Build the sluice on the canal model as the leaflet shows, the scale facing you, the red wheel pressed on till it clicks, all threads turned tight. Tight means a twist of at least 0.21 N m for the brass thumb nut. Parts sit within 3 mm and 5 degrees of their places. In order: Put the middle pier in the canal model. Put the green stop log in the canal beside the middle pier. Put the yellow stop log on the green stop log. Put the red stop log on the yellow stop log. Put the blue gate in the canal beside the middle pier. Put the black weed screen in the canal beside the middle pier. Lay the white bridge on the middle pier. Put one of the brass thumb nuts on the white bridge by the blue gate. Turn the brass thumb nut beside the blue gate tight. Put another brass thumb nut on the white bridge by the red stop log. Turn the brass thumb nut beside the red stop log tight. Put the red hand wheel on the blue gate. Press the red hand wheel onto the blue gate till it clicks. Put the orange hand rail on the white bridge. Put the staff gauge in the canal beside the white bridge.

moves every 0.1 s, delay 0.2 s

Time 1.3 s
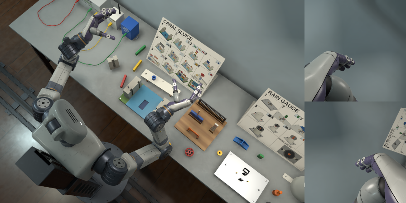C570 R541774368522487597597499478096t515488623i521606624m504606625r487607622l472604602e515862314 L459743424600494497500537407096t515512623i521394624m504394625r487393622l472396602e388831430

hold
R500498500 L500498500
R500493500e500493500 L500493500e500493500
R500486500e500486499 L500486500e500486500
R500479500e500480500 L500479499e500480500
R499475499e501475503 L500475499e501475501
R500473500e502474504 L500473500e502474501
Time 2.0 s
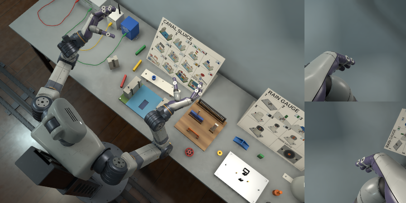C570 R541768368522487597598499478096t515488623i521606624m504606625r487607622l472604602e515857315 L459738424600494497500537407096t515512623i521394624m504394625r487393622l472396602e388826430

R500476500e501476502 L500476501e501476500
R500479500e500479500 L500479501e500479500
R500480500e500480499 L500480500e499480500
R500480500e500480499 L500480500e500480500
R500480500e500480500 L500480500e500480500
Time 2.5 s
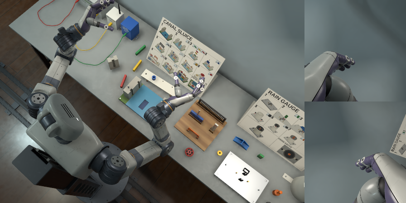C570 R541754368522487597598499478096t515488623i521606624m504606625r487607622l472604602e515844315 L459724424600494497500537407096t515512623i521394624m504394625r487393622l472396602e389813430

R500480500e500480500 L500480500e500480500
R500480500e500480500 L500480500e500480500
R500480500e500480500 L500480500e500480500
R500480500e500480500 L500480500e500480500
R500482500e499482498 L500483500e499483499
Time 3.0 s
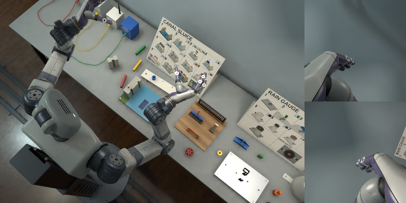C570 R541744368522487597598499478096t515488623i521606624m504606625r487607622l472604602e516834316 L459713424600494497500537407096t515512623i521394624m504394625r487393622l472396602e389802430

R500488500e496488495 L500488500e497488498
Re497494496
R500499500
L500500500
hold
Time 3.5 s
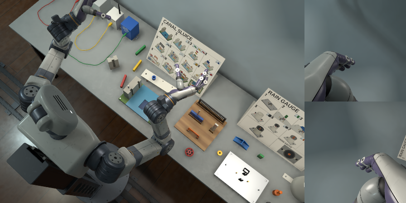C570 R541740368522487597597499478096t515488623i521606624m504606625r487607622l472604602e515828314 L459709424600494497500537407096t515512623i521394624m504394625r487393622l472396602e388797430

L500499500
hold
Lr500502500
Li501500500m501500500r500520501l501508504
Li502500500r501552487l503537506
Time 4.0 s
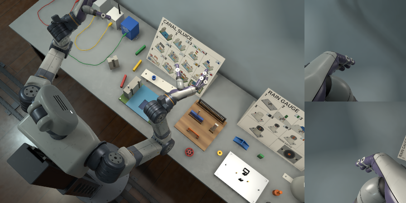C570 R541740368522487597597499478096t515488623i521606624m504606625r487607622l472604602e515828314 L459709424600494497500537407096t515512623i521394624m504394625r487393622l472396602e388797430

Lm502500500r502563458l507561486
Li502500500r502544447l507556457
Lr502516459l505528452
Lr501502485l501504470
Lr500500498l500499493
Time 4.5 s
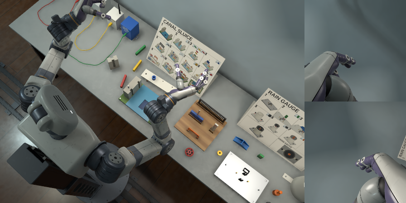C570 R541740368522487597597499478096t515488623i521606624m504606625r487607622l472604602e515828314 L459709424600494497500537407096t515512623i524395624m506394625r490460572l480462570e388797430

Lr500500498l500500498
Rr500499500 Lr500499497l500500498
Ri501500500m501500500r500480501l501492504 Ll500500498
Ri502500500m502500500r501448487l503463506 Lr500500498
Rr502436457l507439486
Ri502500500r502456447l507444457
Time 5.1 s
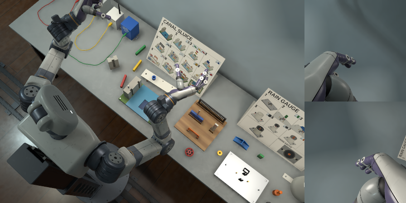C570 R541740368522487597597499478096t515488623i522605624m505606625r488570618l473582609e515828314 L459709424600494497500537407096t515512623i524395624m506394625r490460567l479461560e388797430

Rr502484459l505472452
Rr501498485l501496470
Rr500500498l500501493
R500502499500499500500t500505501i500493501m500494500r500500497l500500498 L500502500t500495501i500507501m500506500
R500510493497496500500t500512501i500485501m500488500l500500498 L499512502500502503500t500488501i500508501m500512500
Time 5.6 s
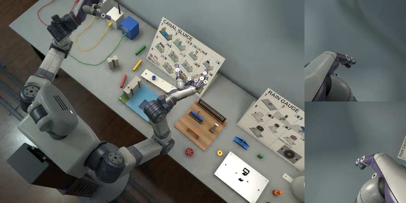C570 R541740368522487597597499478096t515488623i524605624m506606625r490539570l479539561e515828314 L459709424600494497500537407096t515512623i524395624m506394625r490460566l479461560e388797430

R500519485495491501500t500512501i500486501m500488500 L497525505500505507500t500492501i500507501
R500530476492486501500t500513500i500489500m500488500 L495538508499508510500t500494500i500505500m500505500
R500538470489482501500t500512500i500489500m500488500 L494548510499510512500t500496501m500501500
R500542468488480500500t500513500i500489500m500488500 L494552510500511514500t500487501i500507501m500505500r500500498l500499498
R499543468488479500500t500513500i500489500m500488500 L495553510501512514500t500499500i500501500m500501500r500500499l500499500
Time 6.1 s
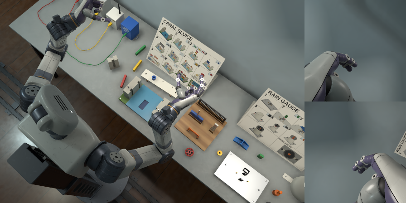C570 R540754358500501600600499500064t515507624i524585626m506587625r490540566l479539559e515836299 L457728427598510485482535408080t515501625i524406626m506405625r490460566l479461560e376806428

R499543469489479499500t500512500i500489500m501488500 L495553510501512514500i500499500r500500501l500500501
R499543469489479498500t500509500i500495500m501493500 L494554511502511514500r500500501l500501501
R499543469489480497500t500502500i500495500m500495500 L494554511502511514500
R499543469488479496500t500502500i500498500m500497500 L495554511502511514500
R499542470489479495500t500502499i500496499 L496553510503511514500
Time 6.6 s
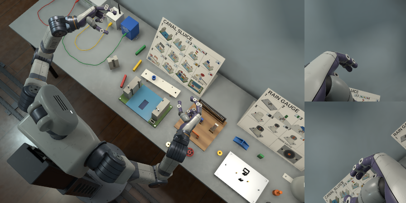C570 R538776342467520592594499533039t515520624i524573626m507575625r490540566l479539559e506845271 L454754432589532468458531415079t515500624i524406626m506406625r490460566l478461560e355816420

R499543470490479494500t501512498i499493499m500494499r500501498l500500498 L496554510504512514500
R498543470490479493500t500503500i500498500m500498500r500501500l501500500e488501479 L496554510504512514500
R498543471490479493500t500499501i500502500m500501500l500500501e492499481 L496554510504511514500
R498543471491480492500m500502500r500500501l500500501e494497478 L496554510505511514500
R498542472492480491500i500503500e495491466 L496554510506511513500
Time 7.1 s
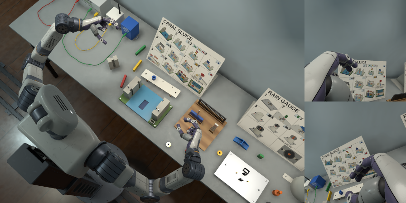C570 R536802324438542566573500569032t515524624i524570625m506571625r490541566l479539559e499846257 L451787437567557453433521429079t515500624i524406626m506406625r490460566l478461560e346819415

R498538474493482492500e496487464 L496554509506511513500
R498533478494485493500e497485466 L496554509506511513500
R499525484495489494500e499489475 L496555509506512513500
R499517489497492496500e500490482 L496554509507511513500
Re500494489 L496554509508511512500
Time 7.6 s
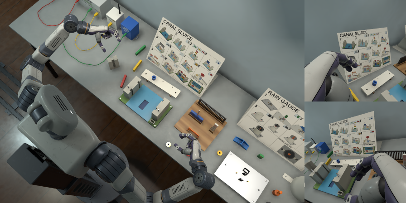C570 R535818312429555544553500585034t515522625i524572625m506571625r490540566l478539559e497840241 L448813441544573449417512445079t515500624i524406626m506406625r490460566l478461560e345821414

R500503498 L496553508508511512500
L497548507507509510500
L498541505506507507500
L499532503503504504500
L500522501
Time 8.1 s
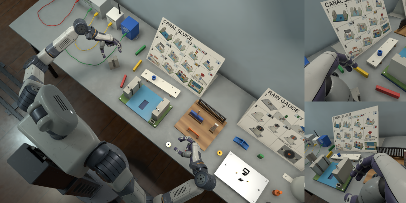C570 R535821310429557541550500587034t515522625i524572625m506571625r490540566l478539559e497839238 L446840445521586453408501461079t515500624i524406626m506406625r490460566l478461560e349823414

L500510500
hold
L500500500
hold
L500502500
L499509501
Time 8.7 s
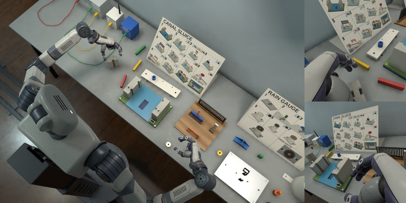C570 R534821310429557541550500587034t515522625i524572625m506571625r490540566l478539559e497839238 L446846445519586453407500462079t515500624i524406626m506406625r490460566l478461560e350824413

L497517503
L496523504501500501500
L497525503t500495500i500504500m500505500
L498522502
L499516501t500495500m500505500
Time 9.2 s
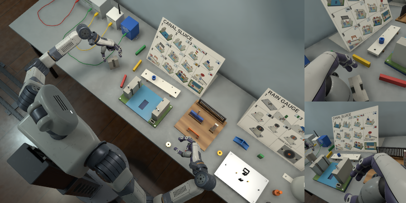C570 R534821310429557541550500587034t515522625i524572625m506571625r490540566l478539559e497839238 L444853447518587454407500463079t515500624i524406626m506406625r490460566l478461560e349827411

Lt500495500i500504500m500505500
L500502500t500495500i500504500m500505500
Li500504500m500505500
Lt500496500i500504500m500505500
Lt500496500i500504500m500505500
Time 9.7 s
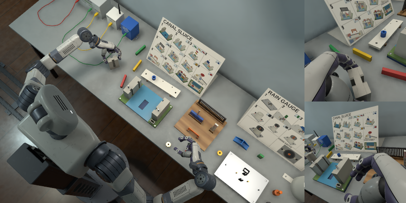C570 R534821310429557541550500587034t515522625i524572625m506571625r490540566l478539559e497839238 L444859447518587454407500463063t515492624i524413626m506415625r490460566l478461560e350828410

Lt500496500i500504500m500505500
Lt500501500i500504500m501500500
Li500505500
hold
Lt500495500i500501500m500502500
Lt500486499i499504499m499506499r500500498l501499498
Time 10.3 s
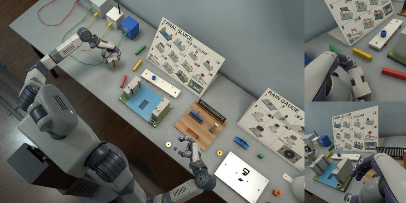C570 R535821310429557541550500587034t515522625i524572625m506571625r490540566l478539559e497839238 L444859447518587454407500462059t515492624i524419626m507418625r490460566l478461560e350828410

Lt501478498i499508499m499510498r500500497
Lt501477497i499510499m499511498l501499497
Lt502477497i499512499m500512498r500500497
Lr500500497l500500498
Ll500500498
Lr500500497l500500498
hold
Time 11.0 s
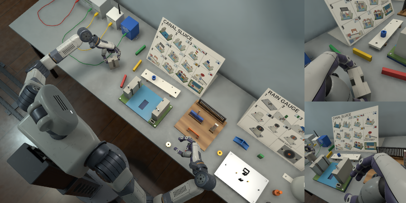C570 R535821310429557541550500587034t515522625i524572625m506571625r490540566l478539559e497839238 L444859447518587454407500462055t515489624i523419625m506419625r490460561l479460555e350828410

Lr500499497l500499498
L500498499
L500490500
L500478500m500512497r500499498l500499498
L501463500
L501453500
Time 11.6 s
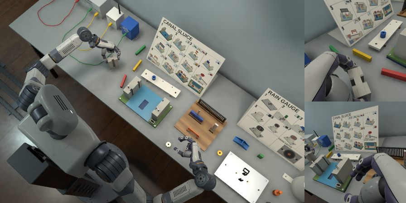C570 R534821310429557541550500587034t515522625i524572625m506571625r490540566l478539559e497839238 L444853447518587454407500462055t515489624i523420625m506419625r490459557l478459552e349827411

L502447497500499500500t501477497r499499499
L506447491500498500500
L512452482500496500500
L518459474500495500500
L524470465500493500500
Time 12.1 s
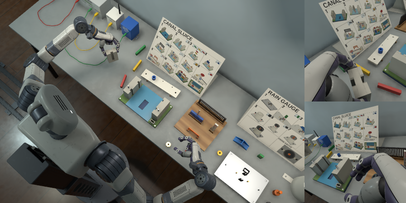C570 R534821310429557541550500587034t515522625i524572625m506571625r490540566l478539559e497839238 L448827442520587456409500458055t515489624i523420625m507420625r490458556l478458551e350819417

L528481460499491500500
L530491457499491500500
L531496456500491499500
L531499455500490499500
L531499455499490500500
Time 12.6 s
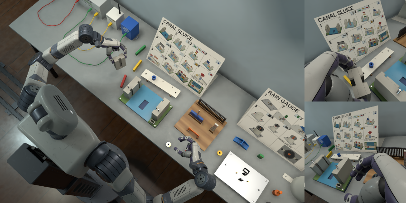C570 R534821310429557541550500587034t515522625i524572625m506571625r490540566l478539559e497839238 L463820420527587459417500445055t515489624i523420625m507420625r490458556l478458551e358821418

L531500454499490500500
L531500455500490500500
L531503455500490500500
L530508457500491500500
L528519459500492500500
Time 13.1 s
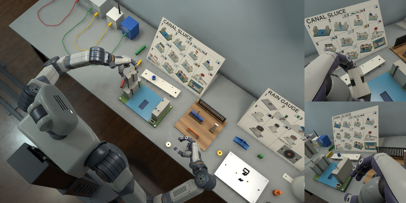C570 R535821310429557541550500587034t515522625i524572625m506571625r490540566l478539559e497839238 L478820399534587464427500431055t515489624i523420625m507420625r490458556l478458551e378828414

L524529465500492500500
L517540474500494500500
L511546483500496500500
L505545491
L502539496
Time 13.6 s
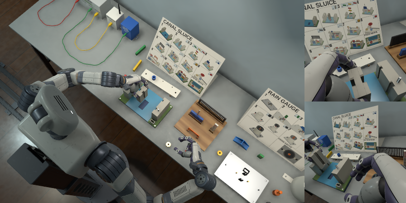C570 R535821310429557541550500587034t515522625i524572625m506571625r490540566l478539559e497839238 L489837382538587468436500423055t515489624i523420625m507420625r490458556l478458551e387838403

L500530499
L500521500
L500511500
hold
hold
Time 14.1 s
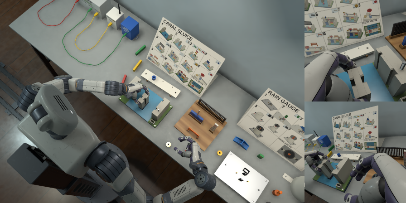C570 R535821310429557541550500587034t515522625i524572625m506571625r490540566l478539559e497839238 L490852381538587468436500423055t515489624i523420625m507420625r490458556l478458551e381843398

hold
L499500501500499500500
L500502501499498500500
L500503501t503476497r500499500
L500504500
L500505501
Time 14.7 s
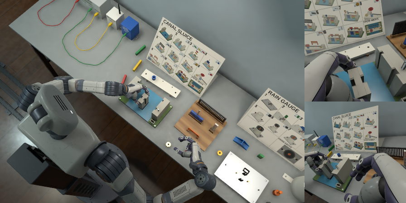C570 R535821310429557541550500587034t515522625i524572625m506571625r490540566l478539559e497839238 L490853382539587468438499422055t515489625i523420625m507420625r490458556l478458551e381843397

L500505500
L500505500
L499505500
L499505500e497499502
L500505500
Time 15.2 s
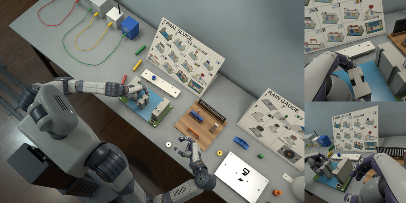C570 R535821310429557541550500587034t515522625i524572625m506571625r490540566l478539559e497839238 L490855382538587468438499422054t516489625i523420626m507420625r490457556l478458551e380844396

Lt501477497i500511499
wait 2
L500501500t500482498i499508499m499508498
Lt500494500i500503500m500503500
Lt500501500i500499500m500499500
Lt500503500i500497500m500497500
Lt500505500i500495500m500495500
Lt500509500i499489500m500489500r500501502l500501501
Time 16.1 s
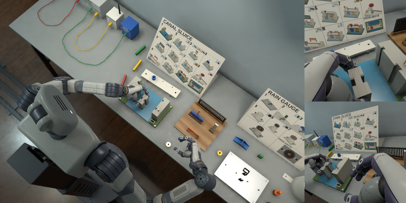C570 R534821310429557541550500587034t515522625i524572625m506571625r490540566l478539559e497839238 L490857382539587468438499422058t516491625i524418626m507418625r490457556l478458551e379844397

Lt500506500i500491500m500492500r500502506l501502505
Lt499503500i500495500r500501504l500501504
L500498500r500501503l500501503
L500489500r500500502l500500502
L500477500
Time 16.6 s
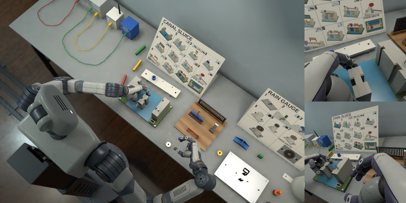C570 R534821310429557541550500587034t515522625i524572625m506571625r490540566l478539559e497839238 L490857382538587468438499422075t515498625i524408626m507409625r490459561l478460555e379844397

L500464500r500500502
L500456500r500500502l501500502
L501456500r500500502e522486513
L501459500r500500502
L500467500l500500501
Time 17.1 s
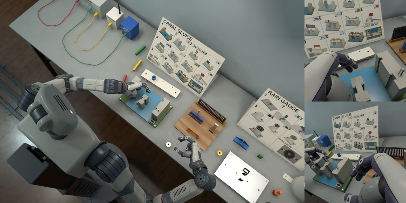C570 R534821310429557541550500587034t515522625i524572625m506571625r490540566l478539559e497839238 L490841382539587468438499422075t515498625i524408626m507409625r490459564l478460558e387839401

L500475500r500501501
L500486500r500501501
hold
hold
B500500499
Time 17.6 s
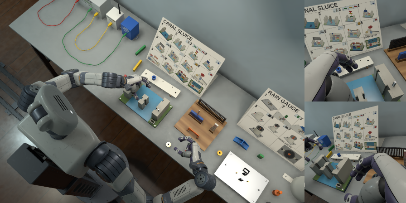C570 R535821310429557541550500587034t515522625i524572625m506571625r490540566l478539559e497839238 L490827382538587468438499422075t515498625i524408626m507409625r490460566l478460559e394835404

B500500492
B500500480
B500500465
B500500451
B500500440
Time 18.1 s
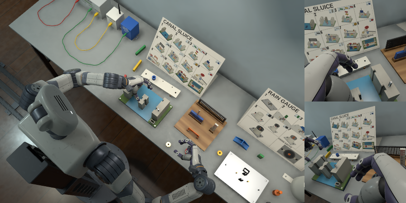C570 R535821301432557546556500583034t515522625i524572625m506571625r490540566l479539559e493839233 L496828375536587465432499427075t515498625i524408626m507409625r490460566l478460559e399835404

B500500432
B500500428
B500500426
B500500428
B500500433
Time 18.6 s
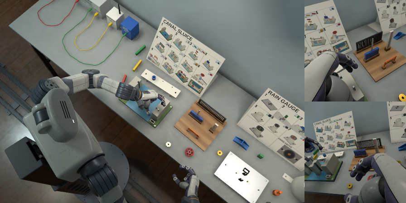C570 R531821268446557562575500566034t515522625i524572625m506571625r490540566l478539559e474839214 L512828350526587457416499446075t515498625i524408626m507409625r490460566l478460559e426835403

B500500441
R500500501499499500500 B500500452
B500500465
B500500479
hold
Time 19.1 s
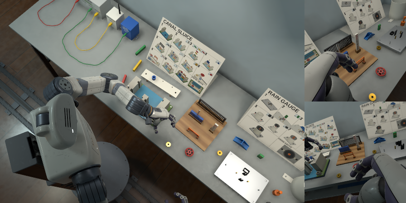C570 R523821246457557570585500552034t515522625i524572625m506571625r490540566l479539559e455839202 L519827330518587454408499462075t515498625i524408626m507409625r490460566l478460559e446835397

hold
hold
hold
hold
hold
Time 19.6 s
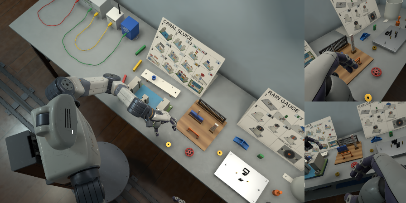C570 R522821245458557570586500551034t515522625i524572625m506571625r490540566l479539559e454839201 L519827329518587453407499463075t515498625i524408626m507409625r490460566l478460559e447835396

Lt500501500i499499500m499503499
Lt500505500i497494500m498521493
Lt500510499i494489499m498538477
Lt500512498i493488498m500541462
Lt500509498i494492498m502527461
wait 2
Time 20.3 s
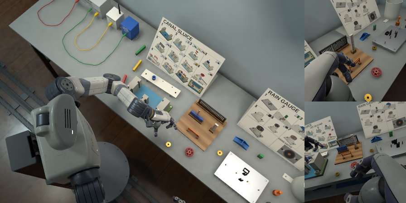C570 R522821245458557570586500551034t515522625i524572625m506571625r490540566l479539559e454839201 L519827329518587453407499463070t515510623i517395624m506454589r490460566l478460559e447835396

Lm500501494
Lm500500495
hold
hold
hold
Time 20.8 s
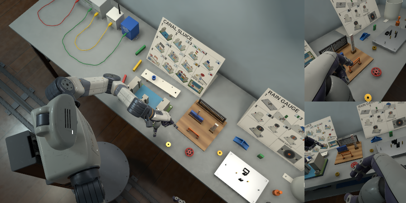C570 R522821245458557570586500551034t515522625i524572625m506571625r490540566l478539559e454839201 L519827329518587453407499463072t515512623i515394624m506456574r490460566l478460559e447835396

R504500513500497500500 L497503512501503500500t500494501i500503501
R509500527500493500500 L493506526503506500500t500482502i500512502
R514499542500489500500 L490509541505509500500i500515502
R517499552500486500500 L488511550505511500500t500486501i500514501
R518499556500485500500 L486512553505512499500t500488500i500511500
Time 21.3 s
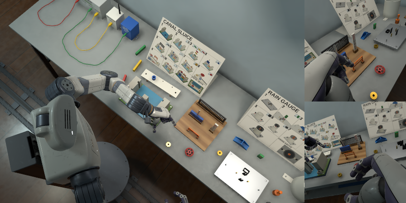C570 R526821258450557565579500561034t515522625i524572625m506571625r490540566l479539559e461838202 L516830341513589457404501472049t515496625i515407626m506456574r490460566l478460559e440834405

R518499556500486500500 L486512554506512499500t500487500i500510500
R518499557500486499500e548496531 L486513554506512498500t500486500i500510500
R519499557500485499500e547496539 L486512554506512498500t500489500i500511500
R519499558500485500500 L485512554506512498500t500491500i500511500
R518499558500486500500 L485512555506512498500t500501499i500503499
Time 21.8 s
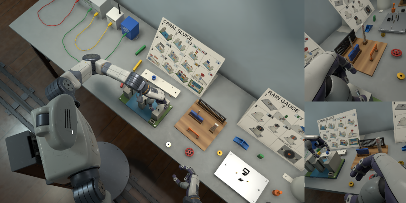C570 R535820283435558550561500579034t515522625i524572625m506571625r490540566l479539559e486835215 L509836367507593463400505492026t515480625i515422626m506456574r490460566l478460559e417825425

R517499557501486500500 L485513554505512498500t501492498i501510498m500500499r500500499l501500499
R517499555501486499500 L486512554505512497500t500498499i500505499m499500500r500499500l501501501
R516499551500487499500 L486512554505512496500t501489498i501512498m500500498r500500498l500500499
R513499544500489499500 L485512554505512496500t500501501i499500501m500500501r500500501l500500501
R510499533500492500500 L485512553505512497500t500497500i500503500m501500500r500501500l500500499
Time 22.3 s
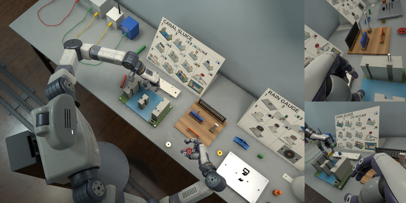C570 R544820314424557530536500593034t515522625i524572625m506571625r490540566l479539559e506827240 L501844399505596472402510517010t515471623i516435624m506456573r490460565l479461559e397810435

R507500522500495500500 L485512553505512497500t499505501i499496501m500500501r500500501l500500501
R504500510 L485512553505512496500
R501500503 L484512553505512495500t500503501
R500500500500500499500 L484512553505512495500
L485512554505512496500
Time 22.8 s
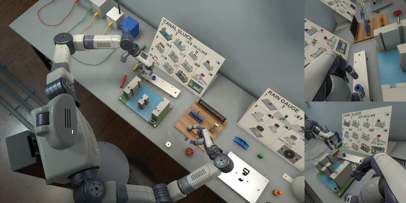C570 R547820322422557525530500595034t515522625i524572625m506571625r490540566l479539559e512822251 L494849425507597479408514536015t515474624i515432625m506456574r490460566l478461559e389804437

R500500500500500500500 L485513553505513496500
L486513554504513495500
L485513555504512495500
L485513553504512495500
L487514547504511496500
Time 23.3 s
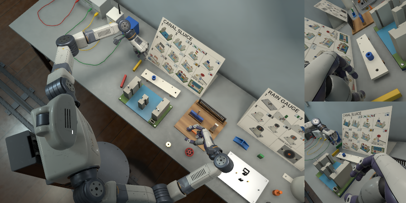C570 R547820322422558525530500595034t515522625i524572625m506571625r490540566l479539559e512822251 L485856457512598484421519558015t515474625i515432625m506456574r490460566l478461559e395808436

L490516537503509497500
L494518522502505498500
L498517509
L499511502501501501500
hold
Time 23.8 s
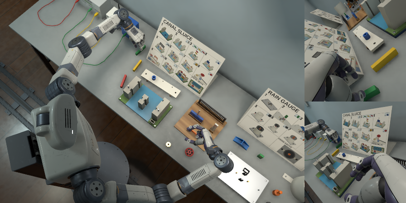C570 R547820322422557525530500595034t515522625i524572625m506571625r490540566l479539559e512822251 L482864470516598485429522567015t515474625i515432625m506456574r490460566l478461559e409810435

hold
hold
L500509501
L501518501t500494500i500503501
L501521500
L501517500501500500500t500494500i500504500
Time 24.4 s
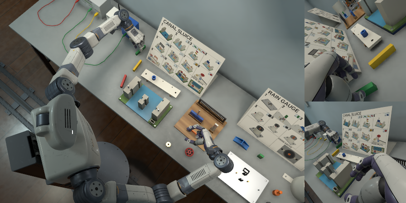C570 R547820322422557525530500595034t515522625i524572625m506571625r490540566l479539559e512822251 L482869471515598485429521567014t515474625i515432625m506456574r490460566l478461559e412811435

L501509500t500495500i500507500
L500503500t500495500i501507500
Lt500495500i501506500
Lt500495500i501507500
Lt500497499i500505499
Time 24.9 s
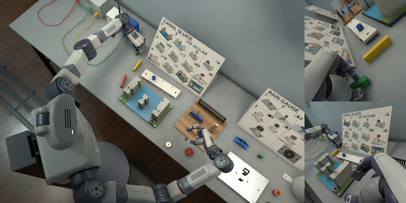C570 R547820322422557525530500595034t515522625i524572625m506571625r490540566l479539559e512822251 L482873471515598486429520567002t515465625i516440626m506456574r490460566l478461559e414812434

Lt500492497i501510496m500500499r500500499l501500499
Lt501487495i502515494m500500497r500500497l501500497
Lt502484494
Lt502484494m500500497r500500497
Li503514495m500500497r500500497l500500498
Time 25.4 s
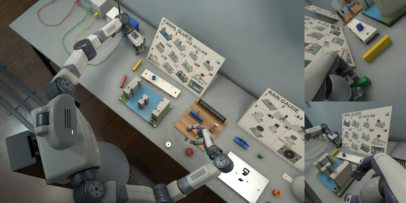C570 R547820322422557525530500595034t515522625i524572625m506571625r490540566l479539559e512822251 L482873471515598486429520567000t515465625i516443625m506456572r490460564l479461558e414812434

L500498500t501485495m500500497l501500498
L500489500m500500497r500500497l501499498
L500478499m500500497r500500497l500499498
L502465492500496500500e468491508
L503458483500492500500t503486495i501515494m500500497r500499497l500500498
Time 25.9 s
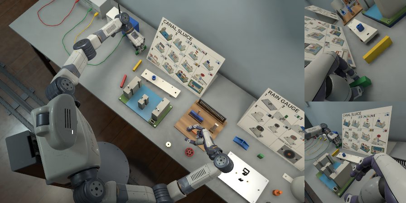C570 R547820322422557525530500595034t515522625i524572625m506571625r490540566l479539559e512822251 L482869471515598486429520567000t515464624i517442626m506456567r490460560l479460554e412811434

L505463472500487501500
L507472463500483501500m500500497l500499498
L510481456500479501500
L511487450500476500500i502514495m500499498r499499499
L511491450500477500500e471462505
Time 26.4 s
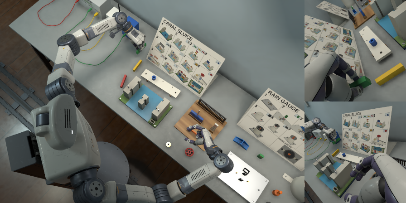C570 R547819322422557525530500595034t515522625i524572625m506571625r490540566l479539559e512822251 L484853458515598491416518551000t515464624i516443625m506456564r490459557l479459552e387803437

L510493454500480500500
L509494459500481500500r500498499
L509495460500482500500e498493501
L509495461499482501500
L509495461499482501500
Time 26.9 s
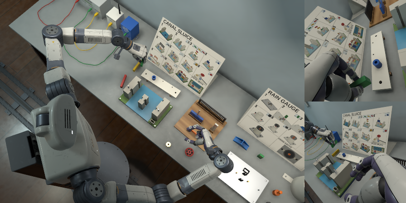C570 R547820322422557525530500595034t515522625i524572625m506571625r490540566l479539559e512822251 L490849432516599499402516513000t515464624i516443626m506455563r490457556l478459551e379789439

L510493456500479501500
L512492451500476501500
L513491449500474501500
L514492448500474501500
L514492447500474501500
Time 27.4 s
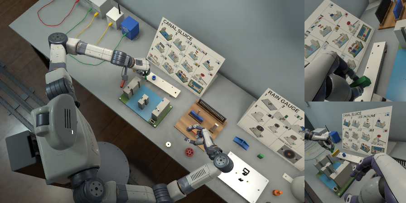C570 R547819322422558525530500595034t515522625i524572625m506571625r490540566l479539559e512822251 L494846411514599503403514479000t515464624i516443626m506455563r490457556l478459551e389814433

L513492448500475502500
L509493458500481502500
L506496470500487502500
L505498478500490502500
L506497477499491501500e534498489
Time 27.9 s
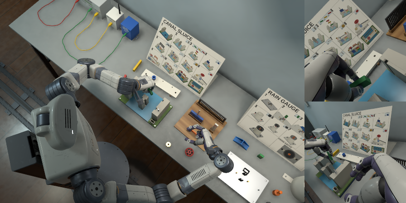C570 R547820322422557525530500595034t515522625i524572625m506571625r490540566l479539559e512822251 L500841386510599507421513441000t515464624i516443626m506455563r490457556l478459551e418836414

L507496476499491501500e542466517
L507498478499493501500e547437537
L503501488500493501500e542425538
L500503493500493502500e534439523
L500502493499493502500e527458508
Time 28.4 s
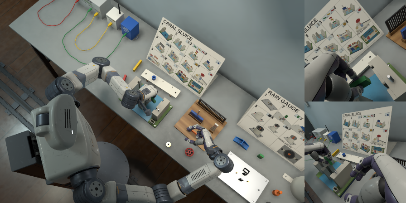C570 R547820322422557525530500595034t515522625i524572625m506571625r490540566l479539559e512822250 L503840375509599508429512430000t515464624i516443626m506455563r490457556l478459551e440816422

L501501489499494501500e526468499
L502501489499495501500e525470495
L502507492500496501500e519477496
L502512495e512486497
L500510498500499500500e505494498
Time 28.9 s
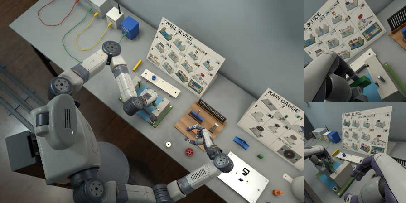C570 R547820322422557525530500595034t515522625i524572625m506571625r490540566l479539559e512822251 L504841370507599508437511423000t515464624i516443626m506455563r490457556l478459551e453799423

hold
hold
L500500500
L501500500500500501500
L500501500501500501500
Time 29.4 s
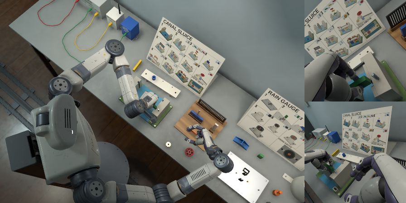C570 R547820322422557525530500595034t515522625i524572625m506571625r490540566l479539559e512822251 L504845370507599509439511422000t515464624i516443626m506455563r490457556l478459551e454797422

L500502500502500501500e505495498
L500504500502500501500e506491499
L501504500e505491499
L500505500e503493500
L499505500e503494499
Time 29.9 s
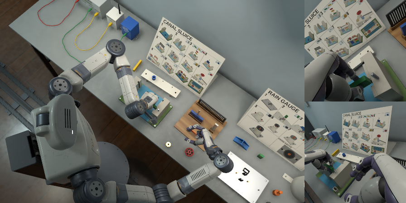C570 R547820322422557525530500595034t515522625i524572625m506571625r490540566l479539559e512822251 L504846370505599511439512422000t515464624i516443626m506455563r490457556l478459551e456794422

L499505500e503494499
L500505500e503494499
L501505500
L500505499
hold
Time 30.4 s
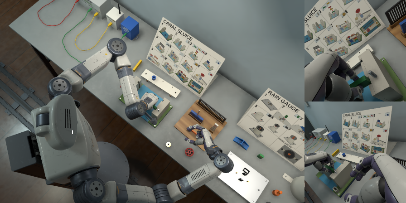C570 R547820322422557525530500595034t515522625i524572625m506571625r490540566l479539559e512822251 L504849370505599511439512422000t515464624i516443626m506455563r490457556l478459551e457792422

L500501500
hold
hold
L500507500501500499500
L499514500503500498500
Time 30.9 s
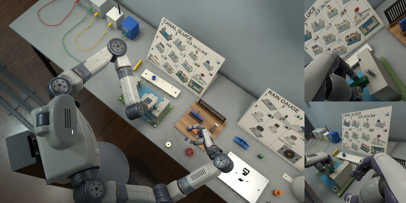C570 R547820322422557525530500595034t515522625i524572625m506571625r490540566l479539559e512822251 L504850370505599511439512422000t515464624i516443626m506455563r490457556l478459551e457792421

L499519500504500498500
L499520500503500497500
L499521499503500497500
L499521499504501497500e504508493
L499521499504501497500
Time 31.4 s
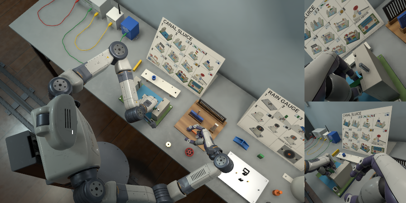C570 R547820322422557525530500595034t515522625i524572625m506571625r490540566l479539559e512822251 L504859370509598516439519423000t515464624i516443626m506455563r490457556l478459551e458798419

L500520500503500497500
L500518500503500498500
L499514500502500498500
L500507500
L500503500
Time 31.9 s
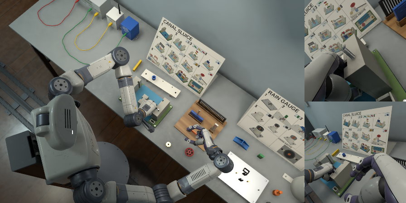C570 R547820322422557525530500595034t515522625i524572625m506571625r490540566l479539559e512822251 L503869370514597522440526425000t515464624i516442626m506455563r490457556l478459551e459803415

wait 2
Lt501493498i501508498
Lt500501500i500501500
Lt500502500i500498500
Lt500504500i500496499
Lt500504500i499496499
hold
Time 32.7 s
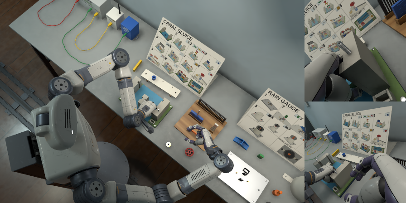C570 R547820322422557525530500595034t515522625i524572625m506571625r490540566l479539559e512822251 L503869370514597522440526424003t515466624i516441626m506455562r490457556l478459551e459803415

Lt500501500
Li500499500
L500493500
L500482500
L501468500m500500502r500501502l500501502e504482505
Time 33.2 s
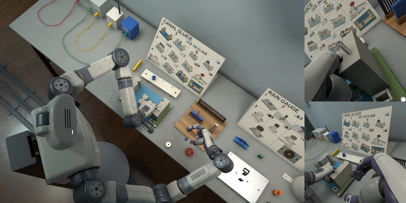C570 R547820322422557525530500595034t515522625i524572625m506571625r490540566l479539559e512822251 L503868370514597522440526425008t515469624i515437625m506455562r490457556l478459551e459803415

L500456500t500501500m500501505r500502504e505476506
L499452504500502500500t500506500i500495500m500503506r500503505l501502505e499473511
L496453510500506500500m500501507r500501506l501501503e489472519
L492465521500512501500m500500504e473470531
L488484533499519501500m500500503r500500502l500500502e451470541
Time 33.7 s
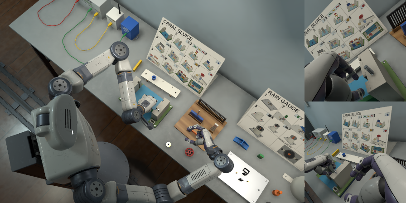C570 R547820322422557525530500595034t515522625i524572625m506571625r490540566l479539559e512822251 L503845372516597521435526428014t515474624i515432625m507457570r490460562l479460556e458791421

L485496541499523500500m500500502r500500502e430472546
L484500543499524500500m500500502r500500502
L483500542499524501500m500500502r500500502l500500502
L484500541499525501500m500500502r500500502
L484500541499525501500
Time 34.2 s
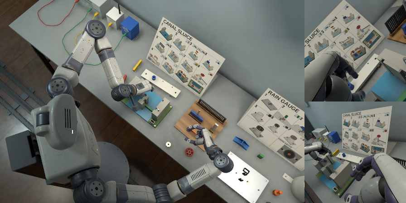C570 R547820322422557525530500595034t515522625i524572625m506571625r490540566l479539559e512822251 L495843393521597512412524460015t515475624i515431625m507457573r490459565l478461558e422778442

L484501543499525501500m500499501l501500501
L486501540498523500500
L488501535498519500500
L490501530499517500500
L491501527500516500500
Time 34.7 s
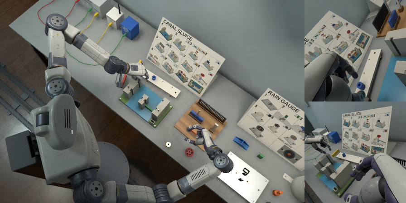C570 R547819322422557525530500595034t515522625i524572625m506571625r490540566l479539559e512822251 L488843412522598501402522498016t515475624i515431625m507456574r490459566l479461559e383775442

L492500525500514500500
L493500523500513500500
L493501522500512501500
L492503523500513501500
L492504523500515500500
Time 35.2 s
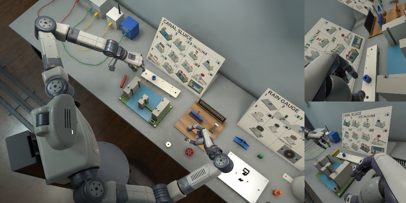C570 R547820322422557525530500595034t515522625i524572625m506571625r490540566l479539559e512822251 L484843425521598496405521521016t515475624i515431625m507456574r490459566l479461559e374775439

L492505524500515500500
L491511525499516501500
L490523529500518501500
L491533528500517500500
L494537518500511500500
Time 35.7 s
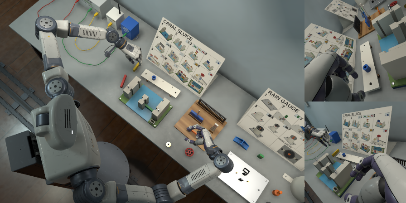C570 R547820322422558525530500595034t515522625i524572625m506571625r490540566l479539559e512822251 L479851439518598490415521548016t515475624i515431625m507456574r490459566l479461559e378775441

L498534508500505500500
L499526502
L499517500
L500508499
L500502500
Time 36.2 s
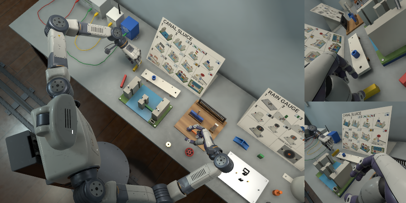C570 R547820322422557525530500595034t515522625i524572625m506571625r490540566l479539559e512822251 L478865442517598488418521554016t515475624i515431625m507456574r490459566l479461559e387777443

hold
hold
L500510500
L500520500t500496500i500504500e507510500
L500522500e507514500
L499517501t500496500i500505500
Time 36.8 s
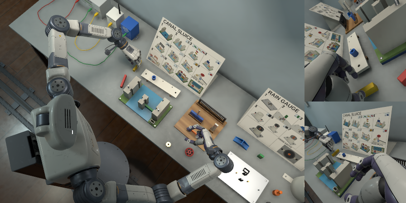C570 R547820322422557525530500595034t515522625i524572625m506571625r490540566l479539559e512822251 L478867442517598488418521554016t515475624i515431625m507456574r490459566l479461559e389779443

L500509500t500496500i500505500
L500503500i500505500
Lt500497500i500505500
L500500500t500497500i501505500
Lt500496500i501505500
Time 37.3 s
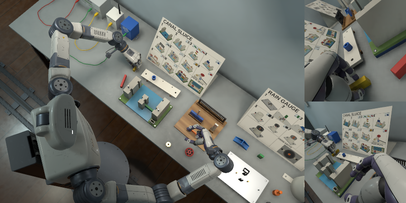C570 R547820322422557525530500595034t515522625i524572625m506571625r490540566l479539559e512822251 L478873442517598488418521554006t515469624i516439626m507456574r490459566l479461559e391782443

Lt500496500i501505500
Lt500499499i500503499
Lt500494498i501508497m500500499r500500498l500500499
Lt501488496i502512495m500500497r500500497l500500497
Lt501485495i502513495
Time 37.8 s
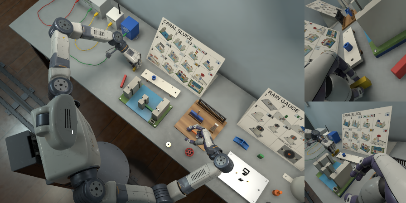C570 R547820322422557525530500595034t515522625i524572625m506571625r490540566l479539559e512822251 L478873442517598489418521554003t515467624i516443626m507456574r490459566l479461559e391782443

L500498500m500500497r500500497
L500490500m500500497r500500497l501499498
L500479500m500500497l501499498
L501466497500499500500t502486496m500500497r500500497l501499498
L502456493500496500500m500500497l500500498
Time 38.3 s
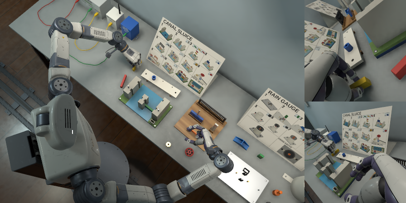C570 R547820322422557525530500595034t515522625i524572625m506571625r490540566l479539559e512822251 L478871442517598488418521554001t515466624i516444625m507456570r490460562l479460556e389780443

L506452485500491500500m500500497r500500497l500500498
L509456477500486501500
L510469473500484501500m500500497r500499498l500499498
L510480473500484501500
L509487474500484501500
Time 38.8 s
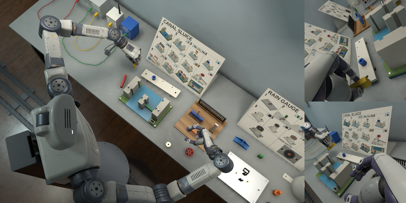C570 R547820322422557525530500595034t515522625i524572625m506571625r490540566l479539559e512822251 L480849435518598492411520541001t515466624i516444625m507456566r490460558l479460553e376775440

L509491475500485501500m500499498r499499499l500499499
L508494476500486501500
L509495476500486501500
L510497475500484501500r500499499
L511498473500483500500
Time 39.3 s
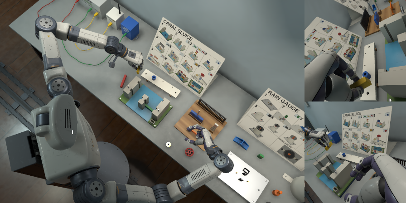C570 R547820322422557525530500595034t515522625i524572625m506571625r490540566l479539559e512822251 L485843420517598498402518513001t515466624i516444625m507455562r490458557l478458551e377775440

L511497471500482500500
L513497467500480501500
L515497463500477501500e553509508
L517497461500475501500e567509506
L517496460500475501500
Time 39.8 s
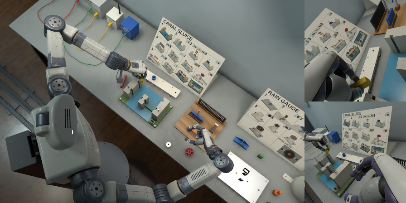C570 R547819322422558525530500595034t515522625i524572625m506571625r490540566l479539559e512822251 L491842404516599503403516479001t515466624i516444625m507455562r490457556l478458551e393778444

L516497459499476501500
L515498460499476502500
L515497460500475502500
L515498461500476502500e578516464
L513501464500479502500e565512463
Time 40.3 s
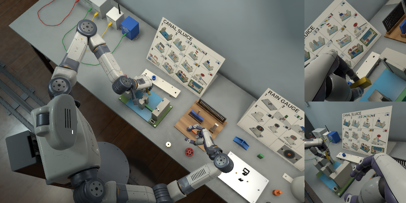C570 R547820322422558524530500595034t515522625i524572625m506571625r490540566l479539559e512822251 L499840383512599508422515439001t515466624i516444625m507455562r490457556l478458551e434786437

L511505469500482502500e553504465
L507510480500488501500e535496476
L503513492500494500500e518492487
L500511498e507494496
L499505500500500501500
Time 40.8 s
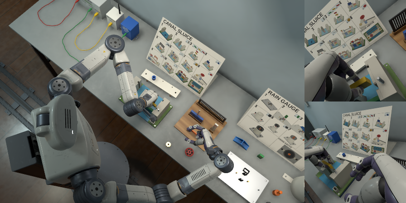C570 R547820322422557525530500595034t515522625i524572625m506571625r490540566l479539559e512822251 L504842370509599510440513421001t515466624i516444625m507455562r490457556l478458551e457788422

L500501500
hold
hold
hold
L500501500
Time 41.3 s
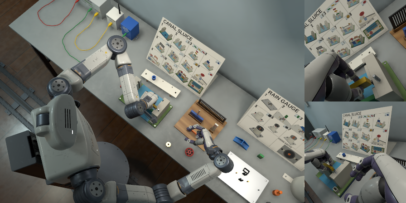C570 R547820322422557525530500595034t515522625i524572625m506571625r490540566l479539559e512822251 L504844370508599510441513421001t515466624i516444625m507455562r490457556l478458551e458787422

L500502500499501501500e500495501
L500504500498501502500e500493501
L501504501e501493500
L500505501e502494499
L500505500
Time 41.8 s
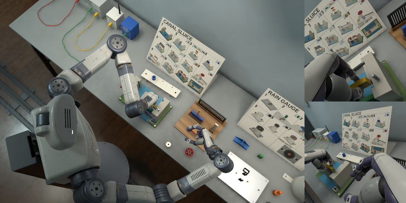C570 R547820322422557525530500595034t515522625i524572625m506571625r490540566l479539559e512822251 L504846370506599509440511421001t515466624i516444625m507455562r490457556l478458551e458785422

L500505500
L500505500
L500505500
L500505500
L500504500
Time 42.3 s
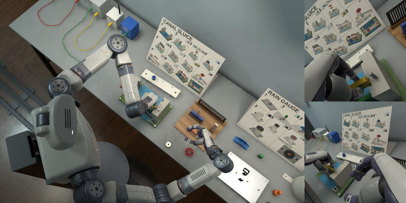C570 R547820322422557525530500595034t515522625i524572625m506571625r490540566l479539559e512822251 L504849370506599509440511421001t515466624i516444625m507455562r490457556l478458551e459785422

L500502500
hold
hold
L500507500
L500513500
L499517500
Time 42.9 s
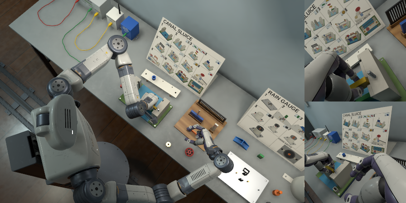C570 R547820322422557525530500595034t515522625i524572625m506571625r490540566l479539559e512822251 L504850370506599509440511421001t515466624i516444625m507455562r490457556l478458551e459786422

L500518500500500501500
L500519500
L500519500e501507497
L499516500
L500512500t503486495i502511496
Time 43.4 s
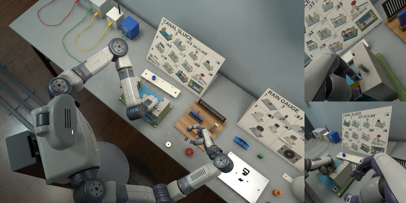C570 R547820322422557525530500595034t515522625i524572625m506571625r490540566l479539559e512822251 L504860370505599509440510421001t515466624i516444625m507455562r490457556l478458551e459791420

L500506500
hold
hold
Lt501493498i501506498
Lt500501500i500501500
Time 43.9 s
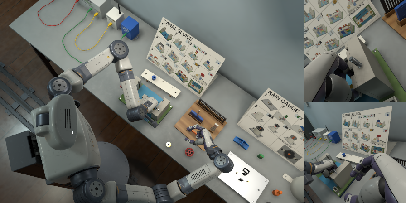C570 R547820322422557525530500595034t515522625i524572625m506571625r490540566l479539559e512822251 L504863370505599509440510421001t516465624i516444625m507455562r490457556l478458551e459793420

Lt500502500i500498500
Lt500504500i499496500
hold
hold
Lt500500501i500497500m500500502r500502503l500501501
Lm500501507r500502506l501502505
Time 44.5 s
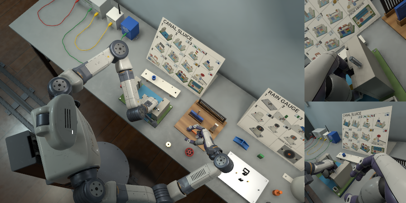C570 R547820322422557525530500595034t515522625i524572625m506571625r490540566l479539559e512822251 L504863370505599509440510421007t516470624i516440625m507455562r490457556l478458551e459793420

L500494500i500498500m500501505r500502506l500502504
L500482500m499501507r500500503l501502506
L500467500m499499504r500500502l500501504
L501454500r500500502l501501504e501475505
L501449500m500500502r500501503l500500502e504463503
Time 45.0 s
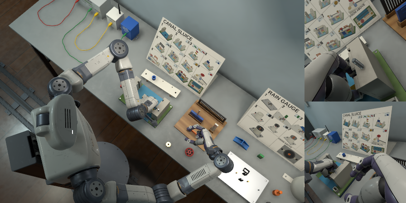C570 R547820322422557525530500595034t515522625i524572625m506571625r490540566l479539559e512822251 L504856370505599508440510421008t516469625i516437625m506456570r490460562l479461557e458790421

L500450500m500500502r500500502e505449502
L500458500r500500502e503448500
L500467500m500500502e501456498
L500479500e500470497
L500491500e500487498
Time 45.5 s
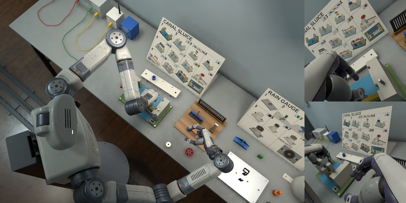C570 R547819322422557525530500595034t515522625i524572625m506571625r490540566l479539559e512822251 L504833370506599509440510421008t516469625i516437625m506456573r490460565l478461559e460767422

hold
L501500500
hold
hold
B500500501
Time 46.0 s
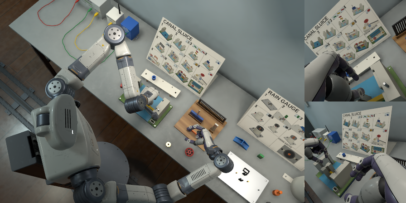C570 R547820322422557525530500595034t515522625i524572625m506571625r490540566l479539559e512822251 L504830370505599509440510421008t516469625i516437625m506456574r490460566l478461559e460763421

B500500509
B500500524
B500500540
B500500554
B500500564
B500500569
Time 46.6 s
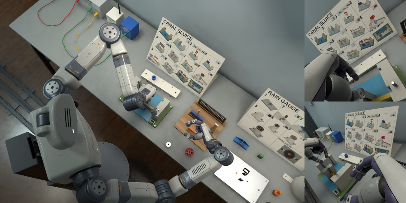C570 R545820334420557518522500598034t515522625i524572625m506571625r490540566l479539559e517822262 L498830378504599509447510416008t516469625i516437625m506456574r490460566l478461559e446763426

B500500569
B500500563
B500500554
B500500541
B500500525
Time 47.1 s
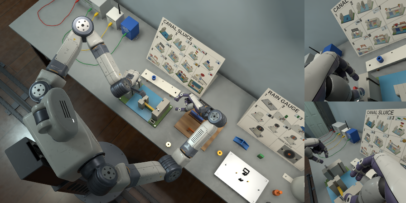C570 R532820367418557498497500600034t515522625i524572625m506571625r490540566l479539559e523822290 L476830398502600510468510406008t516469625i516437625m506456574r490460566l478461559e415763432

B500500509
hold
hold
hold
hold
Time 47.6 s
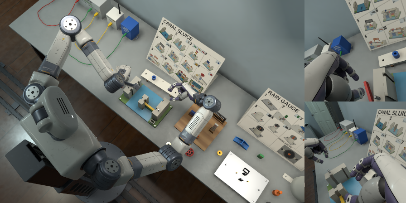C570 R528820374418557493491500600034t515522625i524572625m506571625r490540566l479539559e523822295 L470830402502599510474510404008t516469625i516437625m506456574r490460566l478461559e410763433

R504500488500503500500 L498503502499505499500t499502499i499499500
R510500474500505500500 L497507504499511499500t499505499i499495500
R515500459500508500500 L495511505499517499500
R518499450500510500500 L494513506498521498500t500504500i500496500
R520500446500511500500 L493514507497523498500m500501500
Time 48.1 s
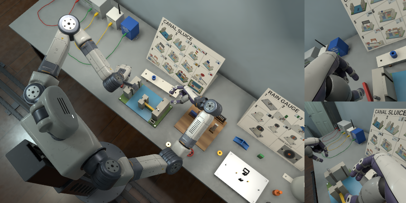C570 R530820367418558497496500600034t515522625i524572625m506571625r490540566l479539559e523826285 L469832403503600509465509407012t515472624i515435625m506456574r490460566l478461559e403764435

R520500446500511500500 L493515508497524498500e455503507
R520500445500511501500 L494516509497524499500
R519500446500511501500 L494515509497524499500
R517500452500510500500 L494514508497524499500
R515500459500508500500 L494515508497524499500
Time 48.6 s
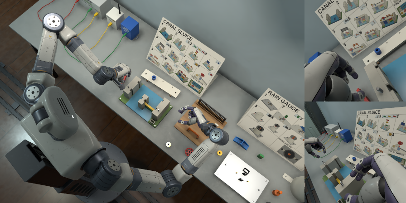C570 R542820337420557516520500598034t515522625i524572625m506571625r490540566l479539559e520829259 L466841407508600501426506433015t515475624i515432625m506457574r490460566l478461559e381767438

R511500469499506500500 L494515509496524499500e470498497
R508500480499504501500 L494515509496524500500e476496497
R504500490 L495515509496523500500e483500497
R502501496500500500500 L495516509496523501500e488503498
L495514509497522501500e494500499
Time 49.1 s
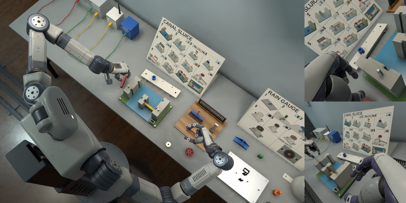C570 R547819322422557524530500595034t515522625i524572625m506571625r490540566l479539559e517829247 L463849411506599491405503470015t515475624i515432625m506457574r490460566l478461559e366767437

R500500501 L495513508497522500500e499496500
L496512507498520500500e506493501
L497512507499519501500e508500501
L497512506499518501500e504514501
L497515505498517501500
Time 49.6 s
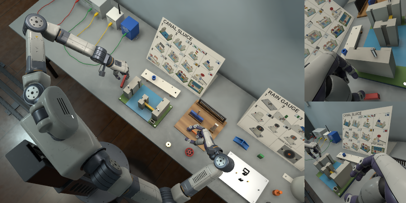C570 R547819322422558524529500596034t515522625i524572625m506571625r490540566l479539559e517829247 L461855415501599486400501504015t515475624i515432625m506457574r490460566l478461559e367767437

L496517504498516501500
L497519503498511501500
L499516501499506500500
L500510500
hold
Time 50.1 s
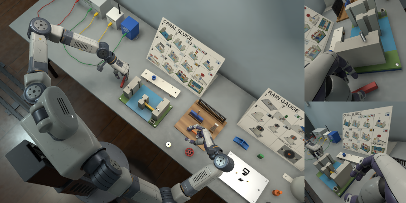C570 R547819322422558524529500596034t515522625i524572625m506571625r490540566l479539559e518829247 L459864417495598483404500529015t515475624i515432625m506457574r490460566l478461559e368777437

hold
hold
L500509499
L500519499t500495500i500505500
L500522499
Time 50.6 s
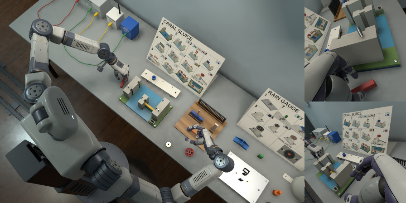C570 R547819322422557524529500596034t515522625i524572625m506571625r490540566l479539559e518829247 L459866417495598483405500530015t515475624i515432625m506457574r490460566l478461559e369778437

L500517500t500495500i500505500
L500509499t500496500i500506500
L500503500t500496500i500505500e504497501
Lt500496500i501506500e505495501
Lt500496500i501506500
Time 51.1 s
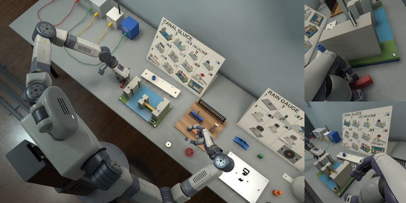C570 R547819322422557524529500596034t515522625i524572625m506571625r490540566l479539559e518829247 L459874417495598483405500530005t515468624i515440626m506457574r490460566l478461559e371782438

L500500500t500496500i501506500
Lt500497499i500504498
Lt501491497i501509496m500500498r500500498l501500498
Lt501486495i502513494m500500497r500500497
Lt501485495m500500497l501500497
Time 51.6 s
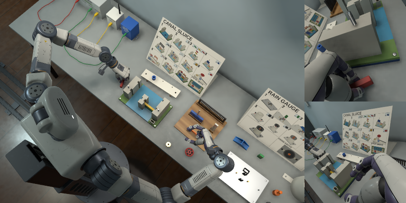C570 R547819322422557524529500596034t515522625i524572625m506571625r490540566l479539559e518829247 L459874417495598483405500530001t515466625i516443626m506457574r490460565l479461559e372781438

Li502514495m500500497r500500497
L500498500t502486495m500500497r500500497l501500497
L500489500m500500497
L500478500m500500497r500500497l500500498
L500464500m500500497l500500498
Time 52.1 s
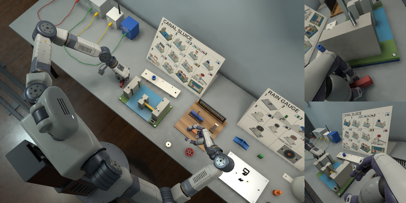C570 R547819322422557524529500596034t515522625i524572625m506571625r490540566l479539559e518829247 L459872417495598483405500530000t515465624i516443626m506456569r490460561l479461555e371780438

L501454499
L504447496500497500500m500500497r500499498l500499498
L508448491500493500500
L515454484500487501500e504467498
L521462478500483501500m500499498r499499499l500499499e515465499
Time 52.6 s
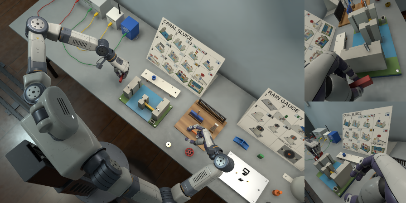C570 R547819322422557524529500596034t515522625i524572625m506571625r490540566l479539559e518829247 L461848415496599484403501525000t515465624i516443626m507456565r490460558l479460552e365769437

L524473474500481501500e521475500
L524485474499481500500e521494502
L524492474499480500500t502487496r500499499l500499499e525510503
L527496472499477500500e532519504
L530498470500475500500e542519503
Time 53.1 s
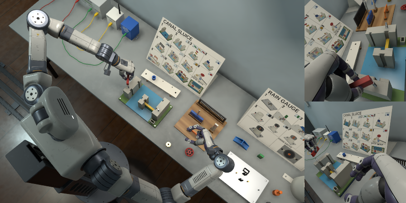C570 R547819322422557524529500596034t515522625i524572625m506571625r490540566l479539559e517829247 L474835401501599483401499489001t515465624i516443626m507455563r490458556l478459551e375761437

L531499469500474499500e551514499
L532499468500474499500
L531499467500475500500
L531500467500475500500
L530502468500475500500e566508475
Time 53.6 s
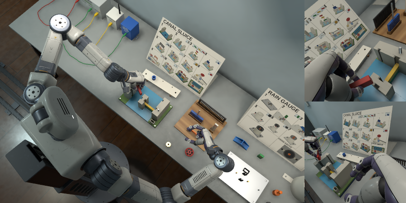C570 R547819322422558524529500596034t515522625i524572625m506571625r490540566l479539559e518829247 L490835384509598485416499446001t515465624i516444625m507455563r490458556l478458551e402768435

L528506470500477500500e561509471
L523515476500481500500e549512473
L516521483500486500500
L507522492
L501517498500498500500
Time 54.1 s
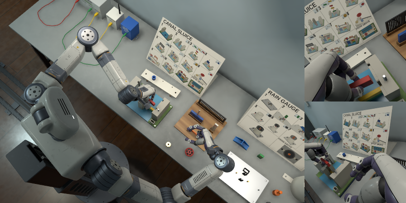C570 R547819322422557524529500596034t515522625i524572625m506571625r490540566l479539559e517828247 L502842371513598489439499421001t515465624i516444625m507455563r490458556l478458551e430774422

L500508501
hold
L500500499
hold
hold
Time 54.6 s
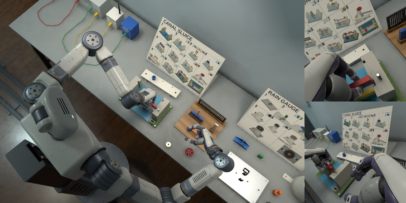C570 R547819322422557524529500596034t515522625i524572625m506571625r490540566l479539559e517828247 L502845371513598489439499421001t515465624i516444625m507455563r490458556l478458551e431777421

hold
L500501500502500499500
L500502500504500498500
L500503500504500499500
L500505500
L500505500
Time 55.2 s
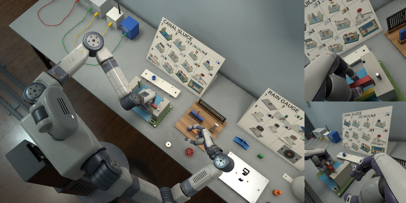C570 R547819322422557524529500596034t515522625i524572625m506571625r490540566l479539559e517828247 L502846371515599493439503421001t515465624i516444625m507455563r490458556l478458551e433778420

L500505500
L500505500
L500506500
L500505500
L500505500
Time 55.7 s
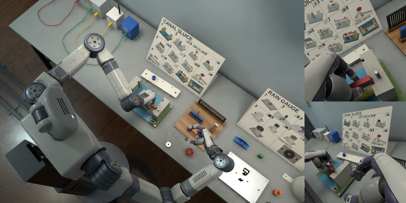C570 R547819322422557524529500596034t515522625i524572625m506571625r490540566l479539559e517828247 L502849371515599493439504421001t515465624i516444625m507455563r490458556l478458551e433780420

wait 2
L500500500
hold
L500501500
L500504500e501501499
L500509500e503502497
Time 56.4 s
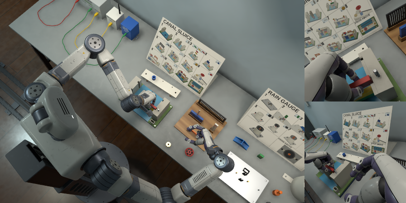C570 R547819322422557524529500596034t515522625i524572625m506571625r490540566l479539559e517828247 L502850371515599493439504421001t515465624i516444625m507455563r490458556l478458551e433781420

L500513500
L501515500500499500500
L500513500
L500510500
L500505500
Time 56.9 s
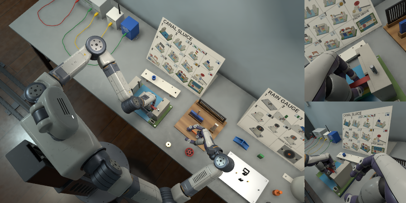C570 R547819322422557524529500596034t515522625i524572625m506571625r490540566l479539559e517829247 L502857371515599493440504420001t515465624i516444625m507455563r490458556l478458551e434784419

hold
L500501500
hold
Rt500503500i500497500m500497500 Lt502488497i502512496r500499500
R503500505499502497500t500507499i500498500m500498500 Lt501495499i501505499
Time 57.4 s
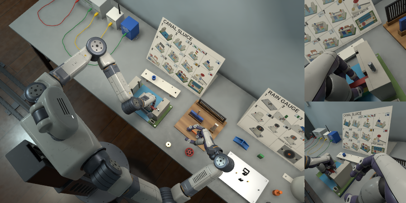C570 R547819322422558524529500596034t515522625i524572625m506571625r490540566l479539559e517829247 L503857371515599493440504420001t515465624i516444625m507455563r490458556l478458551e434785418

R505501512497504492500t500503500 Lt500501500i500499500r500501500
R508501520494505487500t500508498i500497499m500497499r500500499 Lt500503500i500497500r500501500
R510500526492507483500t500499500i500499500m500499500r500499500 Lt500505500i499496500
R512500530491508481500t500498500r500499500 Lt500506500i499493500m500502503r500500503l500501503
R512501531491509481500r500500501 L500499500t500503500m500503505r500501503
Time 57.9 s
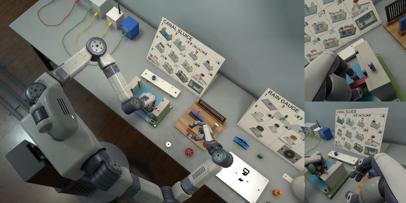C570 R551820330434572524536502593024t515529623i524568625m506568624r490540566l479539559e520826249 L503858371515599493440504420005t515468624i516441626m507455563r490458556l478458551e434785418

R511502531490509481500 L500490500i500497499m500501507r500501507l501502506
R511504531489509481500r500501500 L500477500t500501500i500497500m500500504l500501503e499485503
R512507532488509482500 L495464504499501499500t500507500i500493500m500500503e492475509
R512510533488509482500 L487458508498502498500m500500502r500500502l500500502
R511517533487509482500 L474465518495504495500m500500502r500500502
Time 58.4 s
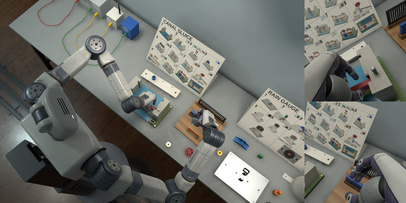C570 R559824347469594514553505585028t515525624i524569625m506568625r490540566l479539559e527821258 L501847372516598492439504421015t515475624i515432626m507457570r490460563l478460556e433779420

R510524532487509483500 L462478526493506492500m500500502r500500502e437489536
R508534528488507486500 L454486531491507490500m500500502r500500502l500500502e420494536
R507542522490505489500 L452488531490507491500
R505543513494504493500 L453488531490507491500m500499502
R502540505 L453488530491507491500l501500501e397499506
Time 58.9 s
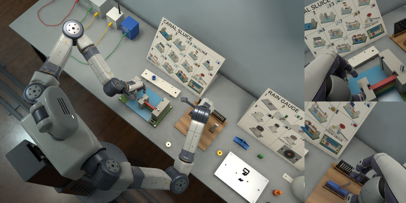C570 R565838360493600497564507576028t515525624i524569625m506568625r490540566l479539559e528821272 L483836384527594478432503426020t515478624i515428626m507458573r490460566l478460559e399773436

R500531500 L453488530490507491500l501501501e396497493
R500521499e497504497 L454488530490507492500e400496480
R500512500e496505499 L456490530490507493500e410497471
Re497505501 L460490527491506493500
L465491525491505494500
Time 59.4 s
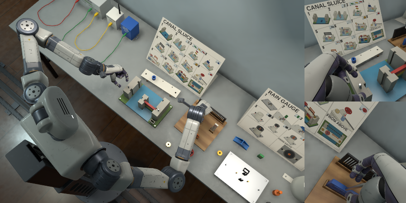C570 R565852362495600495566507575028t515525624i524569625m506568625r490540566l479539559e525825271 L457829401537582457423501436021t515478624i515428626m507457574r490460566l479461560e347772431

L469492522492505495500
L472492520493505495500
L472493520493505495500
L469492522493505495500
L466492522492506495500
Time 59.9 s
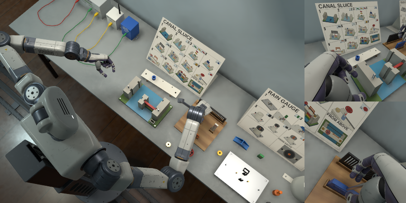C570 R566852362495600495566507575028t515525624i524569625m506568625r490540566l479539559e524826271 L443825411540573444419500442021t515478624i515428626m507457574r490460566l479461560e322776416

L466491521491507495500e482511479
L468491521491506495500
L473492519493505495500
L479495514495504497500
L487496508496503498500
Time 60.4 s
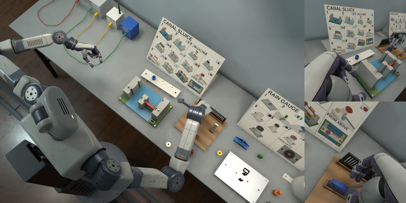C570 R566852362495600495566507575028t515525624i524569625m506568625r490540566l479539559e524826271 L425820422540560431414500450021t515478624i515428626m507457574r490460566l479461560e313780405

L495498503
hold
hold
hold
R500510499499500500500
R500520499t500504500i500496500m500496500
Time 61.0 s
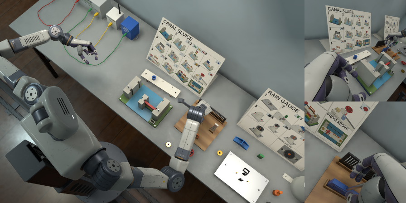C570 R566852362495600495566507575028t515525624i524569625m506568625r490540566l479539559e524826271 L422819424540557428412500452021t515478624i515428626m507457574r490460566l479461560e313781405

R500523499
R500518500t500504500i500496500m500496500
R500510500t500504500i500496500m500496500
Ri500496500m500496500
R500500500t500503500i500495500m500496500
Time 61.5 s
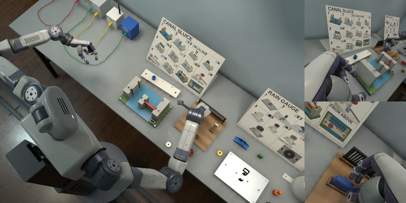C570 R566861361495600494566508575019t515530624i524564625m506564625r490540566l479539559e522829271 L422819424539557428412500452021t515478624i515428626m507457574r490460566l479461560e313781405

Rt500503500i500495500m500496500
Rt500503500i500495500m500496500
Rt499504500i500495500m500496500
Rt499499500i500499500m500495500
Rt500504499i500498499m500499499
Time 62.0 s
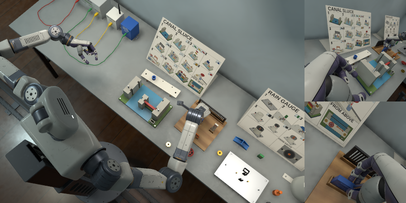C570 R566861361495600494566507575010t516533624i524558626m506558625r490540566l479539559e522829271 L422819424539557428412500452021t515478624i515428626m507457574r490460566l479461560e313781405

Rt501513496i499495498m499496498r500500498l500500498
Rt502521492i498491496m499494496r500500497l501500497
R500499500t502521492i498490496m499491496
R500489500i498489496r500500497l501501497
R499476500m500490495r500500497
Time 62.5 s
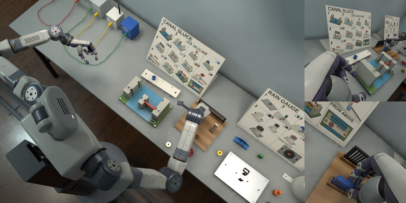C570 R566861361495600494566508575007t515535624i524557625m506557625r490540564l479539557e522829271 L422819424539557428412500452021t515478624i515428626m507457574r490460566l479461560e313781405

R497461501l500500498
R492452503r500500497l500500498
R481450507
R469457510500499500500r500500497l500501498
R458469513
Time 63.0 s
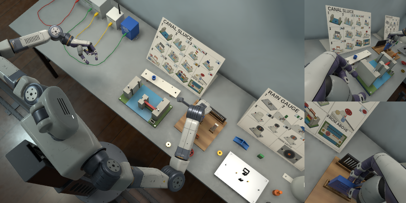C570 R563844362495600495566507575007t515535624i524557625m507557625r490540560l479540554e526823274 L422819424539557428412500452021t515478624i515428626m507457574r490460566l479461560e313781405

R451480516
R447490517500500500500r499501498l500501498
R447495517501499500500
R446497517
R447497517500499500500t503519493r500502499
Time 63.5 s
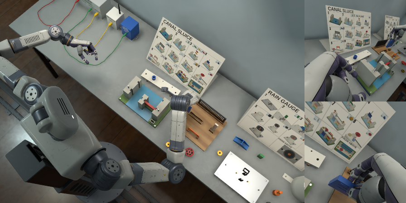C570 R539832370496600495565506576007t515535624i524557625m507557625r490541557l478541552e524825284 L422819424539557428412500452021t515478624i515428626m507457574r490460566l479461560e313781405

R445497518
R445497518
R446497518501499500500
R446497517e489497530
R446497517e498485530
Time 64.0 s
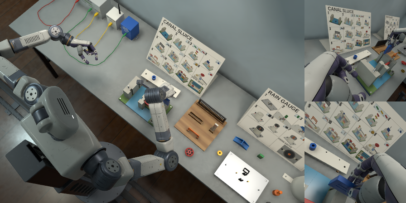C570 R511830379497600496564505576007t516535624i524557625m507557625r490543556l478542551e516829299 L422819424539557428412500452021t515478624i515428626m507457574r490460566l479461560e313781405

R447497517500499499500e502477531
R453501515e501477528
R461505512e501480522
R477510507e504486510
R491513503e506491501
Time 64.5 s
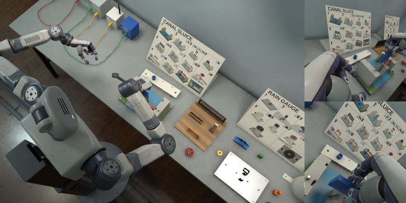C570 R483831388498600497563504577007t516535624i524557625m507557625r490543556l478542551e515819314 L422819424539557428412500452021t515478624i515428626m507457574r490460566l479461560e313781405

R499510500e506496497
R500504500e503499498
R500500500
hold
hold
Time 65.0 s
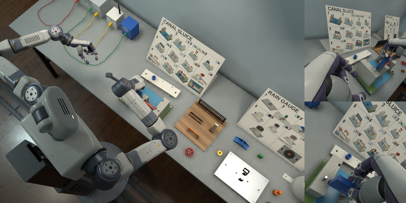C570 R480834389498600497563504577007t516535624i524557625m507557625r490543556l478542551e517817314 L422819424539557428412500452021t515478624i515428626m507457574r490460566l479461560e313781405

R500500500501501500500e502498499
R501501500502502499500e504495499
R501503500e506493499
R500504500e505493500
R500504500e505494499
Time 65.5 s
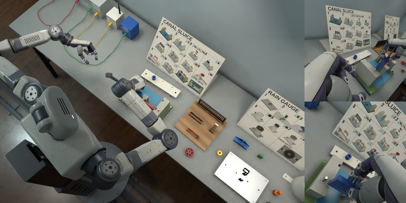C570 R480835389499600499564502576007t516535624i524557625m507557625r490543556l478542551e518815314 L422819424540557428412500452021t515478624i515428626m507457574r490460566l479461560e313781405

R500504500e505494499
R500505500e505493499
R500505500e504494499
R500505500e502497499
R500505500
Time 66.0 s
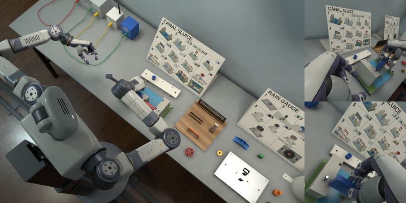C570 R480838389499600499565502576007t516535624i524557625m507557625r490543556l478542551e521812313 L422819424540557428412500452021t515478624i515428626m507457574r490460566l479461560e313781405

hold
hold
hold
R500507499
R500514499
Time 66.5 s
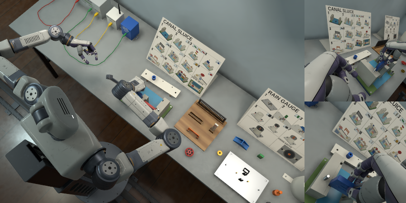C570 R480839389499600499565502576007t516535624i524557625m507557625r490543556l478542551e521812313 L422819424540557428412500452021t515478624i515428626m507457574r490460566l479461560e313781405

R500519499
R500519500
R500520500
R500521500
R500521500
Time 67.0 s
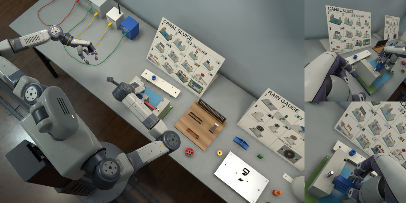C570 R480847389499600499564502576007t516535624i524557625m507557625r490543556l478542551e520816310 L422819424539557428412500452021t515478624i515428626m507457574r490460566l479461560e313781405

R500520499e499506495
R500517499e500504496
R500513500
R500507500
hold
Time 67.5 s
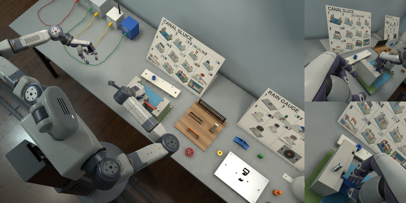C570 R480858389499600499565502576007t516535624i524557625m507557625r490543556l478542551e519820308 L422819424539557428412500452021t515478624i515428626m507457574r490460566l479461560e313781405

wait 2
Rt501510497i499494498m499495498
Rt500499500i500499500m500499500
Rt500498500i500502500m500502500
Rt500496500i500504500m500504500
Rt500496500i500505500m500505500
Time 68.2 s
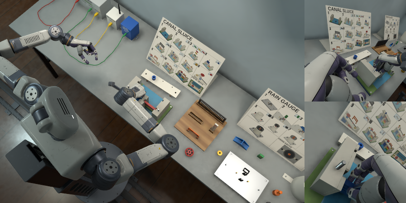C570 R480859389499600499565502576009t516534624i524558626m507558626r490543556l478542551e519820307 L422819424540557428412500452021t515478624i515428626m507457574r490460566l479461560e313781405

Ri500504500m500504500
Rt500499500i500504500m500503500r500500503l500499504
Rr500499504l500499503
R500494500i499501500r500498507l501498506
R500483500t500499500r500499504l500499503
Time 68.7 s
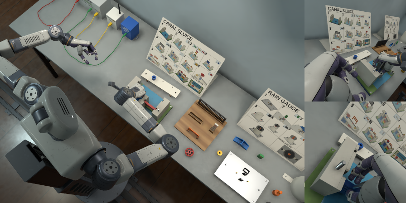C570 R480858389499600499565502576019t515530624i524564626m507564625r490542558l478541553e519820307 L422819424540557428412500452021t515478624i515428626m507457574r490460566l479461560e313781405

R500468500r500501504
R500456500r500500502l500500502
R504451499i500501500m500501500r500500502e507477512
R511453498t500499500e512475506
R524465495500500501500r500499501l500500502
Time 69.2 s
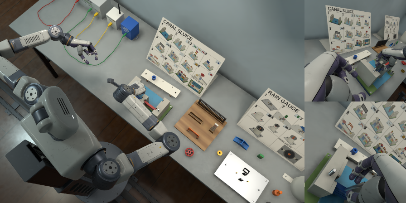C570 R481844389499600499564502576020t515529624i523564626m507564625r490542564l478540557e521813311 L422819424540557428412500452021t515478624i515428626m507457574r490460566l479461560e313781405

R540486491501500502500r500499501
R552500488502500502500l501500501
R555505487502501502500r500500501
R554505488r500500501
R553506489502500501500e514494459
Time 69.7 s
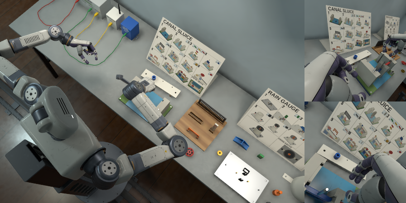C570 R499833385496600501565502576021t515528624i523565626m507565625r490540565l479539559e531808297 L422819424540557428412500452021t515478624i515428626m507457574r490460566l479461560e313781405

R553505489502500501500
R554505487502500502500
R554506487502501502500
R554506488502501501500
R554505489502500501500
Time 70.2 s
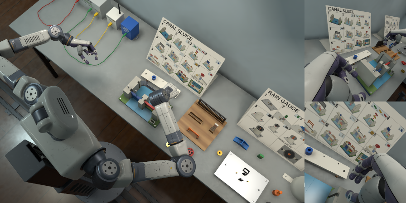C570 R530836378493600504565502576021t515528624i523565626m507565625r490540566l479540559e536805278 L422819424540557428412500452021t515478624i515428626m507457574r490460566l479461560e313781405

R554505488502500501500
R553505488502501502500
R553506488502501502500e502494486
R554505488502501501500e502494490
R553505488502500501500e502494494
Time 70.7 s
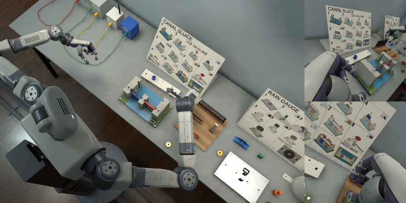C570 R555838372490599507565502576021t515528624i523565626m507565625r490540566l479540559e537803268 L422819424540557428412500452021t515478624i515428626m507457574r490460566l479461560e313781405

R553505488502500501500
R553505488502501501500
R548507490502501501500
R541510491
R528513494501500500500
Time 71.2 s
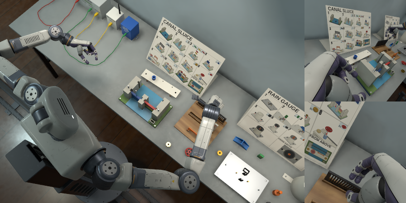C570 R583841366487599510566501575021t515528624i523565626m507565625r490540566l479540559e538801269 L422819424540557428412500452021t515478624i515428626m507457574r490460566l479461560e313781405

R514514497
R505513499
hold
hold
hold
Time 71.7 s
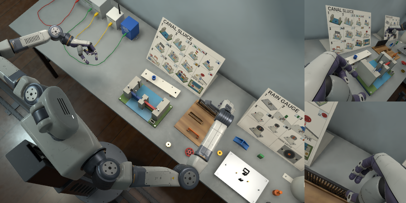C570 R593848364487598511566500575021t515528624i523565626m507565625r490540566l479540559e537802272 L422819424540557428412500452021t515478624i515428626m507457574r490460566l479461560e313781405

R499510499
R499520499t500504501i500494500m500495500
R499523500
R500518501t500504500i500494500m500495500
R500510500t500506500i500494500m500495500
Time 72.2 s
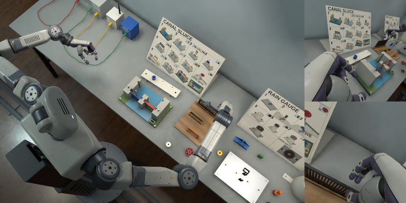C570 R593854363487599511566500575015t515531625i524561626m507561625r490540566l479540559e537805272 L422819424540557428412500452021t515478624i515428626m507457574r490460566l479461560e313781405

R500503500501500500500t500506500i500494500m500495500
Ri500494500m500495500
Rt500506500i500494500m500494500
Rt500503499i500498499m500499499
Rt500511496i499495497m499497497r500500499l500500499
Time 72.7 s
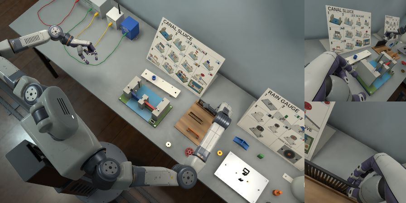C570 R593856364487598512566500575004t515536625i524554626m507555626r490540566l479540559e536806272 L422819424540557428412500452021t515478624i515428626m507457574r490460566l479461560e313781405

Rt501519493i498492496m499494496r500500497l500500497
Rt502523490i497489495m499491495
Rt502521491i497488495r500500497
Rr500500497l501500498
R500498500m499490496l501501498
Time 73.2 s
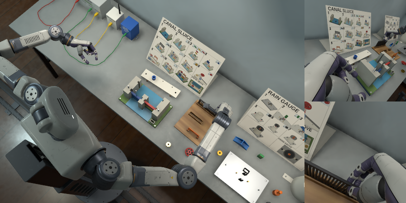C570 R593857364487598512566500575001t515539624i524554626m506555625r490540563l479540557e536806272 L422819424539557428412500452021t515478624i515428626m507457574r490460566l479461560e313781405

R500490500r500500497l501501498
R498480501m499491496r500500497l500500498
R488472503
R475469506r500501497l500500498e504489488
R463475510e503491488
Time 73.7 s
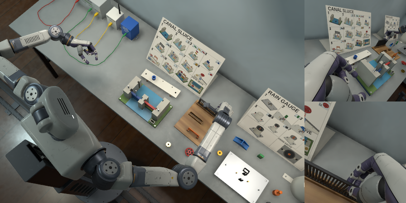C570 R591850364487598512566499575001t515538624i524554625m506554625r491540559l479540554e537804271 L422819424539557428412500452021t515478624i515428626m507457574r490460566l479461560e313781405

R454482513
R450487514500499501500t503521491r499501499l500501499
R451488514
R451488514499499500500
R450488514i496488495r500501499l500501499
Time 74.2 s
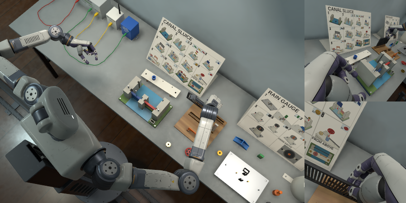C570 R568840371487598512566499575000t515538624i524554625m506554625r490542557l479541552e537802267 L422819424540557428412500452021t515478624i515428626m507457574r490460566l479461560e313781405

R450487514500499501500
R450487514500499501500
R450488514
R450487514500499500500e500499520
R450487514
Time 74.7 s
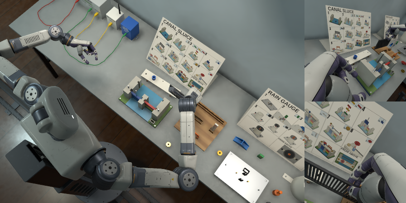C570 R545834377487599511565500576001t515539624i523554626m506554625r490542556l478542551e537804272 L422819424539557428412500452021t515478624i515428626m507457574r490460566l479461560e313781405

R451487514
R450488514500499501500
R452488514
R457493512499499500500
R466499509
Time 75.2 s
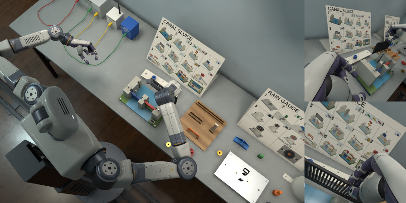C570 R518827385487598512564499577000t515539624i523554626m506554625r490542556l478542551e535805286 L422819424539557428412500452021t515478624i515428626m507457574r490460566l479461560e313781405

R479507506
R492512502
R498509500
hold
Rt502520492i498487495r500501500
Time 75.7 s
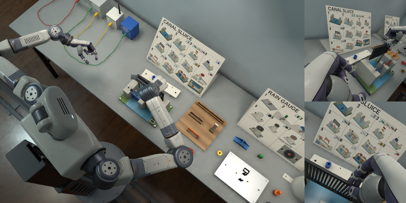C570 R506829388487599511564500577000t515539624i523554626m506554625r490542556l478542551e533807293 L422819424539557428412500452021t515478624i515428626m507457574r490460566l479461560e313781405

hold
hold
R501501500502499500500
R501502500504499499500e502500492
R500502500505499499500
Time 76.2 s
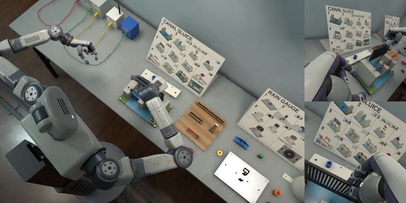C570 R506830388487598512563499578001t515538624i523554626m506554625r490543556l478542551e533808292 L422819424540557428412500452021t515478624i515428626m507457574r490460566l479461560e313781405

R499502500505498499500
R500504500
R500505500
R500505500
R500505500
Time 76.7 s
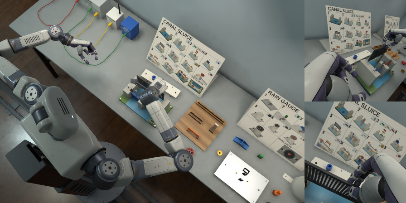C570 R506831389488598517561494579001t515538624i523554626m506554625r490543556l478542551e533809289 L422819424540557428412500452021t515478624i515428626m507457574r490460566l479461560e313781405

R500505500
R500505500
R500505500
R500505500
hold
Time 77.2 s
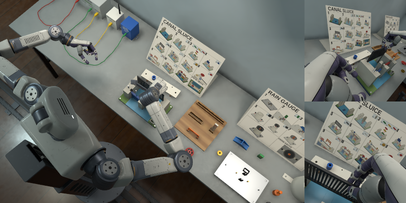C570 R506834389488598517561494579001t515538624i523554626m506554625r490543556l478542551e532810288 L422819424540557428412500452021t515478624i515428626m507457574r490460566l479461560e313781405

hold
hold
R500507500
R500514500
R500519499
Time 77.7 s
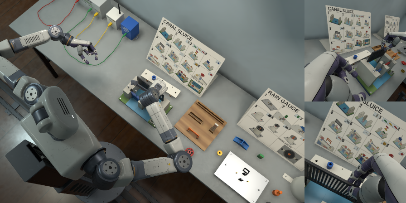C570 R506835389488598517561494579001t515538624i523554626m506554625r490543556l478542551e532811288 L422819424540557428412500452021t515478624i515428626m507457574r490460566l479461560e313781405

R500521499
R500521500
R500521500
R500520500
R500521500
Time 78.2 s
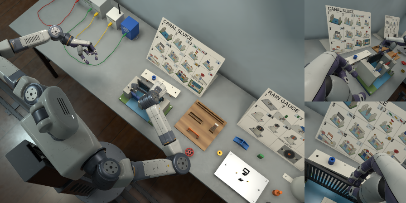C570 R506845389488598517562494579001t515538624i523554626m506554625r490543556l478542551e530816285 L422819424539557428412500452021t515478624i515428626m507457574r490460566l479461560e313781405

R500518500e498505497
R500514499e499502498
hold
R500502500500501500500
R500500500
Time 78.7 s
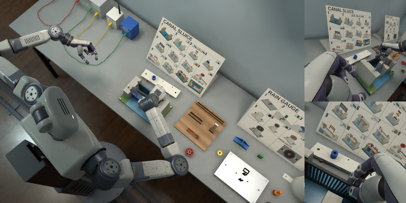C570 R506855388488598517561494579001t515538624i523554626m506554625r490543556l478542551e529818284 L422819424539557428412500452021t515478624i515428626m507457574r490460566l479461560e313781405

hold
Rt501515495i498490496m500494497
Rt500505499i500496499m500498499
Rt500499500i500501500m500501500
Rt500497500i500503500m500503500
Rt500496500i500505500m500505500
Rt500495499i500508499m500506500r500498503l500498504
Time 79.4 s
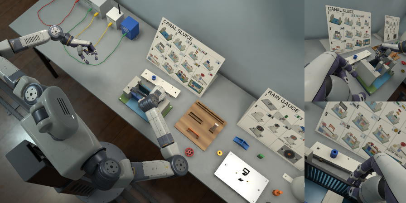C570 R506855388488598517562494578004t515536625i524555626m506555625r490543556l478542551e528819284 L422819424540557428412500452021t515478624i515428626m507457574r490460566l479461560e313781405

Rt500497500i500505500r500497504l500499503
Rr500499505l501498506
R500498500r500499503l500500503
R500489500l500500503
R501480503t500495500i500505499m500506500r500500502l500500502
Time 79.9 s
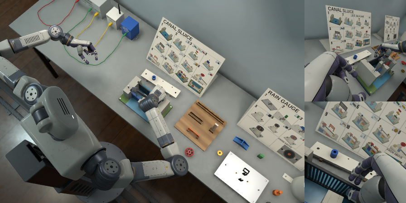C570 R506854388488598517562494578015t515532624i523562626m506561625r490541561l478540556e529819284 L422819424539557428412500452021t515478624i515428626m507457574r490460566l479461560e313781405

R505478515497499498500t500483500i500517499m500518500r500500502
R509482529494498496500t500472500i500527500m500526501
R513494541493498495500i500523500m500523500r500500502l500500501
R515506546492498494500r500500502
R515518544492498494500e486489544
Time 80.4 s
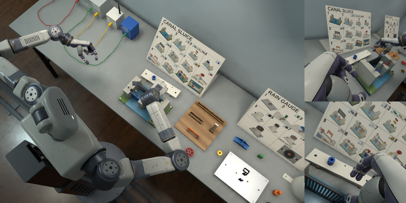C570 R510846399492599511560496580062t515508625i523586626m506585626r490541563l478540558e528813297 L422819424539557428412500452021t515478624i515428626m507457574r490460566l479461560e313781405

R512526537494498495500r500500502l501499501
R509531524496499496500
R505532513498499498500
R502527505
R500519501
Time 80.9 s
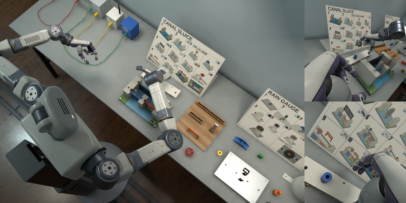C570 R516857414499600500558501582072t515503624i523590625m506590625r490540566l479539560e521812313 L422819424539557428412500452021t515478624i515428626m507457574r490460566l479461560e313781405

R500510500
R500504500
hold
hold
R500510499500500499500
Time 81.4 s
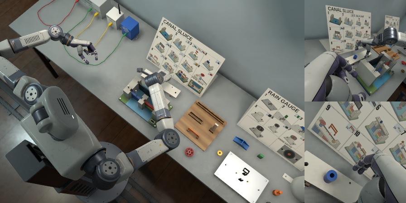C570 R516864415500600500557500582072t515503624i523590625m506590625r490540566l479539560e519814313 L422819424539557428412500452021t515478624i515428626m507457574r490460566l479461560e313781405

R501519499t500505500i500494500m500495500
R500522499
R500517500m500495500
R500510500t500504500i500495500m500495500
Rt500504500i500495500m500495500
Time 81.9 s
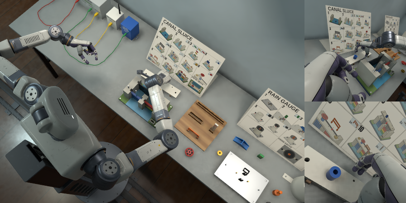C570 R516872415500600500557500582063t515507624i523584625m506586625r490540566l479539560e518817313 L422819424539557428412500452021t515478624i515428626m507457574r490460566l479461560e313781405

Rt500504500i500495500m500495500
Rt500504500i501500500m500495500
Rt500504500i500501500m500495500
Rt500501500i500499500m500499500
Rt501509499i499494500m500496499r500500499l500500499
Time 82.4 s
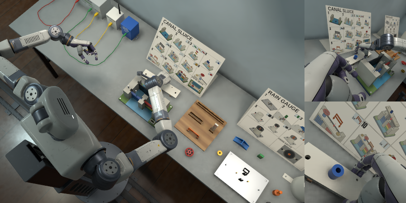C570 R516873415500600500557500582052t515512624i523580625m506580625r490540566l479539559e517818313 L422819424540557428412500452021t515478624i515428626m507457574r490460566l479461560e313781405

Rt501518498i499490499m500492498r500500497l500500497
Rt501524496i499488498m500489497l501500497
Rr500500497
R500498500t501524496i499487498m499487497r500500497l501501498
R500490500l500500498e504494501
R500480500t502524496r500500497l500500498e507490500
R498467498r500500497l500500498e509487500
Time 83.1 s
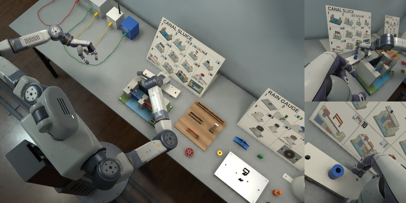C570 R516872415500600500558500582051t515513624i523579625m506579625r490540561l479540555e518817313 L422819424539557428412500452021t515478624i515428626m507457574r490460566l479461560e313781405

R495457494e511485497
R490453487500501500500r500501497l500501498e513485494
R485456480e513487492
R481461474500502500500e512490489
R478465469499502500500m500489498r499501499l500501499e511492488
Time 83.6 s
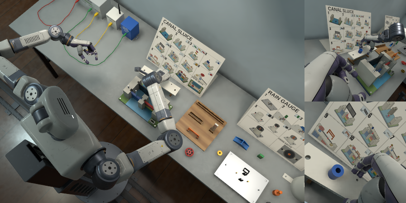C570 R511849408501600501558499581050t515513624i523578625m506578625r491541557l479540552e524810310 L422819424540557428412500452021t515478624i515428626m507457574r490460566l479461560e313781405

R475471465499502501500e509495488
R473475464499502501500e507497489
R473477464499502500500m500488497r500501499l500501499e505498492
R474479464499502500500e504498494
R476485468499502500500e502500496
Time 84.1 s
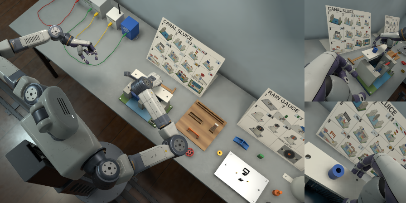C570 R498835390501600500562499579050t515513624i523578625m506578625r490542556l478542551e528808304 L422819424540557428412500452021t515478624i515428626m507457574r490460566l479461560e313781405

R480492474499502501500e500501498
R488503484
R495510493
R499509498
hold
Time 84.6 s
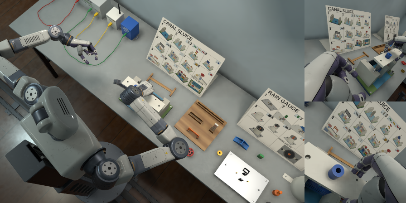C570 R491834381500600500563500577050t515513624i523578625m506578625r490542556l478542551e529809302 L422819424540557428412500452021t515478624i515428626m507457574r490460566l479461560e313781405

hold
hold
R499500501500500499500
R499501501
R500502501499501499500
R500504500
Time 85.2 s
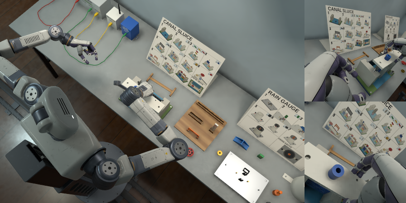C570 R491835381501600500563500577050t515513624i523578625m506578625r490542556l478542551e528810302 L422819424539557428412500452021t515478624i515428626m507457574r490460566l479461560e313781405

R500505500
R500505500
R500505500
R500505500
R500505500
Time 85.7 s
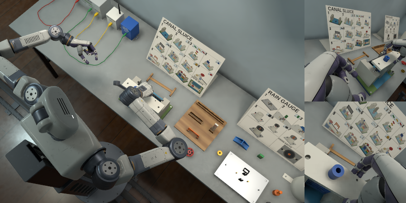C570 R491837381501600499564500577050t515513624i523578625m506578625r490542556l478542551e528811302 L422819424539557428412500452021t515478624i515428626m507457574r490460566l479461560e313781405

R500505500
R500505499
R500505499
R500505500
R500505500
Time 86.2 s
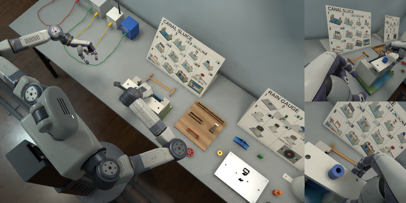C570 R491841381501600499564500577050t515513624i523578625m506578625r490542556l478542551e527812301 L422819424539557428412500452021t515478624i515428626m507457574r490460566l479461560e313781405

R500504500
R500504500
R499505500
R499505500
R500505500
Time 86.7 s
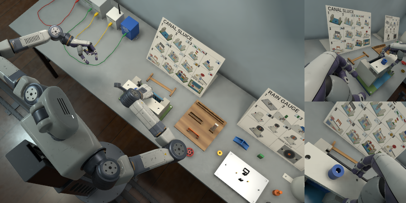C570 R491843381501600499564500577050t515513624i523578625m506578625r490542556l478542551e527813300 L422819424540557428412500452021t515478624i515428626m507457574r490460566l479461560e313781405

R500505500
R500505500
R500505500
R500505500
R500505500
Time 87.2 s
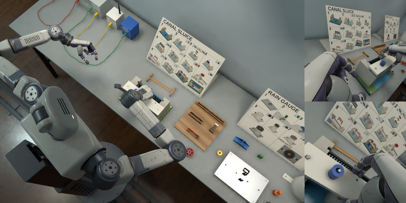C570 R491846381501600499564500577050t515513624i523578625m506578625r490542556l478542551e526815299 L422819424539557428412500452021t515478624i515428626m507457574r490460566l479461560e313781405

R500504500
R500504500
R500504500
hold
Rt501524496i500489499r500501500
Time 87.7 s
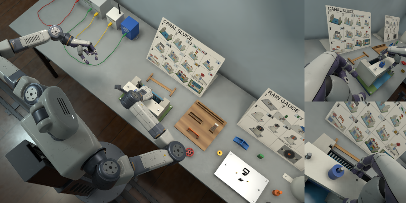C570 R491849381501600499564500577050t515513624i523578625m506578625r490542556l478542551e526816298 L422819424539557428412500452021t515478624i515428626m507457574r490460566l479461560e313781405

hold
hold
R500500500
hold
hold
hold
R500500500
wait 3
Rt501517498i499492499m499492498
Rt500505500i500498500m500498500
Rt500499500i500501500m500501500
Rt500497500i500503500m500503500
Rt500495500i500506500m500506500
Rt500492500i500510500m500510500r500500503l500500503
Rt500494500i500507500m500507500r500498506l501498505
Rt500498500r500498504l501497505
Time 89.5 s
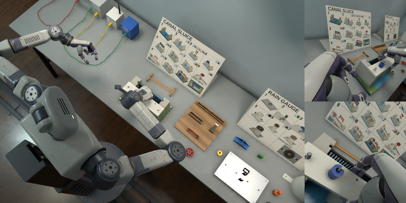C570 R491849381501600499564500577063t515507625i524585626m506585625r490543557l478542551e526816298 L422819424540557428412500452021t515478624i515428626m507457574r490460566l479461560e313781405

R500497500t500508500i500492500m500492500r500498507l501497506
R500488499t500512500i500488500m500488500
R502479496500498500500t500511500i500489500m500489500l500500503
R510475484500491500500t500503500i499499500m500499500
R518478470500485500500t501510499i499496500m500495499r500500499l500501499
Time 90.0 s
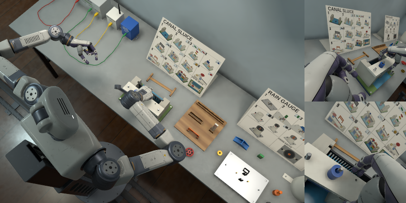C570 R491844380501600499563500578049t515514625i524578626m506578626r490541565l479539559e527814299 L422819424540557428412500452021t515478624i515428626m507457574r490460566l479461560e313781405

R524487460501480501500t500501500i500498500m500498500r500499500l501500500
R527495455501477501500t500509499i500492499m500493499r500500499l500500499e520479423
R528499453500476501500t499498500i501500500m500501500r500500501l500500501e513474419
R527500454500477500500i500501500m500501500e505471420
R527500455500477501500t500496500
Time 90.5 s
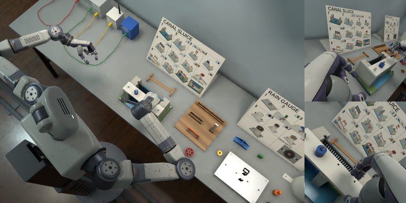C570 R502838363501600500536500593038t515521624i524573625m506574625r490540565l479539559e537804266 L422819424540557428412500452021t515478624i515428626m507457574r490460566l479461560e313781405

R528500454500476501500
R528503454500476501500
R528507455500477501500 L500500500
R527515458500479501500
R524524463500481500500
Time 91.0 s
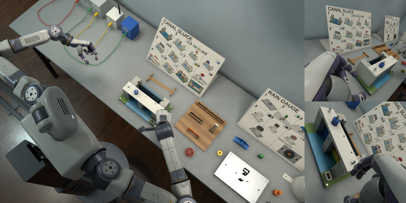C570 R516839338501600500494500600043t515518624i524576625m506576625r490540566l479539560e531788231 L422819424540557428412500452021t515478624i515428626m507457574r490460566l479461560e313781405

R518536471500484500500
R513543479500488500500
R507544488
R503537495500497500500
R500528499
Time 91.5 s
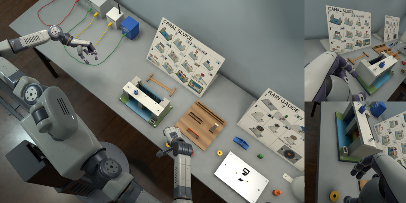C570 R526857322500600500466500594043t515517624i524576625m506576625r490540566l479539560e526786223 L422819424540557428412500452021t515478624i515428626m507457574r490460566l479461560e313781405

R500519500
hold
R500503500
hold
hold
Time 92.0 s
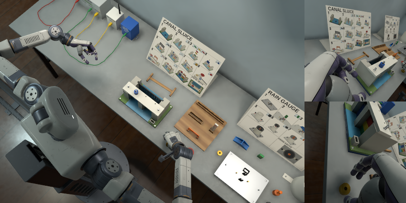C570 R526866322500600500464500593043t515517624i524576625m506576625r490540566l479539560e527790225 L422819424539557428412500452021t515478624i515428626m507457574r490460566l479461560e313781405

R500510500
R500520500499500500500t500505500i500495500m500495500
R500522500
R501517501t500505500i500495500m500495500
R500510500t500504500i500495500m500495500
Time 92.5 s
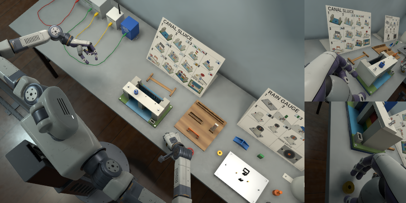C570 R526874322500600500465500594035t515521624i524571625m506572625r490540566l479539560e527793226 L422819424539557428412500452021t515478624i515428626m507457574r490460566l479461560e313781405

Rt500503500i500495500m500495500
Rt500503500i500495500m500495500
Rt500503500i500495500m500495500
Rt500504500i500495500m500495500
Rt500504500i500495500m500495500
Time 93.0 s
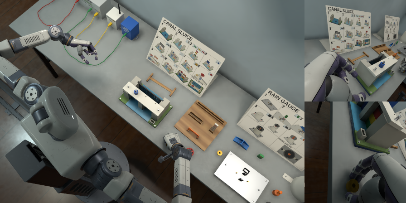C570 R526875322500600500464500593025t515525624i524565625m506565625r490540566l479539560e527794227 L422819424540557428412500452021t515478624i515428626m507457574r490460566l479461560e313781405

Rt500499500i500494500m499500500
Rt500504499i500498499m500498499
Rt501511497i499496498m500495498r500500498l500500498
Rt501517495i499495497m500493497r500500497
R500498500t501513497i499495498m500495498l501500497
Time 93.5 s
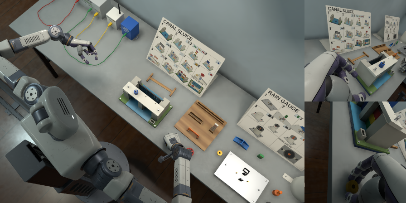C570 R526875322500600500465500593020t515527624i524562625m506563625r490540565l479539559e527794227 L422819424540557428412500452021t515478624i515428626m507457574r490460566l479461560e313781405

R500490500m500494498r500500497
R500478500i499494499r500500497l501501497
R500464500
R500454501t501512497m499493497r500500497l500500498
R498449502500499500500t501513497r500500497l500500498
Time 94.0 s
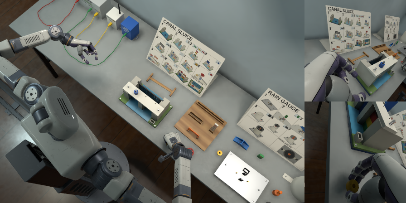C570 R526864322500600500464500593020t515528624i524561626m507563625r490540561l479540555e527790225 L422819424540557428412500452021t515478624i515428626m507457574r490460566l479461560e313781405

R495447505500497500500t501514497i499493498m499492497l500500498e501483498
R490450513500494500500t501515496r500501497l500501498
R485455521500490501500t501517495i498492497l500501498
R478465530500485501500
R473475537500481500500m500491496r499501499l500501499
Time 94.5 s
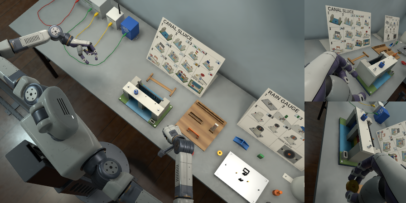C570 R521838328500600500454500589019t515528624i524561625m506563625r491541557l479541552e529784226 L422819424539557428412500452021t515478624i515428626m507457574r490460566l479461560e313781405

R470486542500480500500
R468494543500479500500
R467499544499478500500e515515565
R467499544500478500500
R468499543500479500500
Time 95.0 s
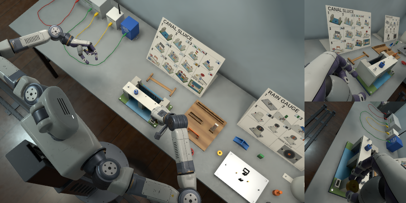C570 R506833348500600500427500568019t515528624i523561625m506563625r490542556l478542551e538794255 L422819424539557428412500452021t515478624i515428626m507457574r490460566l479461560e313781405

R467500543500479501500
R467500544501479500500
R467500544501478500500
R468500543500479500500e483499566
R467500543500479500500e478496564
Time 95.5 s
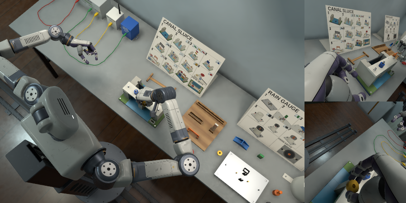C570 R489833372500600500406500535019t515528624i523561625m506563625r490542556l478542551e537798290 L422819424539557428412500452021t515478624i515428626m507457574r490460566l479461560e313781405

R468499543501479500500e473495561
R468501541501479500500
R473506536501482500500
R479511528500486500500
R488515516500492499500
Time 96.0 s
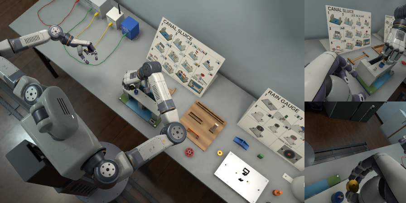C570 R473834393500600500400500498019t515528624i523561625m506563625r490542556l478542551e522797322 L422819424539557428412500452021t515478624i515428626m507457574r490460566l479461560e313781405

R496515506
R500509501501500500500
R501503499
hold
hold
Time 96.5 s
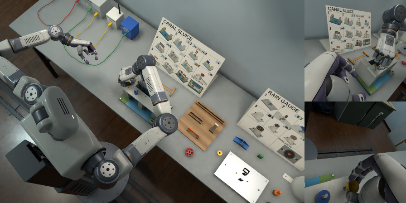C570 R470840398500600500400500491019t515528624i523561625m506563625r490542556l478542551e517798327 L422819424539557428412500452021t515478624i515428626m507457574r490460566l479461560e313781405

R499500500
R499502499
R498503499
R499505499
R499505500
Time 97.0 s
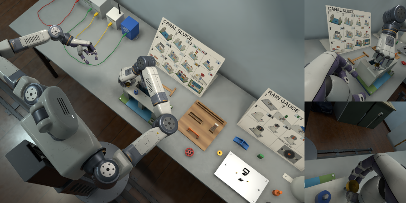C570 R469840397500600500400500491019t515528624i523561625m506563625r490542556l478542551e517799327 L422819424540557428412500452021t515478624i515428626m507457574r490460566l479461560e313781405

R500505500
R500505500
R500500500
hold
hold
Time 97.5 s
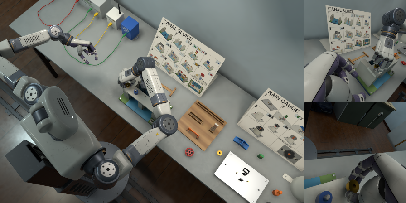C570 R469842397500600500400500491019t515528624i523561625m506562625r490542556l478542551e517800327 L422819424540557428412500452021t515478624i515428626m507457574r490460566l479461560e313781405

hold
hold
hold
R500500500
R501497500
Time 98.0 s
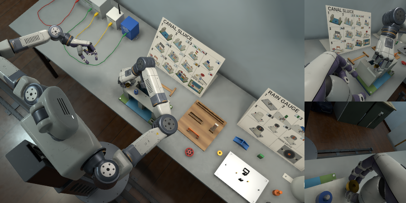C570 R469842397500600500400500491019t515528624i523561625m506562625r490542556l478542551e517800327 L422819424540557428412500452021t515478624i515428626m507457574r490460566l479461560e313781405

R501494500
R501495500i499493498r500501499
hold
hold
hold
hold
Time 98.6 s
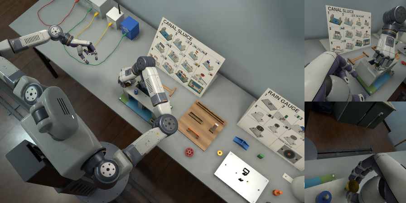C570 R470840397500600500400500491019t515528624i524561625m506562625r490543556l478542551e517799327 L422819424540557428412500452021t515478624i515428626m507457574r490460566l479461560e313781405

hold
R500502500
R500504500
R500505500
R500505500
R499506500
R499506500
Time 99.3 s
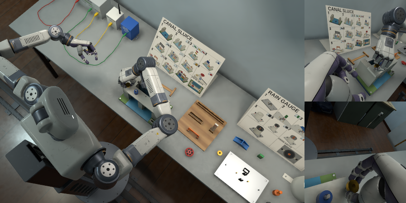C570 R470842397500600500400500491019t515528624i524561625m506562625r490543556l478542551e517800326 L422819424539557428412500452021t515478624i515428626m507457574r490460566l479461560e313781405

R500505500
R500505500
R500504499
hold
R499501500
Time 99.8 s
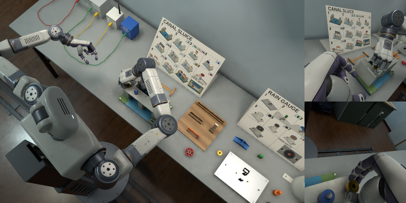C570 R470845397500600500400500491019t515528624i524561625m506562625r490543556l478542551e516801326 L422819424540557428412500452021t515478624i515428626m507457574r490460566l479461560e313781405

hold
R500500500
hold
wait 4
R499500500500522500500
R499500500500545500500t502518495
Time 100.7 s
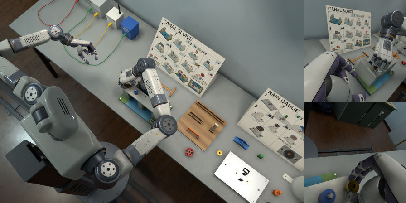C570 R470845397500600500400500494019t515528624i524561625m506562625r490543556l478542551e516801326 L422819424540557428412500452021t515478624i515428626m507457574r490460566l479461560e313781405

R500500500500553500500m499492497
R500500500500552501500
R499501501500550500500e512507475
R499501501500549500500
R500500501501550500500
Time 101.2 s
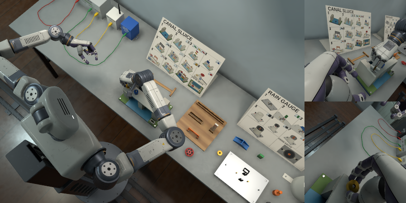C570 R469845398500600499429501570019t515528624i524561625m505563625r490543556l478542551e526806311 L422819424540557428412500452021t515478624i515428626m507457574r490460566l479461560e313781405

R500501501501551500500
R500501501500552500500
R500501501499554500500
R500501501500555499500
R500501501500557499500
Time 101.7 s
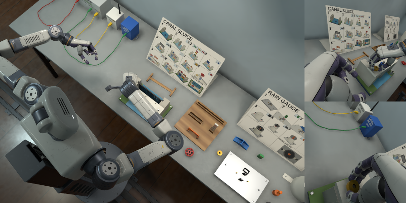C570 R470845398499600500523500597019t515528624i524561625m505563625r490543556l478542551e521813312 L422819424539557428412500452021t515478624i515428626m507457574r490460566l479461560e313781405

R500500501499554499500
R500500500499547499500e467504531
R499501500499540499500e483480532
R500501500499533499500t502511497i499496499m500494498e498457532
R500500500499519499500t501501500i500499500m500498500e503462522
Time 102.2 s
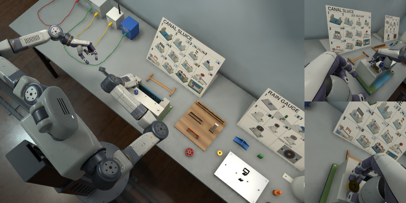C570 R470845398499600501586500551019t514529624i524561625m505563625r490543556l478542551e506815327 L422819424539557428412500452021t515478624i515428626m507457574r490460566l479461560e313781405

R500500500498507499500t500498500i500502500m500501500
Rt500496500i500504500m500503500
Rt500496500m500504500
R500500500500500500500i500503500
Rt501500500i500504500m500502500r500499501l500499501
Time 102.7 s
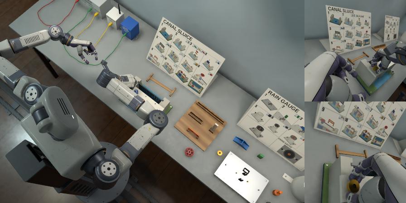C570 R470845398500600500593500536027t514524624i524565626m505567626r490543556l478542551e507806333 L422819424539557428412500452021t515478624i515428626m507457574r490460566l479461560e313781405

Rr500497503l500500503e502496500
R500499499m501501500r500498506l500499503
R500498498500492500500l501498506e509490497
R500499499500473500500r500500503
R501500500500456500500r500501504l500500503e535482476
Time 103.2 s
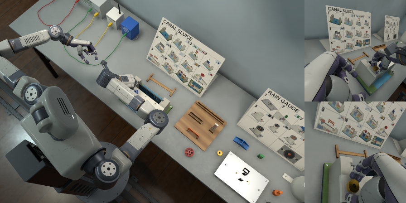C570 R469845398500600500590500545029t515525624i524569626m506569626r490540561l478540556e508804333 L422819424540557428412500452021t515478624i515428626m507457574r490460566l479461560e313781405

R501500499500449500500r500500504l500500502
R501500499500447501500
R500500499500447501500e531484467
R500499500500448501500r500500501l501500501
R500499500500450501500
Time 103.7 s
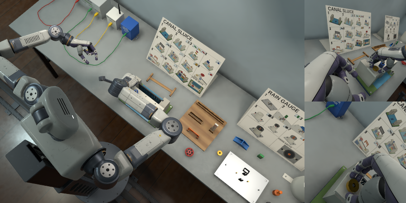C570 R470845397500600499528501596029t515525624i524569626m506569626r490540565l478539559e525795318 L422819424540557428412500452021t515478624i515428626m507457574r490460566l479461560e313781405

R500500500501453501500
R501499501501457501500
R501499501501459501500
R501499501501460501500
R500500501500461501500
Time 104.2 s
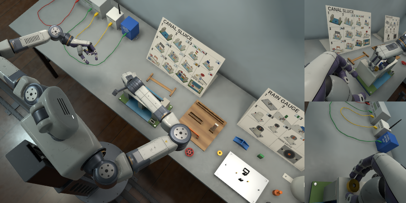C570 R470845397501600499448501585029t515525624i524569626m506569626r490540566l479540559e531788312 L422819424540557428412500452021t515478624i515428626m507457574r490460566l479461560e313781405

R500500501500460501500
R500500501500456500500
R500500501500451500500
R499500501500448500500e472502535
R499500500500447500500t500502500i500497500m500497500
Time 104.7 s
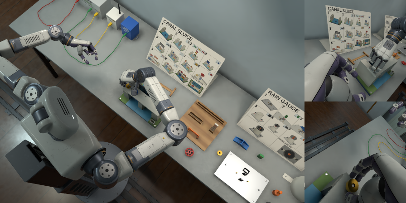C570 R470845398500600500403500524029t515525624i524569626m506569626r490540566l479540559e524793321 L422819424539557428412500452021t515478624i515428626m507457574r490460566l479461560e313781405

R500500500500446500500t500511500i500494500m500494500
R500500500500448500500e461489538
R500500500500462499500t500499500i500494500m500494500
R499500500500483499500t499503499i500498499m500498499
R499500500t499510497i499495499m500495498r500500499l500500499
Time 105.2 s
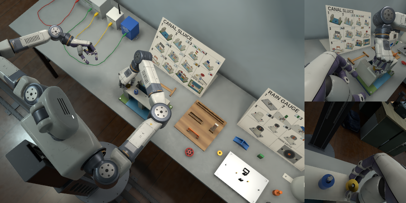C570 R470845398499600500420499440021t517528625i524564626m506564626r490540566l479540559e507789338 L422819424539557428412500452021t515478624i515428626m507457574r490460566l479461560e313781405

Rt500520495i499494498m499494497r500500497l500500497
R500500501500515499500t500523493i499492497m499492496
R499501501500536499500r500500497
R500500500500549500500i498491497m500491496r500500497l501500498e537509465
R500500500500552500500l501501498
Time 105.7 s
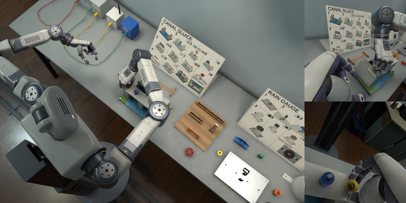C570 R470845398500600500409500458019t517529625i524563625m506563625r490540563l479540557e512791335 L422819424540557428412500452021t515478624i515428626m507457574r490460566l479461560e313781405

R499500500500553500500r500500497l501501498e534500462
R499500500500552500500r500500497l500500498
R500500500501549501500
R500500501501544501500r500501497l500500498
R500500501500541501500
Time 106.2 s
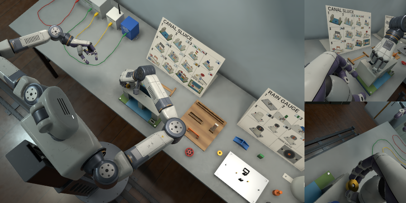C570 R470845397501600500416500554019t515529625i523563625m506564625r490540559l479540554e528790316 L422819424540557428412500452021t515478624i515428626m507457574r490460566l479461560e313781405

R499500500500540501500e506501489
R499500500500540500500r499501499l500501499e502514491
R500500500500543500500
R500500501500546500500
R500501501500548500500m499489496r500501499l500501499
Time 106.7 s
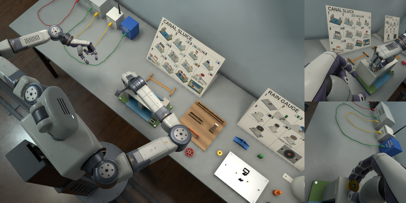C570 R470845397500600500475500597019t514530624i523563625m506564625r490541557l478541552e531792311 L422819424540557428412500452021t515478624i515428626m507457574r490460566l479461560e313781405

R500501501499551500500
R500500501499552499500e475515530
R500500500499553499500
R500501500499554499500t504520493r500501500e464514535
R500501500499553499500e465500536
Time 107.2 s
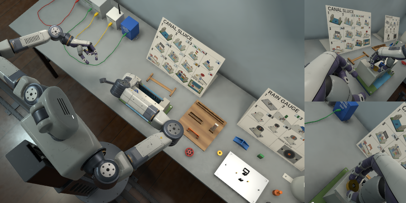C570 R470845398499600501562500578019t514530624i523563625m506564625r490542556l478542551e520800322 L422819424539557428412500452021t515478624i515428626m507457574r490460566l479461560e313781405

R500500499499545499500t502513497i500495499m500494498e472486533
R500500499499526499500t500502500i500499500m500499500r500499500
R500500500498510499500t499498500i500502500m500502500
Rt500496500i499504500m500504500
Rt500496500i500504500m500504500
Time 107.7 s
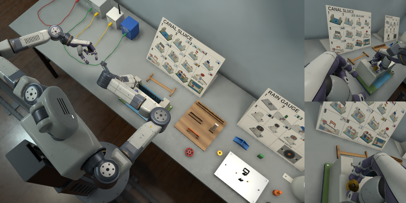C570 R470845398500600500593500537022t514528625i524564626m506566626r490542556l478542551e509799334 L422819424539557428412500452021t515478624i515428626m507457574r490460566l479461560e313781405

Rt500497500i500503500m500503500
Ri500502500r500499502l500499501
R500500500500492500500t501500500r500499506l501498505
R500500500500473501500i500501500r500499505l500498504e521487486
R501500499500456501500l501498504
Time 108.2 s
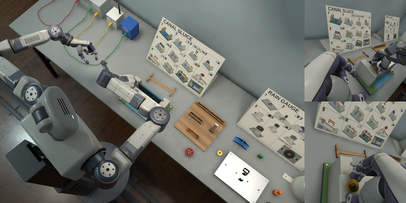C570 R469845398500600500589500545029t514524625i523568626m506569626r490541560l478540554e510798334 L422819424540557428412500452021t515478624i515428626m507457574r490460566l479461560e313781405

R501500499500448500500r500500502l500499504
R501500499500447500500m501500500r500500502l501499504e534484467
R500500500500447501500r500500502l500500503
R500499500500449501500r500500502e525484470
R500499500501451501500r500500502
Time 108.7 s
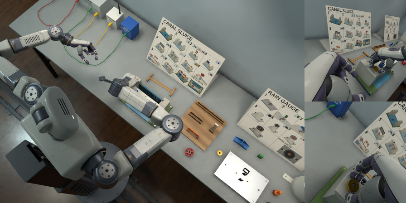C570 R470845398500600499527501596029t515525625i523569626m506569626r490541563l479539559e526790319 L422819424540557428412500452021t515478624i515428626m507457574r490460566l479461560e313781405

R501500500501454501500r500500502e512474487
R501500500500458501500r500500502
R501498501501462501500
R500499501501463501500
R501499501500463501500e496518503
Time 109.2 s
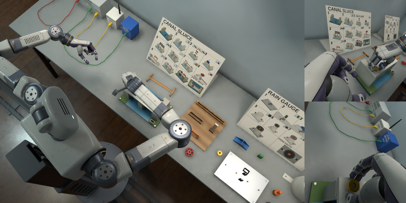C570 R469845397501600499449501586029t515525625i523569626m507569626r490540566l478539559e531780313 L422819424540557428412500452021t515478624i515428626m507457574r490460566l479461560e313781405

R500500501500463501500e491535506
R500501500500460501500
R500501500500454500500
R500500501500449500500
R499500501500447500500
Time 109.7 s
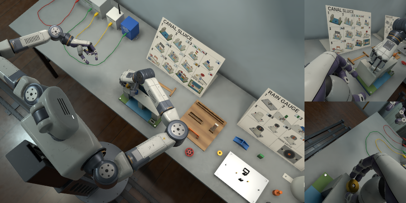C570 R470845397500600500405500531029t515525625i523569626m507569626r490540566l478539559e526791319 L422819424539557428412500452021t515478624i515428626m507457574r490460566l479461560e313781405

R499500501500447500500t500506500i500494500m500494500
R500500500500447499500e461490539
R500499500500455499500t500503500i500494500m500494500
R500499500500475499500t499500499i500494499m500494499
Rt499508498i500497499m499497499
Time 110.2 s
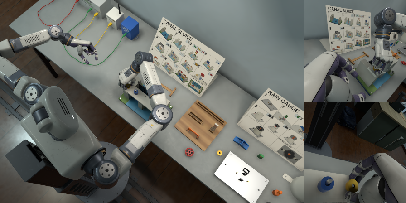C570 R470845398498600500420499440022t517526625i524563626m507564626r490541566l478539559e508790338 L422819424539557428412500452021t515478624i515428626m507457574r490460566l479461560e313781405

R501500500500499498500t499517495i499495498m499495497r500500497l501500498
R501500501500507498500t500523493i499493497m499493496
R500500501500527499500i499492497m500492496l501501497e521503483
R499500500500544500500m500491496r500500497
R500500500500552500500t501520494l501500498
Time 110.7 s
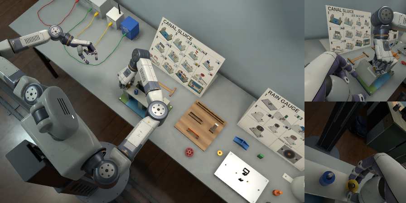C570 R470845398500600500413500451019t516529624i524562625m506563625r490540563l479539557e510791336 L422819424540557428412500452021t515478624i515428626m507457574r490460566l479461560e313781405

R500500500501553500500r500500497l500500498e536503461
R500500500501553500500r500500497l500500498
R500500500500551501500
R500500500500546501500i498492498r500501497l500501498e520487475
R500500500500541500500
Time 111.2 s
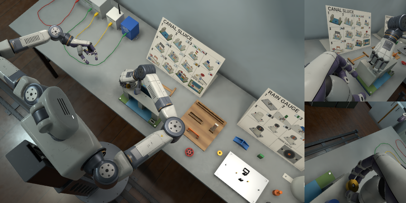C570 R470845398501600500409501542019t515529624i524562625m506563625r490540559l479540554e527791317 L422819424540557428412500452021t515478624i515428626m507457574r490460566l479461560e313781405

R500500500500540500500e510488487
R500500500500540500500r499501498l500501498
R500500500500540500500
R500500500500542500500
R500500500500544500500
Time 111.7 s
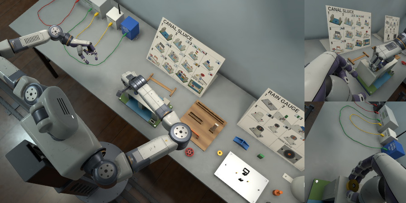C570 R470845398500600500467500595019t515529624i524562625m506564625r490542556l478542551e531786312 L422819424540557428412500452021t515478624i515428626m507457574r490460566l479461560e313781405

R500500500500547500500
R500500500500551500500t504519494i498491497m499489496r500501500
R500500500499553499500
R500500500499553499500
R499500500499553499500e464515534
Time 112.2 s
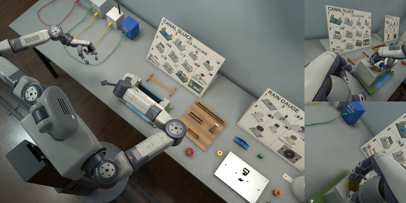C570 R470845398499600500545500589019t516529624i523563625m506563625r490542556l478542551e523795321 L422819424539557428412500452021t515478624i515428626m507457574r490460566l479461560e313781405

R499500500499553499500t502518495m500492497e463504535
R499500500499538499500t501508498i500496499m500496499e473497526
R499500499498518499500t500499500i500501500m500501500
Rt501497500i500503500m500502500
R500500499499501500500t501495500i500504500m500504500
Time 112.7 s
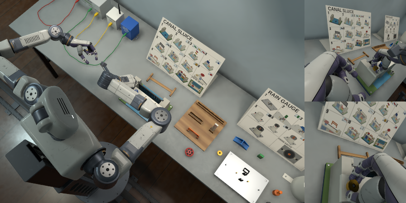C570 R470845398500600501593499538020t515528624i524563625m506564626r490543556l478542551e510798334 L422819424539557428412500452021t515478624i515428626m507457574r490460566l479461560e313781405

hold
Rt500498500i500502500
Ri500502500r500499502l500499503
R500501501499485500500t499501500r500498506
R500501501499464500500m501501500r500499505l501498506e527484482
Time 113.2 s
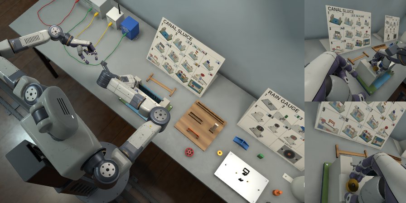C570 R470845398500600500592500539029t516524624i523568625m506568626r490542557l478541552e509798334 L422819424540557428412500452021t515478624i515428626m507457574r490460566l479461560e313781405

R501500499500452500500
R501499498500448501500r500500502l500500503
R500500499500447501500r500500502l500500502e532486466
R500500500500448501500r500500502l500500502
R500500500501449501500r500500502l501499502e522482473
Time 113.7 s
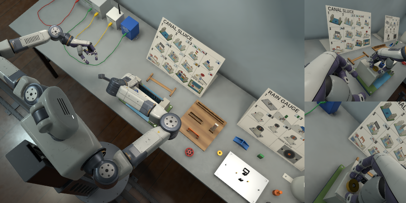C570 R470845398500600499538501593029t515525624i523568625m507569626r490541563l478540557e524790321 L422819424540557428412500452021t515478624i515428626m507457574r490460566l479461560e313781405

R500500500501452501500r500500502e516478481
R501499500500456501500
R501499500500461501500r500499501e504480497
R501499501501463501500r500499501
R501499501501464501500
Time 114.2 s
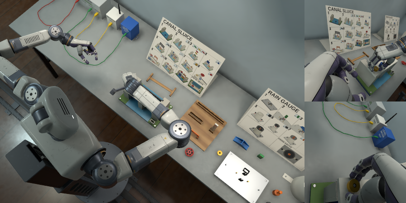C570 R469845397501600499456501590029t515525624i523569625m507569626r490541565l479539559e531780314 L422819424540557428412500452021t515478624i515428626m507457574r490460566l479461560e313781405

R500499501500464501500e495523504
R500500501500463501500e490537507
R500501500500458500500
R500501500500453500500
R499500501500449500500
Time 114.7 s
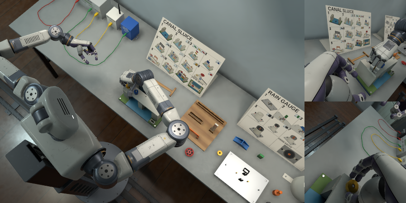C570 R470845397500600500406500534029t515525624i523569625m507569626r490540566l479539559e527790317 L422819424539557428412500452021t515478624i515428626m507457574r490460566l479461560e313781405

R499500501500447500500t500502500i500499500m500498500
R500500500500447500500t500510500i500490500m500494500e463494540
R500500500500447499500t500505500
R500499500500461499500t499500500i500494500m500494500
R499500500500481499500t499503499m500499499
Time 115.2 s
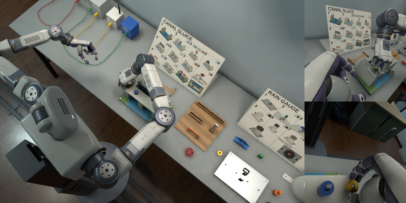C570 R470845398499600500417499445021t516527625i524562626m507564626r490540566l479539559e510791336 L422819424539557428412500452021t515478624i515428626m507457574r490460566l479461560e313781405

Rt499513497i499496498m500496498r500500499l500500499
Rt500521494i499493497m499494497r500500497l500500497
R500500501500513499500t500524493i499491497m499492497l501500497
R499500501500534499500t500522493r500500497e526503479
R500500500500548499500i498490497r500500497l501501497
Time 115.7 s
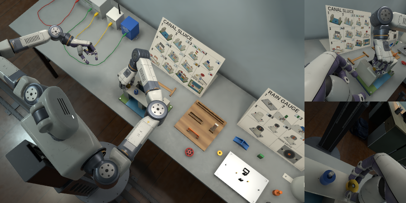C570 R470845398500600500414500449019t516529625i524562625m506563625r490540563l479539557e508790338 L422819424539557428412500452021t515478624i515428626m507457574r490460566l479461560e313781405

R500500500500552500500m500491496
R500500500500553500500t501518495i498492498m500492497r500500497e535501461
R500500501500552500500t502515496i499493498m500494498r500501497l500500498
R500500501501549501500t502516496m500493498l500500498
R500500500501544501500t502518494i498492497m500492497r500501497
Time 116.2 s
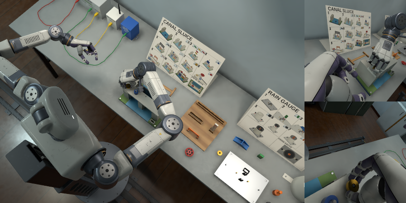C570 R470845398501600499408501538019t515528625i524562626m506563625r490540559l479540553e525791320 L422819424540557428412500452021t515478624i515428626m507457574r490460566l479461560e313781405

R500500500500540500500t502518495l500501498
R500500500500538500500t503519494r500501498
R500500500500538500500t503521494i498490497m499490496e504493495
R500500500500538500500r499502499l500501499
R500500500500541500500
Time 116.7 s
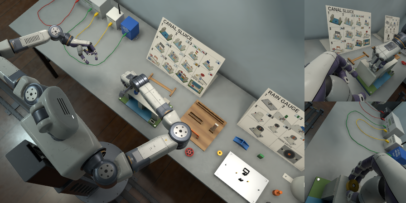C570 R470845398500600500449500586019t515529625i524562625m507564625r490541556l479541551e531785312 L422819424540557428412500452021t515478624i515428626m507457574r490460566l479461560e313781405

R500500500500545500500
R500501500500549500500
R500501500500551500500
R500500500499552500500e472515532
R500500500499553499500
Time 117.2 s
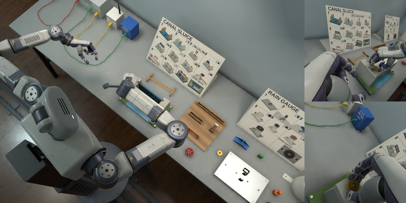C570 R470845398499600501528500596019t515529625i524562626m506564625r490543556l478542551e526793318 L422819424539557428412500452021t515478624i515428626m507457574r490460566l479461560e313781405

R500501500499553499500e463514535
R500500500499552499500t503517495i498491497m500492497e463510533
R499500500499537499500t501507498i499496499m500496499
R499500500498517499500t500499500i500501500m500501500
R500500499t500497500i500503500m500503500
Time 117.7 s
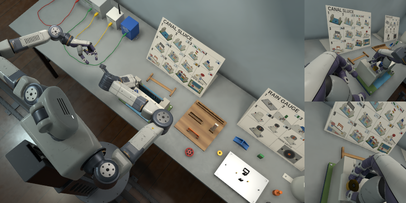C570 R470845398500600501592499539020t514529625i524562626m506564626r490543556l478542551e510799333 L422819424539557428412500452021t515478624i515428626m507457574r490460566l479461560e313781405

Rt501496500i500505500m500504500
Rt501495500i500507500m500506500r500499504l500499503
Rt500497500i500505500m500503500
R500501500500498500500t500499500i500502500m500501500r500498507l501498506
R500501500500483500500t500501500l501499503
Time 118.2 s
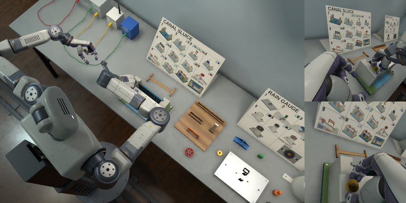C570 R470845398500600500593500537032t515523625i524570626m506570626r490542559l478541553e509799334 L422819424540557428412500452021t515478624i515428626m507457574r490460566l479461560e313781405

R500500500500463500500m500499500r500500504l500500502e528484481
R501499499500451501500r500500502l500500502
R501499499500448501500r500500502
R501500499500448500500e532483467
R500500500500448500500r500500502l500500502
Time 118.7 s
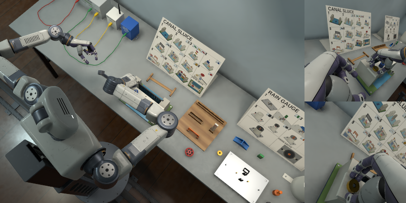C570 R470845398500600499553501585030t515524625i524569626m506569626r490541564l478540557e521793324 L422819424540557428412500452021t515478624i515428626m507457574r490460566l479461560e313781405

R500499500500449501500
R501500500500452501500l501500501e516478481
R501499500501456501500r500499500
R501499501501460501500
R501499502500463502500
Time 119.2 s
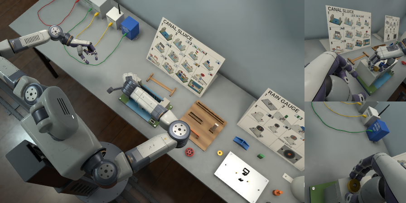C570 R470846397501600499467501595030t515524625i524569626m506569626r490541566l479539559e531783313 L422819424540557428412500452021t515478624i515428626m507457574r490460566l479461560e313781405

R501499502500464501500
R500499501501463501500e494522505
R500500500500462501500e489534508
R500501500500457500500
R500501500500452500500
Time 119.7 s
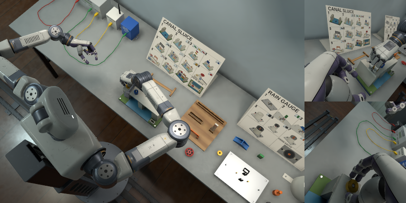C570 R470845397500600500412500547030t515524625i524569626m506569626r490540566l479539559e529789315 L422819424539557428412500452021t515478624i515428626m507457574r490460566l479461560e313781405

R499500501500448500500
R499500501500448500500t500505500i500495500m500496500
R500500500500447499500t500507500i500494500m500489500e463491540
R500500500500449499500i500494500m500494500
R500499501500465499500t499501499i500493499m500494499
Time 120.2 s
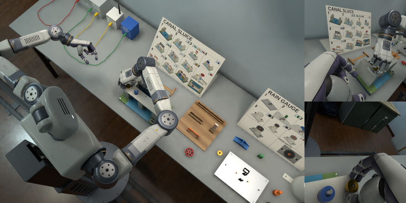C570 R470845398499600500410499457022t516527625i524565626m506564626r490540566l479539559e513792333 L422819424539557428412500452021t515478624i515428626m507457574r490460566l479461560e313781405

R500500500500485499500t499506498i500497499m500497498
R500500500t498515496i499495498m500495497r500501498l500500499
R501500500500501499500t499522494i499493498m500493497r500500497l500500497
R500500501500517499500t499518495i499495498m500494497
R500500501500537499500r500500497e529504475
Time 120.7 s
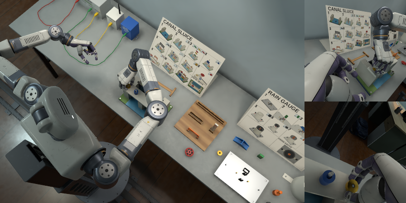C570 R470845398499600500420499441019t516528625i524562625m506563625r490540564l479540557e506790339 L422819424539557428412500452021t515478624i515428626m507457574r490460566l479461560e313781405

R500500500500548500500t500515496m499492497r500500497l501501498
R500500500500551500500l501501498
R500500500500553500500i499494499r500500497l501501498e534500461
R500500500500552500500l500500498
R500499500501548501500t501516495r500501497l500500498
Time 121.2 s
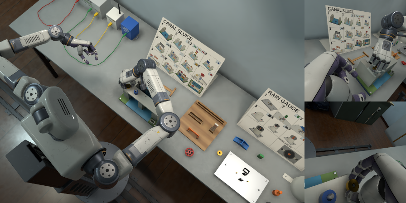C570 R470846398501600499401501516019t515529625i524563625m506563625r490540561l479540554e523793322 L422819424540557428412500452021t515478624i515428626m507457574r490460566l479461560e313781405

R500500500501543501500t501518495i498493498m500491497l500500498
R500500500500540500500t502520494i498492497m500490496r500501498
R500500500500540500500t502521494m500489496r500501498l500501499e507489492
R500500500500540500500i499491497l500501499
R500500500500540500500r500501499
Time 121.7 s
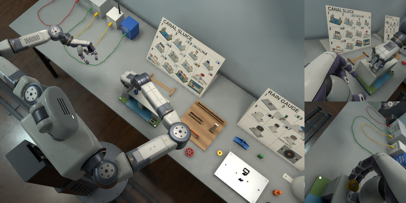C570 R470846398500600500442500581019t515529625i523562625m506563626r490541557l479541552e531787312 L422819424540557428412500452021t515478624i515428626m507457574r490460566l479461560e313781405

R500500500500543500500
R499500500500546500500
R499500500500550500500r499502499
R500500500499552500500
R500500500499553500500e470516533
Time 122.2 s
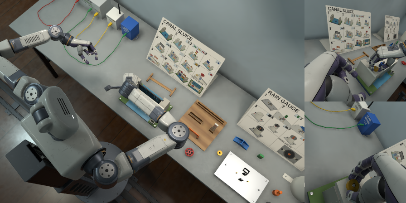C570 R470845398499600501526500596019t515529625i524562625m506564626r490543556l478542551e527793316 L422819424539557428412500452021t515478624i515428626m507457574r490460566l479461560e313781405

R499500500499553499500
R499500500499553499500e463510535
R499500500499547499500t502513496i499494498m500492497e467501531
R499500500499528499500t501503499i500499499m500498499
R499500499499511500500t500498500i500502500m500501500
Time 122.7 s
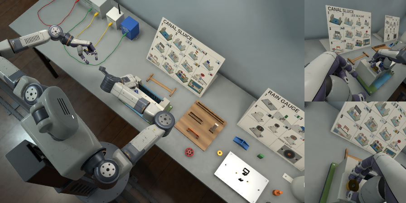C570 R470845398500600501591500542019t515529625i524562625m506564626r490543556l478542551e511799332 L422819424539557428412500452021t515478624i515428626m507457574r490460566l479461560e313781405

R500500499t501497500i500504500m500503500
R500500499498501500500t501494500i500506500m500505500r500499501l500500501
Ri499506500m500505499r500498504l501498503
Rt500498499i499503500m500503499r500499503l501498505
R500501500500493500500m500500499r500498506l500499503
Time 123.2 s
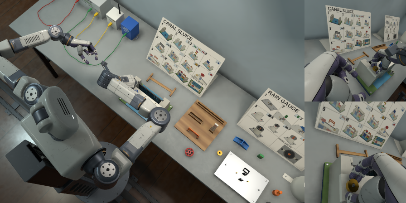C570 R470845398500600500593500537030t515523625i524568625m506569626r490542557l478541552e509799334 L422819424539557428412500452021t515478624i515428626m507457574r490460566l479461560e313781405

R500501500500474500500t500502500i500499500m500499500r500499504l500500502e519488488
R501500500500457500500r500500504l500500502
R501499499500450500500r500501503
R501500499500448501500r500500502l500500502e534484467
R500500500500447501500r500500502l500500502
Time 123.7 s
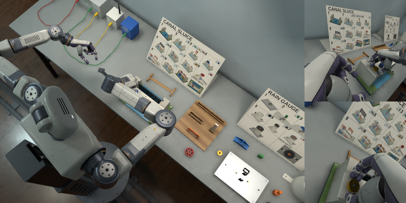C570 R470846398500600499555500584029t515525625i524569625m506569625r490541564l478540557e519794326 L422819424540557428412500452021t515478624i515428626m507457574r490460566l479461560e313781405

R500499500500448501500e525484470
R500499500501451501500r500499501
R501500500501454501500r500499501l501500501e512474487
R501500500501458501500
R501498501501462501500
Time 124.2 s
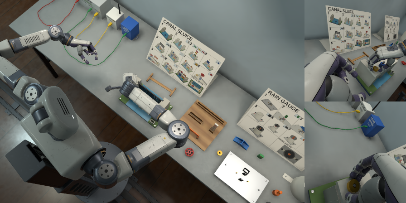C570 R469846397501600499477501597029t515525625i524569625m506569625r490540566l478540559e531784314 L422819424540557428412500452021t515478624i515428626m507457574r490460566l479461560e313781405

R501499501500465501500l500499500
R501499501500465501500
R500500501500464501500e492531506
R500500501500461500500e487537510
R500501500500456500500
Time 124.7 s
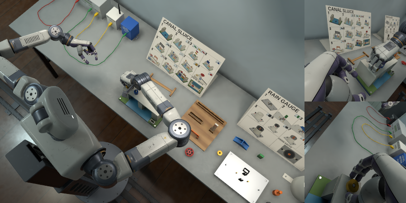C570 R470845398500600500421500562029t515525625i524569625m506569625r490540566l478539559e530785315 L422819424539557428412500452021t515478624i515428626m507457574r490460566l479461560e313781405

R500500500500451500500
R499500500500447500500
R499500501500447500500t500506500i500494500m500493500e465495540
R499500501500447500500i500490500m500489500
R500500500500453499500t500503500m500495500
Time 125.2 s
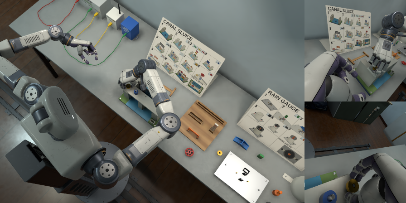C570 R470846398499600500402499478028t515525625i524568625m506568625r490540566l478539559e516792330 L422819424539557428412500452021t515478624i515428626m507457574r490460566l479461560e313781405

R500500500500470499500t499502499i499500500
Rt499511497i499500499m500498498r500500499
Rt499519495i499497498m499494497r500500497l501501498
R500500500500505499500t500519495i499493498m499493497l501501497
R500500500500523499500t500517495r500500497e519501485
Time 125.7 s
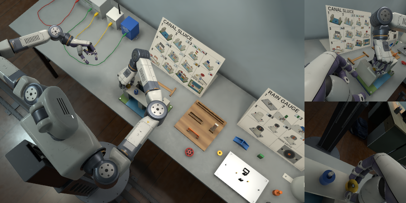C570 R470846398499600500421499438021t516528625i523564625m506563625r490540565l478539559e506790339 L422819424539557428412500452021t515478624i515428626m507457574r490460566l479461560e313781405

R499500500500541499500t500517495i499493498m500492497r500500497l501500498
R500500500500550500500t500518495i499493498m500491497r500500497l501500498
R500500500500552500500r500500497l500500498e536503461
R500500500500553500500t501519494i499492498r500500497l500500498
R500500500501551500500m500490496l500500498
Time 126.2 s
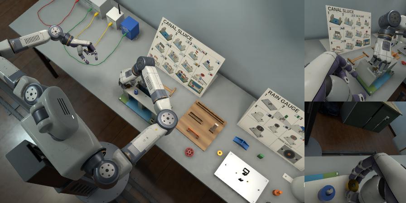C570 R470846398501600499400501503019t515529625i524563625m506563625r490540561l479540555e521792325 L422819424540557428412500452021t515478624i515428626m507457574r490460566l479461560e313781405

R500500500501546501500r500501497l500501498e522488472
R500500500501541501500
R500500500500539500500e509491488
R499500500500539500500r500501499l500501499e504508490
R500500500500540500500
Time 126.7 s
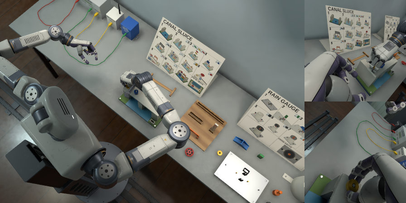C570 R470846398501600500439500579019t514529624i524562625m506564625r490541557l478541552e531787313 L422819424540557428412500452021t515478624i515428626m507457574r490460566l479461560e313781405

R500500500500542500500
R500501500499546500500t504519494r500501499
R499501500499549500500
R500500500500551500500
R499500500500552499500
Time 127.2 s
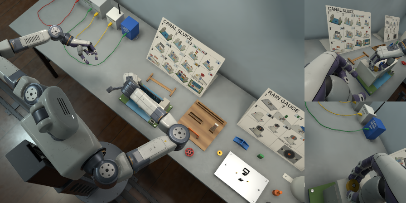C570 R470846398499600500515500599019t514529624i524562625m506564626r490542556l478542551e528795314 L422819424539557428412500452021t515478624i515428626m507457574r490460566l479461560e313781405

R499500500499553499500
R499500500499553499500e463515535
R499501500498553500500t503518494r499501500e464501536
R499500500498541499500t502509498i499497499m500495498r500501500e473492529
R499500500499520499500t500499500i500501500m500501500r500499500
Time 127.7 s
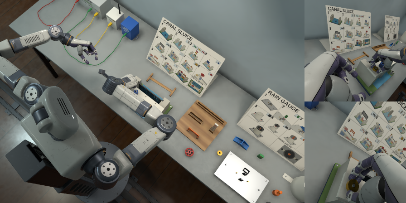C570 R470846398499600501588500547019t514529624i524562625m506564626r490542556l478542551e512802330 L422819424539557428412500452021t515478624i515428626m507457574r490460566l479461560e313781405

R499500500499506499500t500497500i500502500m500502500r500499500
Rt501496500i500504500m500504500
Rt501496500i500504500
hold
Rt500499500i500502500r500500503l500499501
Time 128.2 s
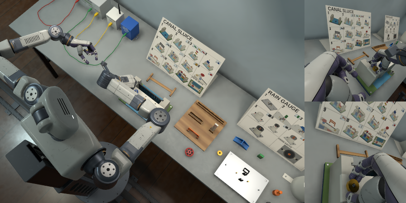C570 R470846398500600500593500538028t515524624i524567625m506568626r490542556l478542551e509800334 L422819424539557428412500452021t515478624i515428626m507457574r490460566l479461560e313781405

R500500499500486500500r500499504l501497503e511492494
R501500500500464500500t500501500l501498505
R502500499500449500500r500499506l500499503
R501500499499445501500l500500502e538481466
R500500499500444501500r500500504l500500502
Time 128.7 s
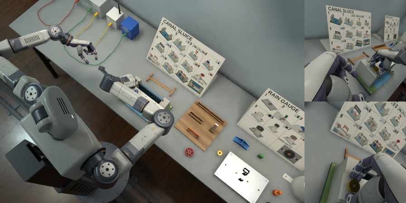C570 R470846398500600500568500573029t515524624i524568625m506569626r490540561l479539556e518796327 L422819424540557428412500452021t515478624i515428626m507457574r490460566l479461560e313781405

R500500500500444501500r500500502
R500500500500447501500r500500502e522480474
R501500500501453501500l500500502e515474484
R501500500501457501500
R501499500500460501500
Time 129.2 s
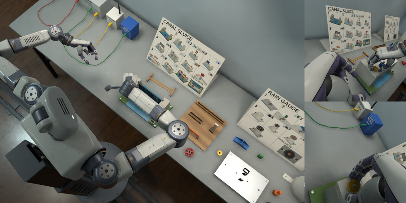C570 R470846397501600499472501596029t515525624i524568625m506568626r490540566l478539558e530785314 L422819424540557428412500452021t515478624i515428626m507457574r490460566l479461560e313781405

R501499501500463501500l501500501
R501499501501464501500
R500500501501462501500e492523508
R499500501500458500500e486534512
R499500500500455500500
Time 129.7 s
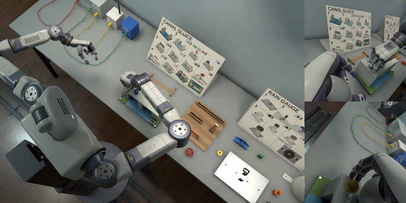C570 R470846398500600500417500556029t515525624i524568625m506569626r490540566l479539559e530785315 L422819424539557428412500452021t515478624i515428626m507457574r490460566l479461560e313781405

R500501500500451500500
R500500501500446500500t500505500i500495500m500494500
R499500501500444500500
R499500500500451500500t500505500i500494500m500494500e465491536
R500500500500472499500t500500499i500494500m500494500
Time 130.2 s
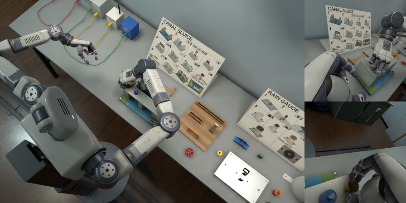C570 R470846398499600500406499467023t515527625i524565626m506564626r490540566l479539559e515793330 L422819424539557428412500452021t515478624i515428626m507457574r490460566l479461560e313781405

R500499500500490499500i500494500m500499500
R501500500t499509498i499496499m500496498r500500499
R501500500500505499500t501520495i498494497m500493496r500500497l500500498
R501501501500521499500t502528491i497490495m499489494
R501500500500536499500i498489495m499488494r500500497l501500497
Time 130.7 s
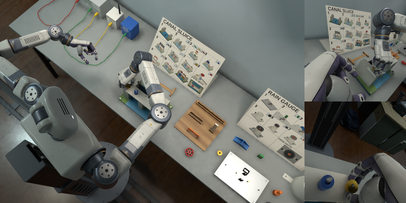C570 R469846398499600500411500454020t515527624i524562626m507562626r490540565l479539559e511791335 L422819424539557428412500452021t515478624i515428626m507457574r490460566l479461560e313781405

R501500500500542500500i498488496r500500497l501501497e530504468
R500500500500541500500t503524492m500488495r500500497
R500500500500533500500r500500497l500500498
R500500500500526501500r500500497l500500498
R500500500500523501500t504523492l500500498
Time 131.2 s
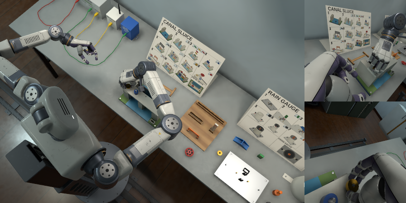C570 R470846398500600500403500523018t514529624i524562625m506562625r490540561l479540555e523793322 L422819424540557428412500452021t515478624i515428626m507457574r490460566l479461560e313781405

R500500499500523500500t504519494i498491497m500491496r500501497l500501498e512492486
R500500499500522500500t504518495l500501498
R500500500500522500500t505520494i498490497m499489496
R499500500500522500500t505523493i497489496m499488495r499501499l500501499
R500500499500522500500t505525492i497488496m499487495l500501499
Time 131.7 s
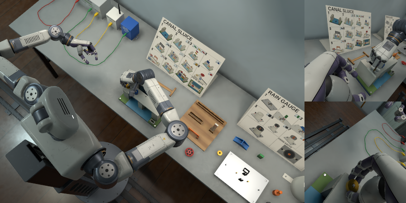C570 R470846398500600500418500557019t514528624i525562625m506562625r490541557l479541552e529790315 L422819424540557428412500452021t515478624i515428626m507457574r490460566l479461560e313781405

R500500499500522500500t505522493i497490497m500489496
R500500500500522500500t506523492i498489496m500488495r500501499
R500500500500523500500t507524492i498488496
R500500500500520500500r500502499
R500500500500512500500t508524492m499487494
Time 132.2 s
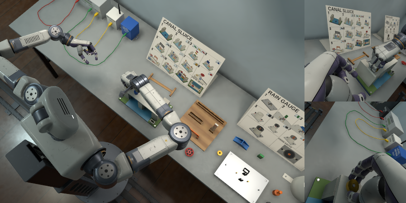C570 R470846398500600500446500584018t513529624i525562625m506562626r490542556l478542551e531787312 L422819424540557428412500452021t515478624i515428626m507457574r490460566l479461560e313781405

Rt509524492
hold
hold
R500500500500509500500
R500500500500517500500t510524492i496487496
R500500500500521500500e498502503
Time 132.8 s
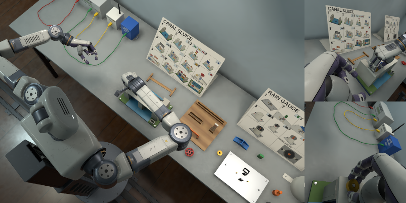C570 R470846398500600500456500590017t512529624i525562625m505562625r490543556l478542551e531787312 L422819424540557428412500452021t515478624i515428626m507457574r490460566l479461560e313781405

R500500500500522500500
R500500500500522500500t511524492i497487495
R499500500500520500500
R499500500500513500500
Rt513525491m500489495
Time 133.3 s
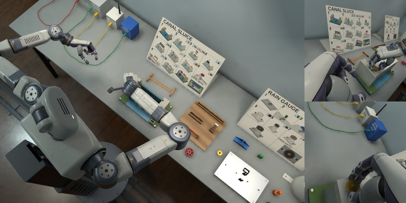C570 R470846398500600501495499600017t512529624i523562626m505561625r490543556l478542551e530790313 L422819424539557428412500452021t515478624i515428626m507457574r490460566l479461560e313781405

hold
hold
R498500499499500500500t507513497i499493498m500494498
Rt499500500i500499500m499500500
Rt500498500i500502500m500502500
R499500499500500500500t501496500i500504500m500504500
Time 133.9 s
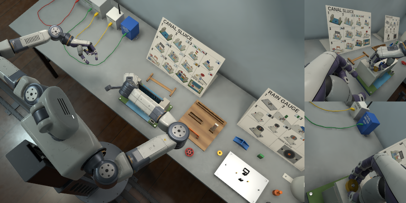C570 R470846398500600500499500600018t511529624i524562626m506562625r490543556l478542551e529790314 L422819424539557428412500452021t515478624i515428626m507457574r490460566l479461560e313781405

Rt503493500i500509500m500508500r500499502l500499501
R500500500t504493500m501508500r500500504l501497503
Rt503497500i500505500r500499504l501498505
Rt502500500i500501500m501502500r500498507
R500498500t501497500i500505500m500505500r500498505l500500502
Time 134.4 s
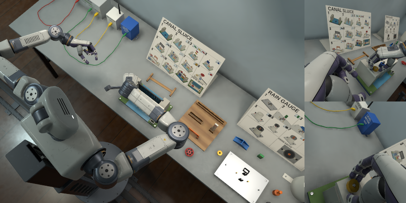C570 R470846398500600500499500600035t514521624i524571626m506571625r490543559l479539554e529791314 L422819424540557428412500452021t515478624i515428626m507457574r490460566l479461560e313781405

R500487500t501496500r500500503l500500503
R503476498m500504500r500500502
R516474489l500500503
R530478479500499500500e519482469
R541487472r500499501e522484457
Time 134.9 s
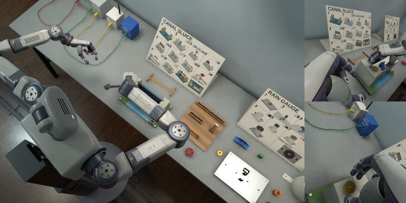C570 R471839397500600500499500600043t515518624i524576626m506576625r490541565l478539558e531786312 L422819424540557428412500452021t515478624i515428626m507457574r490460566l479461560e313781405

R545495469500499500500
R546500468
R546500468500499500500
R546500469
R547500469499499500500
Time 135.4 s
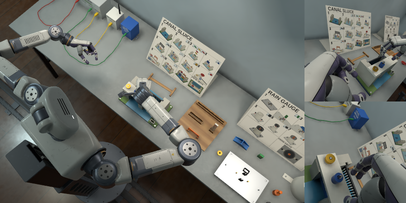C570 R493835382500600501498499600044t515518624i524576626m506576625r490540566l478539559e541782286 L422819424540557428412500452021t515478624i515428626m507457574r490460566l479461560e313781405

R547500468e502492451
R546500469500499500500e499492453
R547500469500499500500e497493453
R547500468500499500500e494496458 Le500500500
R546500468500499500500e492498462
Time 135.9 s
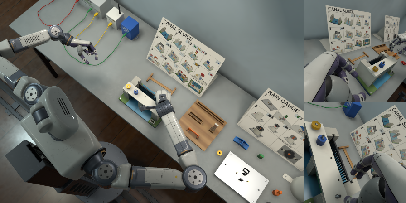C570 R517835365500600500496500600044t515518624i524576626m506576625r490540566l478539559e542778259 L422819424540557428412500452021t515478624i515428626m507457574r490460566l479461560e313782405

R546500469e492496468
R546501468499499500500
R546500469
R547499469500499500500
R547501468500499500500
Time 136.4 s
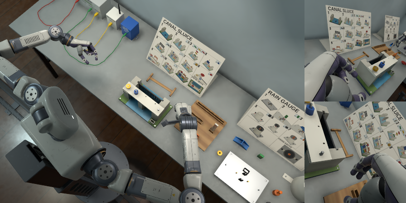C570 R544835346500600500494500600044t515518624i524576626m506576625r490540566l478539559e537777242 L422819424540557428412500452021t515478624i515428626m507457574r490460566l479461560e313781405

R547500468
R547501468500499500500
R546500469500498500500e498498495
R546501469
R546503469499499499500
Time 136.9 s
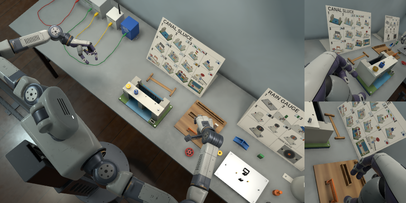C570 R568835329499600501492499600044t515518624i524576626m506576625r490540566l478539559e534778235 L422819424540557428412500452021t515478624i515428626m507457574r490460566l479461560e313781405

R545508469
R542517472
R538528475500499500500
R529540480
R520547486e505515517
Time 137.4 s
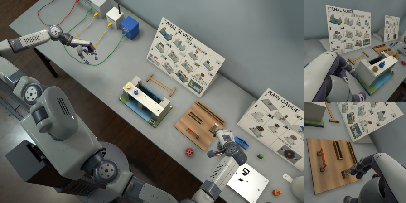C570 R591842314499600500491500600044t515518624i524576626m506576625r490540566l478539559e536781239 L422819424540557428412500452021t515478624i515428626m507457574r490460566l479461560e313781405

R510546493
R505541497
R501532499
R500522500
R499511501
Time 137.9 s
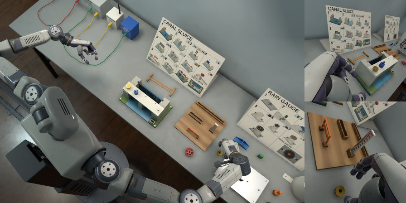C570 R597863310499600500490500600044t515518624i524576626m506576625r490540566l478539559e537790246 L422819424539557428412500452021t515478624i515428626m507457574r490460566l479461560e313781405

hold
hold
hold
R501510500
R501520500500500499500t500505500i500494500m500495500
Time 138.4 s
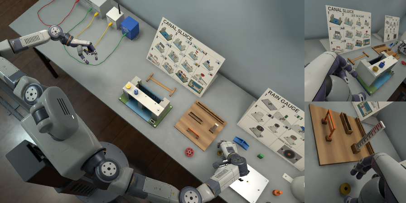C570 R596866310500600500490500600044t515518624i524576626m506576625r490540566l478539559e537791247 L422819424540557428412500452021t515478624i515428626m507457574r490460566l479461560e313781405

R500522500
R500518500i500493500m500495500
R500510500t500504500i500493500m500495500
Ri500493500m500495500
Rt500503500i500493500m500495500
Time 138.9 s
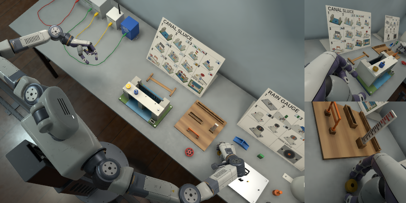C570 R597875310500600500490500600032t515522624i524569626m506570625r490540566l478539559e537796250 L422819424539557428412500452021t515478624i515428626m507457574r490460566l479461560e313781405

Rt500504500i500493500m500495500
Rt500504500i500493499m500495500
Rt500504500i500493499m500495500
Rt500499500i499498499m500494500
Rt501507499i499496499m500498499
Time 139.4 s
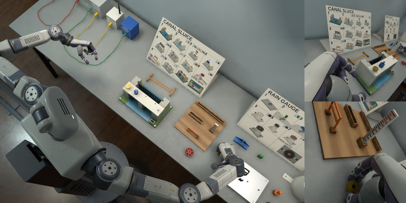C570 R597875310501600500490500600021t515525625i525560626m506563626r490540566l478539559e537796250 L422819424540557428412500452021t515478624i515428626m507457574r490460566l479461560e313781405

Rt501514496i498494497m500496497r500500497l501500498
Rt502518496i499493498m500496497
R500498500t501514497r500500497l501501497
R499489501500499500500t501512497r500500497
R496478503500497500500r500500497l501500498
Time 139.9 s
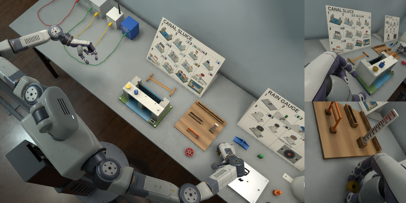C570 R597875310501600500490500600019t515527624i524560626m506563625r490540563l479539557e537796250 L422819424539557428412500452021t515478624i515428626m507457574r490460566l479461560e313781405

R484471510500491500500r500500497l500500498e501482490
R470469518500485500500
R460474525500480500500r500501497l500500498
R455480528500477501500
R453483530500475501500t501514496i498492497m500494497r500501498l500501498
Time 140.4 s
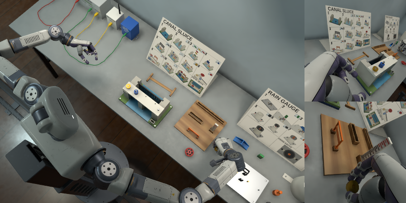C570 R583861318501600500467500594019t515527624i525560626m506563625r490540559l479540554e537788245 L422819424540557428412500452021t515478624i515428626m507457574r490460566l479461560e313781405

R453483530500475501500t501515496m500493497r500501498l500501498e504495510
R453483529500475500500t502517495i498491497m499492497e506492514
R453482529500475500500r499501499l500501499
R453483529500475501500r499501499l500501499
R454483529500475501500
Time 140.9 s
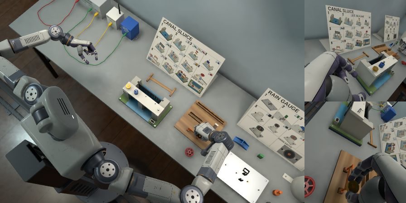C570 R559851334501600500428501570019t515527624i524559626m506563625r490542557l478541551e539785250 L422819424539557428412500452021t515478624i515428626m507457574r490460566l479461560e313781405

R453483530500475501500
R453483530500476501500e505495531
R453483529499476500500
R454482529499476500500
R453483529500475501500
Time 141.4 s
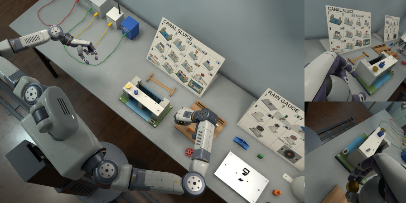C570 R536843348501600500407500536018t515528624i524559626m505563625r490542556l478542551e542784265 L422819424539557428412500452021t515478624i515428626m507457574r490460566l479461560e313781405

R454484529500475501500
R459488526500478500500e496496542
R466493521500482500500e495496537
R477503513500488500500e495502524
R490512506500495501500e497506511
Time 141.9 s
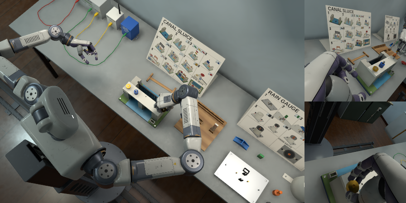C570 R514836362500600500400500495018t515528624i524559626m505563625r490542556l478542551e541783287 L422819424539557428412500452021t515478624i515428626m507457574r490460566l479461560e313781405

R498510501
hold
hold
hold
Rt500516495r500501500
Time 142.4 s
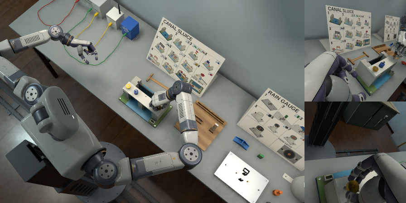C570 R512840363500600500400500490018t515528624i524559626m505563625r490542556l478542551e540784290 L422819424539557428412500452021t515478624i515428626m507457574r490460566l479461560e313781405

R500502499
R499504499
R499505499t501511497i498493498m501495498
R499505500
R500505500
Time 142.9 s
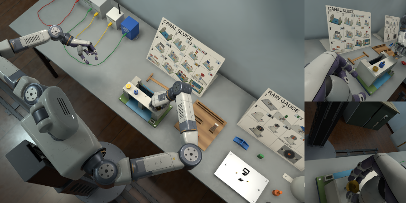C570 R511841363499600500400499490019t514527624i524559626m506563625r490543556l478542551e540785290 L422819424540557428412500452021t515478624i515428626m507457574r490460566l479461560e313781405

R500505500
R500506500
R500505500
R500505500
R500505500t502513497m499494498
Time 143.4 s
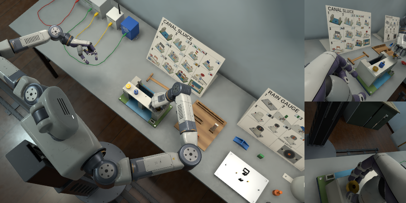C570 R511844363500600500400500490019t514527624i524559626m507563625r490543556l478542551e540787290 L422819424539557428412500452021t515478624i515428626m507457574r490460566l479461560e313781405

hold
Rt502514497
R500500500t502516496i499492497m500493497
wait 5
R500500501500522499500t502517495i498492497
R499500501500543499500
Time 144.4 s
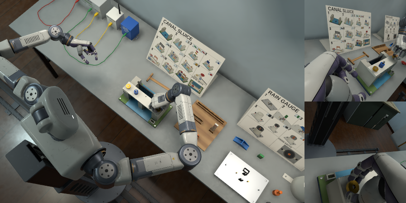C570 R511845363500600500400500490019t515527624i525559625m506563625r490543556l478542551e539787290 L422819424540557428412500452021t515478624i515428626m507457574r490460566l479461560e313781405

R500500500501552500500e506497455
R500500501501553501500t502518495i498491497m499492497
R500500501500549501500
R500500501500544500500e501489474
R500500501500541500500
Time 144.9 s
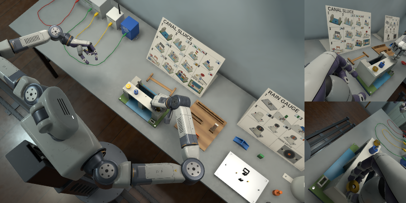C570 R511845363500600499428500569018t514528624i525559625m506563625r490543556l478542551e542786270 L422819424540557428412500452021t515478624i515428626m507457574r490460566l479461560e313781405

R500501500501540500500t503515496i498492497m500493497
R500501500500539500500t503517495i497491497m500492497e499502491
R500501500500539500500t503515496i498492497m500493497
R500501501500540500500t503517495i498491497m500492497
R500501501500542500500t503518495m500491497
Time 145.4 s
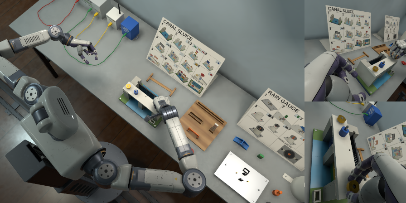C570 R511845364500600500484500599018t514528624i524559625m506563625r490543556l478542551e542784263 L422819424540557428412500452021t515478624i515428626m507457574r490460566l479461560e313781405

R500501501499547500500
R500501501499551500500e497518536
R500501501499554500500m500491496
R500501500499554499500e492518551
R500501500499554499500
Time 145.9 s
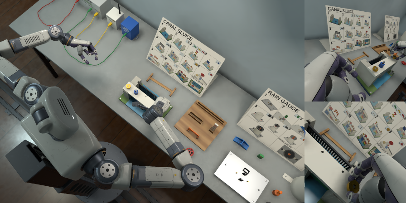C570 R511845364499600501563500578018t514528624i524559625m506563625r490543556l478542551e540793276 L422819424539557428412500452021t515478624i515428626m507457574r490460566l479461560e313781405

R500501500498550500500t503513497i498493498m500493498e488508550
R500501500498533500500t501505499i499498499m500498499e493494535
R499500500498514499500t500499500i500501500m500501500
Rt500497500i500503500m500503500
R499501499499501500500t501495500i500504500m500504500
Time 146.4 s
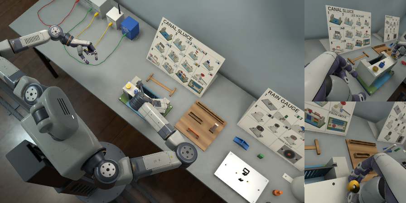C570 R512845364500600501599500511020t513527624i524560626m506565625r490543556l478542551e536795295 L422819424539557428412500452021t515478624i515428626m507457574r490460566l479461560e313781405

hold
R500500500t500499500i500503500
Rt500501500
R501500499i500505500r500499502l500499502e502493500
R500500498500496500500t501501500r500497504l500499503e504486498
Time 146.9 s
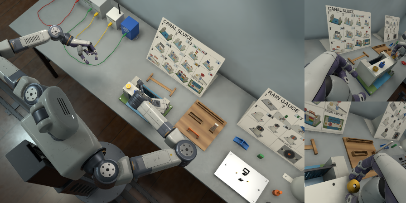C570 R512845364500600500599500510028t514523624i524564626m506569626r490543556l478542551e536795295 L422819424540557428412500452021t515478624i515428626m507457574r490460566l479461560e313781405

R500499498500478500500r500498506l501498506e510477483
R500499499500458501500r500499504l501499504
R501500498500448501500r500500502l500500503
R501500498500446500500r500500502l500500502
R500500499500445500500r500500502
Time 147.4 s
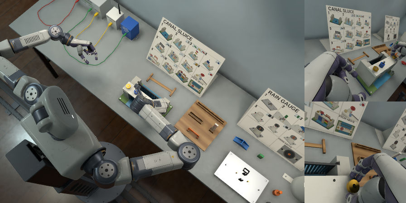C570 R512845364500600500588500548030t514524624i524569626m506569626r490541562l478540556e541786283 L422819424540557428412500452021t515478624i515428626m507457574r490460566l479461560e313781405

R500499500501446500500r500500502
R500499500501451500500r500500502l501500501
R501499500501457501500r500500502e500482484
R501500500501460501500r500500502l500500501
R501499501501463501500l500499501
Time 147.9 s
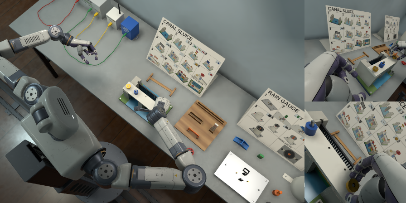C570 R511845363500600499506501600029t514524624i524569626m506569626r490540565l479540558e542779265 L422819424540557428412500452021t515478624i515428626m507457574r490460566l479461560e313781405

R501500501501465500500
R501500501500465500500
R501499501500462500500e499522511
R499499501500459501500e498534513
R500501499500455501500
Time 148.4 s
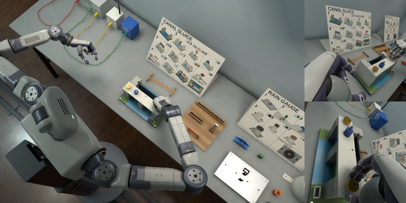C570 R512845364501600499443501582029t514524624i524569626m506569626r490540566l478539559e542779267 L422819424539557428412500452021t515478624i515428626m507457574r490460566l479461560e313781405

R500501500500450500500
R499500501500447500500
R499500501500445500500
R500500501500445500500t501511501i500494500m500494500e490500550
R500500500500445499500
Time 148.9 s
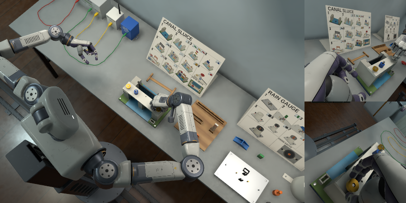C570 R512845363500600500400500507029t514524624i524569626m506569626r490540566l478539559e540788285 L422819424539557428412500452021t515478624i515428626m507457574r490460566l479461560e313781405

R501500500499457499500t500507500i500494500
R500500500499479499500t499498499i499494500m500499500
Rt499511497i499496499m500496498
Rt500519495i498493498m500493497r500500497l501501498
R501501500500511499500t501523494i499493497m500492497e503498494
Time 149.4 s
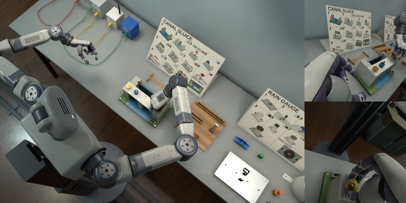C570 R511845363499600500413499451021t516527625i524563626m506564626r490540566l478539559e536788300 L422819424539557428412500452021t515478624i515428626m507457574r490460566l479461560e313781405

R500501501500531499500r500500497l501501497
R500501500500546499500t501521493i499491497m499491496r500500497e511501462
R500501500500550500500t501522493m499490496r500500497l500500498
R500501500500551500500l500500498
R500500500500551500500r500500497l500500498e506497455
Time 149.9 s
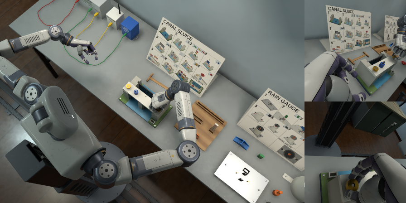C570 R512845363501600500400501505019t516530625i524563626m506564625r490540562l479540556e540788287 L422819424540557428412500452021t515478624i515428626m507457574r490460566l479461560e313781405

R500500500501551500500l500501498
R500501501501549500500e502491464
R500501501501546501500r500501498l500501498
R500500501501542501500
R500501501500539500500
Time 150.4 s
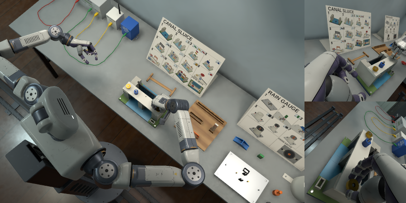C570 R512845363501600499436501577019t516530625i524563625m506564625r490540559l478541553e542784266 L422819424540557428412500452021t515478624i515428626m507457574r490460566l479461560e313781405

R500501501500538500500i498491497r500501498l500501498
R500501500500539500500
R500501501500541500500
R501501501500544500500r499502499
R501501501500547500500
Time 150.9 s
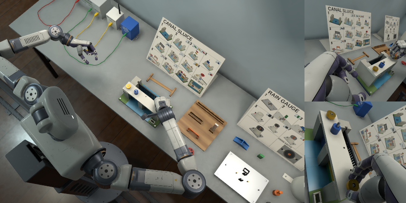C570 R511845363500600500510500600019t515530625i524563625m506564625r490542556l478542551e541785263 L422819424540557428412500452021t515478624i515428626m507457574r490460566l479461560e313781405

R501501501500551500500
R501501501499552500500
R501501501499552499500e492518550
R501501500499550499500t502518495i499493498m500491497
R501501500499533499500t501507498i499497499m500497499
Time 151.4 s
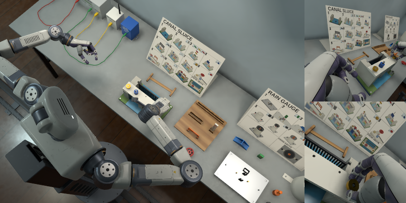C570 R511845363499600501578500562019t515530625i524563625m506564625r490543555l478542550e539796281 L422819424539557428412500452021t515478624i515428626m507457574r490460566l479461560e313781405

R501501500499515500500t500499500i500501500m500501500
Rt500497500i500503500m500503500
Rt501496500i500505500m500505500
Rt501495499i500507500m500506500r500499502l500499501
Ri500503500m500502500r500498506l501498505
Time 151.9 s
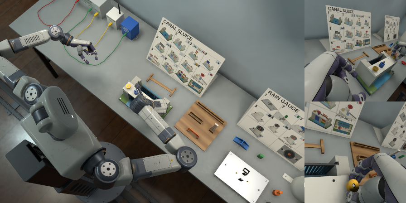C570 R512845363500600501596500527024t514527625i524565625m506567626r490543555l478542550e537799289 L422819424539557428412500452021t515478624i515428626m507457574r490460566l479461560e313781405

R500500500499498500500t500499499r500498504l501497505
R500500500499481500500r500498507l501498506
R500500500500462500500m500499500l500500503e511483465
R501500499500451500500t500501500r500499505l500500503
R500500498500448500500r500500502
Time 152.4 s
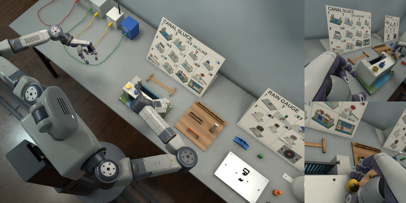C570 R512845364500600499590500544030t515524624i524569625m506570626r490540562l478539556e539796283 L422819424540557428412500452021t515478624i515428626m507457574r490460566l479461560e313781405

R500500499501447500500r500500502e505480455
R500499500501448501500l501500501
R500499500501453501500e503475476
R500499500501458501500
R501499500501461501500
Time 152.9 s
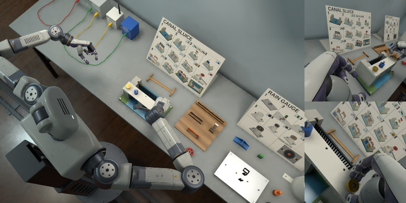C570 R511845363500600499512501599029t515524624i524569625m506569626r490540566l479539559e541785264 L422819424540557428412500452021t515478624i515428626m507457574r490460566l479461560e313781405

R501499500501462501500
R501500501501463501500
R501500501500461500500e500510513
R501500501500457500500e498523519
R500500500500454501500
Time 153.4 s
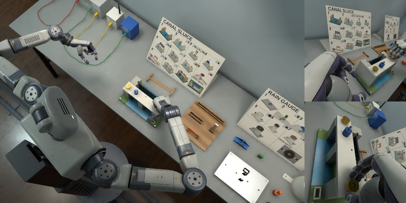C570 R512845363501600500445501583029t515524624i524569625m506569626r490540566l479539559e542783266 L422819424540557428412500452021t515478624i515428626m507457574r490460566l479461560e313781405

R499500500500451501500
R499500501500449500500
R499500501500448499500
R500500500500448499500t500508500i500492500m500491500e492498548
R500500500500448499500t500502500i500499500m500498500
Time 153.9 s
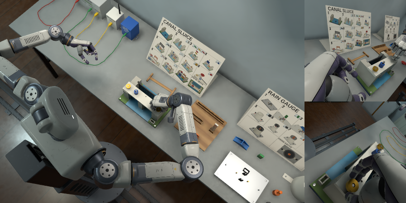C570 R512845363500600500400500510029t515524624i524569625m506569626r490540566l479539559e540790285 L422819424539557428412500452021t515478624i515428626m507457574r490460566l479461560e313781405

R501500500499454499500i500499500m500498500
R500501500499473499500t500503499i499498499m500498499
Rt500511498i499493499m500493498r500500498l500500499
Rt501518496i499490498m500490497r500500497l500500497
R501500499499506499500t501520494i499491497m500491496e502496496
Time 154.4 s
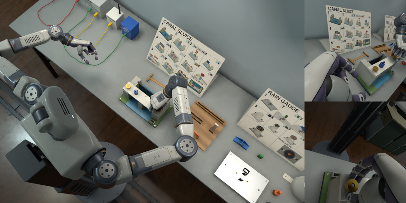C570 R511845364499600500413500451023t516527624i524565625m506564625r490540566l479539559e536789300 L422819424539557428412500452021t515478624i515428626m507457574r490460566l479461560e313781405

R501500500500525499500t501520494i499491497r500500497
R501500500500543500500r500500497l501501498
R501500499500550500500m499491497l501501498e510504455
R500500499500552500500r500500497l501501498
R500500500501552500500t503519494l500500498e507496453
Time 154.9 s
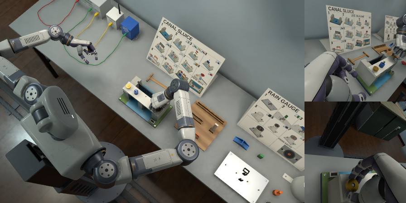C570 R512845363500600500400500499020t514529624i524563625m507563625r490540561l479540555e539790288 L422819424540557428412500452021t515478624i515428626m507457574r490460566l479461560e313781405

R500500500501551500500r500501497l500500498
R500500500501549500500
R500500500501547500500t503519494r500501498l500501498
R500500500501544501500e501487475
R500500500500541501500t503519494m500490496r500501498e500494483
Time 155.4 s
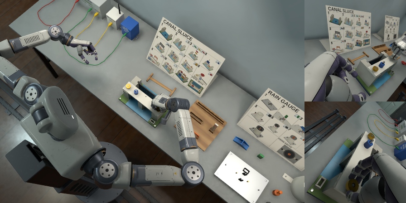C570 R512845363501600500438501579019t515529624i524563625m506563625r490541558l479541552e541787267 L422819424540557428412500452021t515478624i515428626m507457574r490460566l479461560e313781405

R500500500500539500500
R500501500500539500500
R499501500500540500500
R499500500500544500500t504519494r500502499
R500501500500549500500
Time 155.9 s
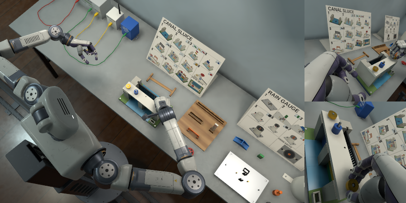C570 R512845363500600500506500600019t515529624i524563625m507563625r490542556l478541551e541788262 L422819424540557428412500452021t515478624i515428626m507457574r490460566l479461560e313781405

R500501501499551500500
R499500501499553500500
R500500501499552500500e491519550
R500500501499551500500t502516495i498492498m499492497
R500500501499536499500t501507499i499497500m500497499
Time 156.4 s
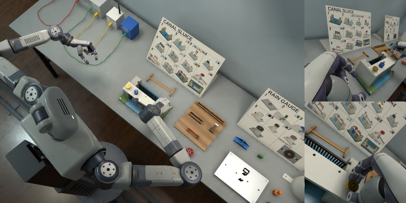C570 R512845363499600501583500556019t516529624i524563625m507563625r490543556l478541551e539798280 L422819424539557428412500452021t515478624i515428626m507457574r490460566l479461560e313781405

R499500500499517499500t500499500i500501500m500501500
Rt501497500i501503500m501503500
R500501500t501496500i501505500m500504500
hold
Rt500499500m500503500r500499501l500499501
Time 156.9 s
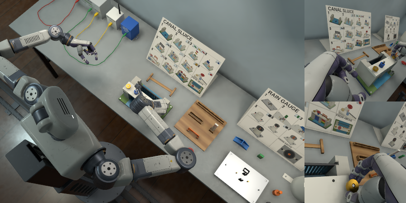C570 R512845363500600501596500527025t516526624i525565625m507566625r490543556l478541551e536802289 L422819424539557428412500452021t515478624i515428626m507457574r490460566l479461560e313781405

Rt499500500i499501500r500499502l500499504
R500500499i499501500m500501500r500498506l500499503
R499499499499499500500r500499504l501499506
R499499500499483500500r500498506e507490486
R500499500500463500500r500499505l501499504
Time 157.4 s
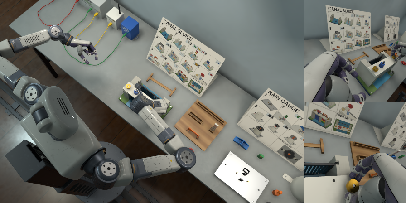C570 R512845363500600500596500527029t516524624i524568625m507569626r490542560l478540554e536802289 L422819424539557428412500452021t515478624i515428626m507457574r490460566l479461560e313781405

R501499499500452500500l500500502
R500500498500449500500e510479451
R500500499501447501500r500500501
R500500500501448501500
R501499501501452501500e503477475
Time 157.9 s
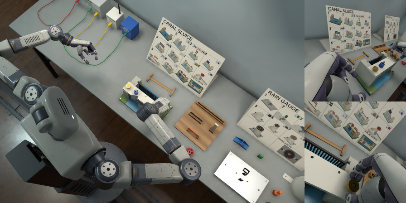C570 R511845363501600499555501584029t515524624i524569625m507569626r490540565l479539559e540792269 L422819424540557428412500452021t515478624i515428626m507457574r490460566l479461560e313781405

R501499500501457501500
R501498500501459501500
R501499500501461501500
R501499501501462500500
R501500501501460500500
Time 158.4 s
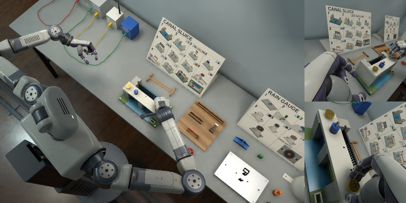C570 R511845363500600499476501597029t515524624i524569625m507569626r490540566l479539559e541784263 L422819424540557428412500452021t515478624i515428626m507457574r490460566l479461560e313781405

R501500501500458501500
R500500501500455501500
R499500501500451500500
R499500500500449500500
R500500500500448500500
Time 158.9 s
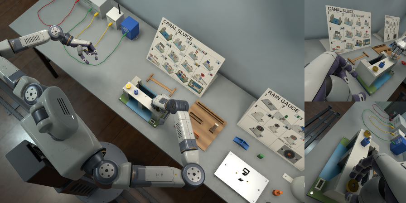C570 R512845363500600500416500554029t515524624i524569625m507569626r490540566l479539559e541788275 L422819424539557428412500452021t515478624i515428626m507457574r490460566l479461560e313781405

R500500500500449500500t500509500i500495500m500494500e492499547
R500500501500448499500t500511500
R500500501499455499500t500502500i500495500m500494500
R499500500499473499500t499498499i500494500m500499500
R499500500499490499500t498505498i500499499m500498499
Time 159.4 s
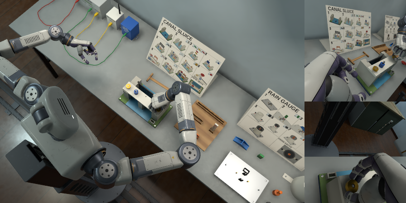C570 R512845363499600501406500465021t517528625i524565626m507565626r490540566l479539559e537789298 L422819424539557428412500452021t515478624i515428626m507457574r490460566l479461560e313781405

Rt499515497i499497499m499496498r500500499l500500499
R501500500500506499500t500523495i499495498m499492497r500500497l501500497
R500500500500525500500t501523494i499493498m499492497e507498479
R499500500500543500500t501522493i499491497m500490496r500500497
R499500500500551500500r500500497l500500498
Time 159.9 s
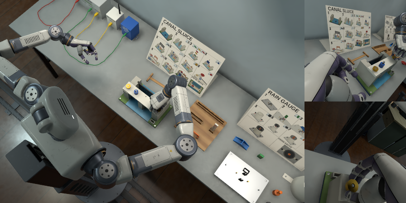C570 R512845363500600500407500464019t516529625i524563625m506563625r491540563l479539557e537788297 L422819424539557428412500452021t515478624i515428626m507457574r490460566l479461560e313781405

R499500500500551500500l500500498e509500452
R499500500500552500500r500500497l500500498
R500500500501551500500t502522493r500500497l501501498
R500500500501549500500
R500500500501547500500r499501498l500501498e501490468
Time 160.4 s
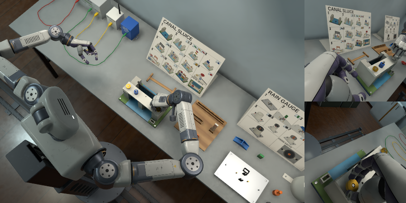C570 R512845363500600499411501545019t516529625i524562625m507563625r491540560l479539554e541788274 L422819424540557428412500452021t515478624i515428626m507457574r490460566l479461560e313781405

R500500500501543500500
R499500500500540500500
R499501500500538500500t503522493i498492498r500501499l500501499
R500501500500539500500
R500501500500540501500
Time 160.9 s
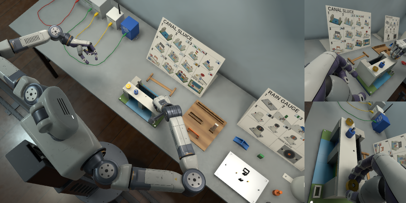C570 R512845363501600500477500597019t515529625i524562625m507564625r490541557l478541552e541784263 L422819424540557428412500452021t515478624i515428626m507457574r490460566l479461560e313781405

R499501500500543500500t504521493r500501499
R499501500500548500500
R500501500500552500500
R500501501499553500500
R500501501499552500500
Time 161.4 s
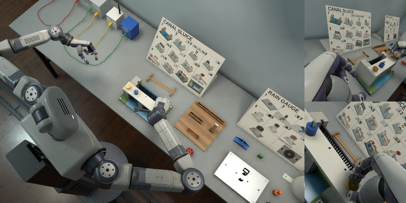C570 R512845363499600501554500584019t516530625i524563625m507564626r490542556l478542551e540792270 L422819424539557428412500452021t515478624i515428626m507457574r490460566l479461560e313781405

R500501501499551500500t503519494m499490496r500501499e488519551
R500500500498538499500t501509498i499496499m500495498
R499500500498518499500t500499500i500501500m500501500r500499500
Rt500498500i500503500m500503500r500499500
R500501500499501500500t501496500i500505500m500504500
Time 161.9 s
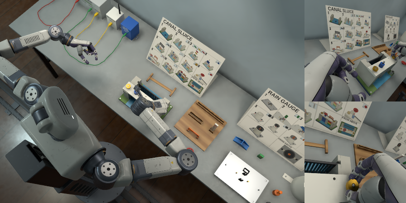C570 R511845363500600501596500529020t516529625i524563626m506564626r490543556l478542551e536801289 L422819424539557428412500452021t515478624i515428626m507457574r490460566l479461560e313781405

Rt500495500i500505500m500505500r500500503l500499502
Rt500497500m500503500r500499504l500499503
R500500499499499500500t499499500i500501500m500501500r500499508l500499503
R500500499499485500500l501499505
R500500500500465500500
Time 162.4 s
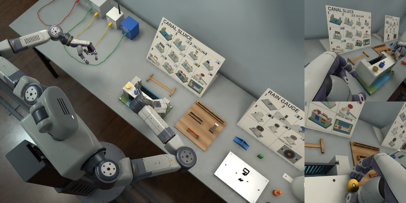C570 R511845364500600500596500527031t516524625i524569626m506570626r490541559l478541554e536801289 L422819424539557428412500452021t515478624i515428626m507457574r490460566l479461560e313781405

R501500499500452500500r500500502l501499504e512480454
R501500498500449500500r500500502l500500502
R500499499500448501500
R500500500501448501500l500500501e503480463
R501499500501451501500e503476474
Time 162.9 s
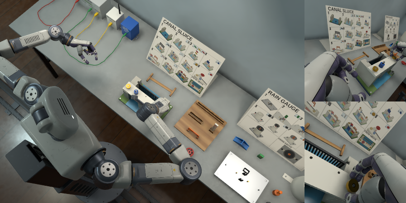C570 R511846363500600499548501588030t515524625i524569626m506569626r490540566l479540559e540792269 L422819424540557428412500452021t515478624i515428626m507457574r490460566l479461560e313781405

R501499500501456501500
R501499500501459501500e502482496
R501500501501461501500
R501499501501462500500
R500500501500461500500
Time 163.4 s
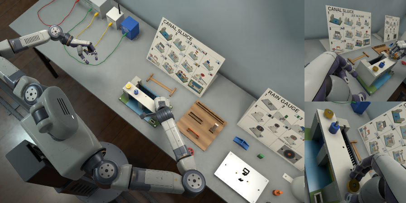C570 R511845363500600499471501596030t515524625i524569626m506569626r490541566l479539560e542783263 L422819424540557428412500452021t515478624i515428626m507457574r490460566l479461560e313781405

R500500500500458501500e499514520
R500500500500455501500
R500500500500452501500
R500500501500449500500
R500500501500448500500e494502546
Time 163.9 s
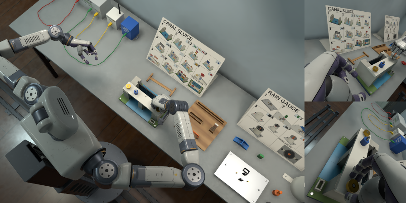C570 R512845363500600500412500547030t515524625i524569626m506569626r490541566l479539560e541788275 L422819424539557428412500452021t515478624i515428626m507457574r490460566l479461560e313781405

R500500501500448500500t500507500i500494500m500492500
R500500500500448499500m500489500e490495547
R500500500500453499500t500507500i500494500m500494500
R500500500499471499500t499501499i500494500m500499499
R500500500t498509497i499497499m500496498
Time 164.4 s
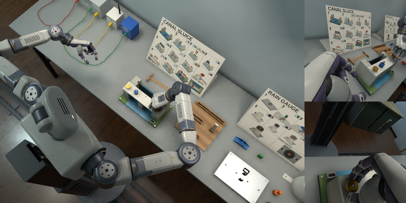C570 R511845363499600501406500466022t516527626i524564626m506563626r490541566l479539560e537788297 L422819424539557428412500452021t515478624i515428626m507457574r490460566l479461560e313781405

Rt499516495i499495498m500492497r500500497l500500498
R501500500500505499500t499521494i498493497m499490497
R500500500500523499500t499517495i499494498m499492497l501500497
R500500500500541499500r500500497e510502467
R500500500500549500500l501501498
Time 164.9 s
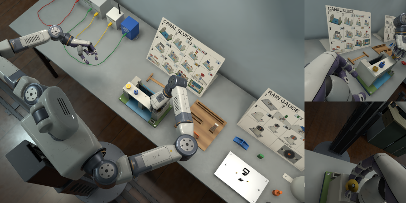C570 R512845363500600500407500464019t516528625i524562625m506563626r490541563l479539557e537788297 L422819424540557428412500452021t515478624i515428626m507457574r490460566l479461560e313781405

R500500500501551500500r500500497l500500498e509500455
R500500500501551500500t500517495m500491496r499500497l500500498
R500500500500551500500t501519495i499493498m500490496l500500498e505493456
R500500500500550500500t501521494i499492498m500489496r500501497l500501498
R500500500501547500500i499492497l500501498
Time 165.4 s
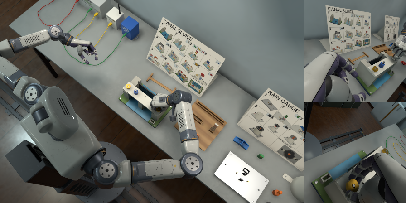C570 R511845363501600500410501543019t515529625i524562625m506563626r490540560l479540555e541787274 L422819424540557428412500452021t515478624i515428626m507457574r490460566l479461560e313781405

R500500500501543500500m499489495r500501498l500501498
R500500500500540500500m499488495l500501498
R500500500500539500500
R500500500500539500500t502521493r500501499
R500500500500540500500
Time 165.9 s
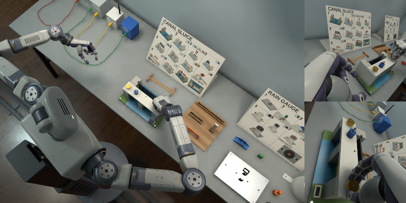C570 R511845363500600500475501597019t515529625i524562625m506563626r490541557l478541551e542784263 L422819424540557428412500452021t515478624i515428626m507457574r490460566l479461560e313781405

R500501500500542500500
R500500500500548500500
R500500500500551500500
R500500500500552500500
R500500500499552500500e492519549
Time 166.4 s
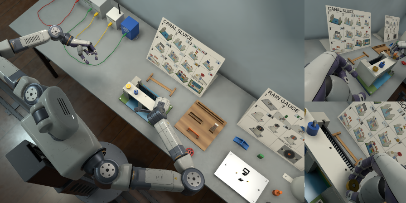C570 R511845363500600500544500590018t515529625i524562625m506563626r490542556l478542551e541792270 L422819424539557428412500452021t515478624i515428626m507457574r490460566l479461560e313781405

R500500500499552500500t502519494i498492498m500488495r499501499
R500500500498540499500t501509498i499496499m500494498
R499500499498520499500t500499500i500501500m500501500r500499500
Rt500498500i500503500m500503500r501499500
R499500499499501500500t500496500i500504500m500504500
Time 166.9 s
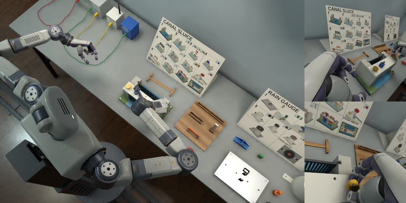C570 R512845364500600501596500530019t515529625i524562625m506564626r490543556l478542551e536800289 L422819424539557428412500452021t515478624i515428626m507457574r490460566l479461560e313781405

Rt500495500i500505500m500505500r500499502l500499502
R500501500t500497499i500505500m500503499r500499506l500499503
Ri500502500l501497504
R500501500500487500500t500501499l501499505
R500500500500467500500t500501500r500500502e511484469
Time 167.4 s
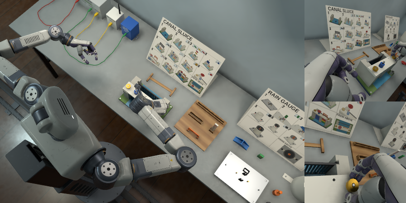C570 R511845363500600500596500528031t515524624i524569625m506569625r491541561l478540554e536800289 L422819424539557428412500452021t515478624i515428626m507457574r490460566l479461560e313781405

R501499499500454500500r499500502l500500503
R501499499500449500500m500499500
R500500499500448501500r500500502l500500502e506480454
R500499500500447501500r500500502
R501499500501452501500r500500502e503477473
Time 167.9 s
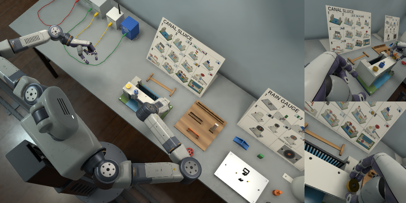C570 R511846363500600499549501587029t515525624i524569625m506569625r490541564l479539558e541792270 L422819424540557428412500452021t515478624i515428626m507457574r490460566l479461560e313781405

R501499500501457501500
R501499500501460501500
R501499501501462501500
R501499501501463501500
R501499501501463500500
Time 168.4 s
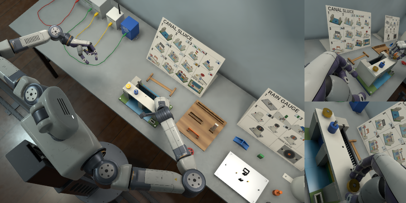C570 R511846363500600499474501596029t515525624i524569625m506569625r490541566l479539559e542783263 L422819424540557428412500452021t515478624i515428626m507457574r490460566l479461560e313781405

R500500500501460500500
R500500500500456500500
R500500501500453501500
R500500501500450501500
R499500500500448500500e495503545
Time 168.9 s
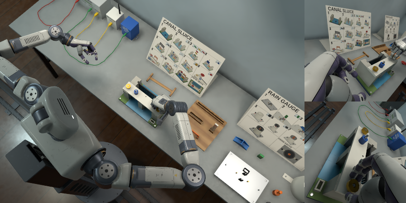C570 R512845363501600500420501560029t515525624i524569625m506569625r490541566l479539559e542787274 L422819424539557428412500452021t515478624i515428626m507457574r490460566l479461560e313781405

R499500500500448499500t500503500i500497500m500497500
R500500500500448499500t500506500i500494500m500495500
R500500500499450499500t500506499i499498499m500498499e488497546
R500500501499465499500t500512497i499496499m500496498r500500497l500500498
R500500501499485499500t500517494i499495498m500495497l501500497
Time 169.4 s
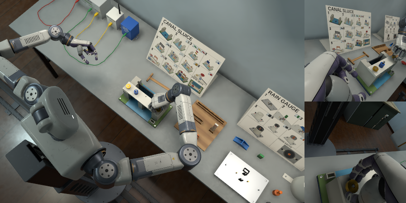C570 R511846363499600501404500471023t516527625i524565625m506565625r490541566l479539559e538788297 L422819424539557428412500452021t515478624i515428626m507457574r490460566l479461560e313781405

Rt500516495r500500497
R499500499500501499500t500516495i499493498m500494498r500500497l501501498
R499500499500517499500l501500498
R499500500500537499500r500500497l500500498e509502471
R499500500500549500500t499514496i499494499m500495499r500500497l500500498
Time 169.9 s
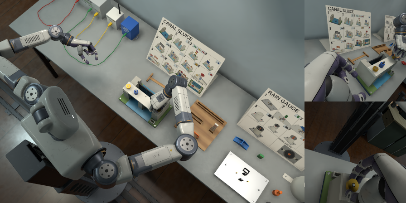C570 R512846363500600500411500453020t517529624i523564624m506564624r490541562l479540556e537788298 L422819424539557428412500452021t515478624i515428626m507457574r490460566l479461560e313781405

R499500499500552500500t500515496l500500498e510500454
R500500500500551500500t500517495m500494498r500501497l500501498
R500500500500551500500l500501498
R500500500501550500500t502516496i499494498m499493498l500501498e504490458
R500500500501548500500t502512497i499495499m499495499r500501499
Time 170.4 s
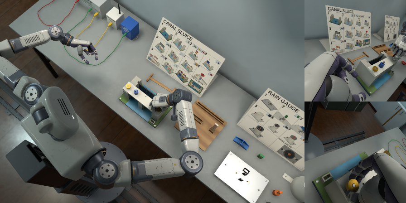C570 R512846363500600499408500538020t516529624i523563625m506564624r490541558l479540553e541788276 L422819424540557428412500452021t515478624i515428626m507457574r490460566l479461560e313781405

R500500500500544500500t502514496m500494498l500501499
R500500501500541500500t502513496m500494498r500501499
R499501500500539500500t502514496i499494498m500493498r499501499e499500487
R499501500500539500500t501513496m500494498
R500501500500539500500t502515496m500493498
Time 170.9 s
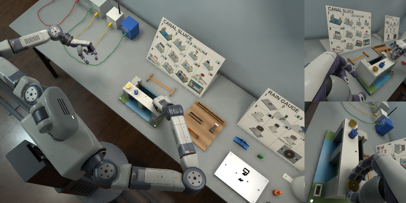C570 R512846363500600500464500593020t516529624i523563625m506564624r490542556l478542551e542783263 L422819424540557428412500452021t515478624i515428626m507457574r490460566l479461560e313781405

R500501500500541500500t503518495i499493498m500492497r500501500
R500501500500546500500
R500501500499550500500i499492498
R500501501499552500500
R500501501499553500500e494518548
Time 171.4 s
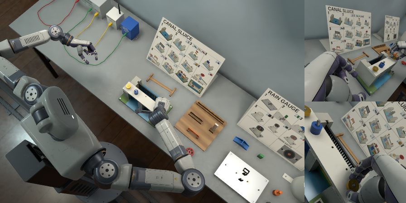C570 R511846363500600501539500592019t516530624i523564625m506564625r490543556l478542551e541791268 L422819424539557428412500452021t515478624i515428626m507457574r490460566l479461560e313781405

R500501500499552499500
R500501500499544499500t501511497i499495498m500495498
R500500500498526499500t500502500i500499500m500499500
R500501500498509500500t500498500i500502500m500502500
Rt501496500i500504500m500504500
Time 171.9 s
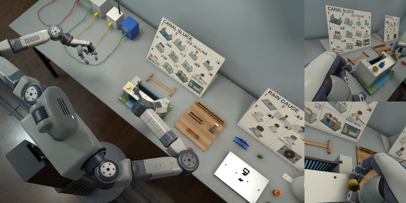C570 R511846364500600501595499530020t515529624i523563625m506565625r490543556l478542551e537799288 L422819424539557428412500452021t515478624i515428626m507457574r490460566l479461560e313781405

R500501499499501500500m500503500
hold
Rt500499500r500499502l500499501
R500500500500492500500t499500500i500501500r500498506l501498505
R500500500500472500500r500499504l500499503e509486475
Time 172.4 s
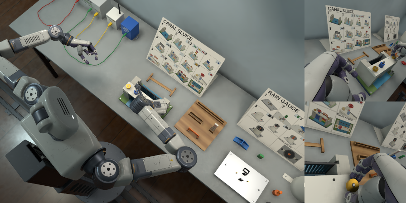C570 R512846363500600500596500528027t516525624i523567625m506568625r490543556l478542551e536800289 L422819424539557428412500452021t515478624i515428626m507457574r490460566l479461560e313781405

R500500499500455500500t499500500r500497504l501498506
R500499499500447500500m500501500r500498504
R500499499500446500500l501499504e507478453
R500500499500448501500
R500500500500450501500r500500502l500500501e503477471
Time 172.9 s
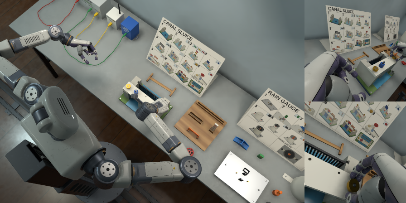C570 R511846363501600499552501585028t515525624i523568625m506569625r490539564l479539558e541791271 L422819424540557428412500452021t515478624i515428626m507457574r490460566l479461560e313781405

R501499500501455501500r500501502l500500501
R502499500501460501500e502481492
R502500500501462501500
R501499501501462501500
R500499502501463501500
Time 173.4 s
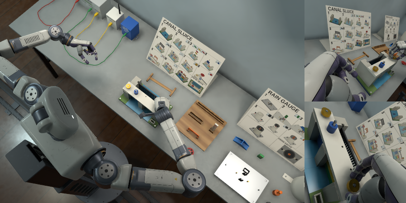C570 R511846363501600499482501598028t515525624i523568625m506569625r490540566l478539560e542781263 L422819424540557428412500452021t515478624i515428626m507457574r490460566l479461560e313781405

R500499501500461500500e499518514
R500500500500455500500
R500501500500450501500
R500500501500448500500
R499500501500447500500t500505500i500497500m500496500
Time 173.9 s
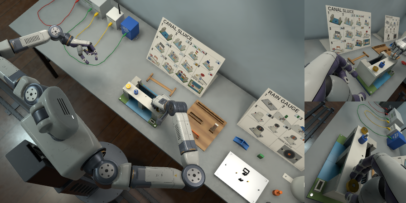C570 R512846363500600500420500560028t515525624i523568625m506569625r490540566l478539560e541788274 L422819424539557428412500452021t515478624i515428626m507457574r490460566l479461560e313781405

R500500501500447500500
R500500500499457500500t499500500i500497501e492497539
R500500500499476499500t499499500i500497501m500496501
R500500500i500496500m500496500
Ri500494499m500495500
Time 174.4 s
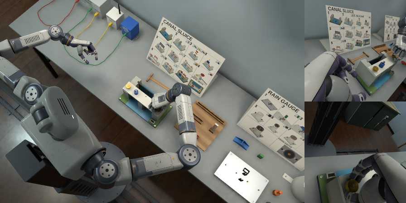C570 R511846363499600500402499479024t515526625i523565626m506565625r490540566l478539560e538789293 L422819424539557428412500452021t515478624i515428626m507457574r490460566l479461560e313781405

R501500500500508499500t500505499i500497499m500498499
R501500500500525500500t501515496i499494498m500495497r500500498l500500498
R501500500500538500500t502523493i498490497m499491496r500500497l501500497
R501500499500543500500t503526492i498487496m499489495e507498460
R500500499500540500500t504524492r500500497l501501497
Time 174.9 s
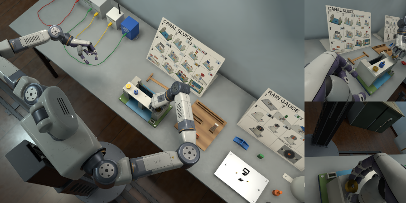C570 R511846363500600500400500499020t514527624i524563625m506563625r490540565l478539559e540790286 L422819424540557428412500452021t515478624i515428626m507457574r490460566l479461560e313781405

R500500500501531500500m500489495r500500497
R500500500501525500500l501500498
R500500500500523500500t506523492r500500497l500500498
R500500500500522500500
R500500500500522500500r500501497l500500498e501493485
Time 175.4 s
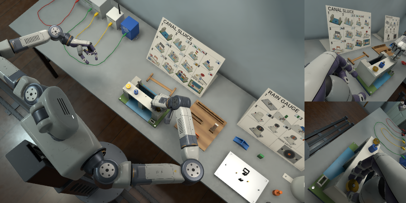C570 R511846363500600500417500556018t513529624i525562625m506562625r490540561l479540555e541789272 L422819424540557428412500452021t515478624i515428626m507457574r490460566l479461560e313781405

R500500500500522500500
R500500500500522500500i497487495r500501498l500501498
R500500500500522500500
R500500500500522500500t509523492r500501498
R500499500500523500500
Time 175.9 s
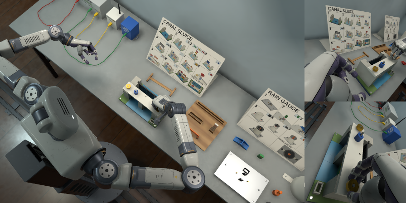C570 R511846363500600500449500586018t511529624i525562625m506562625r490541557l478541552e541786265 L422819424540557428412500452021t515478624i515428626m507457574r490460566l479461560e313781405

R500499499500523500500t511523492m499489496r499501499l500501499
R499499499500519500500
hold
R499499500500503500500t513523492r500501500
hold
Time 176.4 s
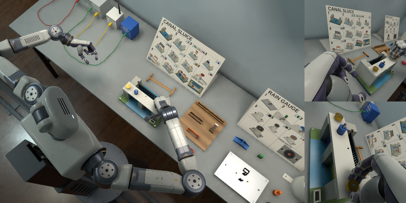C570 R512846363500600500479500598017t510530623i524562625m506562625r490542556l478542551e541785262 L422819424539557428412500452021t515478624i515428626m507457574r490460566l479461560e313781405

Rt515523492i497487495m500489495
R499499499500503499500
R499500499500509500500
R499500499500514500500e500500500
R499499499499516500500t515524491
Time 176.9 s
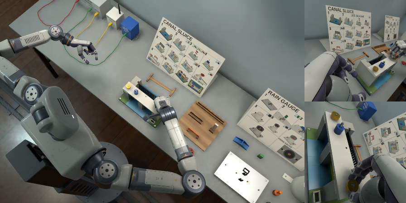C570 R512846364500600501485499599017t511529624i524562625m506562625r490543556l478542551e541786262 L422819424539557428412500452021t515478624i515428626m507457574r490460566l479461560e313781405

R499499500499514500500
hold
R498499499500503500500t516524491i497486495
hold
hold
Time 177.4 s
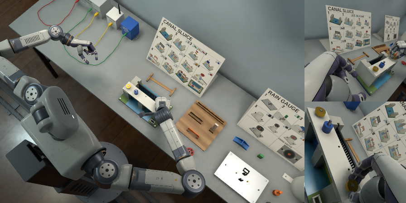C570 R512846364500600500502500600017t511530624i524562625m507562625r490543556l478542551e541786262 L422819424539557428412500452021t515478624i515428626m507457574r490460566l479461560e313781405

R499500500500500500500
hold
hold
hold
R500500500500500500500
hold
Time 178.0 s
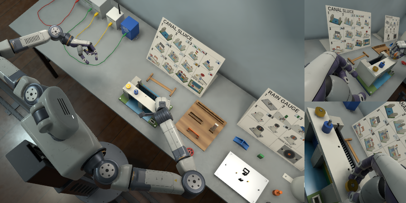C570 R512846364500600501501499600017t511529624i524562625m507562625r490543556l478542551e541786262 L422819424539557428412500452021t515478624i515428626m507457574r490460566l479461560e313781405

hold
hold
R498500500499501500500t512518494i497488496m499492496
R497500499t504506499i499496499m500497499
Rt500499500i500501500m500501500
Rt501497500i500503500m500503500
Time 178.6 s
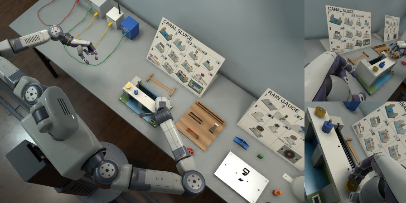C570 R512846364500600501501499600018t511529624i524562625m506561625r490543556l478542551e541786262 L422819424539557428412500452021t515478624i515428626m507457574r490460566l479461560e313781405

R498500499t502495500i500505500m500505500
Rt503493500i500508500m500508500r500499502l500498504
Rt503495500i499507500m500508500r500498506l500499503
Rt503498500i499504500m500504500r500499504l501498506
R500498500t502501500r500499503l501500503
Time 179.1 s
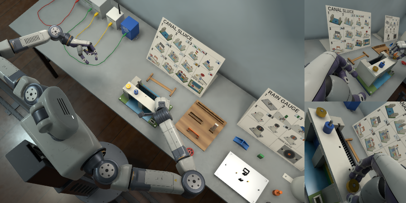C570 R511846363500600500502500600033t513522624i524570625m506570625r490542558l478540553e541786262 L422819424540557428412500452021t515478624i515428626m507457574r490460566l479461560e313781405

R500488500r500500502l500500503
R503479497t500494500i500507500m500506500l500500502
R513483485500499500500t500484500i500516500m500516500r500500502
R523493472500498500500r500500502
R530504464500498500500m500510500r500500502l501500501
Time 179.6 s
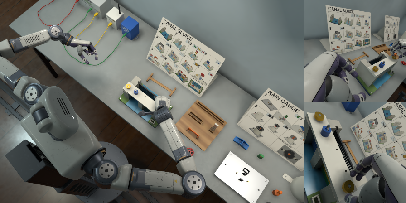C570 R513840361500600500501500600046t515517624i524578626m506577625r490541563l478540558e541783259 L422819424540557428412500452021t515478624i515428626m507457574r490460566l479461560e313781405

R533512461500498500500t500496500r500500502
R534516460500498500500l500500501
R533516461500497500500
R533516461r500499501l500499501
R532515461499498500500
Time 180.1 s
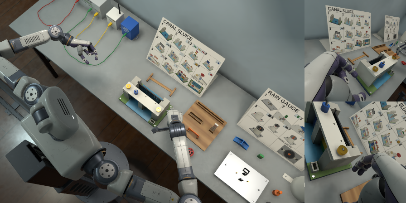C570 R532846339500600501496499600066t515506624i524587625m506587625r490541565l478540559e535781236 L422819424540557428412500452021t515478624i515428626m507457574r490460566l479461560e313781405

R532515461499497500500
R533516461500497500500
R533516462500497500500
R531517464
R524522472500498500500
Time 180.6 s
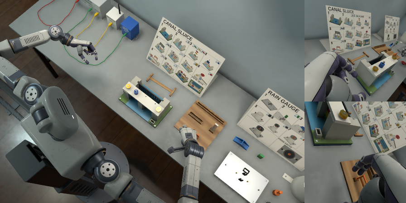C570 R549854318500600500492500600066t515506624i524587625m506587625r490540566l478539560e527780223 L422819424540557428412500452021t515478624i515428626m507457574r490460566l479461560e313781405

R516526480
R509524490
R503518497e504501505
R500510500
hold
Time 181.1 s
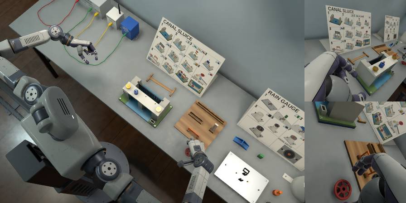C570 R555865311499600500491500600066t515506624i524587625m506587625r490540566l478539560e527781222 L422819424540557428412500452021t515478624i515428626m507457574r490460566l479461560e313781405

hold
hold
R500510500
R500520501t500506500i500495500m500495500
R500522501499499500500
R500517500t500506500i500495500m500495500
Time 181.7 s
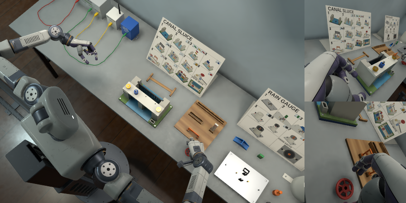C570 R555869311500600500491500600065t515507624i524586625m506586625r490540566l478539560e528782224 L422819424540557428412500452021t515478624i515428626m507457574r490460566l479461560e313781405

R500509500t500505500i500495500m500495500
Rt500505500i500495500m500495500
R500500500i500495500m500495500
Rt500504500i500495500m500495500
Rt500504500i500495500m500495500
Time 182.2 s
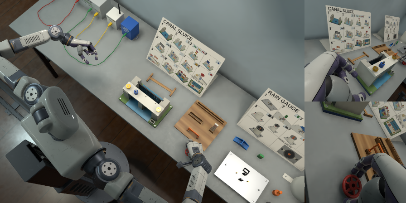C570 R555874311500600499490501599048t515515624i524578625m506578625r490540566l478539560e529784226 L422819424540557428412500452021t515478624i515428626m507457574r490460566l479461560e313781405

Rt500499500i500498500m500500501
Rt501508499i500497499m500497499r500500499l500501499
Rt501517498i499493499m500493498r500500497l501500497
Rt502524495i499490498m500490496
Rm500490497r500500497l501501497
R500498500t501523495i499487498m500488497r500500497l501501497
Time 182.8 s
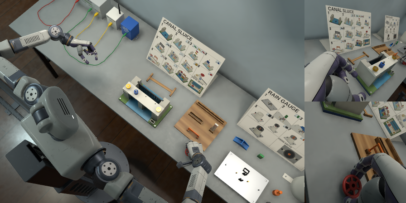C570 R555874311500600499490501599043t515518624i524575625m506576625r490540564l479539558e529784226 L422819424540557428412500452021t515478624i515428626m507457574r490460566l479461560e313781405

R500490500
R499479501r500500497l500500498
R497466504t502523495r500500497l500500498
R492457508
R485456516r500501498l500501498
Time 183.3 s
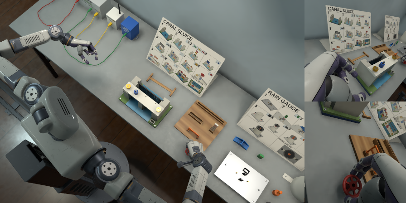C570 R554866312500600500490500599042t515518624i524575625m507575625r490540559l479540554e527781223 L422819424539557428412500452021t515478624i515428626m507457574r490460566l479461560e313781405

R477462523
R471470530
R467478535r500501499l500501499
R464484538e514500522
R464487538
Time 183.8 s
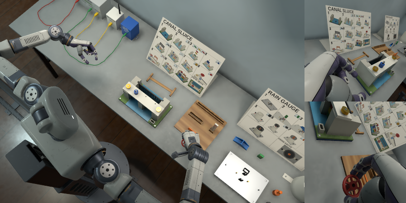C570 R544849323500600499490501599042t515518624i524575625m507575625r490541558l479541552e528779224 L422819424540557428412500452021t515478624i515428626m507457574r490460566l479461560e313781405

R463488538r499501499
R463488537
R463488538
R464488538
R463488538e514499544
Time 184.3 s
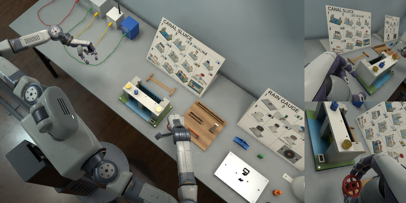C570 R524842343500600499490501599042t515518624i524575625m507575625r490542556l478542551e537780241 L422819424539557428412500452021t515478624i515428626m507457574r490460566l479461560e313781405

R463488537
R463488538
R464488538
R464488538
R464488537501500500500
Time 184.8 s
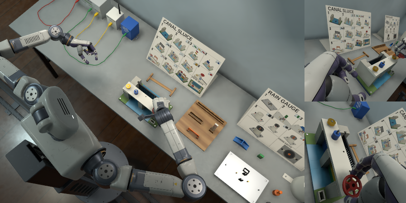C570 R505836363500600499490501599042t515518624i524575625m507575625r490542556l478542551e542781267 L422819424539557428412500452021t515478624i515428626m507457574r490460566l479461560e313781405

R463488537e495497554
R465489536t503523495r500501499e492494552
R469493533
R474500526
R484507515
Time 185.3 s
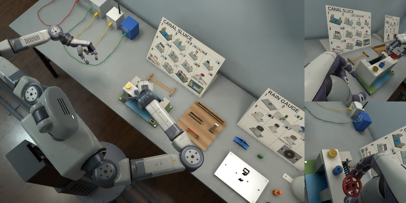C570 R485829384500600500490500599042t515518624i524575625m507575625r490543556l478542551e539780294 L422819424539557428412500452021t515478624i515428626m507457574r490460566l479461560e313781405

R494512506
R499509501
hold
R500500500
hold
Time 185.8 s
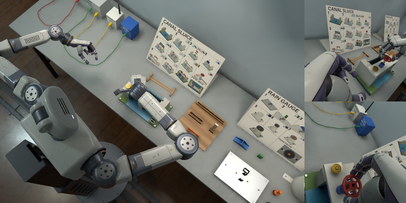C570 R481833388500600500490500599042t516518624i524575625m507575625r490543556l478542551e537783300 L422819424539557428412500452021t515478624i515428626m507457574r490460566l479461560e313781405

hold
R500502499
R500504499499501501500
R500505499
R500504500
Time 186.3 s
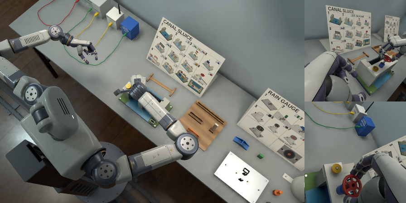C570 R481834388500600500490500599042t516518624i524575625m507575625r490543556l478542551e537783300 L422819424540557428412500452021t515478624i515428626m507457574r490460566l479461560e313781405

R500505500
R500505500
R500505500
R500505500
R500505500
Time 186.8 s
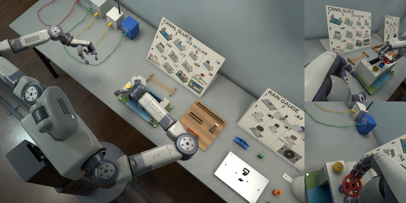C570 R481836388499600499491501600042t516518624i524575625m507575625r490543556l478542551e537785300 L422819424540557428412500452021t515478624i515428626m507457574r490460566l479461560e313781405

R500505500
R500505500
R500505500
hold
hold
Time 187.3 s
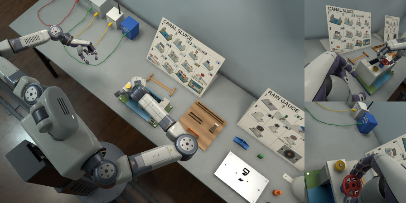C570 R481839388499600499491501600042t516518624i524575625m507575625r490543556l478542551e537787300 L422819424540557428412500452021t515478624i515428626m507457574r490460566l479461560e313781405

R500500500
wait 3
Rt501520496i498490498m500490497
Rt500508499i499496499m500496499
Rt500499500i500501500m500501500
Rt500497500i500503500m500503500
Rt500496500i500505500m500505500
Rt500495500i500506500m500506500r500500503l500499502
Rt500497500m500504500r500499504l501497503
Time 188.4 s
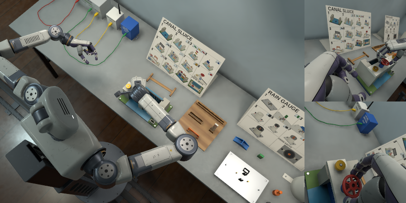C570 R481839388499600499491501600047t515515624i524577625m507577625r490543556l478542551e537786300 L422819424540557428412500452021t515478624i515428626m507457574r490460566l479461560e313781405

Ri500502500m500501500r500498507l501498505
Rl500499503
R500494501r500500504l500500502
R500486502r500500502l500500502
R498486511r500500502
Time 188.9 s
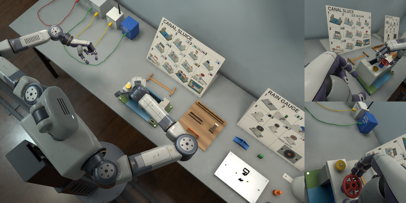C570 R481838388499600499491501600055t515512624i524582625m507581625r490541563l478539556e537786300 L422819424540557428412500452021t515478624i515428626m507457574r490460566l479461560e313781405

R497493521r500500502
R497499522500500499500r500500502l501500502
R498502516
R499503508r500499501
hold
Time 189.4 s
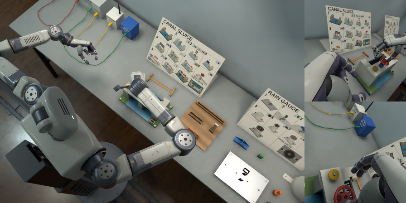C570 R480835396500600499490501600055t515512624i524582625m507581625r490541566l479539558e534784307 L422819424539557428412500452021t515478624i515428626m507457574r490460566l479461560e313781405

hold
hold
R500500500
R500501500
R500502500
R501503500
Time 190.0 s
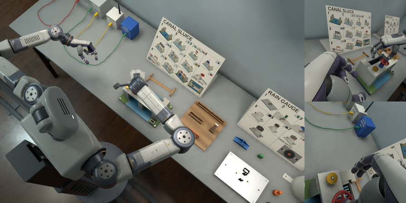C570 R480835397500600499491501600055t515512624i524582625m507581625r490540566l479539559e534785307 L422819424540557428412500452021t515478624i515428626m507457574r490460566l479461560e313781405

R500504500
R500505500
R500507500t499501500
R501509500
R501510500
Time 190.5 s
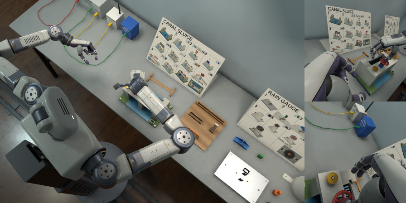C570 R480836397500600499490501600055t515511624i524582625m507581625r490540566l479539559e534785308 L422819424540557428412500452021t515478624i515428626m507457574r490460566l479461560e313781405

R501512500
R501513500t500503501
R502515499501500500500
R502516499
R501501501500500500500t501504501
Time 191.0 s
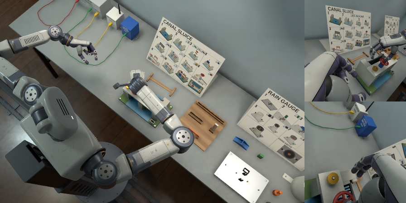C570 R480836397500600499490501600056t514510624i524582625m507581625r490540566l479539559e533785308 L422819424540557428412500452021t515478624i515428626m507457574r490460566l479461560e313781405

R502501500t501504501
Rt502503500
R501502499502500500500t501500500
R500502499t500500499
Rt500499499
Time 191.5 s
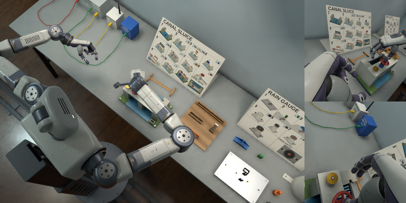C570 R480836397500600498490502600053t515514625i524582625m507581625r490540566l479539559e533785308 L422819424539557428412500452021t515478624i515428626m507457574r490460566l479461560e313781405

R501500500501500500500
R501495499
R500489499t500499500
R500486499
R500488500
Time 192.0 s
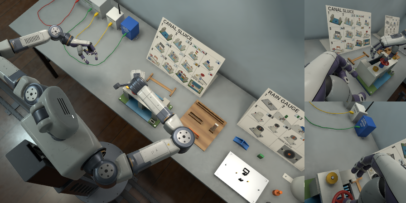C570 R480835397500600499490501600054t515513624i524582625m507581625r490540566l479539559e534785307 L422819424540557428412500452021t515478624i515428626m507457574r490460566l479461560e313781405

R500494500
hold
hold
R500500500
Rt500498501i499502501m499498499
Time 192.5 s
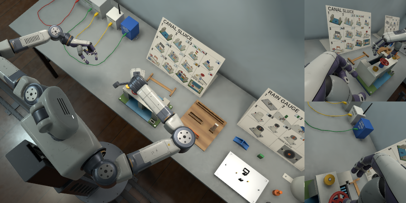C570 R480831397500600500490501600055t515512624i524582626m507581625r490540566l479539559e534783307 L422819424540557428412500452021t515478624i515428626m507457574r490460566l479461560e313781405

Rt500492501i497509501m499485493
Rt500484501i494517500m498470477
Rt500480499i494520498m500467460
Rt500483498i494515497m501478459
Rm501491476
Rm500497491
Rm500499495
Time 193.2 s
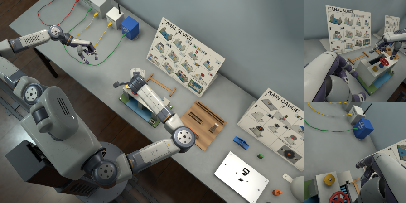C570 R480831397500600500490500600070t515490624i516605624m506545582r490540566l479539559e534783307 L422819424540557428412500452021t515478624i515428626m507457574r490460566l479461560e313781405

Rt500501501i500498501
R507502495500502502500t500511501i500488501
R517503489500504505500
R529506480500508509500t500513501i500488500
R538508473500510512500i500489500e515508451
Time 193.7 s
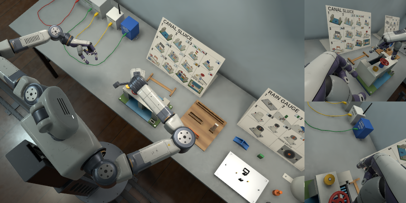C570 R483832395497600500493500600058t515495624i515594626m506543574r490540566l479539559e536784303 L422819424540557428412500452021t515478624i515428626m507457574r490460566l479461560e313781405

R544509469500512513500i500488500e513506446
R545509469500512513500t500503498i500488500
R544510469501512513500t500507499i500489500
R544510469502512514500t500510500i500488500
R545510468503512514500t500511500i500488500
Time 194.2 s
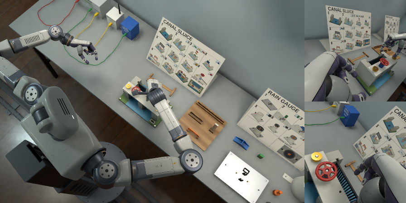C570 R504836380475597503514500599039t515506625i515577626m506543574r490540566l479539559e541789276 L422819424540557428412500452021t515478624i515428626m507457574r490460566l479461560e313781405

R544510468503512513500t500511500i500494500
R544510467503512512500t500510500i500495500e493499454
R544510467504512513500t500510500e491499457
R544510467505513513500t500504500e490499462
R545511467505513513500t501512497i502485496m500501498r500500498l500500499
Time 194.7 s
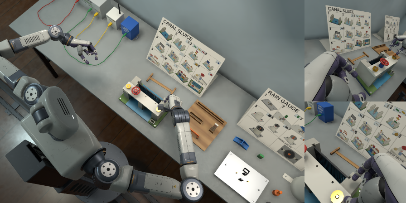C570 R526841363454587517535500594018t515522625i516566626m506543574r490540566l479539559e538790250 L422819424540557428412500452021t515478624i515428626m507457574r490460566l479461560e313781405

R544511467506512512500t500505500i499499500m500501500r500501500l500500501
R543511467507512512500t501513497i501489496m500500499r500500499l500500499
R542510467507512511500t499498501i498508501
R542510468507512511500t499498501i499506501m500500501r500500501l500500501
R537512472507511509500r500500501l500500501
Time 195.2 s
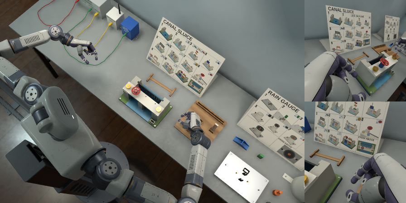C570 R549846346443573538555500583001t516534623i516556623m506543573r490540565l479539559e532792234 L422819424540557428412500452021t515478624i515428626m507457574r490460566l479461560e313781405

R530515477506509508500
R519517485504505505500
R509517493
R502512499501501501500
hold
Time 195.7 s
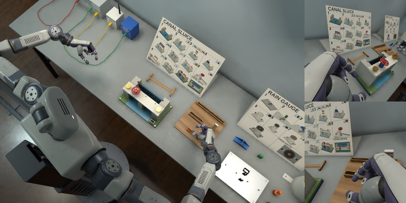C570 R562852336441562552566500575011t515528625i515565625m506544575r490540566l478539560e529798231 L422819424540557428412500452021t515478624i515428626m507457574r490460566l479461560e313781405

R500501500
hold
hold
R499507500
R499516500499500500500t500504500i500498500
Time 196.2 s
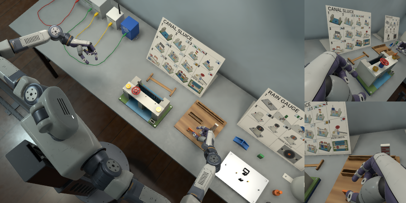C570 R562855336441561552566500575011t515528625i515565625m506544575r490540566l478539560e529798232 L422819424540557428412500452021t515478624i515428626m507457574r490460566l479461560e313781405

R499520500t500507500i500495500
R500519499
R500513499500500499500t500506500i500495500e497511503
Rt500505500i500495500
Rt500505500i500495500
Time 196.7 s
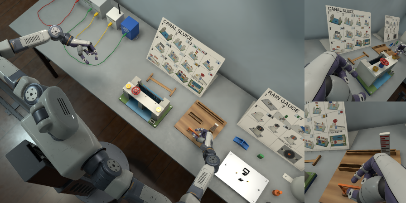C570 R562863336441562552566500575002t515535625i516560626m506544575r490540566l478539560e528803234 L422819424539557428412500452021t515478624i515428626m507457574r490460566l479461560e313781405

Rt500505500i501494500
Rt500505500i501494500
Rt501505498i501495498m500500499
Rt501510496i502490496m500500497r500500497l501500498
Rt502516493i503485493
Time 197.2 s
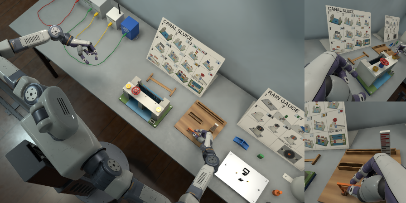C570 R562863336441562552566500575000t515539625i516555627m506544574r490540566l478539560e527804234 L422819424540557428412500452021t515478624i515428626m507457574r490460566l479461560e313781405

Ri502486494m500500497r500500497l501500497
Ri502485494m500500497r500500497l501500497
Rm500500497r500500497
R500493500m500500497r500500497l500500498
R500482500m500500497r500500497l500500498
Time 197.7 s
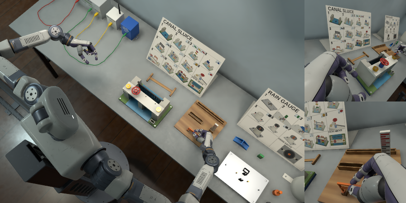C570 R562863336441562552566500575000t515540624i516555626m506544569r490540561l479539555e527804234 L422819424539557428412500452021t515478624i515428626m507457574r490460566l479461560e313781405

R499467501
R496456502t502514495m500500497r500501497l500501498
R490450507
R482452512m500500497l500501498
R472460518500501500500
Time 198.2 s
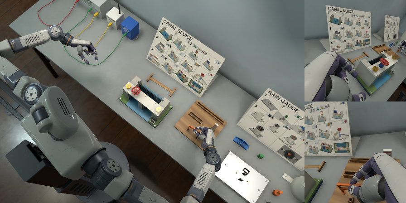C570 R559843338442562552566500575000t515540624i516555626m506544565r490541558l479540553e528795229 L422819424540557428412500452021t515478624i515428626m507457574r490460566l479461560e313781405

R465470523m500501498r499501499l500501499
R459481528501501501500
R456490530501502501500
R455495531r500501499l500501499e508497512
R454497531500502500500
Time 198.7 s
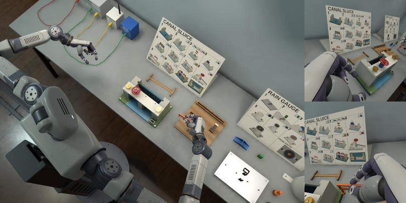C570 R539831351443562554568500573000t515540624i516555626m506545563r490542557l478541551e529789228 L422819424539557428412500452021t515478624i515428626m507457574r490460566l479461560e313781405

R454498531
R455498530500501501500
R456498529500502501500
R455498530
R460500528501502500500
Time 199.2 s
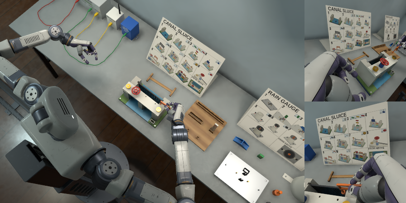C570 R517830366443562555569500572000t515540624i516555626m506545563r490542556l478542551e534794240 L422819424539557428412500452021t515478624i515428626m507457574r490460566l479461560e313781405

R466504524501502500500
R477509516500502500500
R488514508
R496513502
hold
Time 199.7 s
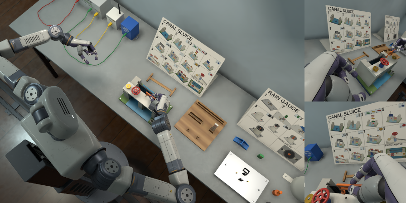C570 R502834377445561557572500570000t515540624i516555626m506545563r490542556l478542551e533807252 L422819424539557428412500452021t515478624i515428626m507457574r490460566l479461560e313781405

R500501500
hold
hold
R501501500499501500500
R501503500498502501500
R500504500498502502500
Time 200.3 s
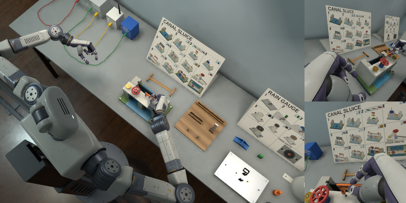C570 R502835377445562557572501569000t515540624i516555626m506545563r490542556l478542551e533808252 L422819424540557428412500452021t515478624i515428626m507457574r490460566l479461560e313781405

R500504500498501501500
R500504500499500500500
R500505500t503514495r500501500
R500505500
R500505500
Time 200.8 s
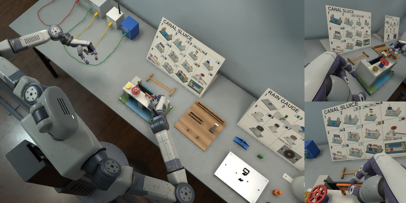C570 R502837377445562556573503568000t515540624i516555626m506545563r490543556l478542551e532809252 L422819424540557428412500452021t515478624i515428626m507457574r490460566l479461560e313781405

R500505500
R500505500
R500503500
hold
hold
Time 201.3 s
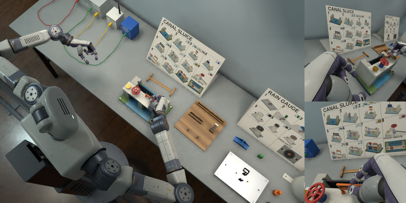C570 R502839376445562556573503568000t515540624i517555626m506545563r490543556l478542551e532810252 L422819424540557428412500452021t515478624i515428626m507457574r490460566l479461560e313781405

Rt502510497i501490497
Rt500503499i500497499
Rt500499500i500501500
Rt500497500i500503500
Rt500495500i500505500m500500501
Rt500491499i499509499m500501503r500500503l500499501
Rt500493500i499507500m500499506r500499504l501498505
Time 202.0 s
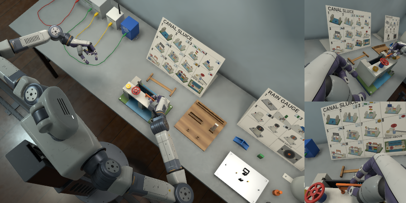C570 R502840377445562556573503568001t515536624i516558626m506545564r490543556l478542551e532811252 L422819424540557428412500452021t515478624i515428626m507457574r490460566l479461560e313781405

Ri499504500m500497506r500498507l501497505
R500498500m500498506l501498506
R500494500m500500505r500500503
R500489500r500500502l500500503
R500487500m500500502r500500502e504491501
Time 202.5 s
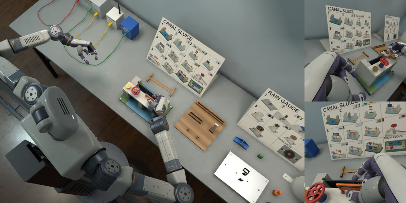C570 R502839377445562556573503568009t515530624i515564626m506543572r490541563l479539557e532810252 L422819424540557428412500452021t515478624i515428626m507457574r490460566l479461560e313781405

R500488500m500500501l500500502
Rm500500501r500499501
Rr500499501
R500500500
hold
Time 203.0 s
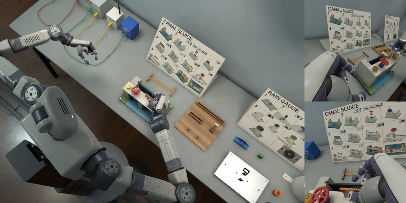C570 R502834377445562556573503568009t515530624i515564626m506544574r490540566l478539560e533807253 L422819424540557428412500452021t515478624i515428626m507457574r490460566l479461560e313781405

hold
Rt499495501i500507501m500500505
Rt499482502i499521502m499506525
Rt500468501i505534501m498531545
Rt500464498i507531499m501554545
Rt501474496i504522496m503550527
Ri503510497m500536507
Ri502505498m500517499
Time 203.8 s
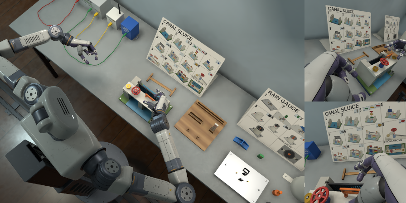C570 R502834377445562556573503568087t515493624i521601626m506589626r490540566l478539560e533807253 L422819424539557428412500452021t515478624i515428626m507457574r490460566l479461560e313781405

hold
Ri501501500
Rm500501500
R502498499t500514501i500487501m500491500
R509492496t500518501i500485501m500487500
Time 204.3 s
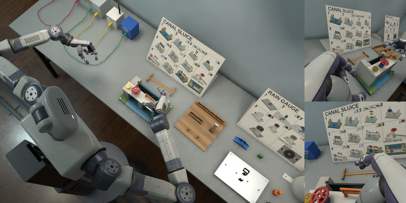C570 R502834377445562556573503568096t515488623i524607624m506606625r490540566l478539560e533807253 L422819424540557428412500452021t515478624i515428626m507457574r490460566l479461560e313781405

R519489492500499500500t500516501i500487500m500488500
R534492486501499500500t500514500i500489500m500488500
R545498481501498501500t499514500i500487500m500488500
R551500479t499513500i500487500m500488500
R553500479501499500500t500511500i500488500m500488500
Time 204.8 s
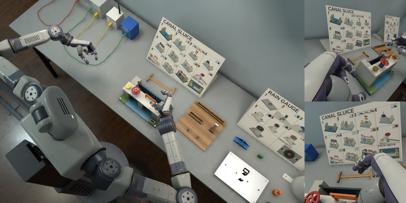C570 R518831370444561555571503570055t515514624i523582625m506586625r490540566l478539560e534798245 L422819424540557428412500452021t515478624i515428626m507457574r490460566l479461560e313781405

R552501479501499500500t500509500i500488500m500488500
R551500479501498500500t500508500i500489500m500488500
R551500479501498501500t500503500i500495500m500490500
R551500479502498501500t500502500i500497500m500495500
R550500479t500502500m500497500
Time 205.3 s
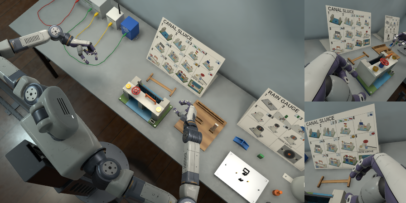C570 R543831360442560555570502571029t515525624i523568625m506570625r490540566l478539560e533791237 L422819424540557428412500452021t515478624i515428626m507457574r490460566l479461560e313781405

R551500479501498500500i500497500l500500499
R551500480501498500500t500499500i500499500l501500500
R551500480501498500500t500503500i500498500m500498500e504506513
R550500480501498500500t500501500i500501500m500499500e506504517
R548502480501499500500e507505521
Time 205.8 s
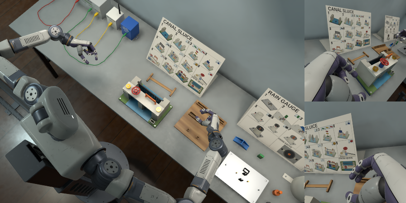C570 R572831347440558554567501574024t515527624i523565625m506566625r490540566l479539560e533795239 L422819424540557428412500452021t515478624i515428626m507457574r490460566l479461560e313781405

R541508483501499501500
R532513488
R517517494
R506515498
R501509499
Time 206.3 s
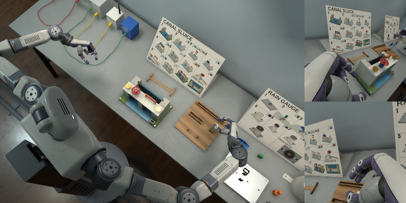C570 R588836341438557554566500575024t515527624i523566625m506566625r490540566l479539560e536799250 L422819424539557428412500452021t515478624i515428626m507457574r490460566l479461560e313781405

R500503499
hold
hold
R501510500
R501519501t500504500i500495500m500495500
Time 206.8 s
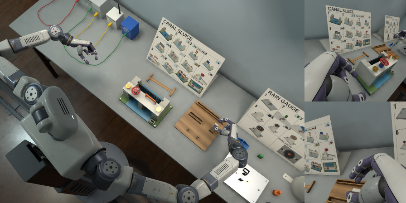C570 R589838340438557554566500575024t515527624i523566625m506566625r490540566l479539560e536800251 L422819424540557428412500452021t515478624i515428626m507457574r490460566l479461560e313781405

R500522501
R500518501500500499500t500504500i500495500m500495500
R500510500t500504500i500495500m500495500
Rt500504500i500495500m500495500
Rt500504500i500495500m500495500
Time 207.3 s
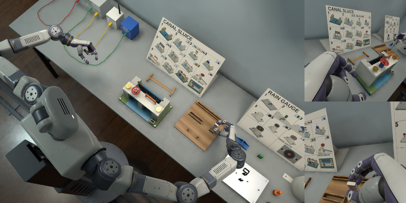C570 R589846341439558554566500575014t515532624i524561626m506560625r490540566l479539560e535804254 L422819424539557428412500452021t515478624i515428626m507457574r490460566l479461560e313781405

R500500500t500504500i500494500m500495500
Rt500504500i500494500m500495500
Rt500499500i500494500m500499500
Rt501508497i499497498m500497498l500500499
Rt501516494i498495497m499494496r500500497l500500498
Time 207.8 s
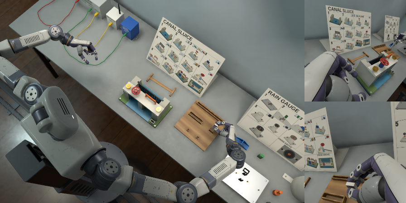C570 R589846341439558554566500575006t515533625i524553627m507555626r490540566l479539560e535804254 L422819424540557428412500452021t515478624i515428626m507457574r490460566l479461560e313781405

Rt502523492i498493496m499491495l500500497
Rt502520492i498492496r500500497
R500499500t502519493i498491496m499490495r500500497l501501497
R500490500r500500497
R500478500l501501498
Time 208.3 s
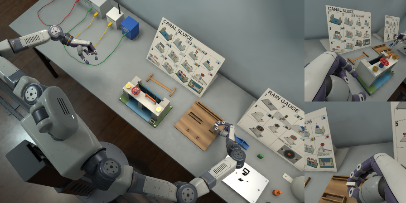C570 R589846341439558554566500575003t515537624i523554625m506555625r490540562l479539556e535804254 L422819424540557428412500452021t515478624i515428626m507457574r490460566l479461560e313781405

R500463500r500500497l500500498e504482489
R499453500e505477487
R494448501r500501497l500500498
R487448502
R476453503
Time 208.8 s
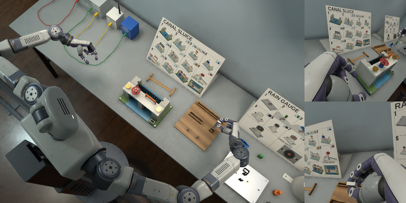C570 R587824341439558554566500575003t515537624i523554625m505555625r491540558l479540553e536795248 L422819424540557428412500452021t515478624i515428626m507457574r490460566l479461560e313781405

R465461504500499500500r499501499l500501499
R455472506
R450483507
R446493507500499501500r500501499l500501499
R446498508e491487479
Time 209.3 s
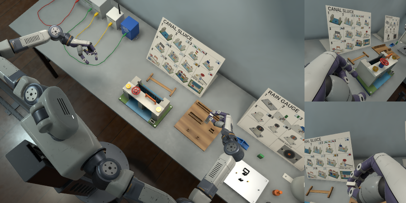C570 R569809344439558554566500575003t515537624i523554625m505554625r490542557l479541552e533787234 L422819424540557428412500452021t515478624i515428626m507457574r490460566l479461560e313781405

R446500508e492489483
R446499507501499501500e493492487
R445500507
R446500507500499500500
R446502508
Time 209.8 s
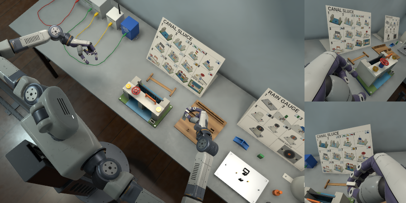C570 R537808348438557553565500576003t515537624i523554625m505554625r490542556l478542551e528782225 L422819424540557428412500452021t515478624i515428626m507457574r490460566l479461560e313781405

R447505508500499500500
R450513507
R453522506500499501500
R461534505
R472542504
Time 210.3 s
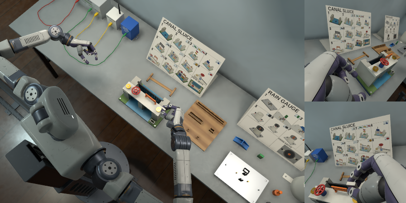C570 R510815352437557552564500577003t515537624i523554625m505554625r490542556l478542551e528783225 L422819424540557428412500452021t515478624i515428626m507457574r490460566l479461560e313781405

R485544503500499500500
R493540501
R499531500
R500522499
R501511500
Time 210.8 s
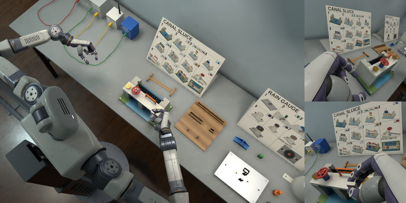C570 R504835353436557552563500578003t515537624i523554625m505554625r490542556l478542551e529791228 L422819424539557428412500452021t515478624i515428626m507457574r490460566l479461560e313781405

hold
hold
hold
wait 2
R500500501500501498500
R500501501501501496500
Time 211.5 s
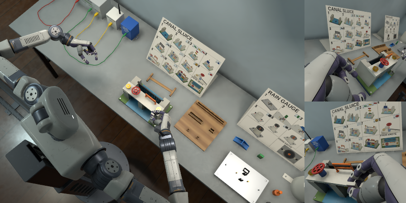C570 R504837353436557552563500578003t515537624i523554625m505554625r490542556l478542551e529792229 L422819424540557428412500452021t515478624i515428626m507457574r490460566l479461560e313781405

R500503500
R500505500
R500506500
R500506500
R500506500
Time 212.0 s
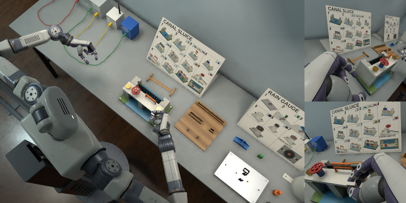C570 R505839353439559553564497577003t515537624i523554625m505554625r490542556l478542551e528794229 L422819424540557428412500452021t515478624i515428626m507457574r490460566l479461560e313781405

R500506500
R500506500
R500506500
R500506500
R500506500
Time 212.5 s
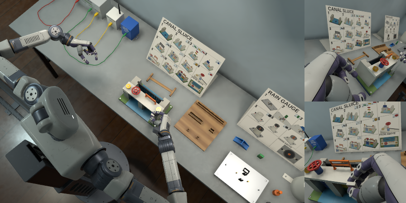C570 R504842353439559553564497577003t515537624i523554625m505554625r490542556l478542551e528796229 L422819424540557428412500452021t515478624i515428626m507457574r490460566l479461560e313781405

R500506500
R500505500
hold
Rt501518493i498490496r500501500
hold
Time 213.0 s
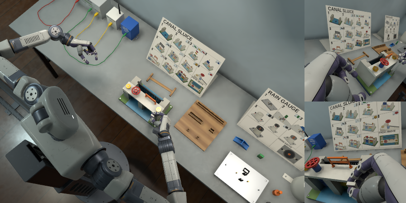C570 R504844353439559553564497577003t515537624i523554625m505554625r490543556l478542551e528797229 L422819424540557428412500452021t515478624i515428626m507457574r490460566l479461560e313781405

hold
Rt500509497i499495498m500495498
Rt501500500i500501500m500499500r500499500
Rt500498500i500502500m500502500
Rt500496500i500504500m500504500
Rt500494500i500508500m500508500r500499502l500499501
R500501500m500507500l501497503
Rt500498500i500505500r500499506l500498505
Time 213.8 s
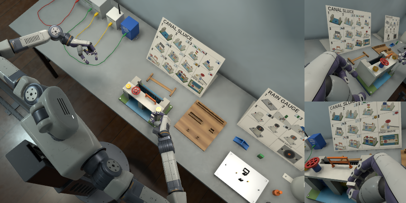C570 R504844353439559553564497577014t515531624i523560625m506560625r490541557l478541551e528797229 L422819424540557428412500452021t515478624i515428626m507457574r490460566l479461560e313781405

Rm501502500r500499504
R500493500l500500502
R500482500r500500502l501500502
R503476498500499500500t500488500i500512500m500512500
R509479494499497500500t500487500i500513500m500513500r500500502
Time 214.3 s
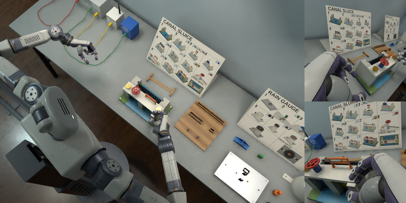C570 R505841353439559553564497577018t515530624i523564625m506563625r490540562l478539556e528796229 L422819424539557428412500452021t515478624i515428626m507457574r490460566l479461560e313781405

R513483491499496500500r500500502l500500502e504471496
R516484489500497500500m500505500
R518486488500496501500r500500502l500500502
R519489486500495501500
R520491486500494501500e493500490
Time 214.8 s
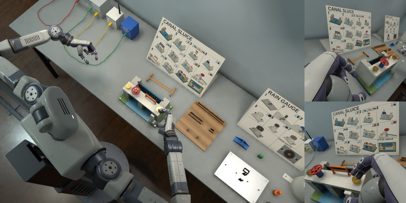C570 R511832348436559549559498580044t515517624i523576625m506577625r490540565l479539559e528784225 L422819424540557428412500452021t515478624i515428626m507457574r490460566l479461560e313781405

R521493485500494501500e493502490
R527492481500492501500
R536488475500490501500
R541485471500489501500
R543485470500489501500
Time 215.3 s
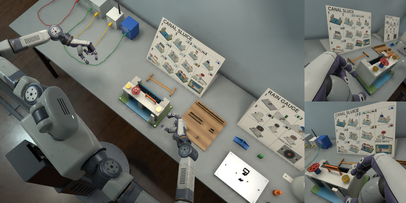C570 R525827338429559540548499587045t515517624i523577625m506577625r490540566l479539559e525783221 L422819424540557428412500452021t515478624i515428626m507457574r490460566l479461560e313781405

R540487473500490501500
R534489477500491501500
R526491482500492501500
R519494487500494500500
R511497492499497500500
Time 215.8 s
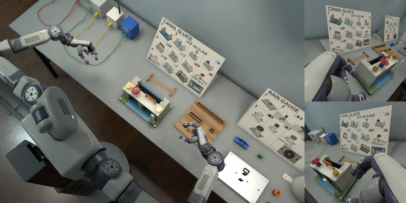C570 R544820323422557526532499595045t515517624i523577625m506577625r490540566l479539559e526784223 L422819424540557428412500452021t515478624i515428626m507457574r490460566l479461560e313781405

R504499497
hold
R500500500
hold
hold
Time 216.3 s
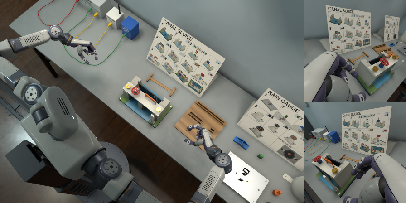C570 R546819322422557525530500595045t515517624i523577625m506577625r490540566l479539559e527784224 L422819424540557428412500452021t515478624i515428626m507457574r490460566l479461560e313781405

hold
hold
hold
hold
hold
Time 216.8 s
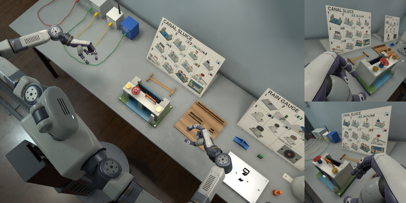C570 R546819322422557525530500595045t515517624i523577625m506577625r490540566l479539559e527784224 L422819424540557428412500452021t515478624i515428626m507457574r490460566l479461560e313781405

done
